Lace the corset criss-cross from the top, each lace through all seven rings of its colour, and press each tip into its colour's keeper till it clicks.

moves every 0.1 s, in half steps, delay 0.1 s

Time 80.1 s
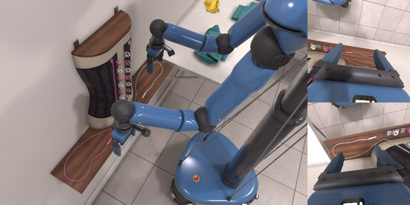C553 R513731480500600500451500413094e591688478 L483731368500600500451500413094e558697378

hold
B499502500
B497506500
B493512500
B489518500
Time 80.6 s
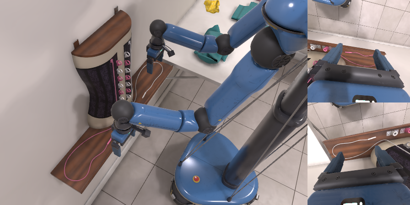C553 R513731478500600500451500413094e591688475 L483731366500600500451500413094e558697375

B486524500
B484529500
B482532501
L499500498 B480535501
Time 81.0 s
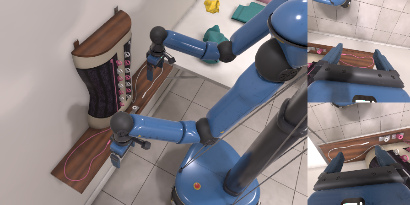C553 R513731463500600500451500413094e591688461 L483731351500600500451500413094e558697361

R500500500 B478538500
B477540500
B477540500
B478539500
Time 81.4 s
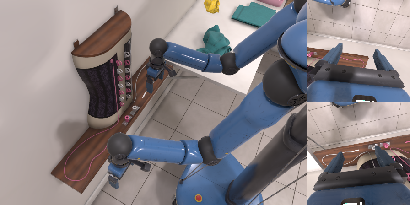C553 R513731446500600500451500413094e591688446 L483731334500600500451500413094e559697346

B478539500
B479537501
B481534500
B483529500
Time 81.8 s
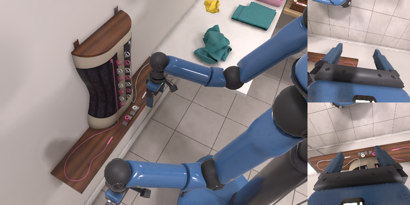C553 R513731423500600500452500413094e592688421 L483731311500600500452500413094e559697322

B486525500
B488521500
B491516500
B495509500
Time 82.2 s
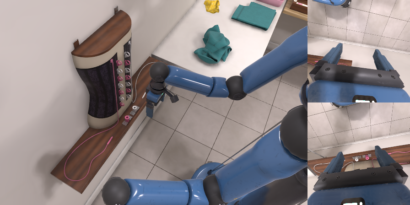C553 R513731413500600500452500413094e592688412 L484731301500600500451500413094e559697313

hold
hold
hold
hold
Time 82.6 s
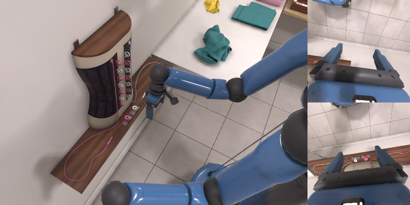C553 R513731412500600500452500413094e592688410 L483731300500600500452500413094e559697310

hold
hold
hold
hold
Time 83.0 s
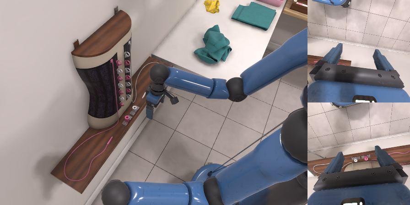C553 R513731412500600500452500413094e592688410 L483731300500600500452500413094e559697310

hold
hold
R497490505503496503500 L496498508502504499500
R494480506508490506500 L490496514503508501500
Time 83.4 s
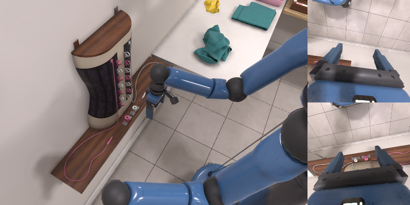C553 R513731412500600500452500412094e592688410 L483731300500600500451500413094e559697310

R489468512513484508500 L482496521505514503500
R485456518518480511500 L476494529507518502500
R484448520521478512500 L474492536507522502500
R484444522521476514500 L473490540507524502500
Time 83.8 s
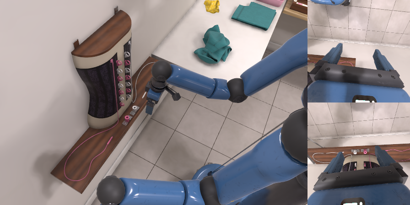C553 R510721416490599513466509407094e592688408 L478730307499600505439503421094e555695311

R484440522523476513500 L473490540507522502500
R486438521523476513500 L474488542509522503500
R486436521523476513500 L476488542509524503500
R488436521523476513500 L476488542508524504500
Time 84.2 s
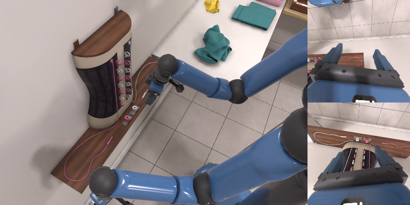C553 R507708421476593527482523404094e592688407 L472727316499599511426507433094e549693312

R487434519524476515500 L477488544507522502500
R487436519524476515500 L479486545507522502500
R488436521524478515500 L482486546509524503500
R488434521524478515460 L482486546509524503460
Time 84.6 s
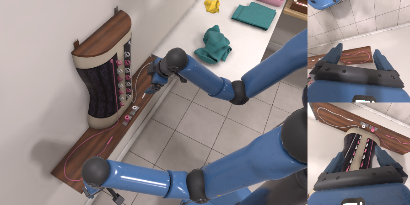C553 R504695425462585536494536407094e593689406 L468725325499599516416508446094e545691314

R489434518524478515460 L482484546508522504460
R491436516526478515460 L482484546508522504460
R491436516526476515500 L484484547509522503500
R491436516523476513460 L487482549509522503500
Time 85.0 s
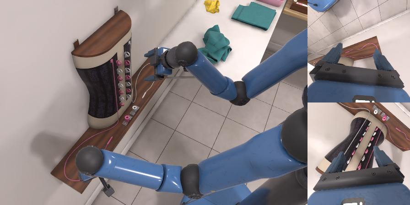C553 R502680428446572543505553416079e594689406 L464722335500597522408509462090e540688317

R491434516523478513460 L487482549509524503460
R490434514526478515460 L489482548509524503460
R489434512526478515500 L489480548509522503464
R491434511526478515500 L490480547508522506500
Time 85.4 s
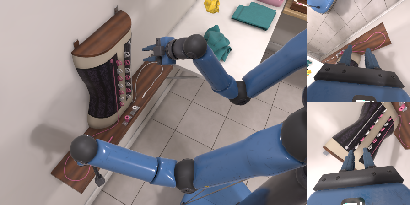C553 R499664432430556544513571431017e595690407 L460717347503595530402509482025e534685320

R491432509526478515500 L492480551508522506500
R492432509525478513500 L494480551509522503500
R490432508525478513500 L494478551509522503500
R489434506526478515500 L496478550509522503500
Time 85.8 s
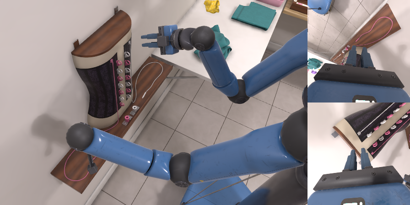C553 R497649434417539540515584449017e594689409 L459713359506593535400506500018e531681324

R491434505526478515500 L496476552510522505500
R493432504525478513500 L498476551510522505500
R492430503528480514500 L500476551509522503500
R494430502528480514500 L502476550509522503500
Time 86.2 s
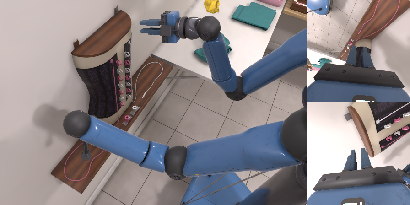C553 R495634435408523532513594470017e592688412 L458708370510591541402503517018e527678328

R494432502526480515500 L502474550510522505500
R496430501526480515500 L503474552512522504500
R500434500524482515500 L503476547509520503500
R502444499521484514500 L505478540508518504500
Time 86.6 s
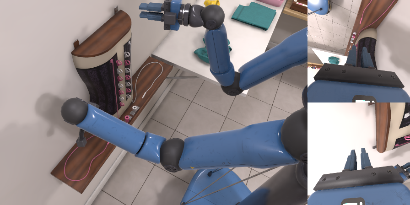C553 R494619435403507521505599490017e588685417 L458703381514588545406498533018e524674332

R502458499516488509500 L506482530508514504500
R504470499511494507500 L503488520505508503500
R501484497506496504500 L501494510503504501500
R502494499503498501500
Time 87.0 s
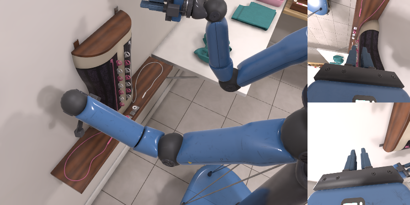C553 R494612435401500515500600500017e587684419 L459700386516587547409495540018e523672334

hold
R500500500
hold
R500504500 L500504500
R502514499e500514500 L500512500e498512501
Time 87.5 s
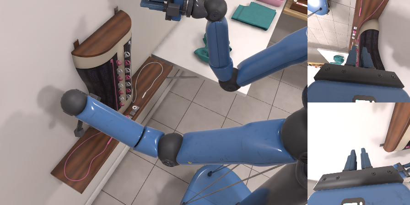C553 R494612435401500515500600500017e587684419 L459700386516587548409494540018e523672334

R502524499e497524499 L502522499e498524501
R500530500e496532499 L500530500e498534501
R498536501e498538501 L500538500e500538500
R500546500e504544499 L500546500e500542500
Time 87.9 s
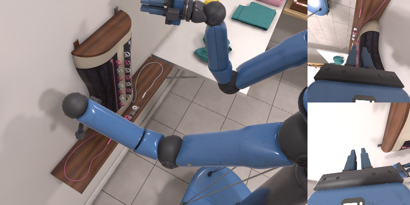C553 R495618435401500515500600500017e587691419 L459706386516587548409495540018e523679334

R500550500e508546497 L500550500e502542499
R502546499e508544497 L500546500e502540499
R502540499e502540499 L502538499e500538500
R502536499e498538501 L502536499e500538500
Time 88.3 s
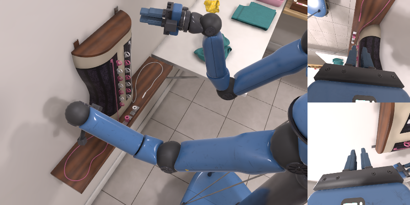C553 R494629435401500515500600500017e588701419 L459717386516587548409495540018e523688334

R500538500e500540500 L500538500e500540500
R500538500e498538501 L500538500e498538501
R500540500e500540500 L500538500e500538500
R500538500e500540500 L500538500e500538500
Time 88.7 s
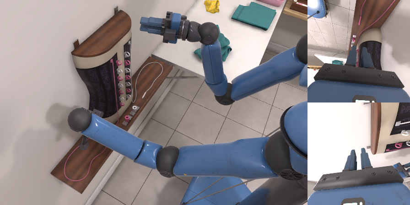C553 R494637435401500515500600500017e588710419 L459725386516587548409495540018e523697334

R502536499e497538499 L502536499e500538500
R502538499e500538500 L502538499e500538500
R500538500e500540500 L500538500e500538500
R500536500e498538501 L500536500e498538501
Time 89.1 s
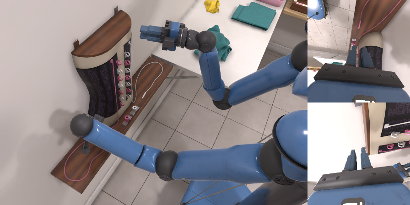C553 R495645435401500515500600500017e588716419 L459733386516587548409495540018e523703334

R500538500e500538500 L500538500e500538500
R500538500e500538500 L500538500e500538500
R502538499e500538500 L502538499e500538500
R502534499e497538499 L502534499e498538501
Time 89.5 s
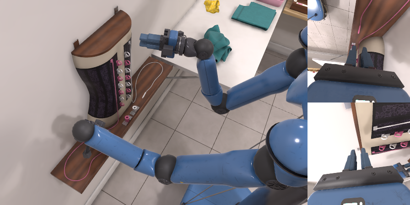C553 R494655435401500515500600500017e588727419 L459743386516587548409495540018e523714334

R500538500e498538501 L500538500e498538501
R500538500e498538501 L500538500e498538501
R500538500e498538501 L500538500e500538500
R502538499e500540500 L500538500e500538500
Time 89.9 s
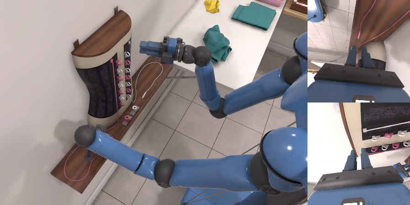C553 R494662435401500515500600500017e588733419 L459750386516587548409495540018e523721334

R502538499e500540500 L500538500e500538500
R500536500e498538501 L502536499e500538500
R500532500e494534500 L502532499e498538501
R500524500e490530501 L500524500e496534501
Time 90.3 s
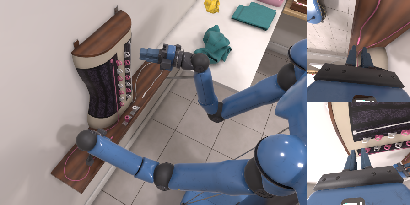C553 R494672435401500515500600500017e588744419 L459760386516587548409495540018e523732334

R500514500e492518501 L500512500e496520501
L500504500
hold
hold
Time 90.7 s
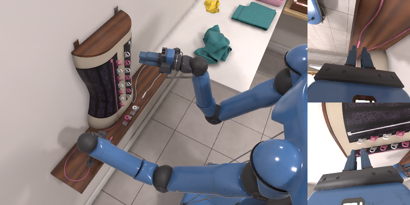C553 R494674435401500515500600500017e586746419 L459762386516587548409495540018e523734334

hold
hold
L501506502501500497500
R502500499 L502510506504500494500
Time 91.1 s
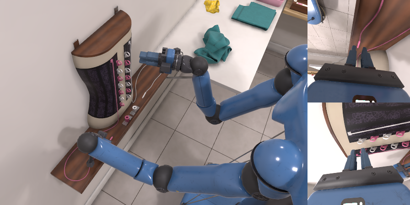C553 R494674435401500515500600500017e587746419 L459762386516587548409494540018e523734334

L504518511509500491500
L507526515513500487500
L508530516511502488500
L505526515509502491500
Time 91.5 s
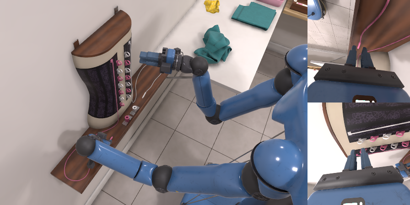C553 R495674435401500515500600500017e587746419 L460767389523581554408499540018e522733334

L504520513
L505514509
L504508507
L504506505
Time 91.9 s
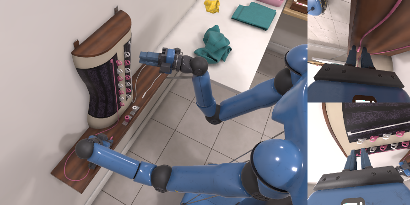C553 R494674435401500515500600500017e587746419 L461771392526579556409501541018e522733334

hold
hold
L501504502500500500481
hold
hold
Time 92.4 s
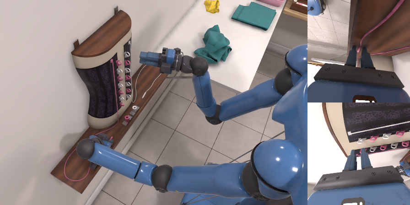C553 R495674435401500515500600500017e587746419 L461771392525579556409500541018e522733334

hold
hold
hold
L503502501
L503498501
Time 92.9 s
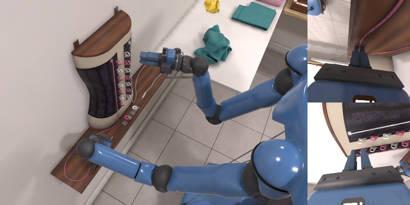C553 R495674435401500515500600500017e587746419 L461771392525579556409500541006e522733334

L502490499
L504476499
L505468496
L505474496
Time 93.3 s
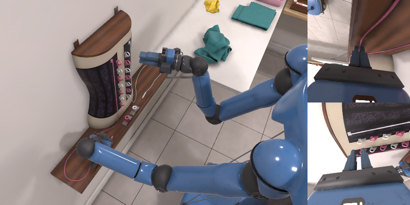C553 R494674435401500515500600500017e587746419 L462768392525579556409500541006e522734334

L502482499
L500490500
hold
hold
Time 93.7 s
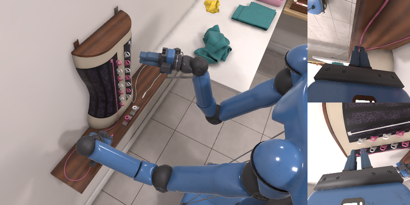C553 R494674435401500515500600500017e587746419 L462765391525579556409500541006e522733334

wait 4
R501498497
hold
hold
hold
L503490503501500504500
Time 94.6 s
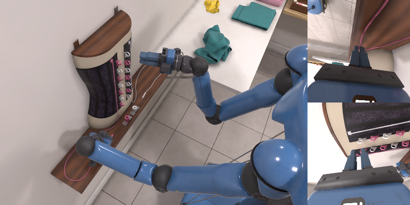C553 R495674435401500515500600500017e587746419 L462765391525579556409500541006e522733334

L506478506505500509500
L509462509510500518500
L513446515513502527500
L516436516515502531500
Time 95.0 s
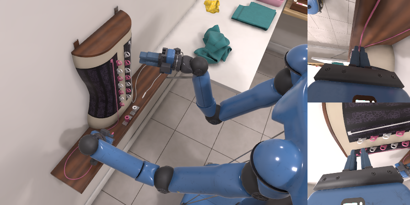C553 R494674435401500515500600500017e587746419 L463759393517578560409488541006e527738334

L516434518516502530500
L515434518517502532500
L515434518517502532500
R500500500 L516434518517502532500
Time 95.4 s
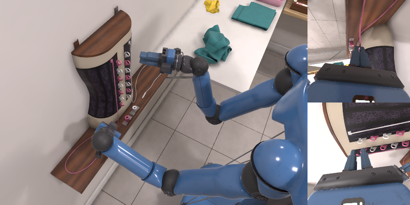C553 R495674435401500515500600500017e587746419 L467744397499572569416462539006e533743333

L515432518517502532500
L515434518517502532500
L515432518517502532500
L515432518516502530500
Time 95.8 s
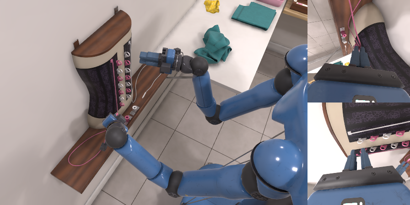C553 R495674435401500515500600500017e587746419 L470729401483561577430437534006e537746333

L513430519517502532500
L513430519517502532500
L513430519517502532500
L513430521517502532500
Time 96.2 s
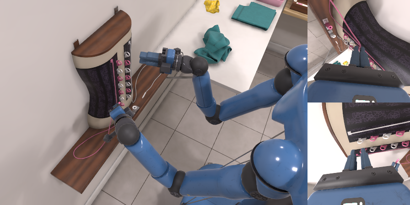C553 R495674435401500515500600500017e587746419 L473713405471545584448418525006e539747335

L511428520517502532500
L511428520517502532500
L511428520517502532500
L511428520517502532500
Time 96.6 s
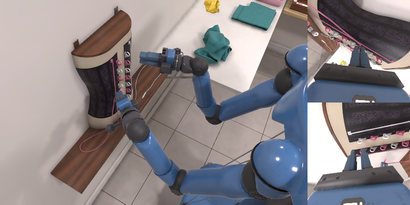C553 R495674435401500515500600500017e587746419 L476698410463526589471406515006e540747337

R497500499 L511428520517502532500
R486502496 L508432518516500528500
R474504492 L504442518515500525500
R466506488500502500500 L496458518510502518500
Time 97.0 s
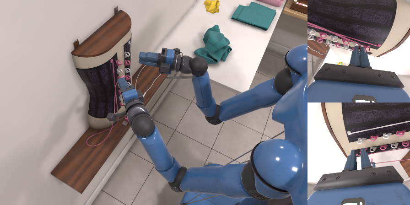C553 R492675434401500515500600500017e586746418 L477682414460506592493400503006e539746340

R462508487 L487472519505500509500
R465506491 L484482516
R471504495 L484490516500500500500
R477500499 L486494515
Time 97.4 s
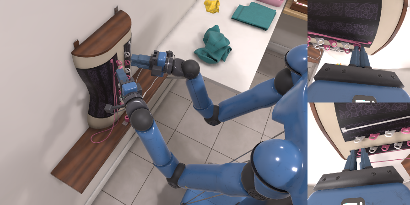C553 R484676432401500516500600500017e583744416 L475677418460500592500400500006e536743342

R480498503 L490496514
R480500503 L496500512
R480500503 L501500515
R481498500 L506500517
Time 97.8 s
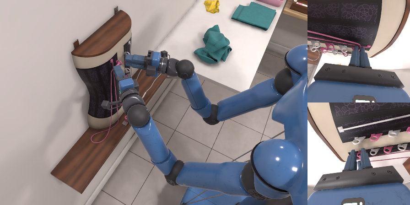C553 R480676432401500516500600500017e582743416 L473676421461500592499400500006e535742344

R484500501 L508500518
R488500502 L509500514
R492500501 L508498510
hold
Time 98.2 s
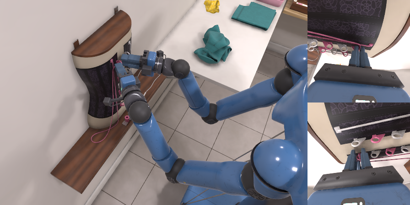C553 R476676433401500516500600500017e580741417 L474676425461500592499400500006e536741346

hold
R500498500
L500500500
hold
hold
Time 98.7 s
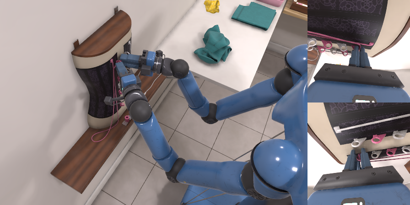C553 R476676433401500516500600500017e580741417 L474676425461500592499400500006e536741346

R502500499500500500483
hold
hold
hold
hold
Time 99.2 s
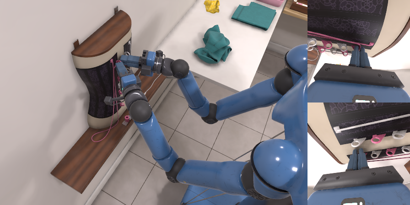C553 R476676433401500516500600500006e580741417 L474676425461500592499400500006e536741346

hold
L500500500500500500510
hold
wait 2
R500498500
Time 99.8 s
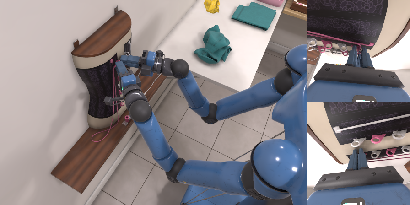C553 R476676433401500516500600500006e580741417 L474676425461500592499400500016e536741346

hold
R502500499500502500500 L503498495
R505500503500506500500 L505498490
R508500504500514500500 L509500482
R513500506500524500500 L516500472
R517498507500530500500 L520502466500498500500
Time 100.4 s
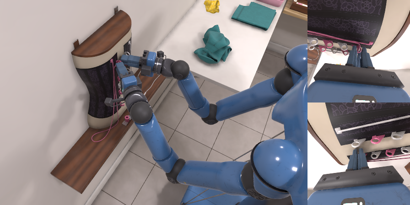C553 R477677433402500521500600500006e580742415 L475676423461500592499400500016e537742345

R520498508500532500500 L521504468501492502500
R522500509500534500500 L518514477500484500500
R522500509500532500500 L518520490500478500500
R524500509500524500500 L518524496500474500500
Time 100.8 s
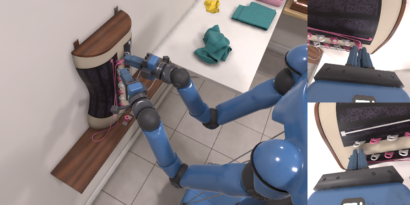C553 R481677435411500546500600500006e579742407 L480679416453500588499400500016e544748342

R525500511500514500500 L516526497500472500500
R521506506500500500500 L515524499500474500500
R513514500500484500500 L513516500501482502500
R506520494500472500500 L509510508501490502500
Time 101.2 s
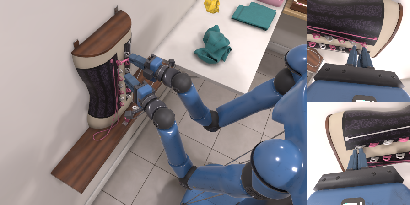C553 R486677437415500553500600500006e581743407 L483684416438500578500400500016e552751343

R505522490500466500500 L507504521500496500500
R504522488502466499500 L503500528
R503520489500468500500 L501498529
R503518491500472500500 L498500526
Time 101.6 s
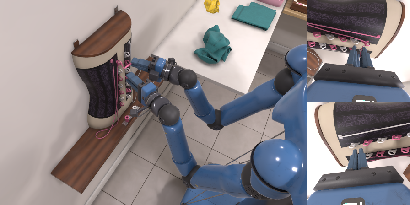C553 R487683435404500529500600500006e589748414 L484685420434500575500400500016e554751345

R504512492500480500500 L492500522
R503506495500488500500 L490500514
R499502498 L492498509
L495498504
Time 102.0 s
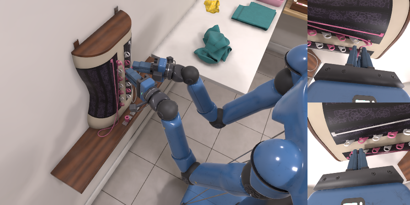C553 R488685433401500516500600500006e591750416 L483685425434500575500400500016e553750347

hold
L500500500
hold
hold
L500500500500500500484
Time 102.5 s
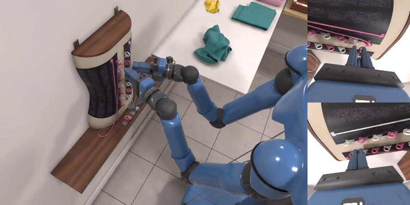C553 R487685433401500516500600500006e591750416 L482685425434500576500400500016e553750347

hold
hold
hold
hold
hold
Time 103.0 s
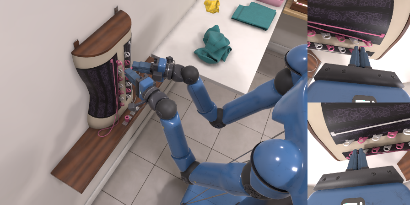C553 R487685433401500516500600500006e591750416 L482685425434500576500400500006e553750347

R500500500500500500511
hold
hold
R502498499
R505498503 L502500499500496500500
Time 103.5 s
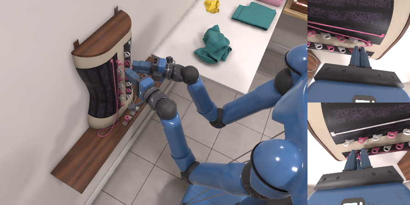C553 R487685433401500516500600500017e591750416 L482685425434500575500400500006e553750347

R509498509 L500502500500492500500
R518500522 L501504502500484500500
R526502534 L502506506500476500500
R525504538 L502508506498468501500
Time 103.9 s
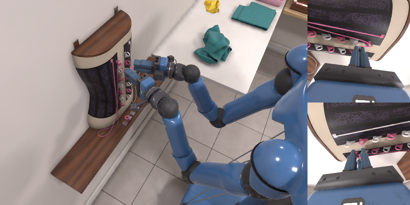C553 R489685436401500516500600500017e592750417 L482686425430500571500400500006e555750349

R513506538500498500500 L500508506498464501500
R501508534 L498506507500466500500
R494510527 L494506508500470500500
R494508519 L491504511500478500500
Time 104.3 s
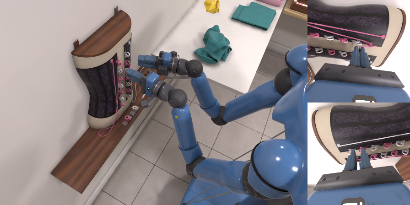C553 R492686444401500515500600500017e595751421 L482687427414500552500400501006e560749354

R496506512 L488500515500488500500
R498502507 L489500518500500500500
L492500520500510500500
R497498499 L494500519500520500500
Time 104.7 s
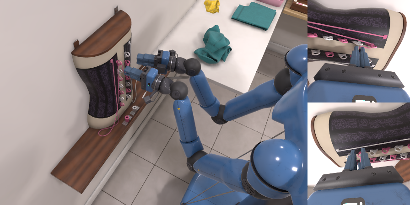C553 R491688447401500516500600500017e595751423 L480688431410500544500400501006e559747358

R494500496 L496500520500528500500
R489500493 L496500518500534500500
R482498491 L497498518500536500500
R478498491 L501498515500534500500
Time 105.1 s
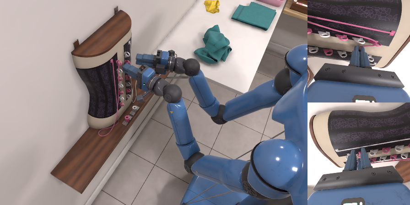C553 R489688446401500515500600500017e594750422 L478688435422500562500400501006e555747355

R478500492 L502498512502526499500
R482500496 L501498508502518499500
R483498499
R486498503
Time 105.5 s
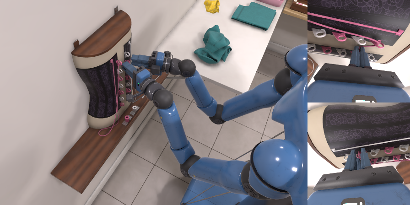C553 R485688445401500516500600500017e591749422 L478688437434500575500400500006e552747353

R492500503 L500500500498500501500
R496502501
L500500500
hold
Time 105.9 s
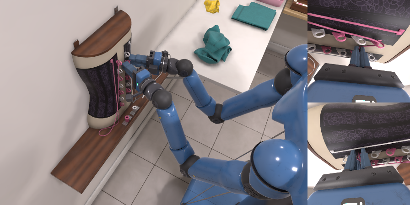C553 R483688445401500516500600500017e591749422 L478688438434500575500400501006e552747353

hold
hold
R500498500500500500483
hold
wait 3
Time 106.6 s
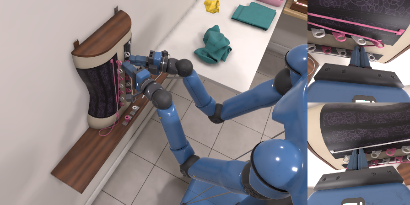C553 R483688445401500516500600500006e591749422 L478688438434500575500400500006e552747353

hold
L500500500500500500510
hold
hold
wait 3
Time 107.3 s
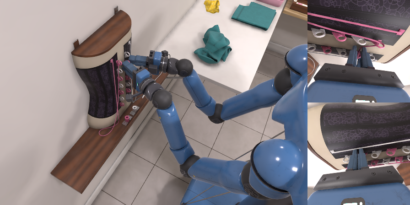C553 R483688445401500516500600500006e591748422 L478688438434500575500400500016e552747353

R503500501 L501498497
R504500505 L506498494
R508500512 L513500487
R513500519 L518500479
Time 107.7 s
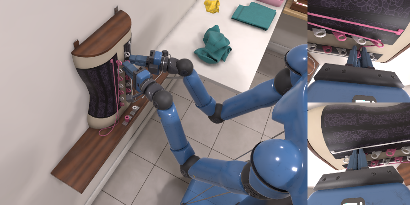C553 R484688447401500516500600500006e591749423 L480688436434500575500400500016e553748352

R516500522 L525500479
R517500526 L532502487
R521502518 L535506499
R526506508 L539508510500502500500
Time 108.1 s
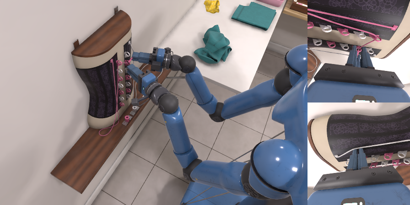C553 R487688451401500516500600500006e592749424 L485688433434500575500400500016e556750350

R531508498 L537510517
R532510494 L532508519
R529508492 L521506518502500499500
R521506493 L509504520
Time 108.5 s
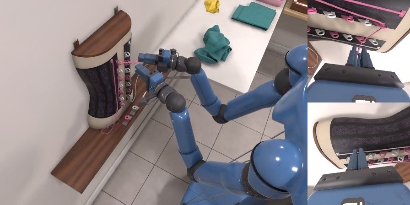C553 R494690451401500516500600500006e599753424 L493691437434500575500400500016e561752350

R511504496 L499502522
L492500520
R502500499 L491500516
L495498510
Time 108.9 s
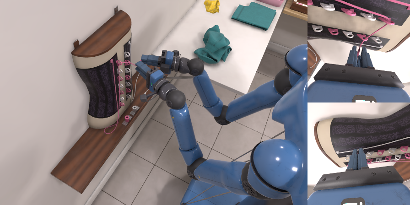C553 R496691450401500516500600500006e600753423 L492691442434500576500400500016e560750353

L497498505
hold
hold
hold
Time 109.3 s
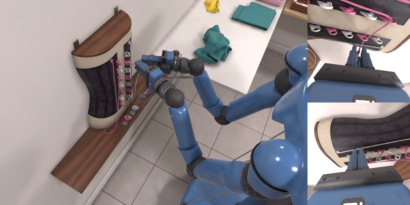C553 R496691450401500516500600500006e600753423 L491691442434500576500400500016e560750353

hold
hold
hold
hold
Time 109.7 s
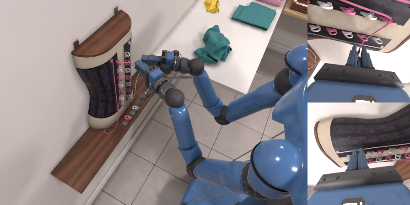C553 R496691450401500516500600500006e600753423 L491691442434500576500400500016e560750353

hold
hold
hold
hold
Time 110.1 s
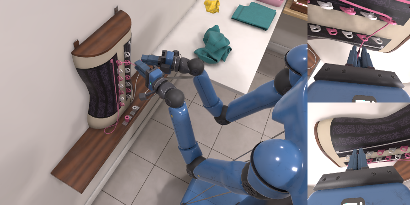C553 R496691450401500516500600500006e600753423 L491691442434500576500400500016e560750353

hold
hold
hold
hold
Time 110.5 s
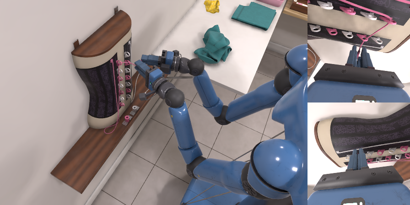C553 R496691450401500516500600500006e600753423 L491691442434500576500400500016e560750353

hold
hold
hold
hold
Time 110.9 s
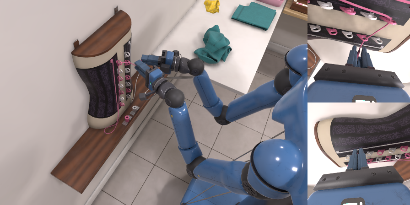C553 R496691450401500516500600500006e600753423 L491691442434500576500400500016e560750353

L502500499500500500484
hold
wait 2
R500498500499500503511 L500500500
hold
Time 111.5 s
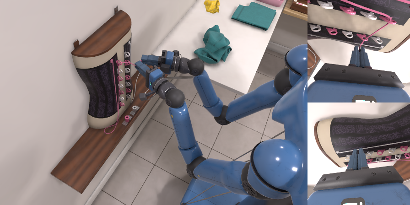C553 R496691450401500516500600500006e600753423 L492691442434500576500400500006e560750353

R500500500500500500500
hold
hold
hold
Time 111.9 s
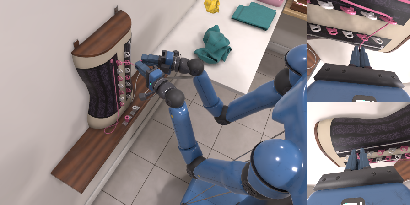C553 R496691450401500516500600500017e600754423 L492691442434500576500400500006e560750353

hold
L496500493
L491502484
L484506470
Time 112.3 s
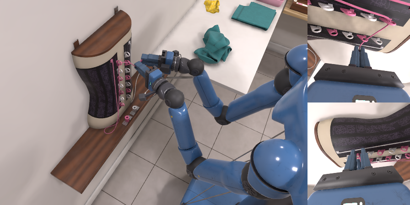C553 R496691450401500516500600500017e600754423 L491691441434500576500400500006e560750353

L474510454
R497502491 L466512442
R492506482 L463514439
R485510473 L462514437
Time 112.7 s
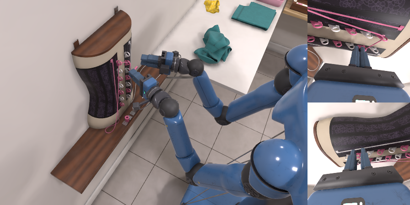C553 R495692448401500515500600500017e600754422 L484694429435500576500400500006e558753345

R480512466 L462514437
R479514463 L465514444
R479516463 L466514454498500501500
R479516463 L470510472
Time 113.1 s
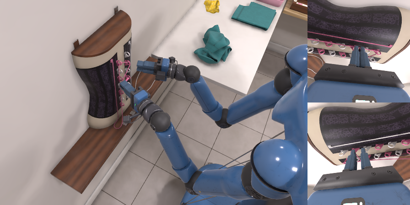C553 R490695441401500516500600500017e600754418 L476697417435500576500400500006e557755337

R479516463 L475510494500500500500
R480514465 L478508509
R480514466 L482506515
R480510473 L486502515
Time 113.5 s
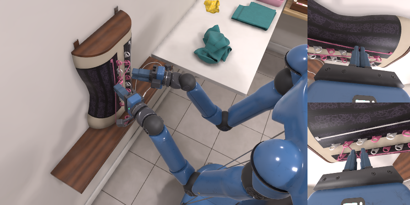C553 R486698433401500516500600500017e600754414 L470699417435500576500400500006e555754338

R480506484 L492500513
R481502494 L496500512
R482500502 L501498515
R481500506 L504498518
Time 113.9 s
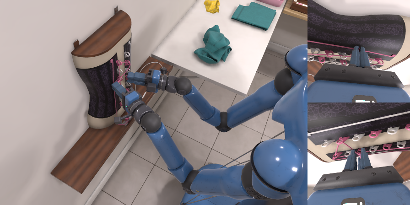C553 R481699431401500516500600500017e598753414 L469699420435500576500400500006e554753339

R482500508 L506500519
R481500506 L508500516
R483498506 L509500514
R487498504 L508500510
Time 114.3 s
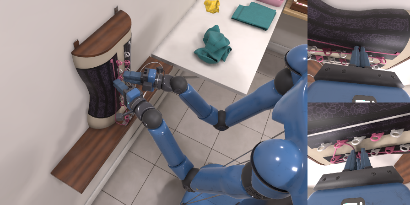C553 R477699432401500515500600500017e595752414 L471699424435500576500400500006e554753341

R492500503 L504498505
R496500501 L503498501
hold
hold
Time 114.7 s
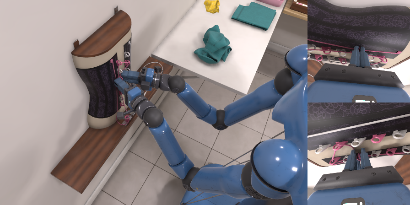C553 R476699432401500515500600500017e594751415 L471699425435500576500400500006e554753341

hold
hold
R500498500500500500483
hold
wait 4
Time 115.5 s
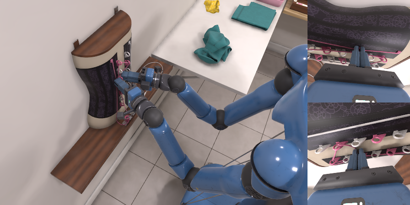C553 R476699432401500516500600500006e594751415 L471699425435500576500400500006e554753341

L500502500500500500510
hold
hold
hold
hold
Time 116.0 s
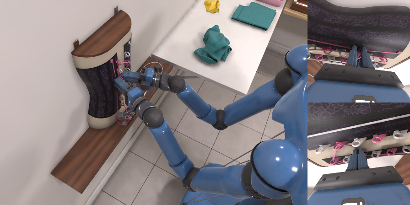C553 R476699432401500516500600500006e594751415 L471700425435500576500400500016e554753341

R503500501500504500500 L503498497
R505500503500508500500 L505498490
R508502504500516500500 L510498480
R510502505500526500500 L516498467
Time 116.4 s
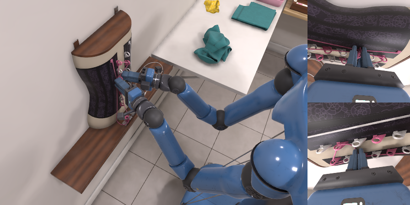C553 R476699433402500520500600500006e594752413 L472700423435500576500400500016e555754340

R515500506500532500500 L520502464
R519500506500536500500 L522508470
R522498508500534500500 L523514482
R522498509500530500500 L525520492
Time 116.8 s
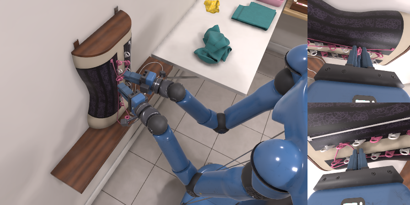C553 R480699434410500543500600500006e593751408 L477701416435500576500400500016e560757335

R523500511500520500500 L525524498
R524504509 L525524498
R518512504500490500500 L522520497
R511518494500474500500 L519518500
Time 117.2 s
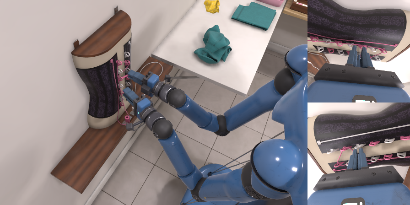C553 R485700436415500552500600500006e596753408 L482706415435500576500400500016e566759331

R507522489500466500500 L513510508
R504524488500464500500 L509504520
R504522488500466500500 L503500528
R504520488500470500500 L501500529
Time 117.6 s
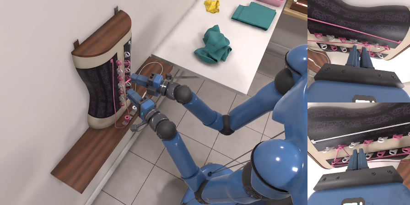C553 R486705434405500530500600500006e604756412 L484708418435500576500400500016e567759332

R503514491501478502500 L498500526
R501506496501488502500 L492498522
R499502498500494500500 L491500516
L491500511
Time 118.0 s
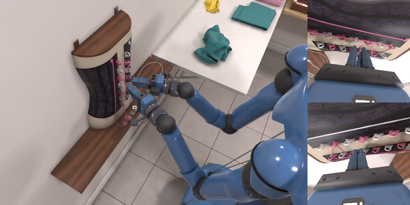C553 R487708433401499517499600500006e607757413 L484708423435500576500400500016e566758335

hold
hold
hold
L500500500
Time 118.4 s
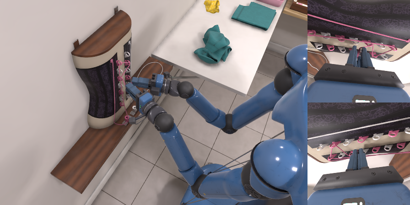C553 R487708433401499516499600500006e607757413 L482708425435500576500400500016e565758336

hold
hold
hold
hold
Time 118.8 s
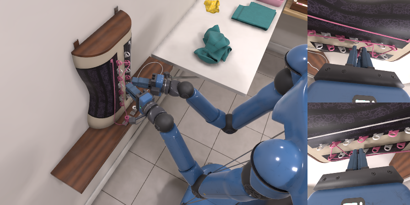C553 R487708433401499516499600500006e607757413 L482708425435500576500400500016e565758336

hold
hold
L500500500500500500484
hold
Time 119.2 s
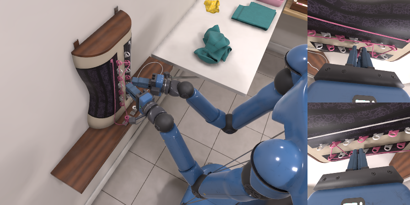C553 R487708433401499516499600500006e607757413 L482708425435500576500400500016e565758336

hold
hold
hold
hold
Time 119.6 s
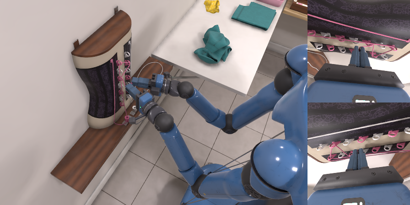C553 R487708433401500516500600500006e607757413 L482708425435500576500400500006e565758336

R502498499500500500511
hold
hold
hold
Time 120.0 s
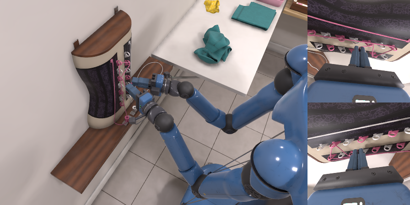C553 R487708433401500516500600500006e607757413 L482708425435500576500400500006e565758336

hold
hold
R503500501 L500498500500498500500
R509500508 L500500500500494500500
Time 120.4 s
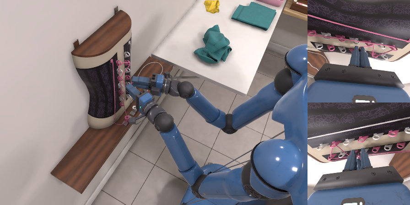C553 R487708433401500516500600500017e607757413 L482708425435500576500400500006e565758336

R517500520 L501502502500486500500
R525500532 L501506504500476500500
R525502538 L502508506500468500500
R515506537 L502508506500464500500
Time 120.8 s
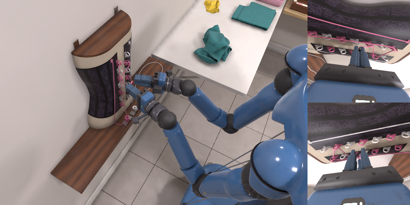C553 R491708438401500516500600500017e610758415 L482709425425500566500400500006e567758338

R505510534 L500508506500464500500
R497512530 L494506508500470500500
R496510525 L491504511500476500500
R497506516 L488502515
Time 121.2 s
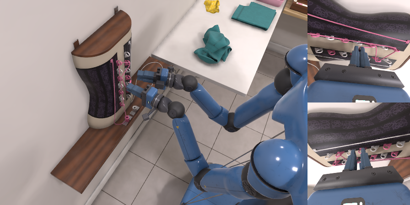C553 R492710445401500516500600500017e611758417 L482711427411500546500400500006e568756345

R499502511 L489498518501500502500
L492498520500510500500
R499500498 L494500521500520500500
R497500497 L494500521500528500500
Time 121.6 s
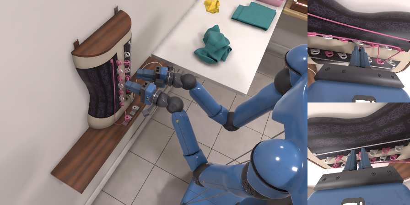C553 R491711447401500516500600500017e610758417 L480711432412500548500400500006e566755346

R490500495 L496500518500534500500
R482498491 L497500518500536500500
R478498491 L499500515500534500500
R478498492 L501498510500526500500
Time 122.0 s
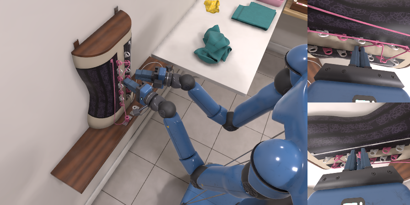C553 R488711446401500516500600500017e608758417 L479711436427500568500400500006e562755343

R480500496 L503498508500518500500
R483500499
R485500501
R492498501
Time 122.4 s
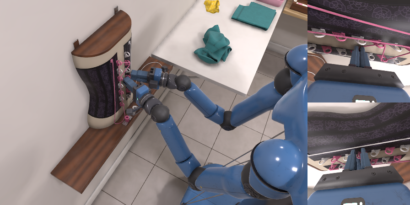C553 R484711445401500516500600500017e606757418 L479711437434500576500400500006e561755343

R496498501
hold
hold
R500500500
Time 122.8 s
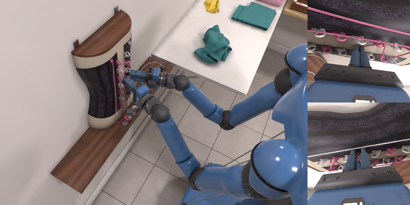C553 R483711445401500516500600500017e605756418 L479711437434500575500400500006e561755343

hold
hold
hold
hold
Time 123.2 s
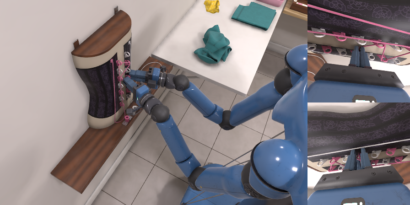C553 R483711445401500516500600500017e605756418 L479711437434500575500400500006e561755343

hold
R500498500500500500483
hold
hold
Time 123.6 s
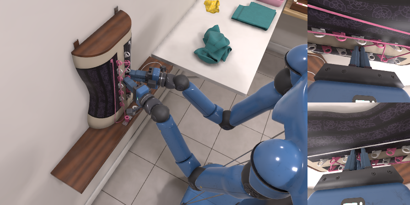C553 R483711445401500516500600500017e604756418 L479711437434500575500400500006e561755343

hold
hold
hold
L500500500500500500510
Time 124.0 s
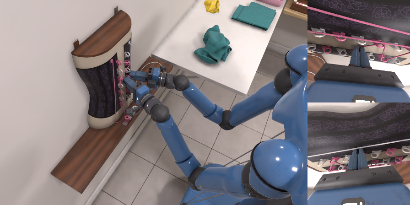C553 R483711445401500516500600500006e604756418 L479711437434500575500400500006e561755343

hold
hold
hold
hold
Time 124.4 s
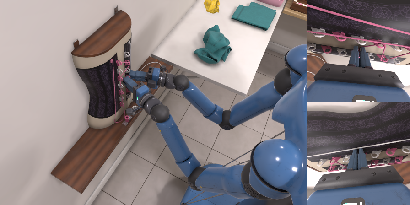C553 R483711445401500516500600500006e604756418 L479711437434500575500400500015e561755343

hold
R501500502
R504500505 L505498496
R507500508 L509498491
R511500515 L515500482
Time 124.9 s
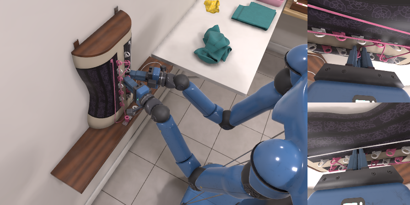C553 R484711446401500516500600500006e605756418 L480711436434500575500400500016e562755342

R513500521 L522500476
R516500524 L528502482
R520502523499502498500 L534504493
R525504513 L538508506
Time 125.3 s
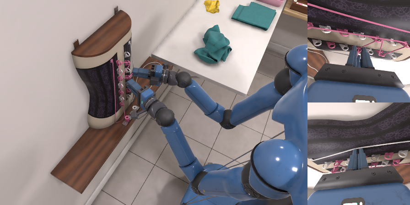C553 R487711451401500516500600500006e607757419 L485711433434500575500400500016e566757338

R528508503 L539510516
R530510494 L534508518
R530508490 L525506519
R525506492 L513506521
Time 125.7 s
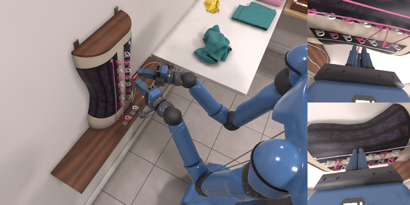C553 R494713451401501517500600500006e613759418 L493714437434500575500400500016e569758338

R517506494 L501502521
L494500521
R502502499 L491500518
R500500500 L494500513
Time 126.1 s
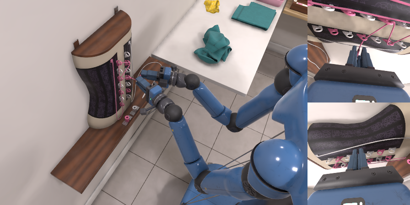C553 R496714450401501517501600500006e615760417 L492714441434500575500400500016e568757341

L496500508
L499498503
hold
hold
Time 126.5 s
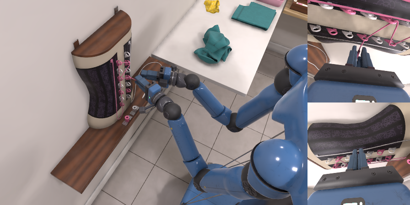C553 R496714450401501517501600500006e615760417 L492714442434500575500400500016e568757342

hold
hold
hold
hold
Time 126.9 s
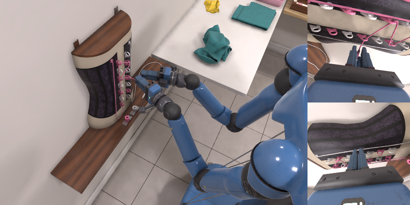C553 R496714450401501517501600500006e615760417 L492714442434500575500400500016e567757342

hold
hold
hold
hold
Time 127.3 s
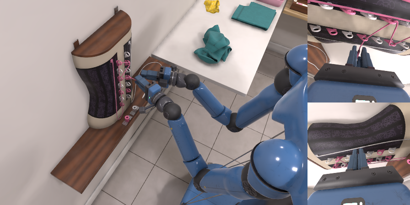C553 R496714450401501517501600500006e615760417 L492714442434500575500400500016e567757342

hold
hold
hold
hold
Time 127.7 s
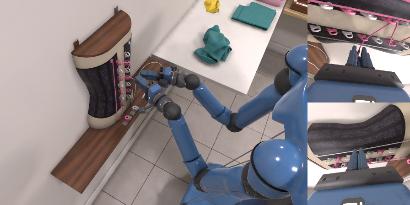C553 R496714450401501517501600500006e615760417 L492714442434500575500400500016e567757342

hold
hold
L500500500500500500484
hold
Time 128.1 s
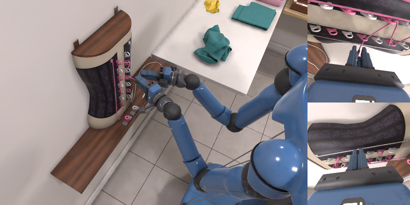C553 R496714450401501517501600500006e615760417 L491714442434500575500400500016e567757342

hold
hold
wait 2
R500498500500500500511
hold
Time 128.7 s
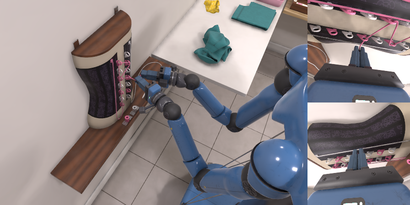C553 R496714450401501517501600500006e615760417 L491714442434500575500400500006e567757342

hold
hold
L499498498
L495500491
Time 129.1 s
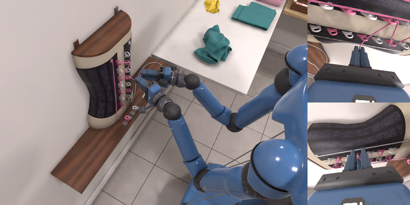C553 R496714450401501517501600500017e615760417 L491714442434500575500400500006e567757342

L489504480
L480508465
R499500498 L471510451
R496504489 L466514442
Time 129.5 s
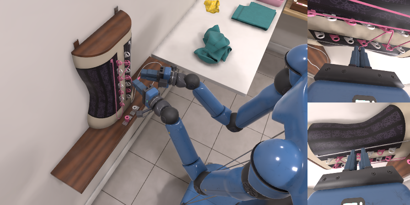C553 R496714450401501517501600500017e615760417 L488715436434500576500400500006e567758339

R491508480 L464514436
R484512472 L464514436
R480514466501498502500 L463514439
R479514463 L463514447
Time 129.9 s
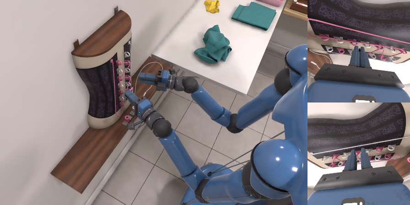C553 R493716444401500516500600500017e615760415 L479719421435500576500400500006e568760330

R479516463 L467512458
R479514463 L472510480
R477514463 L475508500
R478514465 L478508511
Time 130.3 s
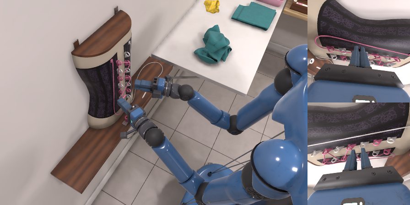C553 R488720436401500516500600500017e614760413 L472721416434500576500400500006e567760329

R479514469 L484506514
R480510477 L488502515
R480506485 L492500513
R482502497 L498500513
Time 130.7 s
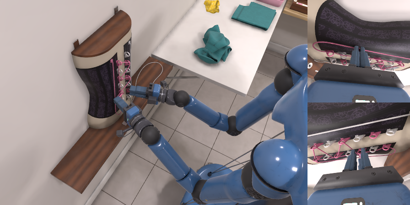C553 R483722431401500516500600500017e612759412 L469722419434500575500400500006e564759331

R480500504 L501498516
R481500506 L506498517
R481500506 L508500518
R483498506 L509500516
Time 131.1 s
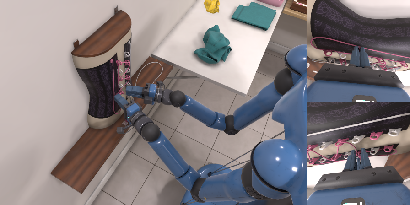C553 R479722432401500516500600500017e608758412 L470722423434500575500400500006e564758333

R485498505 L509498514
R489500504 L505498509
R492500503
hold
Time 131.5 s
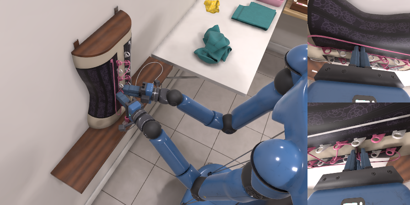C553 R476722433401500516500600500017e605757413 L471722425434500575500400500006e564758333

hold
hold
hold
hold
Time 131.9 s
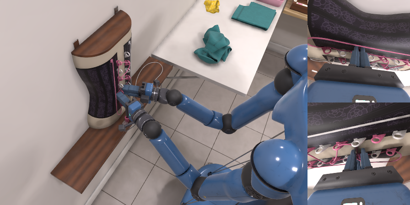C553 R476722433401500516500600500017e605757413 L471722425434500575500400500006e564758333

hold
hold
hold
hold
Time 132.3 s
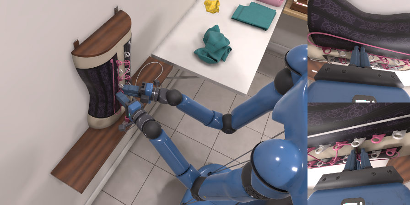C553 R476722433401500516500600500017e605757413 L471722425434500575500400500006e564758333

hold
R500500500500500500483
hold
hold
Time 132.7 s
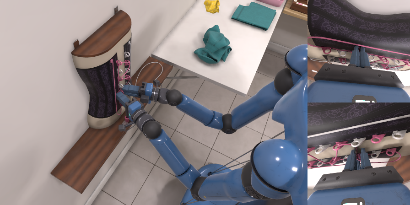C553 R476722433401500516500600500017e605757413 L471722425434500575500400500006e564758333

R500498500
hold
hold
L503500501500500500510
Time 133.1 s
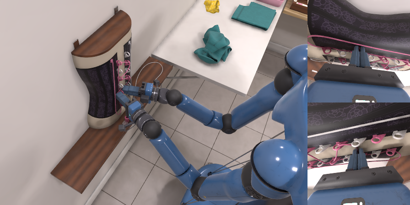C553 R476722433401500516500600500006e605757413 L471722425434500575500400500006e564758333

hold
hold
hold
hold
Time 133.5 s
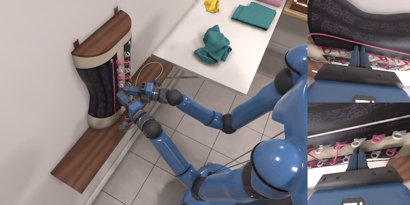C553 R476722433401500516500600500006e605757413 L472722425434500575500400500016e564758333

hold
L499498498
R503500501500504500500 L502498493
R506500504500512500500 L508500485
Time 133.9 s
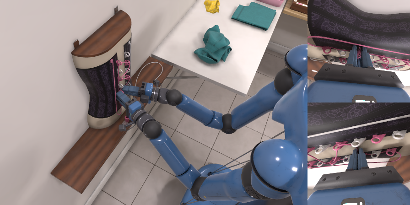C553 R476722433401500517500600500006e605757413 L472722424434500575500400500016e564758333

R511500507500522500500 L514500472
R515500508500528500500 L520502464
R519500506500534500500 L523504467
R522498508500536500500 L522510476
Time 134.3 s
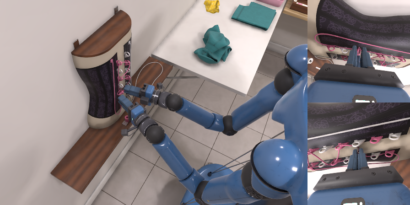C553 R479723434407500536500600500006e606757410 L476723418434500575500400500016e569760328

R522498509500532500500 L523518486
R523500511500526500500 L523524494
R522502509 L523524499
R521506506502496499500 L523522499
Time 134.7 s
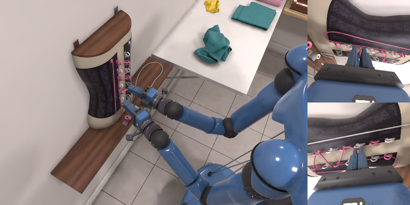C553 R484723436415500553500600500006e606757407 L481728416434500575500400500016e574762324

R515516499500480500500 L520518497
R508522493500470500500 L515514501
R504524488500464500500 L511508513
R504522486500464500500 L506504525
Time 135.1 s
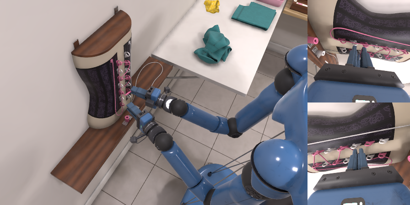C553 R486727435406500534500600500006e614760410 L484731417434500575500400500016e577762322

R504520488500468500500 L504500530
R504516492500474500500 L501498529
R503508495500484500500 L496500525
R501504496500492500500 L490500520
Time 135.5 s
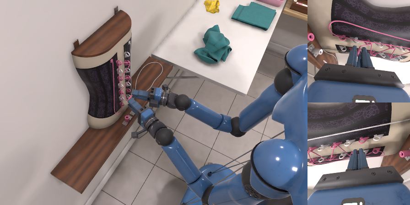C553 R487731433401500516500600500006e618761412 L484731423434500575500400500016e574762326

L489498512
L494498506
R502500499 L497500503
hold
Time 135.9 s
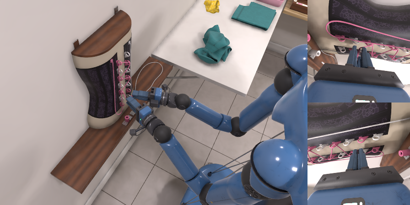C553 R487731433401500515500600500006e618761412 L483731425434500575500400500016e573761327

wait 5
L500500500500500500484
hold
hold
hold
hold
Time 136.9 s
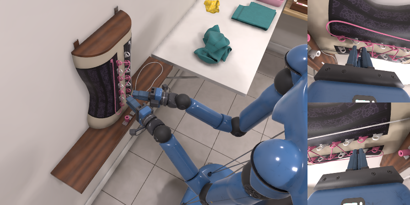C553 R487731433401500515500600500006e618761412 L482731425434500575500400500006e573761328

hold
R500498500500500500511
hold
hold
hold
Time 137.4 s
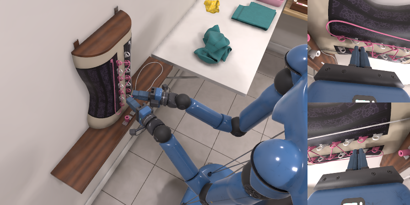C553 R487731433401500515500600500017e618761412 L482731425434500575500400500006e573761328

hold
R506500506 L500500500500494500500
R513500515 L501502502500488500500
R521500525 L501506504500482500500
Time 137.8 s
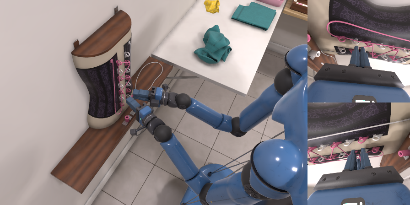C553 R488731434401500515500600500017e619761412 L482731425431500572500400500006e573761328

R526502534 L501506504500474500500
R520504535 L500506506500468500500
R509508535 L500508506500466500500
R498510532 L496508506500466500500
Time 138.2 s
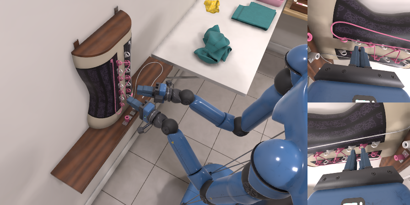C553 R492732442401500515500600500017e622762413 L483733427417500556500400500006e574760332

R495510529501502502500 L492506507500470500500
R494508521 L489502512500482500500
R496504514 L487498517500492500500
R500502506 L490498520500504500500
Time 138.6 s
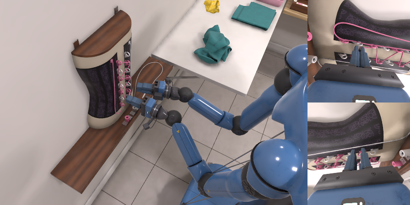C553 R491734447401499515499600500017e621761414 L481734429410500543500400500006e572759337

L494498521500514500500
R497500499 L494500521500524500500
R492498496 L494500521500532500500
R487498494 L497500518500534500500
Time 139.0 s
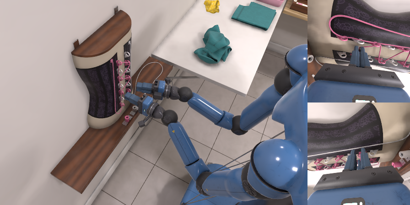C553 R491734447401499515500600500017e620761414 L479734434418500557500400500006e570758338

R482500491 L499500515500534500500
R480500492 L500500513500530500500
R479500494 L501500510500522500500
R480498496 L501498508500514500500
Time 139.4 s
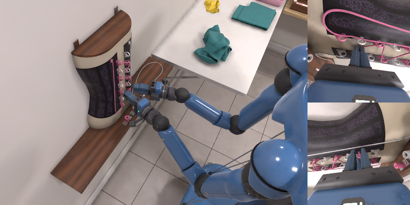C553 R486734445401499515499600500017e617760415 L478734437432500573500400500006e567758336

R483500499 L501498504500508500500
R488500502
R492498501 L500500500
R494498500
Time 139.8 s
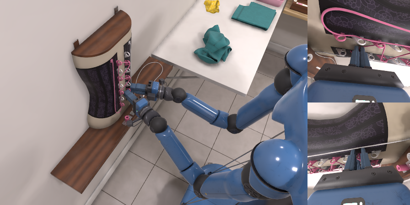C553 R483734445401499515499600500017e614760415 L478734438434500575500400500006e567758336

R498500501
hold
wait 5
R500500500500500500483
hold
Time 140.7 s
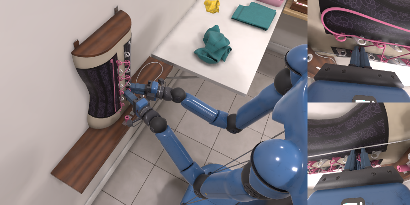C553 R483734445401499515499600500017e614760415 L478734438434500575500400500006e567758336

hold
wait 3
L500500500500500500510
hold
hold
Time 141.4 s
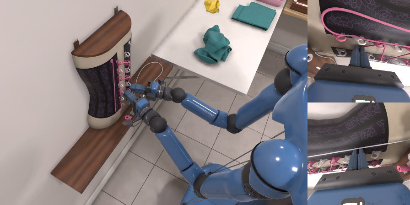C553 R483734445401499515499600500006e614760415 L478734438434500575500400500006e567758336

hold
hold
hold
R503498501 L502498499
R504498505 L504498494
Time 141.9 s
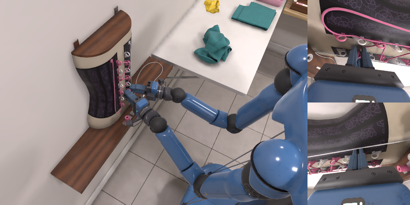C553 R483734445401499515499600500006e614759415 L479734438434500575500400500016e567758336

R508500510 L511500488
R512500517 L518500479
R514500523 L525500479
R517498526499500498500 L531502485
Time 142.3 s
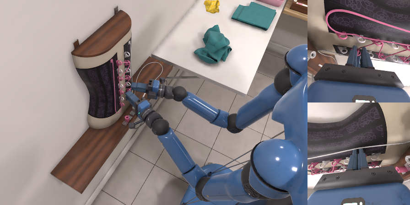C553 R485734449401499515500600500006e615760416 L482734434434500575500400500016e570760332

R521502520 L535506497
R525506511 L537510509
R529508499 L537510517
R532510494 L534508518
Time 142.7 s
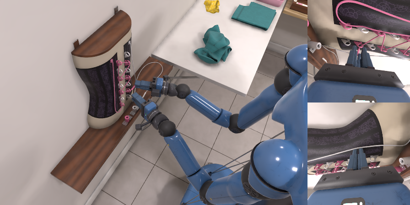C553 R490735452401500515500600500006e617760416 L489736435434500575500400500016e573761330

R529508492 L523506520
R523506492 L509504520
R513506496 L499502522
R506504498 L492500522
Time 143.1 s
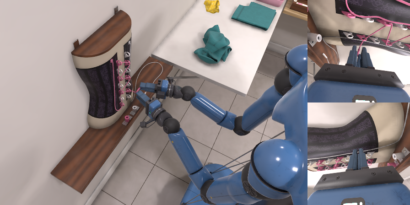C553 R496737450401500515500600500006e624762414 L493737440434500575500400500016e574761332

L491500518
L495498510
L497500505
hold
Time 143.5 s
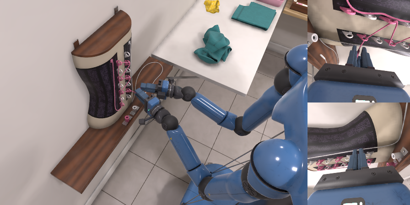C553 R496737450401500515500600500006e624762414 L492737442434500575500400500016e572760334

hold
hold
hold
hold
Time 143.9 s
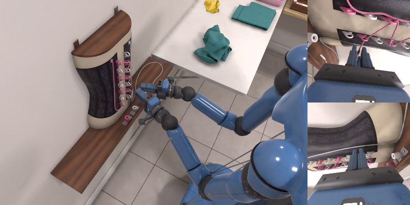C553 R496737450401500515500600500006e624762414 L491737442434500575500400500016e572760334

hold
hold
hold
hold
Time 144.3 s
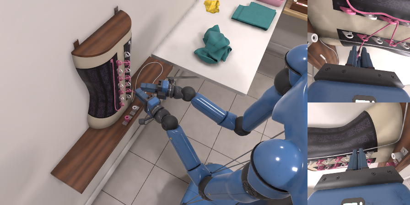C553 R496737450401500515500600500006e624762414 L491737442434500575500400500016e572760334

hold
hold
hold
hold
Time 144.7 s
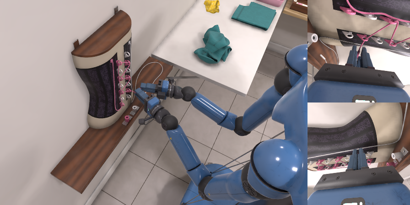C553 R496737450401500515500600500006e624762414 L491737442434500575500400500016e572760334

hold
hold
hold
hold
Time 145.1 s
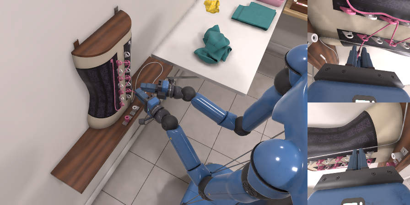C553 R496737450401500515500600500006e624762414 L491737442434500575500400500016e572760334

hold
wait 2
L500498500501500502484
hold
hold
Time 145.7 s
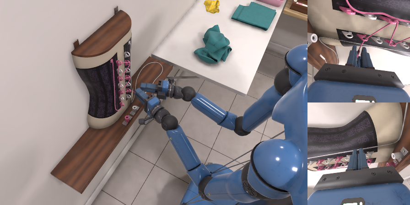C553 R496737450401500515500600500006e624762414 L491737442434500575501400500016e572760334

hold
hold
hold
hold
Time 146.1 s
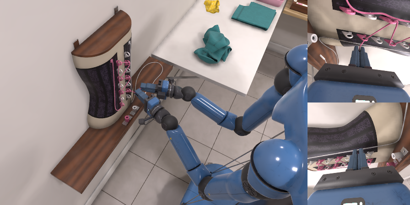C553 R496737450401500515500600500006e624762414 L491737442434500575501400500006e572760334

hold
R500498500500500500511
hold
hold
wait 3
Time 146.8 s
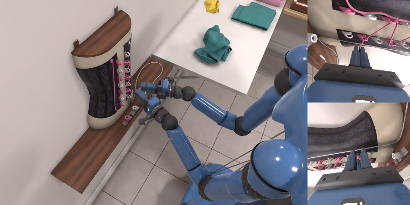C553 R496737450401500515500600500017e624762414 L491737442434500575501400500006e572760334

L498502494
L494502487
L485504475
L476510460
R498502494 L469514445
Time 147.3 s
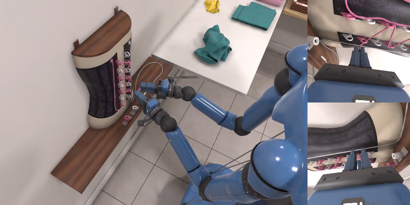C553 R496737450401500515500600500017e624762414 L489738438434500575501400500006e573761331

R493506485 L465514438
R488510477 L462514437
R483512468 L462514437
R480514465 L463514441
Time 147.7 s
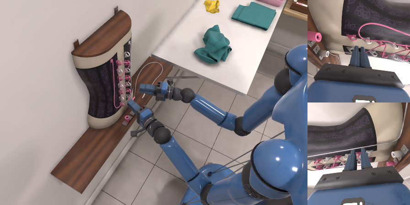C553 R494738447401500515500600500017e624762413 L482741427435500576501400500006e574762326

R479514463 L466512450
R479514461 L470512466
R479514463 L473510488
R480516465 L476508504
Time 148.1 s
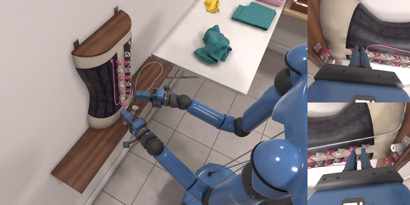C553 R490741439401500515500600500017e623762412 L475744416434500576501400500006e574762323

R480514465 L479506513
R479512469 L484504516
R479508482 L490502514
R480504492 L494500513
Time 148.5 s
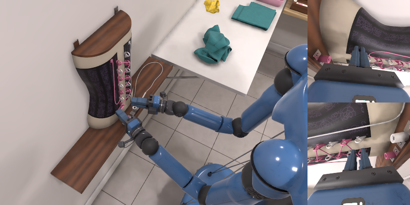C553 R485745432401500515500600500017e620761411 L470745418434500575501400500006e571761326

R481500500 L499498515
R480500504 L503500516
R481500506 L508500516
R481498506 L508498518
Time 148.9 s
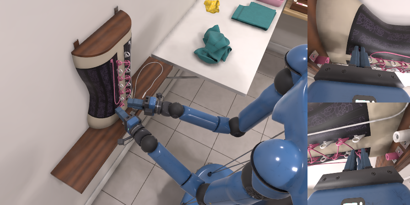C553 R480745431401500515500600500017e615760411 L470745421434500575501400500006e569761328

R483500506 L509498516
R485500505 L508500512
R491500503 L504500507
R496500501
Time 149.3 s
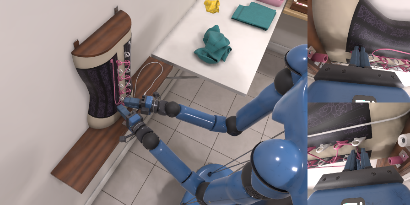C553 R476745432401500515500600500017e612759412 L471745424434500575501400500006e569760329

R499498503
hold
hold
R500500500501500502483
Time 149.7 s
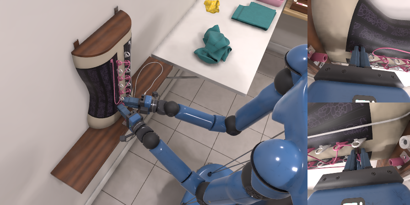C553 R476745433401500515500600500017e612759412 L471745425434500575501400500006e569760329

hold
R502500499500500500500
hold
hold
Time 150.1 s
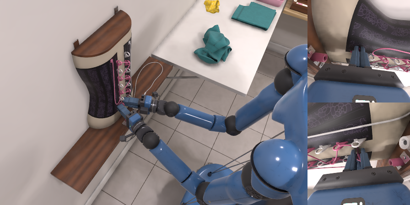C553 R476745433401500515500600500009e612759412 L471745425434500575501400500006e569760329

R499498498
L500500500500500500510
hold
hold
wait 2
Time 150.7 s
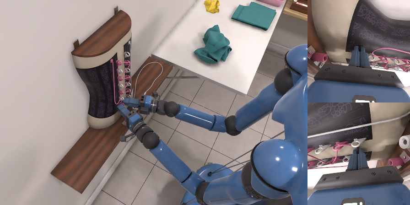C553 R476745433401500515500600500006e612759412 L471745425434500575501400500011e569760329

hold
R501500502
R503500501500504500500 L503498495
R505500503500510500500 L506498487
R508502504500516500500 L512498479
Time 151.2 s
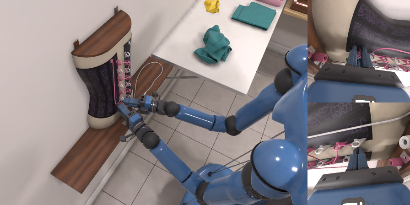C553 R476745433402500518500600500006e612759412 L472745424434500575501400500016e570761328

R510502505500522500500 L514498472
R513500506500526500500 L518500471
R515498508500530500500 L523500473
R520498510500534500500 L527500479
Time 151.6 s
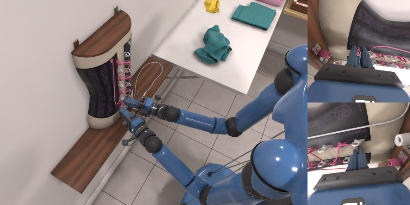C553 R478746434406500534500600500006e612759409 L475745418434500575501400500016e575762323

R523498511500532500500 L531500485
R525498511501524502500 L532500494502500499500
R524498509 L528500497
R519498506500498500500 L522498503
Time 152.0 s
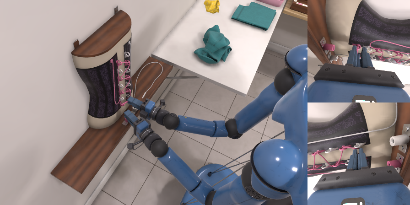C553 R483746436415499552500600500006e613760408 L482746415434499575500400499016e580763319

R512500498499482498500 L513500515
R508502491500470500500 L506500525
R504502488500466500500 L503498528
R503498489500466500500 L500498525
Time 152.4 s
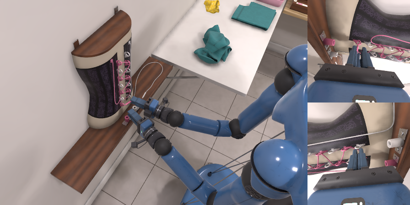C553 R486746436408500539500600500006e619761409 L485745419434499575500400499016e579763321

R503496489500472500500 L497500522
R503498491501476502500 L494500519
R504500492501482502500 L492500513
R503500495500488500500 L492500509
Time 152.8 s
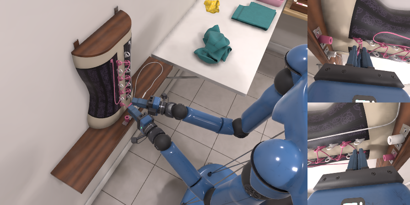C553 R486745433402500521500600500006e621762411 L484745424434499575500400499016e577762323

L494498506
R499498498500498500500
hold
hold
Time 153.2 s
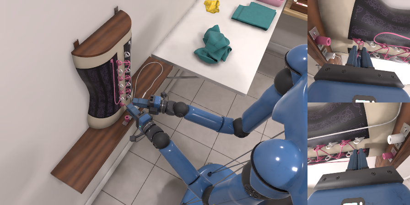C553 R487745433401500516500600500006e622762411 L482745425434499575500400499016e576762325

hold
hold
L500500500500500500484
hold
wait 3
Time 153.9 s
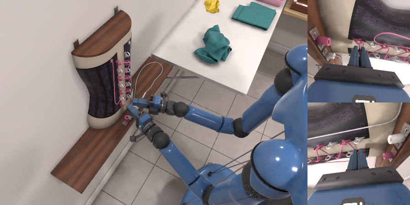C553 R487745433401500516500600500006e622762411 L482745425434499575500400499006e576762325

hold
R500500500500500500511
hold
hold
hold
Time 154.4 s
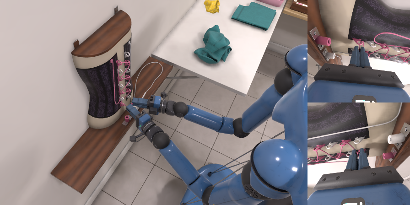C553 R487745433401500516500600500017e622762411 L482745425434499575500400499006e576762325

R503498501 L501498497
R506498504 L499494492498500501500
R514498510 L499490484494500502500
R526496521 L496482470491500503500
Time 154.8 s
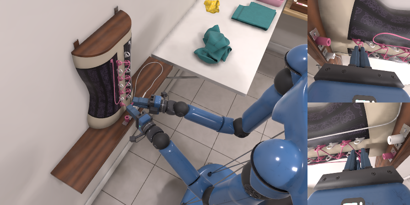C553 R487745434401500515500600500017e622762411 L482745424434500575501400501006e576762324

R536492532 L494472458489500506500
R542492537 L494462449488500508500
R542492537499500498503 L491456448485498507500
R535496535496500493500 L489444447487498506500
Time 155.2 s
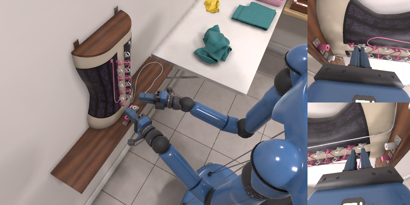C553 R497744442401500515500600500017e629763411 L481737413434505575506401511006e577762321

R528500533492498488500 L484432446488500508500
R520504529487496481500 L482424447488500508500
R513508525485496475500 L480418447487500506500
R509510522484496472500 L480414447487500506500
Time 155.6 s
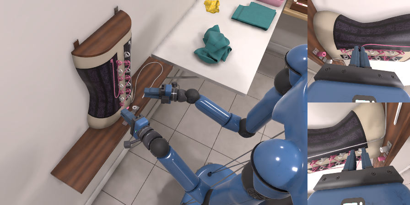C553 R501745448402515512514599491020e628763412 L477720401434508574511403521006e572762323

R508512523484494470500 L480414447489500506500
R506512523482494470500 L480414447490498508500
R505512522482496470500 L480414447488498508500
R507512521483496468500 L480416447487500506500
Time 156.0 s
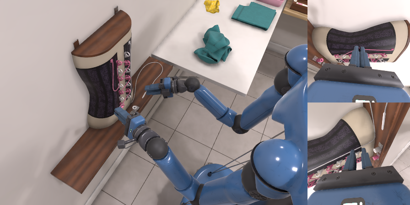C553 R503747453408538505536591480020e620761417 L473701389433512573516406530006e557758326

R507512521483494468500 L480416447487500506500
R508512523482494470500 L480414446487500506500
R507510521482494470500 L480414446487500506500
R507512521481494468500 L480414447488500508500
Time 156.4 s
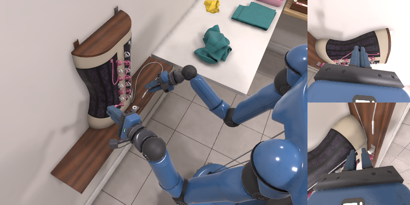C553 R504750458417556496555578471020e613758423 L469685379433515572520409537006e542751327

R505512522483494468500 L481416449490500508500
R503514522483496468500 L480416447489500506500
R503514520482496470500 L482416447487500506500
R501516521482494470500 L483420449489500506500
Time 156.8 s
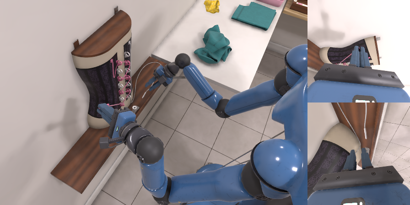C553 R505753462434573484573558464020e602752432 L465666367432518571525414545006e522736324

R498516520484494470500 L485426454491500505500
R498516520484494470500 L489438460
R498518520482494470500 L492452465499500503500
R496518520481496468500 L496464474
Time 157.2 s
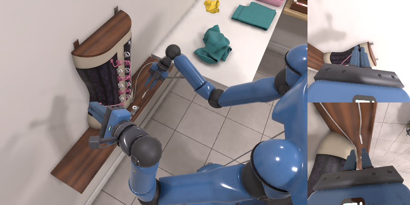C553 R504757467455584468587532462020e590741443 L462650356431520570527418550006e508718315

R496518518484496470500 L496474482
R497516518484494472500 L499486490
R497516518485496473500
R498510513489498480500
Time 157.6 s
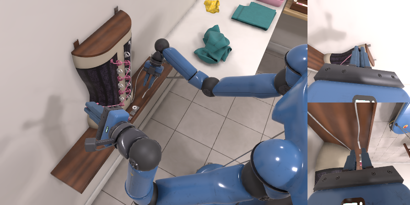C553 R503761471476587456592506462020e580728451 L461647354431520570527418550006e506715313

R500506506494498487500
R501504502
hold
hold
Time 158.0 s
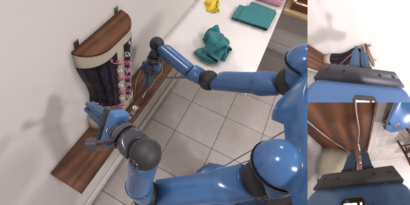C553 R503762472481586453593500463020e578724453 L461647354431519570528418550006e506715313

L500498500
L500500500
L504512505496500501500
L506530513494500502500
L512556523491500505500
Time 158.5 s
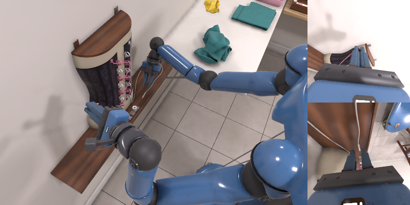C553 R503762472481587453593500463020e578724453 L462649355431520570528419552006e507718314

L517578532485500507500
L519590538484500508500
L520594540484500509500
L520594540484500509500
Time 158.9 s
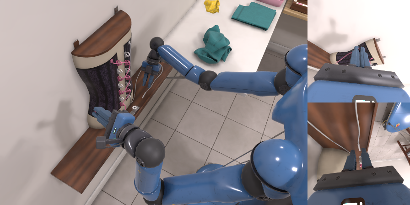C553 R503762472481587453593500463020e578724453 L465667362430524567532426560006e520734322

L520594540484500509500
L520596540484500509500
L520596540484500508500
L520596540484500508500
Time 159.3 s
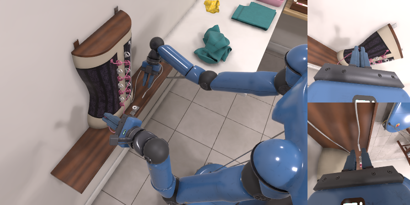C553 R503762472481587453593500463020e578724453 L469688371428527564537437568006e540749327

L521596539484500509500
L521596539484500509500
L520594540484500509500
L518590542482500510500
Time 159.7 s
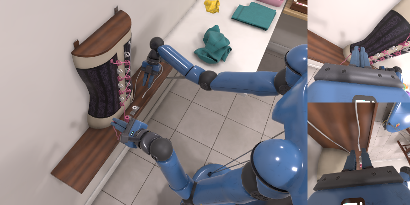C553 R503762472481586453593500463020e578724453 L473707379426529561540447575006e556757326

L518586547482500508500
L516578554482500508500
L513570559480500511500
L511560566479502513500
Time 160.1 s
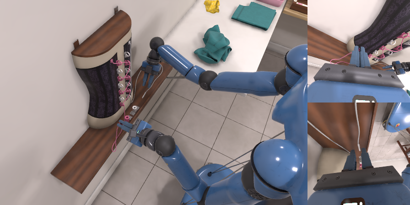C553 R503762472481587453593500463020e578724453 L477728391424533556544463582006e572761324

L509552571478502511500
L508546573478500511500
L508546573477500512500
L509546573477500512500
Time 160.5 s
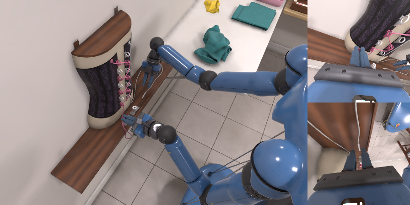C553 R503762472481587453593500463020e578724453 L479740407421534550547482586006e572761329

L508544569478500511500
L506542555484500509500
L503538539491502505500
R500498500 L497534524495502504500
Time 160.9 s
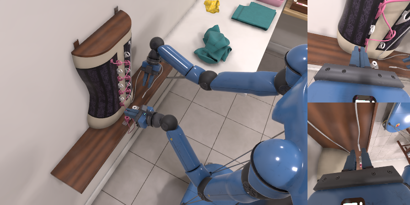C553 R503762472481586453593500463020e578724453 L480750421418535545548499588006e571760335

L496532512498500501500
L497530505
L499526503
L500526500
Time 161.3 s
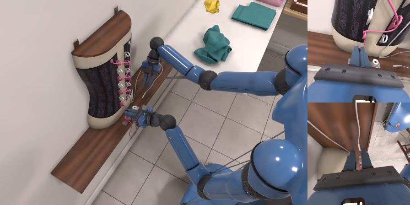C553 R503762472481586453593500463020e578724453 L479757424418535545548500588006e572760335

L502524499
L501522497
L500516500
L502516499
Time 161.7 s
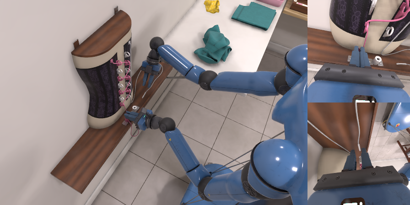C553 R503762472481586453593500463020e578724453 L479761424418534545548500588006e572760334

L502520499
L502522499
L499524498
hold
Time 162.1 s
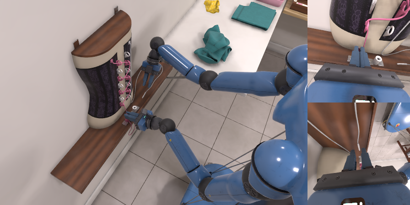C553 R504762472481587454593500463020e578724453 L479762424417533545548500588006e572760333

hold
hold
hold
R495504504
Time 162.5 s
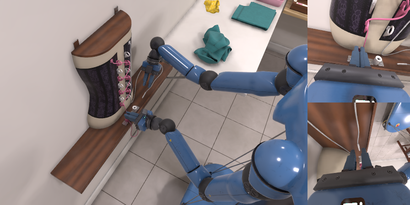C553 R504762472481586454593500463020e578724453 L479762424417532546548500588006e572760333

hold
hold
R496502501
hold
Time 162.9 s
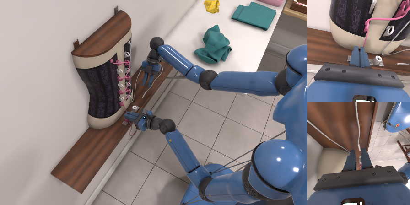C553 R503762472481587454593500463020e578723453 L479762424417532546548500588006e572760333

hold
hold
hold
hold
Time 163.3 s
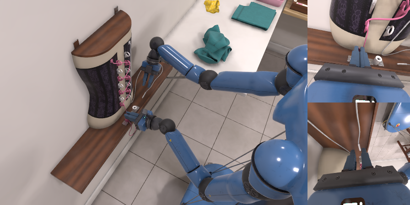C553 R503762472481587454593500463020e578723453 L479762424417532546548500588006e572760333

hold
hold
hold
hold
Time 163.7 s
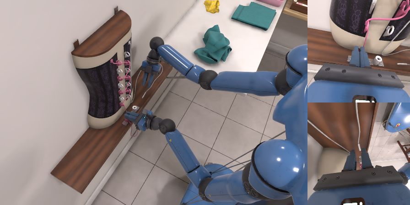C553 R503762472481587454593500463020e578723453 L479762424417532546548500588006e572760333

hold
hold
hold
hold
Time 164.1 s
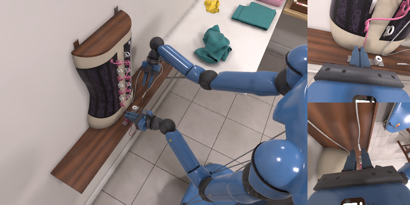C553 R503762472481587454593500463020e578723453 L479762424417532546548500588006e572760333

hold
hold
hold
hold
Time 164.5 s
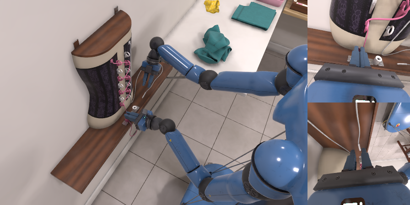C553 R503762472481587454593500463020e578723453 L479762424417532546548500588006e572760333

hold
hold
hold
hold
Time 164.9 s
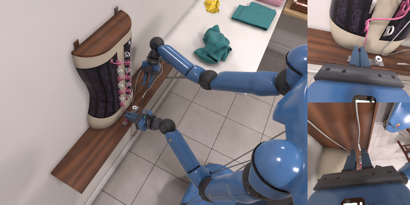C553 R503762472481587454593500463020e578723453 L479762424417532546548500588006e572760333

hold
hold
hold
hold
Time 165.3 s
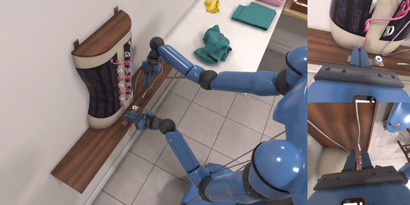C553 R503762472481587454593500463020e578723453 L479762424417532546548500588006e572760333

hold
hold
hold
hold
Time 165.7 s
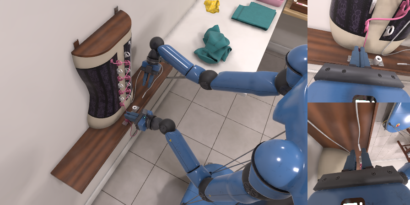C553 R503762472481587454593500463020e578723453 L479762424417532546548500588006e572760333

hold
hold
R497506499496500501500 L502520499
R496512495492500503500 L502516499
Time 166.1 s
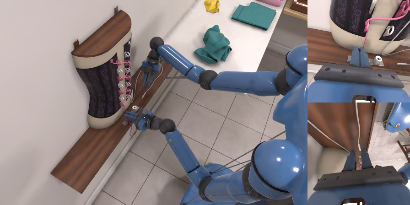C553 R503762472481586453593500463020e578723453 L479762424417532545548500588006e572760333

R494522489489502504500 L502510499
R494528483485502505500 L502504499
R494528483487502504500 L502502499
R495522485491502503500
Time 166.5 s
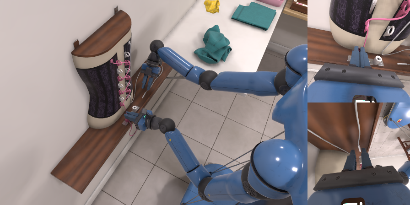C553 R502768470478581446593500462020e579724453 L479762424418534545548500588006e572760334

R496518487
R498514488498500501500
R497510492
R499506496
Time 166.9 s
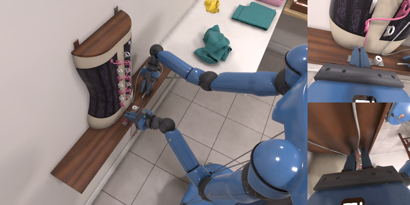C553 R501771467477579443592499462020e579725453 L479762424418534545548500588006e572760334

hold
R499504498 L502502499
R499504498500500500480 L502502499499500498511
hold
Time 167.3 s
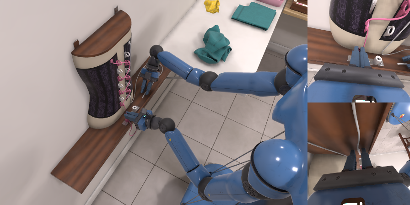C553 R501771467477579443592500461019e579725452 L479762424418534545548500588006e572760334

hold
hold
hold
hold
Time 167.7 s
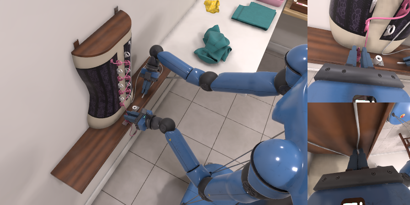C553 R501771467476579443592500461006e579725452 L479762424418535545548500588017e572760334

hold
R503498497 L503498497
R503492497 L511494494
R503478497 L520490489
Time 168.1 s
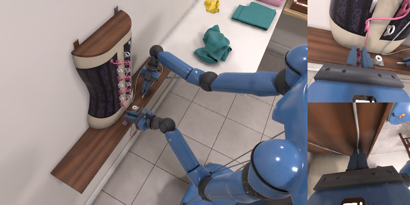C553 R501771467477579443592500461006e579725452 L479762424418535545548500588017e572760333

R503468497 L528488484
R505472496 L532486483
R504482499 L530486484
R502492499 L521490487
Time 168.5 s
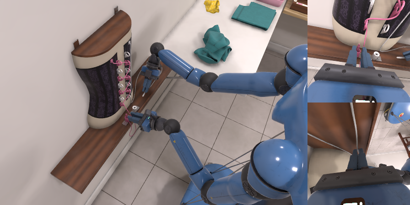C553 R502766466477579443592500461006e579726452 L485759421418535545548500588017e576761330

L513496494
L506498498
hold
hold
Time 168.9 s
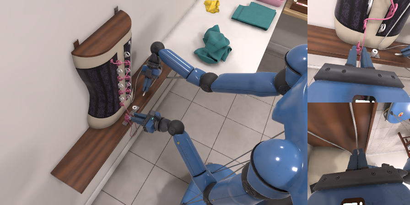C553 R502765466477579443592499462006e579726452 L488758419418535545548500588017e577762328

hold
R500498500
R502498499
R504498499
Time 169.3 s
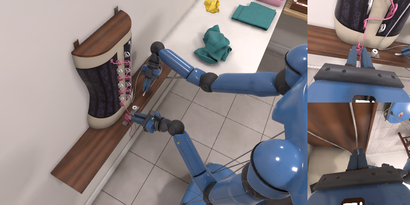C553 R502765466477579443592500462006e579726452 L488758419418535545548500588017e577762328

hold
hold
hold
hold
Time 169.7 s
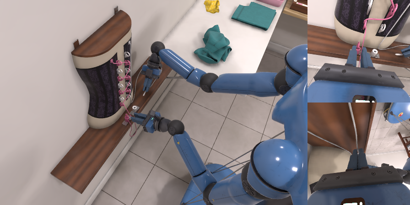C553 R502765466477579443592500462006e580727452 L488758419418535545548500588017e577762328

hold
R499488498502500506500 L501490491
R499476496506500511500 L500478481
R499460492511502520500 L501460464
R499444485513502527500 L501444453502500499500
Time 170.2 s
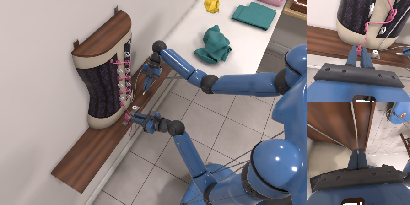C553 R502760465469579447592509461006e582731450 L488753415418535545548500588017e578762326

R501434483515502531500 L500436456506500498500
R501432485515502533500 L500436468511500494500
R499432485516500535500 L499438484520500489500
R497432486516500535500 L499440498527500485500
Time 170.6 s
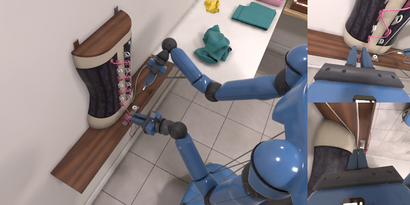C553 R502745462449575457585537463006e588739445 L489739407420535548548490587017e577762326

R497432486515502533500 L498442507530500484500
R499432485515502533500 L499442511532500483500
R499432484516502535500 L500442513532498483500
R497430484516502535500 L500442513532500483500
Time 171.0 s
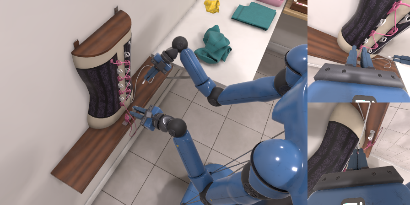C553 R502730458430564467572561468006e592743442 L488726409424532556544463582017e572760331

R495428485516500535500 L498444513532500481500
R492428484515500533500 L497442511532500481500
R490428482515502533500 L500442513534500482500
R489428480516502535500 L500442513534500482500
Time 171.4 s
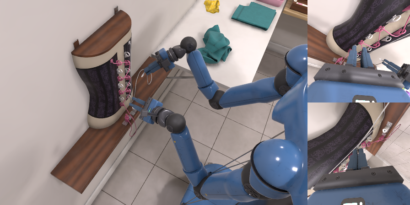C553 R500714455416547474553581476006e594745439 L488714412428527564537438569017e566758336

R491426478516502535500 L499442511532500483500
R491426478516502535500 L497442511532500483500
R489426480516502535500 L498444513534500482500
R487426481516502535500 L500444513534500480500
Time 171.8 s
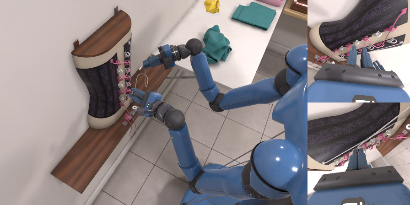C553 R498699451407529480532593485006e594746437 L488703415431521569529420553017e561756340

R489426478518502534500 L500442513532500481500
R489428480517502532500 L500442513532500483500
R487436485513502527500 L499442511532500483500
R482450491509502522500 L499442511532500483500
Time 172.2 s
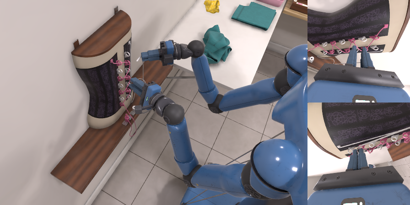C553 R495682446402505484506600498006e591745435 L488688418433511574515405528017e554751346

R478468499 L498444513532500483500
R477480506501500504500 L499448515532500483500
R477488508 L496458520527500487500
R480494504 L494470527518500490500
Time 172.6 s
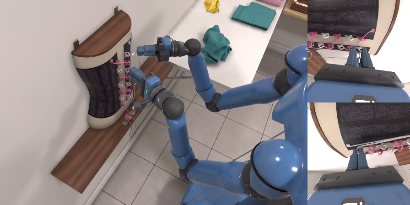C553 R490677447401500484500600500006e587743435 L487677421434502575503400505017e551747351

R484498501 L492486534511500494500
R484500497 L490500539
R487500492 L489504535
R489498487 L488504527
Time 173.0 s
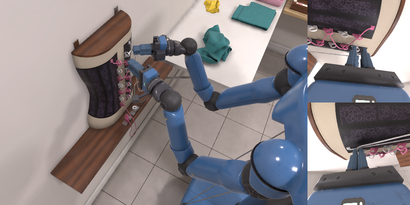C553 R486676446401500484500600500006e585741435 L484676429434500575500400500017e550745355

R490498482 L489502523
R491500484 L487500519
R494500489 L487498517
L487500517
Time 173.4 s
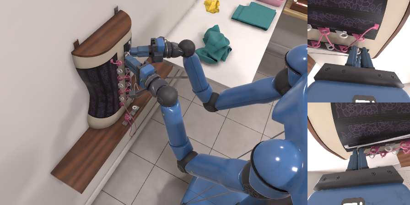C553 R484676443401500484500600500006e584741433 L481676434434500575500400500017e549743357

L489500516
R500498500 L491500516
L493498511
L496500506
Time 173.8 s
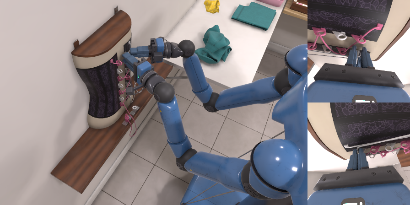C553 R484676443401500484500600500006e584741433 L479676437434500575500400500017e548742358

L499500503
hold
L500498500
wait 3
L500500500500500500483
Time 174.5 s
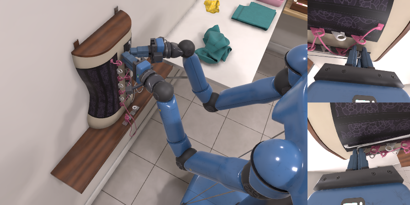C553 R484676443401500484500600500006e584741433 L479676438434500575500400500017e548742359

hold
hold
hold
hold
hold
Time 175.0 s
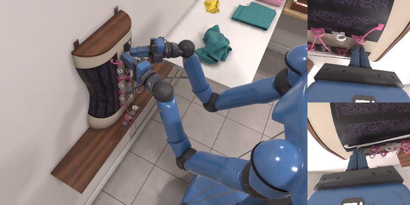C553 R484676443401500484500600500006e584741433 L479676438434500575500400500006e548742359

R502500499501500502510
hold
hold
hold
hold
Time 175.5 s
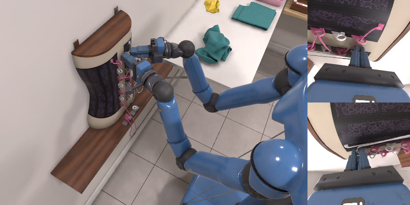C553 R485676443401500484500600500016e585741433 L479676438434500575500400500006e548742358

hold
R502500499 L501498497500498500500
R509500501 L500498494500494500500
R522500501 L501500489500486500500
R534498501 L501500485500476500500
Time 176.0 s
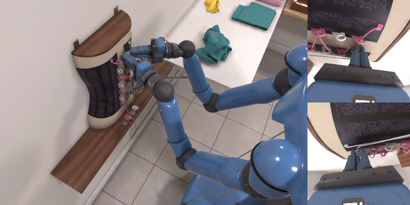C553 R485676443401500484500600500016e585742433 L479676437433500574500400500006e548742359

R539500502500504500500 L502500480500470500500
R536506501500508500500 L503500478500466500500
R528514495500514500500 L503500476500466500500
R520522489500522500500 L504498475500470500500
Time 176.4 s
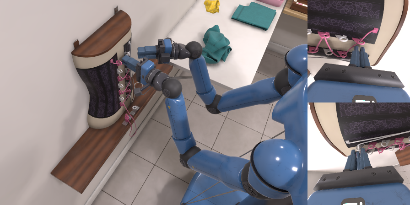C553 R493677443401500487500600500016e589745432 L479677433419500558500400500006e553742362

R513526487500526500500 L504498475500476500500
R511526488500528500500 L504500473500486500500
R509522489500526500500 L506506479500502500500
R505516490500518500500 L507516489500518500500
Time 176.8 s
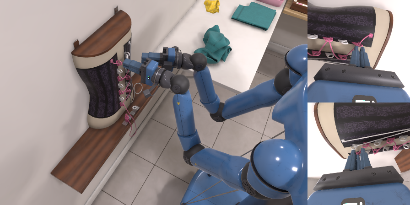C553 R497683441400500508500600500016e596752422 L480677427410500543500400500006e556743362

R496510489500510500500 L508520497500528500500
R486504484 L511522503500532500500
R479500482 L512522504500534500500
R478500484 L511520503500534500500
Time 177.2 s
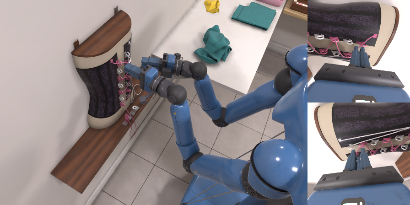C553 R495685438401500515500600500016e595752418 L482681427421500561500400500006e555748354

R477500489 L509516501500528500500
R477498495 L507512502500518500500
R481498500 L504506501500510500500
R488500502 L503502501500506500500
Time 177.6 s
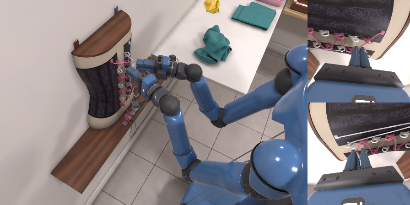C553 R490685436401500515500600500016e593750418 L484685427433500574500400500006e554750349

R494500502
hold
hold
hold
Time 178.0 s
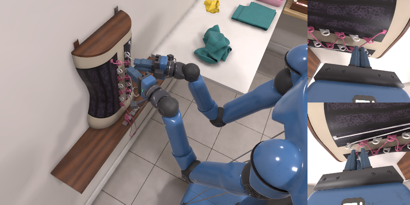C553 R489685436401500515500600500016e592750418 L484685427434500575500400500006e554750349

hold
R500500500500502500484
hold
hold
hold
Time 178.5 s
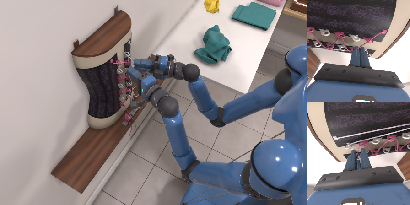C553 R489685436401500516500600500007e592750418 L484685427434500575500400500006e554750349

hold
hold
L502500499500500500511
hold
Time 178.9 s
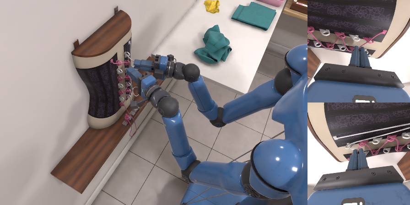C553 R489685436401500516500600500006e592750418 L484685427434500575500400500006e554750349

hold
hold
hold
hold
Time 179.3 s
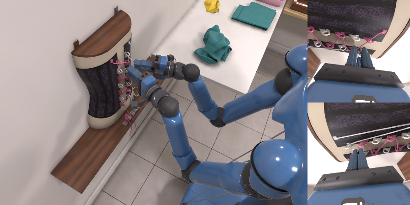C553 R489685436401500516500600500006e592750418 L484685427434500575500400500017e554750349

R500500500500502500500 L498498494
R500502500500506500500 L496498487
R497504499500516500500 L491500473
R497506497500526500500 L487502460
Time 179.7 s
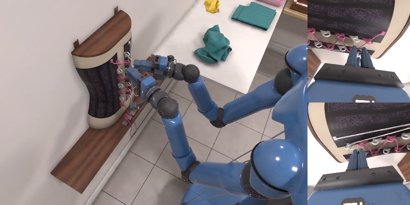C553 R489685437402500519500600500006e592750417 L483685425434500575500400500017e554750348

R497508497500532500500 L480504460
R497508497500534500500 L476506472
R493506498500534500500 L473508484
R490506501500530500500 L473512490502498499500
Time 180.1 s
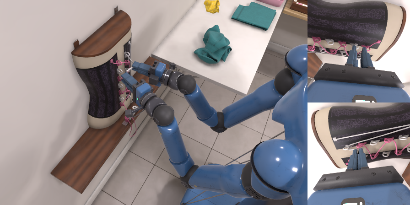C553 R487687436411500545500600500006e590749409 L478686418434500575500400500017e552751343

R486502503500522500500 L479510494
R480500503 L487504498
R477500501502500499500 L496500499
R480500498502490499500 L500500500
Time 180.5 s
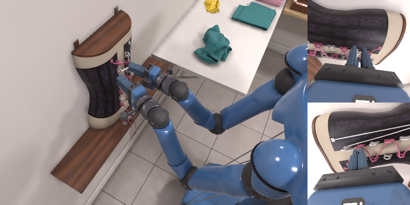C553 R483688436415500553500600500006e587747407 L475688417434500575500400499017e551751342

R481500494500480500500 L501500502
R481500494498472501500 L500500506
R481500494500466500500 L498500513
R483498493500464500500 L499500522
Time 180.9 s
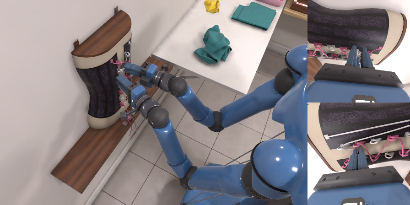C553 R478688435406500535500600500006e587747411 L474688418434500575500400499017e551751343

R487498492500468500500 L497498524
R491498492500474500500 L494498521
R494500496500482500500 L493498517
R495500497500490500500 L490500514
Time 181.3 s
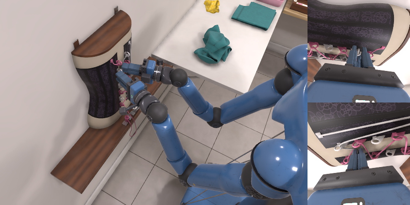C553 R477688433401500516500600500006e587747416 L473688423434500575500400499017e550750345

L491500511
L492500507
hold
L498500501
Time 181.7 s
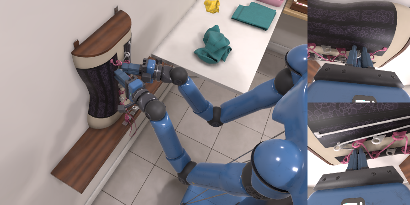C553 R476688433401500515500600500006e587747416 L472688425434500575500400499017e549749346

hold
hold
hold
hold
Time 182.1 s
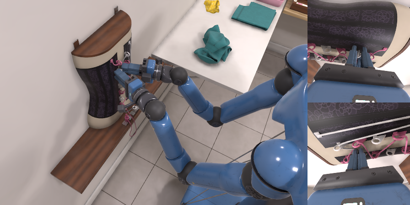C553 R476688433401500515500600500006e587747416 L472688425434500575500400499017e549749346

hold
hold
hold
L498500501500500500483
hold
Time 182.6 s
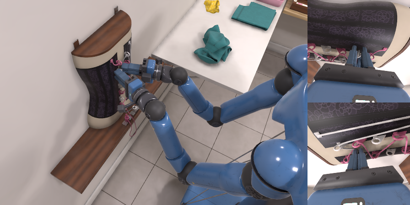C553 R476688433401500515500600500006e587747416 L472688425434500575500400499017e549749346

hold
L500500500
hold
hold
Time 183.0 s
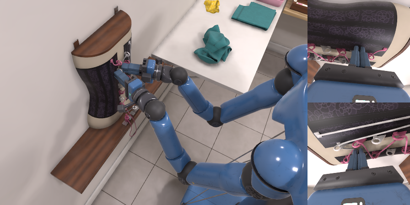C553 R476688433401500515500600500006e587747416 L472688425434500575500400499006e549749346

R496502501500500500510
hold
hold
hold
hold
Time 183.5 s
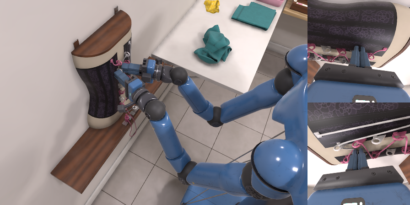C553 R476688433401500514500600500016e587747416 L472688425434500575500400499006e549749346

hold
hold
R503500501 L499500496
R508500499 L496500493
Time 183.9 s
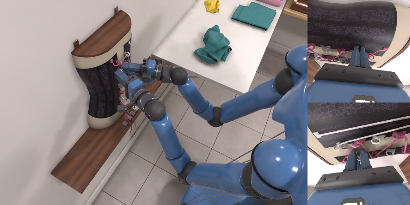C553 R476688433401500514500600500016e588747416 L472688425434500575500400499006e549749346

R518500498 L491502486
R528498495 L489500478498500501500
R529500486 L489498472
R526504477 L488500470
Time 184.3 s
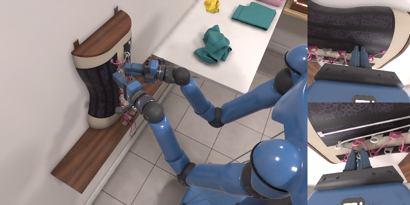C553 R480688433401500515500600500016e590749416 L470688422434500575500400500006e549749345

R516508467 L497504473
R508510460 L511506475
R504510461500502500500 L520510477
R499508465 L524510477
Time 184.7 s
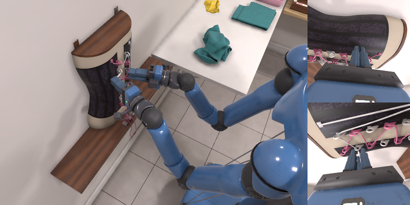C553 R484690425401500515500600500016e594751411 L470689415434500575500400500006e550751341

R491506473 L521508480
R485502486 L515506487
R481500494 L506504494
R478500497
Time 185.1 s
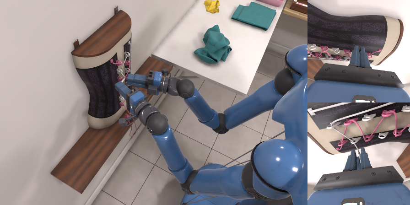C553 R482691420401500516500600500016e592751409 L474691412434500575500400500006e553754338

R483500499
R491500499
R496498499
hold
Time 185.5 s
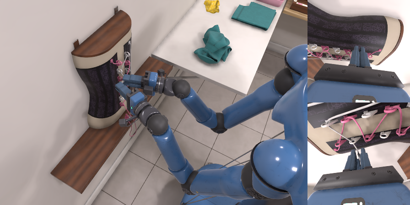C553 R479691420401500515500600500016e591750409 L474691412434500575500400500006e553753338

hold
hold
L502500499
R502500499499500498484
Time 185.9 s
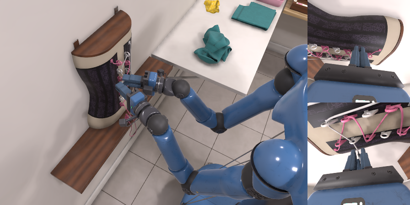C553 R478691420401500515500600500016e591750409 L474691412434500575500400500006e553754338

hold
hold
hold
hold
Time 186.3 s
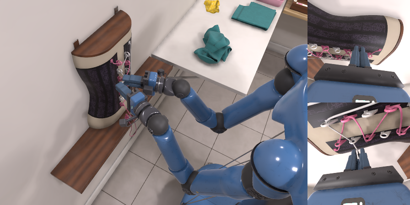C553 R478691419401501515501600500006e590750409 L474691412434500575500400500006e553754338

hold
L500498500500500500511
hold
hold
hold
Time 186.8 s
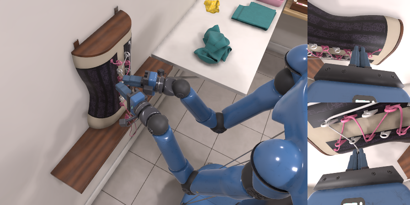C553 R478691420401501516501600500006e590750409 L474691412434500575500400500009e553754338

hold
R504500505
R507502515
R516506530
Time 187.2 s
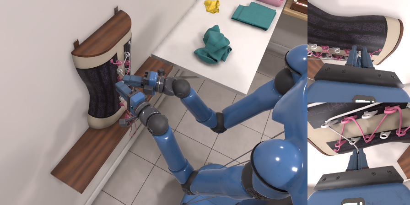C553 R479691421401501515501600500006e591750410 L474691411434500575500400500017e553753338

R526510546
R532514557 L504502507
R533514563 L509506516
R535514566 L515510525
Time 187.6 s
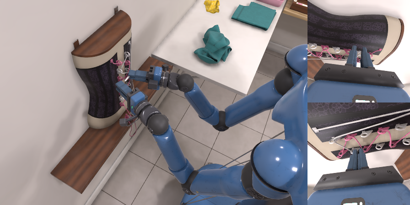C553 R484694431401501515501600500006e595752414 L475691413434500575500400500017e553754338

R535514566 L519514532
R530514559 L522514535
R522512554 L523514539
R509510541 L521516537
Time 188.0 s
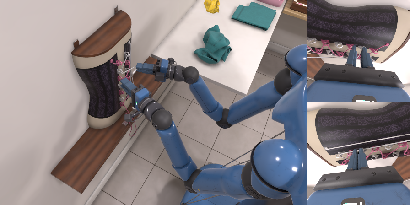C553 R492697446401501515501600500006e602755420 L480695421434500575500400500017e557754341

R494510525 L521516537
R482508515 L520514535
R478506509 L520514535
R480504504 L513512532
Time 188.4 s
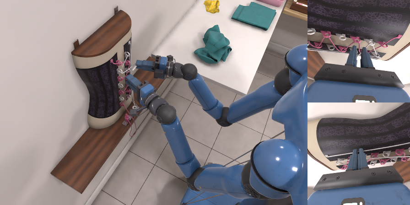C553 R489699450401501515501600500006e602754421 L483698428434500575500400500017e560755342

R484500501 L504506526
R486500496 L496502520
R487498492 L488500515
R488498489 L485500513
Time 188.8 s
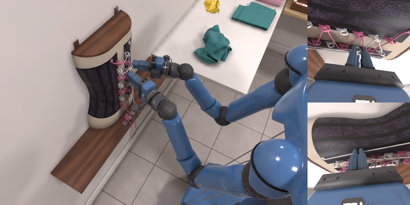C553 R485699450401501515501600500006e599753422 L483699434434500575500400500017e560754345

R489500485 L485500511
R490500482 L485500513
R492500484 L485500511
R494500489 L488498508
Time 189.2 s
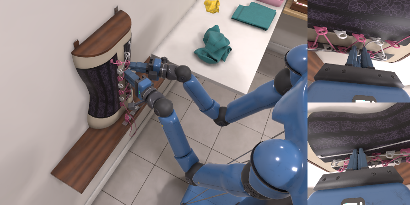C553 R483700447401501516501600500006e598753420 L480699437434500575500400500017e558752347

L494498506
R499498498 L497500503
hold
hold
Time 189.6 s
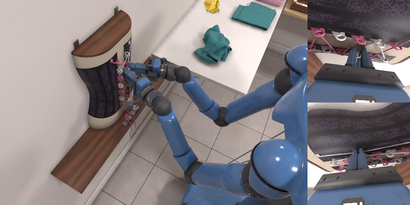C553 R483699446401501515501600500006e598753420 L479699438434500575500400500017e557751348

hold
hold
hold
hold
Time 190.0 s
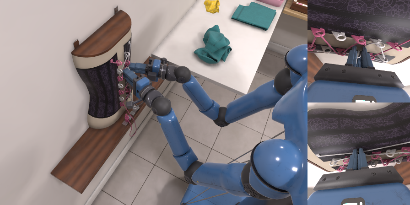C553 R483699446401501515501600500006e598753420 L479699438434500575500400500017e557752348

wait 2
L500500500500500500492
L500500500500500500492
L500500500500500500492
hold
L500500500500500500489
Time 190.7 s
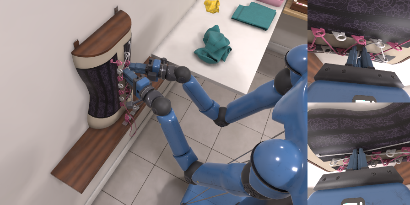C553 R483699446401501515501600500006e598753420 L479699438434500575500400500010e557752348

hold
hold
hold
R499500498500500500510
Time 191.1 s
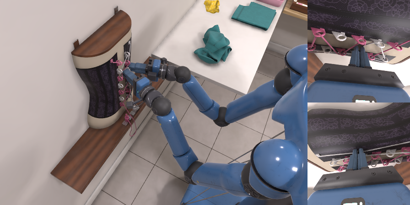C553 R483699446401501515501600500006e598753420 L479699438434500575500400500006e557752348

hold
hold
R500500500
hold
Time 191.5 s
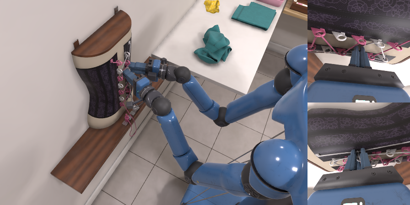C553 R483700446401501515501600500016e598753420 L479699438434500575500400500006e557752348

R504500501 L499498498500498500500
R513500500 L499500496500492500500
R526498502 L499500492500482500500
R539498504 L501500485500474500500
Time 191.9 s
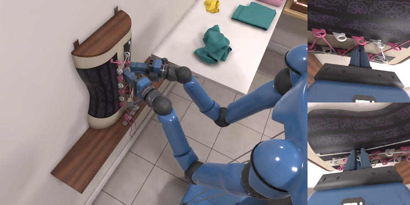C553 R485700446401501516501600500016e599754420 L478700437429500570500400500006e558752348

R540502501 L503500482500468500500
R537510496 L504498482500464500500
R528516489 L505498477500466500500
R520520483 L504498473500470500500
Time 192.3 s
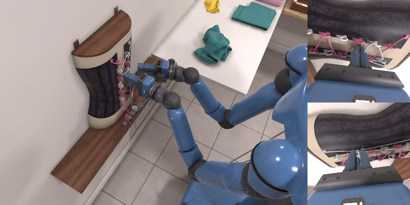C553 R493702445401501516501600500016e606757419 L479699432414500550500400500006e562752351

R515522480 L504502473500480500500
R513522481 L504504475500494500500
R513520481501500502500 L508512485500512500500
R511518484 L509518495500528500500
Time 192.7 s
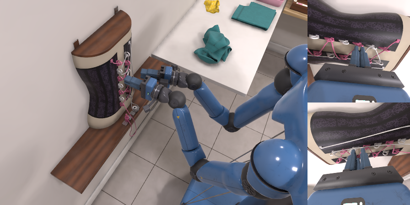C553 R497707441401500516500600500016e612759416 L481701428411500546500400500006e564753349

R499510485 L511522501500534500500
R486504484 L513524502500536500500
R479500482 L513522502500534500500
R475500483 L511518503500530500500
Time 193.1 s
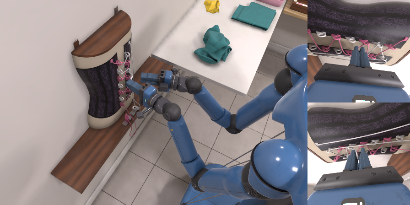C553 R495708438401500516500600500016e612759414 L483706428426500567500400500006e565757340

R475500487 L509514503500520500500
R477498495 L505506503502512499500
R482500502
R488500502
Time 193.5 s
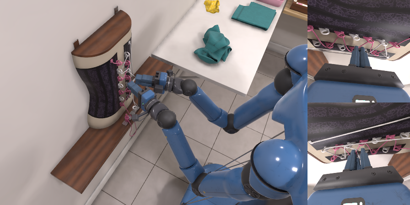C553 R489708436401500516500600500016e609758414 L484708428434500575500400500006e565757338

R494498500 L502500499
hold
hold
hold
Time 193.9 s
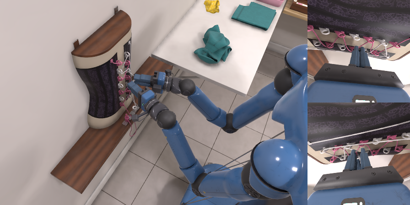C553 R489708436401500516500600500016e608758414 L484708428434500575500400500006e565758337

hold
hold
hold
hold
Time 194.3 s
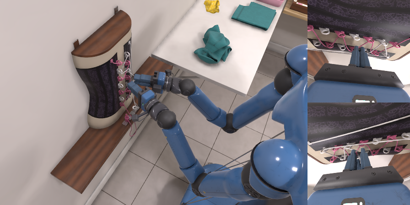C553 R489708436401500516500600500016e608758414 L484708428434500575500400500006e565758337

hold
R500500500500500500484
hold
hold
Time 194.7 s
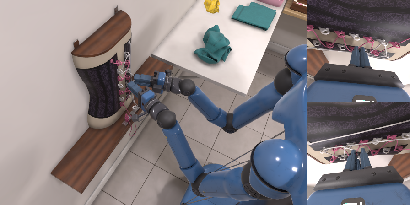C553 R489708436401500516500600500016e608758414 L484708428434500575500400500006e565758337

hold
hold
hold
L500498500500500500511
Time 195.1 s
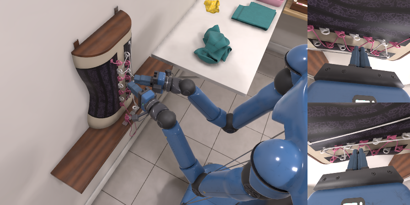C553 R489708436401500516500600500006e608758414 L484708428434500575499400500006e565758337

hold
hold
hold
hold
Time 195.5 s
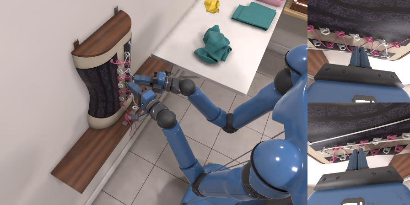C553 R489708436401500516500600500006e608758414 L484708428434500575500400500017e565757338

hold
L499500498
R500500500500504500500 L497500491
R499502498500510500500 L496500480
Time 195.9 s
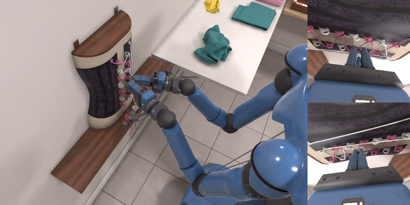C553 R489708436401500516500600500006e608758414 L484708428434500575499400500017e565757337

R497506497500522500500 L489502466
R495508497500530500500 L482502458
R494506496500534500500 L477504463
R495508497500536500500 L473508477
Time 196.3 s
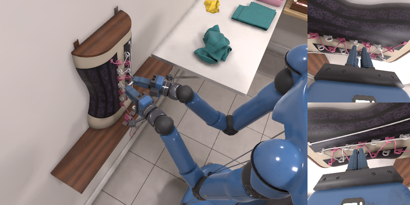C553 R488710436406500533500600500006e607758412 L481708420434500575500400500017e565758334

R494506500500532500500 L472512486
R488504502500526500500 L476510491499502503500
R482502504500516500500 L484506495
R477498501 L488502496500500500500
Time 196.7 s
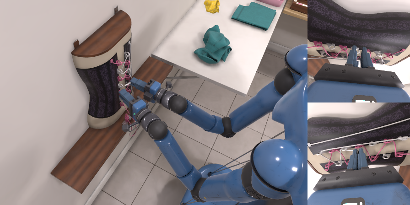C553 R485711436415500553500600500006e601755407 L475711417435500576501400500017e563758332

R478498499500494500500 L496502499
R479500494500484500500
R481502494500474500500 L501500504
R481500494500468500500 L501498508
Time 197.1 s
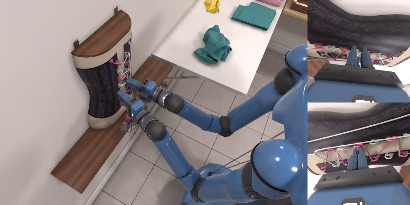C553 R480711435410500544500600500006e600755408 L475711417434500575500400500017e563758332

R483498493500464500500 L499498515
R485498492500464500500 L497500522
R489498493500472500500 L496500525
R494498494500480500500 L494500521
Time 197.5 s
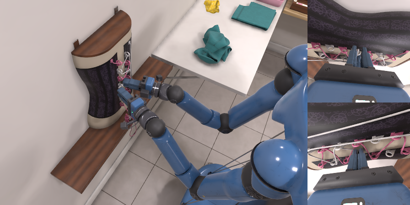C553 R476711433402500521500600500006e600755413 L474711422434500575500400500017e562757335

R496500495500488500500 L492498515
L490498514
L491500509
L495502504
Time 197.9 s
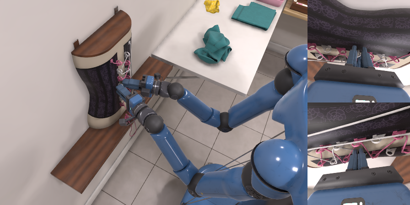C553 R476711433401500516500600500006e600755414 L472711425434500575500400500017e560756337

L498500501
hold
hold
hold
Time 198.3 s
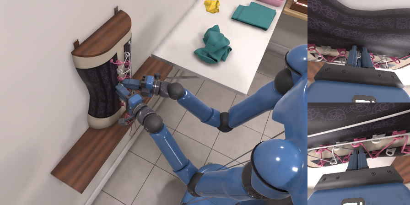C553 R476711433401500516500600500006e600755414 L472711425434500575500400500017e560756337

hold
hold
hold
hold
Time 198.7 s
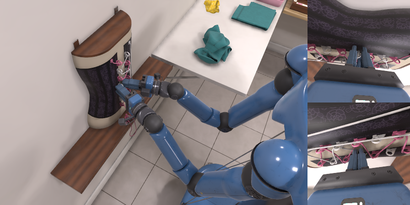C553 R476711433401500516500600500006e600755414 L472711425434500575500400500017e560756337

hold
L500500500500500500483
hold
hold
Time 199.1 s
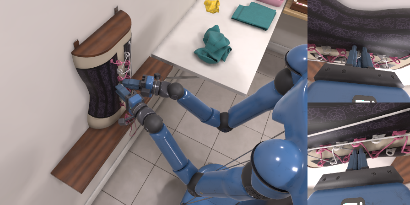C553 R476711433401500516500600500006e600755414 L472711425434500575500400500017e560756337

hold
hold
hold
R498500501500498500510
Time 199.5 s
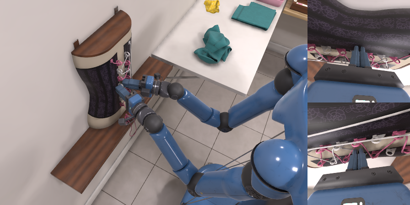C553 R476711433401500516500600500006e600755414 L472711425434500575500400500006e560756337

hold
hold
hold
hold
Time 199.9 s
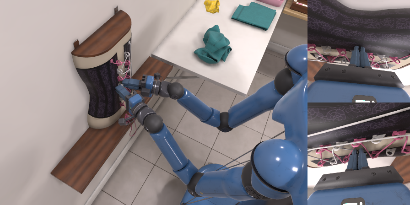C553 R476711433401500515500600500015e600755414 L472711425434500575500400500006e560756337

hold
hold
R503498501 L499500498
R508498499 L496500495
R518500496 L491500486
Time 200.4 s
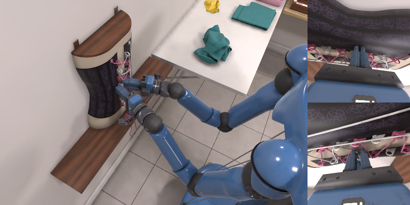C553 R477711433401500515500600500016e601755414 L471711425434500575500400500006e560756337

R530500494 L489498478
R532502487 L489498472
R527502479 L489500472
R516506467 L497504473
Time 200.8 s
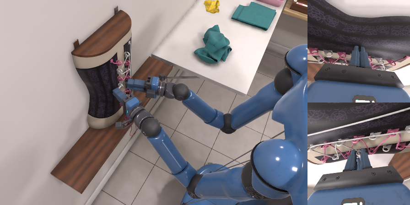C553 R483711430401500515500600500016e606757413 L469711419434500575500400500006e559757335

R508510460 L511508475
R504510461 L519510475
R499508466 L522510478
R492504475 L520506483
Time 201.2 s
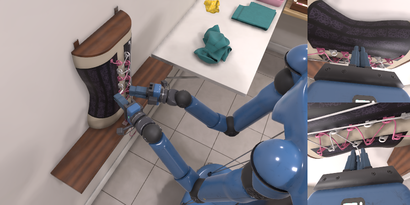C553 R484713422401500515500600500016e608758410 L472713414434500575500400500006e563759331

R485502486 L515506487
R480500492 L508504493
R480502496
R483500499
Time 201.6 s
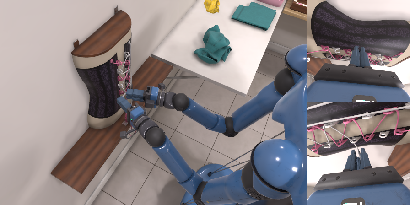C553 R480714420401500515500600500016e606757409 L474714412434500575500400500006e566760329

R490498501
R496498501
hold
hold
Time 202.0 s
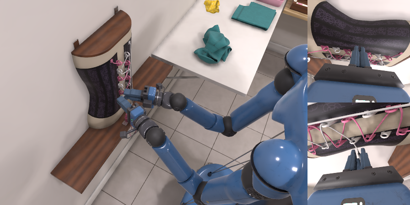C553 R479714420401500515500600500016e604757409 L474714412434500575500400500006e566760329

hold
hold
hold
hold
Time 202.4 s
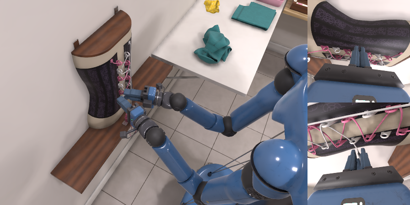C553 R479714420401500515500600500016e604757409 L474714412434500575500400500006e566760329

hold
hold
R499500498498500501484
hold
hold
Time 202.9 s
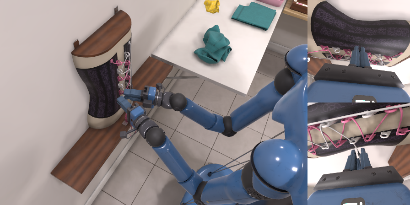C553 R479714419401500515500600499016e604757409 L474714412434500575500400500006e566760329

hold
hold
hold
L502500499500500500511
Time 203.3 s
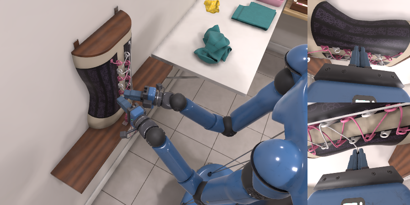C553 R479714419401500515500600499006e604757409 L474714412434500575500400500006e566760329

hold
hold
hold
hold
R504500507
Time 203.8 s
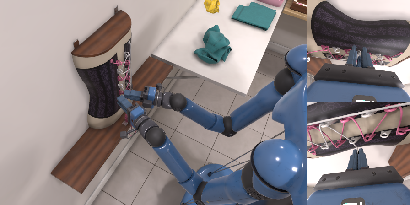C553 R479714419401500515500600499006e604757409 L474714412434500575500400500017e566760329

R510504518
R520508534 L500498500
R527510548
R532512559 L504502507
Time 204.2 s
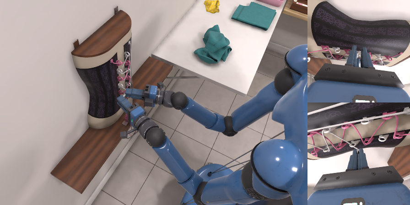C553 R482715425401500515500600499006e608758411 L474714412434500575500400500017e566760329

R533516563 L509506516
R534514565 L515510527
R534514565 L520514534
R530514558 L523516537
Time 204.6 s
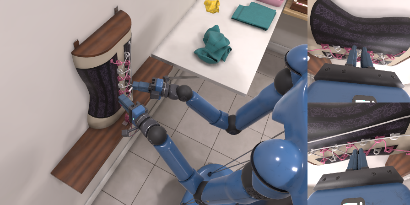C553 R489719439401500515500600499006e614760415 L477716416434500575500400500017e567760330

R521514552 L523516537
R504512539 L523514537
R489510523 L521516537
R481506513 L518514536502500499500
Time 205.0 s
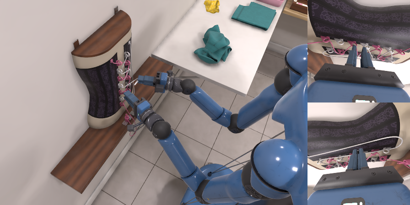C553 R492721449401500515500600499006e615760417 L482719425434500575500400500017e569760332

R479504507 L518514534
R480502504 L512510530
R484500501 L504506524
R486500496 L494502519
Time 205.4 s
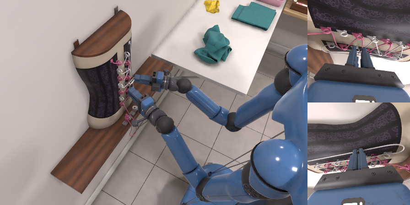C553 R488722450401500515500600499006e613759417 L484722431434500575500400500017e569759333

R487500492 L488502515
R487500487 L485500511
R491500484 L483498512
R492498484 L485500513
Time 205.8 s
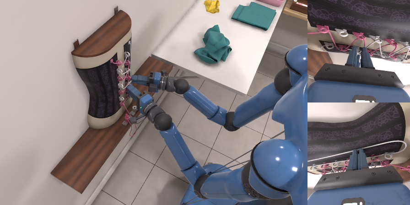C553 R484723448401500515500600499006e610758417 L482722435434500575500400500017e566758337

R493498485 L487500511
R494498489 L490498508
R496500493 L493498504
L497500503
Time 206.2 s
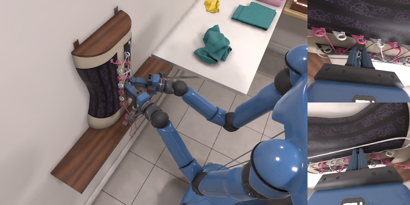C553 R483723446401500515500600499006e610758417 L479722437434500575500400500017e565757339

hold
hold
hold
hold
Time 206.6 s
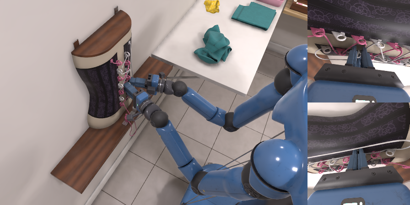C553 R483723445401500515500600499006e610758417 L479722438434500575500400500017e564757339

hold
hold
hold
hold
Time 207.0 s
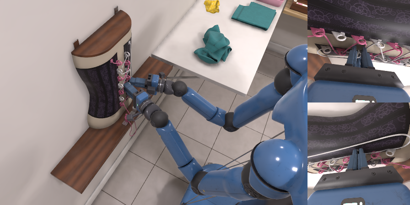C553 R483723446401500515500600499006e610758417 L479722438434500575500400500017e564757339

hold
hold
hold
hold
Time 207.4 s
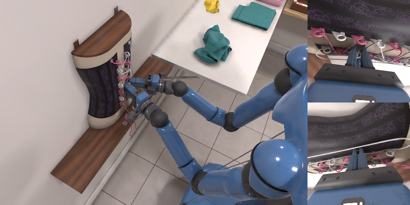C553 R483723446401500515500600499006e610758417 L479722438434500575500400500017e564757339

hold
hold
hold
hold
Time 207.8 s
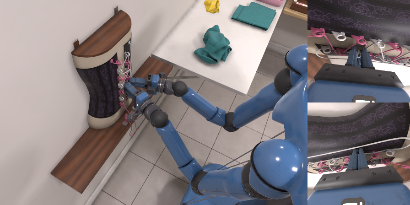C553 R483723446401500515500600499006e610758417 L479722438434500575500400500017e564757339

hold
hold
hold
hold
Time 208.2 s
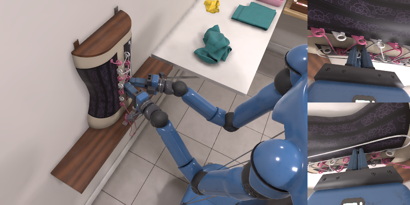C553 R483723446401500515500600499006e610758417 L479722438434500575500400500017e564757339

hold
hold
hold
L500500500500500500492
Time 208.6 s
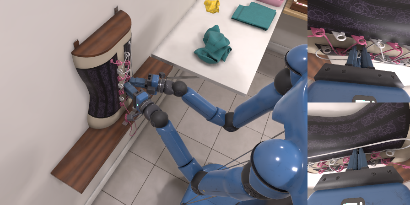C553 R483723446401500515500600499006e610758417 L479722438434500575500400500017e564757339

L500500500500500500492
L500500500500500500492
hold
L500498500500500500492
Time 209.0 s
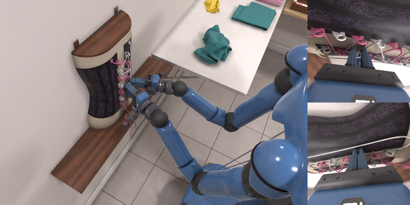C553 R483723446401500515500600499006e610758417 L479722438434500575500400500008e564757339

L500498500500500500492
hold
hold
hold
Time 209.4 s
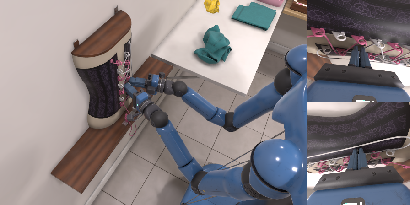C553 R483723446401500515500600499006e610758417 L479722438434500575500400500008e564757339

hold
R500500500500500500510
hold
hold
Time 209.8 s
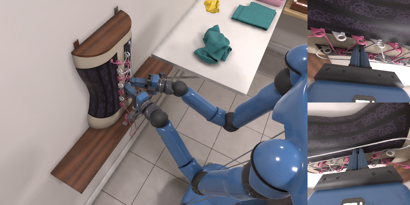C553 R483722446401500515499600499006e610758417 L479722438434500575500400500006e564757339

hold
hold
hold
hold
R506498500 L499500498500496500500
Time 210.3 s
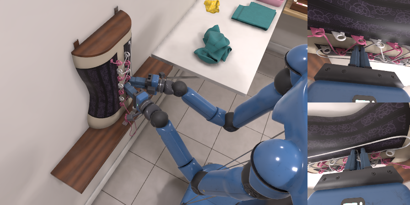C553 R483723446401500515500600499016e610758417 L479722438434500575500400499006e564757339

R513498500 L501500496500490500500
R524500503 L501502491499482498500
R537500503 L500502487497474499500
R540502501 L501500485498468501500
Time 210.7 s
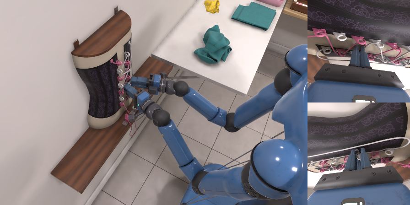C553 R487723446401500515500600499016e614759416 L479723436427500568499400500006e566757340

R537508496 L504498482500466500500
R528516491 L505498477500466500500
R520520485502500499500 L504498475501470502500
R515522482 L504500475501482502500
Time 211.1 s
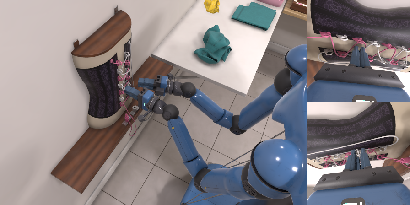C553 R494725445401500515500600499016e621761414 L480722432412501548500400500006e569757342

R515522480 L503504476
R513522483 L505510484500510500500
R510516486 L511520494500526500500
R499510485 L513524500500534500500
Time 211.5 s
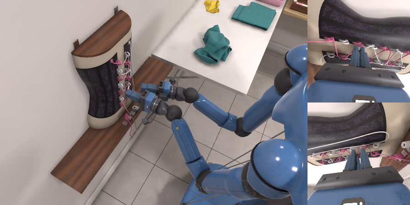C553 R497730441401500515500600500016e626762412 L481724428413500549500400500006e571759337

R485504482 L513524502500536500500
R477500482 L513520502500532500500
R475498483 L511518503500530500500
R475500489 L509512501500522500500
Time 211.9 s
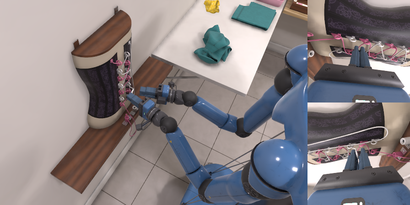C553 R495731438401500515500600500016e624762412 L483729428426500567500400500006e572760331

R477500495 L504506501500512500500
R481498500 L503504501500506500500
R488500502
R494500502
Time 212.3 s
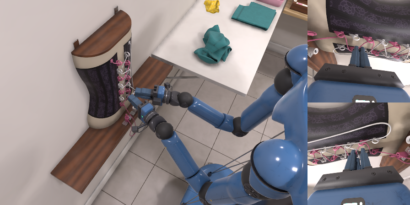C553 R489731436401500515500600500016e620761412 L484731428434500575500400500006e572761329

hold
hold
hold
hold
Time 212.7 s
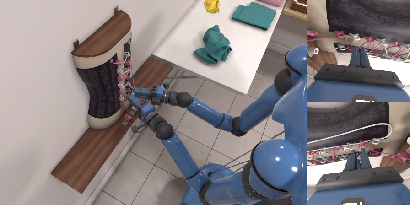C553 R489731436401500515500600500016e619761412 L484731428434500575500400500006e572761329

hold
hold
hold
hold
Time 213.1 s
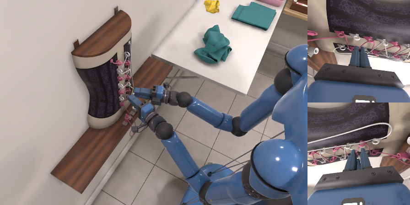C553 R489731436401500515500600500016e619761412 L484731428434500575500400500006e572761329

R500500500500500500484
hold
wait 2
L502498499500500500511
hold
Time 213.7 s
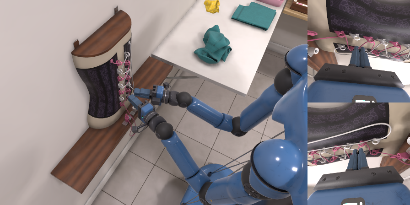C553 R489731436401500515500600500006e619761412 L484731428434500575500400500006e572761329

hold
hold
L500500500
R500500500500504500500 L498500494
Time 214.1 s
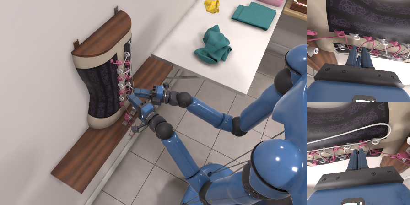C553 R489731436401500515500600500006e619761412 L485731428434500575500400500017e573761329

R499500498500508500500 L495500485
R497504497499516498500 L491500473
R497506497499524498500 L487500462
R497506497500530500500 L481502462
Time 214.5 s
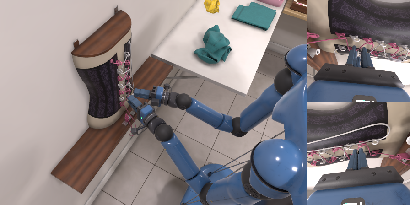C553 R488732436403501524501600500006e618761411 L483731424434500575500400500017e574761326

R497508497500536500500 L475506470
R494508500500536500500 L472510480
R490504501501530502500 L472512486
R486502503501522502500 L476508491
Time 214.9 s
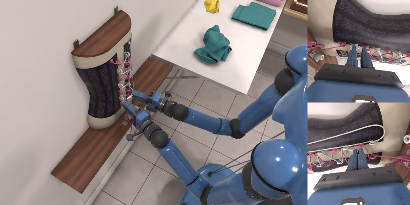C553 R487733436412501547501600500006e613760408 L478733418434500575500400500017e573761325

R480500503500512500500 L485504494
R479500501500500500500 L492502496
R480498496500488500500
R479500494500480500500 L501500502
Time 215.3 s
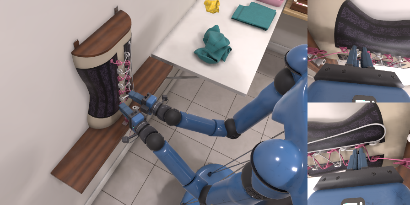C553 R483734436415500553500600500006e609758407 L475734417434500575500400500017e572761326

R478500492500472500500 L502500506
R481500494500466500500 L499500511
R485500492500464500500 L497500518
R487500494500468500500 L497498522
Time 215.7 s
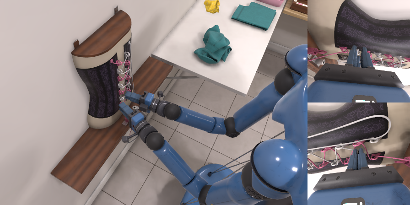C553 R478734434405500532500600500006e610759411 L475734419434500575500400500017e571761327

R492500494500474500500 L495498523
R494498494500482500500 L494500521
L491500516
R497500499500498500500 L491500511
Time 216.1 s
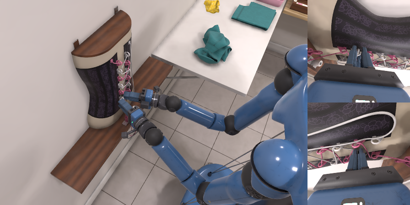C553 R476734433401500516500600500006e609758412 L473734424434500575500400500017e568760330

L492500507
L495500504
hold
hold
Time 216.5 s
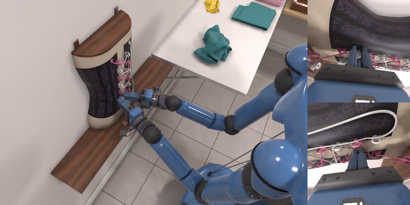C553 R476734433401500516500600500006e609758413 L472734425434500575500400500017e567760331

L500500500502500499483
hold
L500500500500500500500
hold
R498500501500500500510
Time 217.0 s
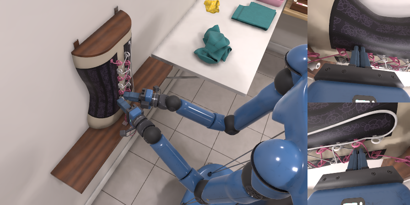C553 R476734433401500516500600500006e609758413 L472734425434500575500400500006e567760331

hold
hold
hold
hold
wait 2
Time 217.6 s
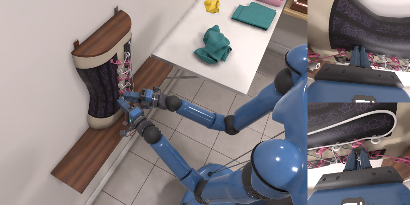C553 R476734433401500516500600500016e610758413 L472734425434500575500400500006e567760331

R504498499 L499500498
R508498499 L498500494
R518498498 L493500485
R530498494 L489500478
R531500485 L489500472
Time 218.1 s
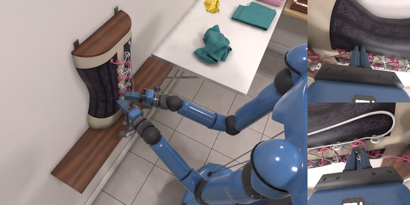C553 R479734433401500516500600500016e613760412 L471734423434500575500400500006e567760330

R526504477 L488500470500498500500
R516506467 L497504473
R508510460 L510508473
R502510461500498500500 L519508475
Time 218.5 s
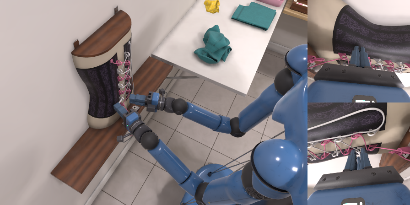C553 R484735428401500516500600500016e617761411 L469734417433500575500400500006e568760328

R499508465 L524510477
R494506475 L522508482
R485504486 L515506487
R478502492 L508502493
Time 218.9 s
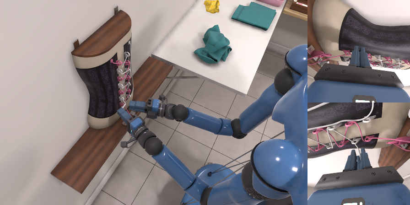C553 R484737421401500515500600500016e618761409 L474736412433500575500400500006e573762323

R478500497
R485500499 L500500500
R491498499
R496498499
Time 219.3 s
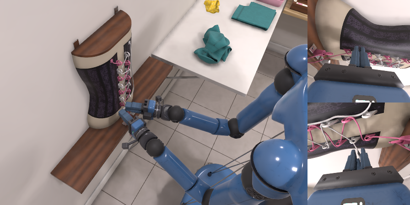C553 R479737419401500515500600500016e614760409 L475737412433500575500400500006e575762322

hold
hold
R500500500500500500484
hold
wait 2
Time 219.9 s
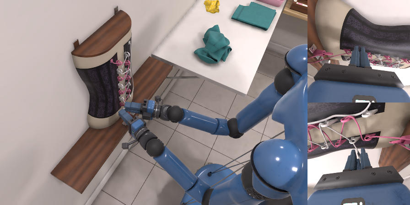C553 R479737419401500515500600500013e613760409 L475737412433500575500400500006e575762322

hold
hold
L500498500500500500511
hold
hold
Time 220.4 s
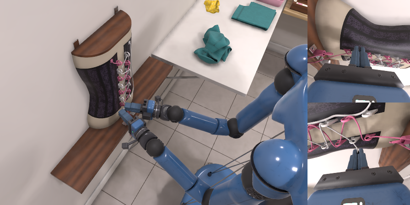C553 R479737419401500515500600500006e613760409 L475737412433500575500400500009e575762322

hold
hold
R504500507
R510502518
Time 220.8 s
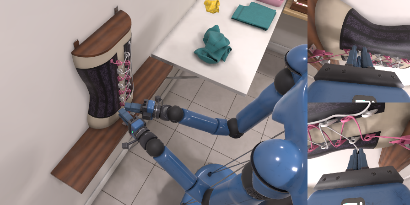C553 R479737420401500515500600500006e613760409 L475737412433500575500400500017e575762322

R517506532
R527512548 L503500501
R532514559 L505504509
R534514565 L510506518
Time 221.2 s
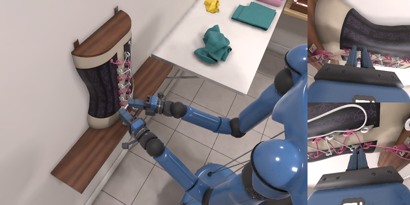C553 R484739430401500514500600500006e619761411 L475737412433500575500400500017e575762323

R537516566 L515510527
R534514565 L520514534
R528512558 L521514537
R519512551 L521514537
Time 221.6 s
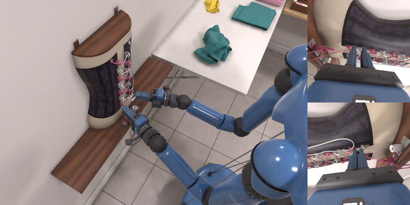C553 R491742444401500515500600500006e624762413 L479740419433500575500400500017e575762324

R506512538 L521516537500502500500
R491510524 L521516537
R481508513 L520516535
R477504508 L518514534
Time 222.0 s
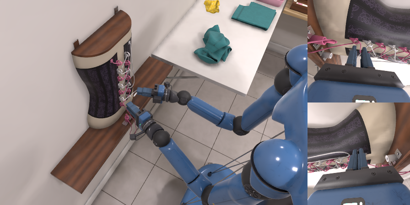C553 R491745450401500515500600500006e623762414 L483743427434500575500400500017e575762326

R480502503 L510510530
R484500501 L503506527
R486500496 L494502519
R489500491 L488500515
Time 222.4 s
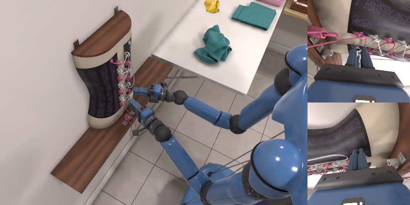C553 R486745450401500515500600500006e618761415 L484745434434500575500400500017e573761329

R489500487 L485500513
R489498485 L483500512
R491498484 L485498511
R491498486 L487500511
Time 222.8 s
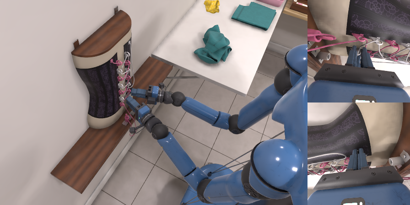C553 R484745447401500515500600500006e617760415 L480745436434500575500400500017e570760332

R494500489 L491500509
L494500506
L497500503
hold
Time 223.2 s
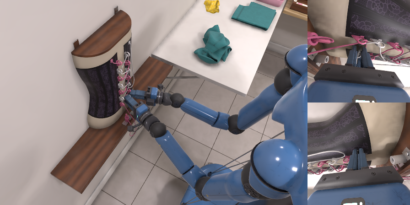C553 R483745446401500515500600500006e616760415 L479745438434500575500400500017e569759334

hold
R499500498 L499498498500500500483
hold
R500498500 L500500500
hold
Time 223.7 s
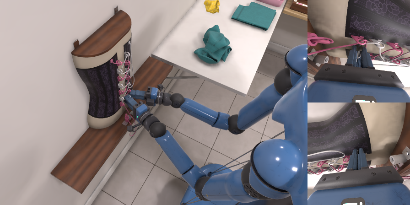C553 R483745445401500515500600500006e616760415 L479745438434500575500400500007e569759334

hold
hold
R500500500500500500510
hold
hold
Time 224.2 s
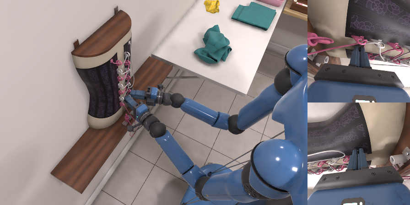C553 R483745445401500515500600500012e616760415 L479745438434500575500400500006e569759334

hold
hold
R506500500 L501500497500496500500
R513498500 L501500496500492500500
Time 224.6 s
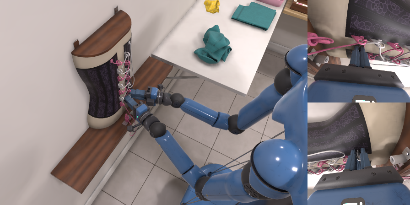C553 R483745445401500515500600500016e616760415 L479745438434500575500400500006e569759334

R522498501 L499500492500486500500
R530498503 L501500489500480500500
R534500501 L502500487500474500500
R535500497 L503498482500470500500
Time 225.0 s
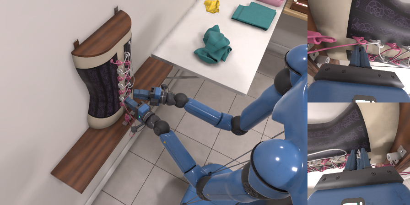C553 R488745446401500515500600500016e620761414 L479746436425500566500400500006e570759334

R535500491 L501496478500466500500
R528498482500502500500 L503496476501468502500
R522500476 L504498473501474502500
R518500477 L504498473
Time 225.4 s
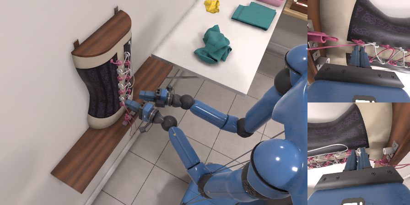C553 R495745443401500516500600500016e627762412 L479745431412500547500400500006e572759336

R510498480 L506500479500502500500
R496500480 L507502489500518500500
R483500480 L510500499500528500500
R477500482 L511500503500532500500
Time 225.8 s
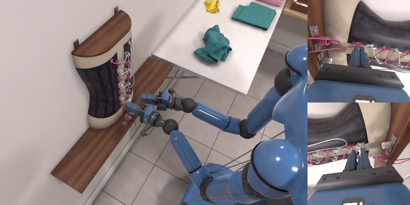C553 R496745439401500516500600500016e630763410 L481746428414500552500400500006e574760333

R479500486 L511500503500532500500
R480498490 L511498503500530500500
R480498496 L511498503500526500500
R483500499 L509498501500520500500
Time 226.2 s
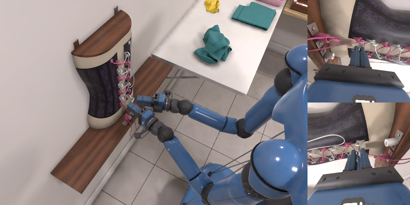C553 R491745436401500516500600500016e625762411 L484746428430500571500400500006e575762327

R488500502 L504498501500512500500
R492500503 L503498501
L503500501500502500500
L503500501
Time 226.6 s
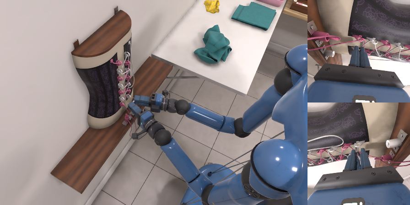C553 R489745436401500516500600500016e623762411 L484745428434500575500400500006e575762326

hold
hold
R500500500500500500484
hold
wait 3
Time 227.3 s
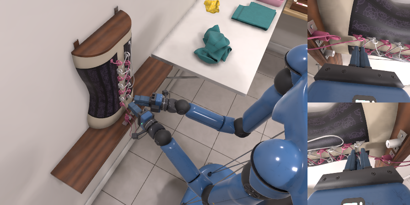C553 R489745436401500516500600500009e623762411 L484745428434500575500400500006e575762326

hold
L500498500500500500511
hold
hold
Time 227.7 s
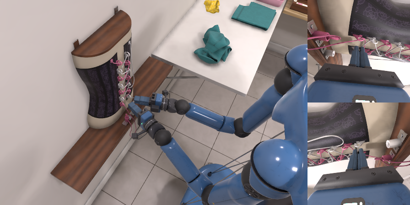C553 R489745436401500516500600500006e623762411 L484745428434500575500400500013e575762326

hold
R503496501502500499500 L499500496
R508492506504500499500 L498498488
R518486515506500498500 L496496476
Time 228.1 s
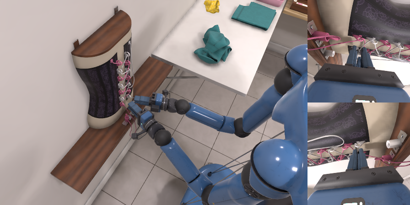C553 R489745437401501516501600501006e623762411 L484745428434500575500400500017e575762326

R529476524509500495500 L493494460
R538466532513500494500 L493494448
R541458535515500493500 L492492444
R542448537515500493500 L491492448
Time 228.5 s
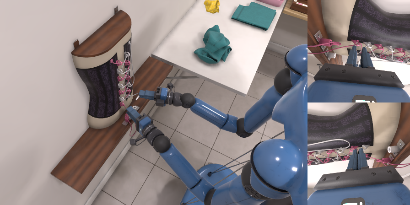C553 R497738443401504515505599510006e627762412 L482744417434500575500400500017e579763320

R539436542513502494500 L493492460
R538426544513502494500 L495496472
R536418545513500494500 L497498486
R536412545513500494500 L500500494
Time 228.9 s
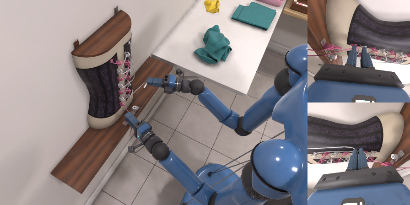C553 R505722453402507516511597520006e624762415 L481743410434500575500400500017e581763318

R536412545513500494500 L499500498
R536412545513502494500
R536412545513502494500
R536412545512500492500
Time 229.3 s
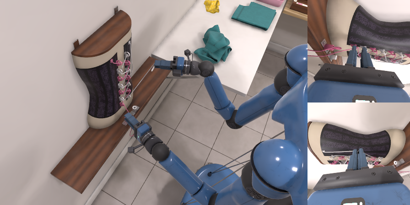C553 R513703463402511518516594529006e613758424 L481743410434500575500400500017e581763318

R536410545512500492500
R536410545513500494500
R536412545513500494500
R536412545513500494500
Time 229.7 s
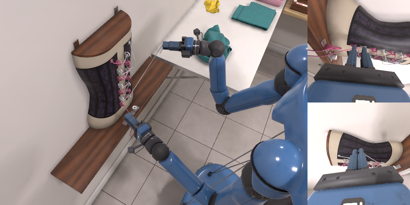C553 R521683473403514519521590538006e601748441 L481743410434500575500400500017e581763318

R536412545513500494500
R536412545512500492500
R536412545510500492500
R535418541511500494500
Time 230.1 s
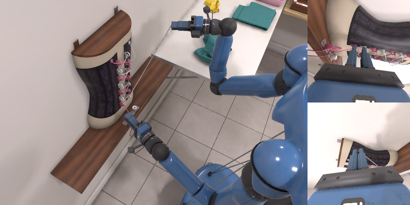C553 R529664483404518520526585546006e594732461 L481743410434500575500400500017e581763318

R532426538509500497500
R529438530506500498500
R525450525
R519464519
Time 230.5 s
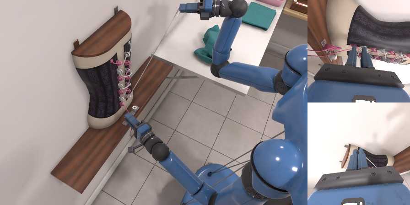C553 R536650490404519521527582550006e595718474 L481743410434500575500400500017e581763318

R514476510
R508486506
hold
hold
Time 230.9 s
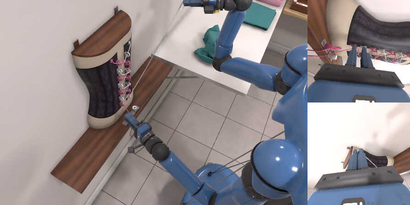C553 R538646492404519521527582550006e596715477 L481743410434500575500400500017e581763318

hold
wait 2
R496512495504500499500
R492530488505500496500
R486556477509500495500
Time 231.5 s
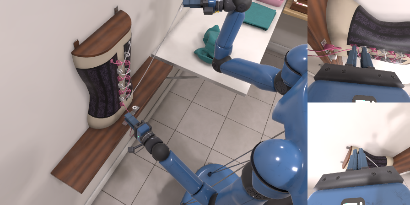C553 R537648491404519521528581552006e596716476 L481743410434500575500400500017e581763318

R479578469514500491500
R476592466516500491500
R475596464516500491500
R477596461516500491500
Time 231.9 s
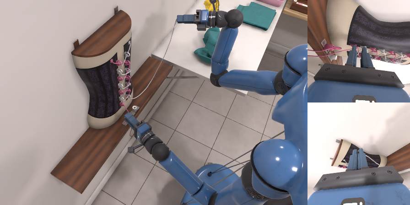C553 R532669484406523524533572561006e595734459 L481743410434500575500400500017e581763318

R477594461516500491500
R475596464516500491500
R475596464516500491500
R477596463516500492500
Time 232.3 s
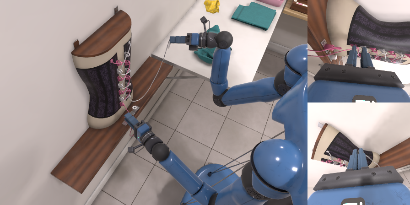C553 R526691475408527527538561569006e602749440 L481743410434500575500400500017e581763318

R477596463516500492500
R475596464516500491500
R475596462516500491500
R473592463516500491500
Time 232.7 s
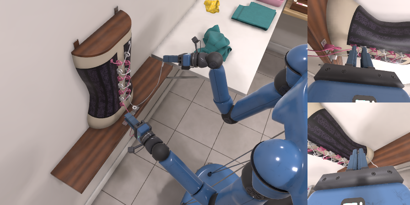C553 R521712467409529531542549576006e614759423 L481743410434500575500400500017e581763318

R470586461518500490500
R463578460520500489500
R456570458520500489500
R449560456520500489500
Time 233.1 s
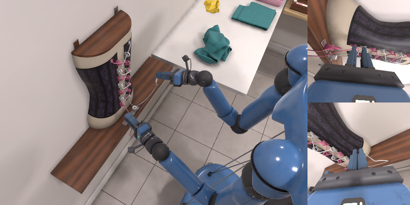C553 R514728459412531535545536582006e621761416 L481743410434500575500400500017e581763318

R445552455522500489500
R442548454523500486500
R442546454523500486500
R443544456522500489500
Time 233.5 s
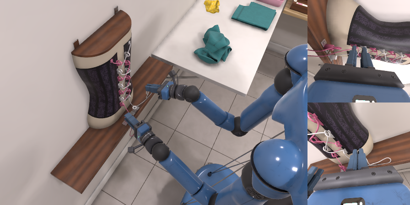C553 R500741448415534541548515586006e618761412 L481743410434500575500400500017e581763318

R444544458520500489500
R455542466516498491500
R467538477510498492500
R477534489505500496500
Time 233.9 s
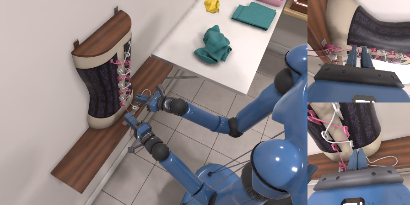C553 R491750441417534545548501588006e614760410 L481743410434500575500400500017e581763318

R486532496
R494530500
R500528500
R500526500
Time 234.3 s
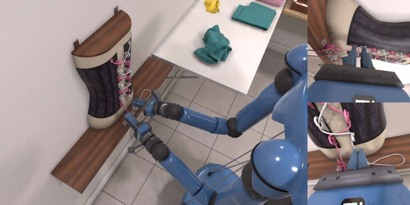C553 R488757440418534546548500588006e613760409 L481743410434500575500400500017e581763318

R500524500
R500520500
R502518499
R501518502
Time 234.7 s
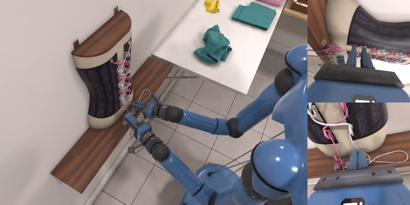C553 R488761440417533546548500588006e614760409 L481743410434500575500400500017e581763318

R501524502
R501524502
R501526502
R499528503
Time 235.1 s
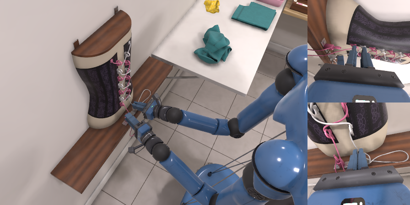C553 R488761440417531546548500588006e614760409 L482743410434500575500400500017e581763318

hold
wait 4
L494504502
L492504503
hold
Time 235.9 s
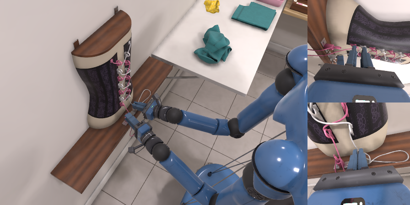C553 R488761440417531546548500588006e614760409 L481743410434500575500400500017e581763318

hold
R501520502
R501514502
R501508502
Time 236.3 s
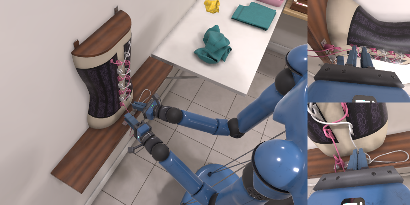C553 R488761440417532546548500588006e614760409 L481743410434500575500400500017e580763318

R501504502498500494512
R501502502499500496500
hold
hold
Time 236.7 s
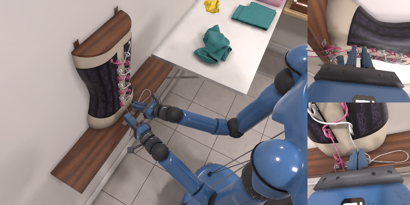C553 R488762440417533545548500588014e614760409 L481743410434500575500400500017e580763318

hold
R505496496
R512494492
R523492486
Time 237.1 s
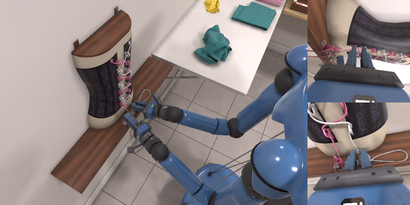C553 R489761439418534545548499588018e615760409 L481743410434500575500400500017e580763318

R532486483
R539482485
R543478490500500500532
R548472499
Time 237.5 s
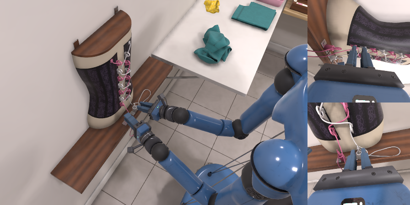C553 R497757436418534545548500588018e622762408 L481743410434500575500400500017e580763318

R553466508
R553464514
R549466515
R535476511
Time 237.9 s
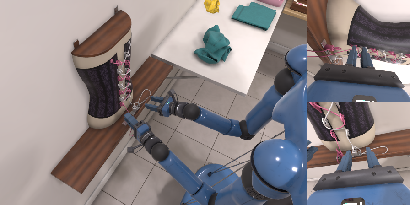C553 R509750439418534545548500588050e630763409 L481743410434500575500400500017e580763318

R522486508
R509492503
hold
hold
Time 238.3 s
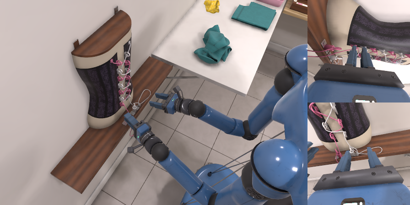C553 R512748439418534545548499588050e632763409 L481743410434500575500400500017e580763318

hold
hold
L502498499
L504498499
L504498499
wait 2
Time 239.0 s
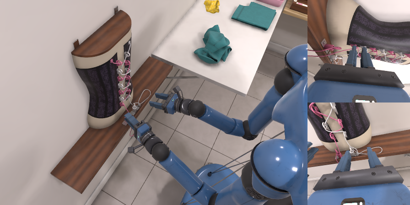C553 R512748439418534545548499588050e632763409 L481743410434500575500400500017e581763318

hold
hold
hold
hold
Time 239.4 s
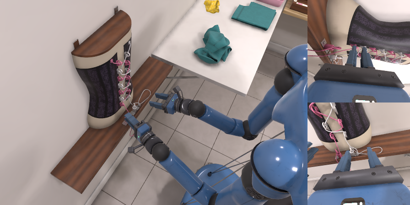C553 R512748439418534545548499588050e632763409 L481743410434500575500400500017e581763318

hold
hold
hold
hold
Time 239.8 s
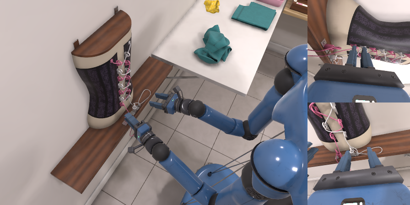C553 R512748439418534545548499588050e632763409 L481743410434500575500400500017e581763318

done
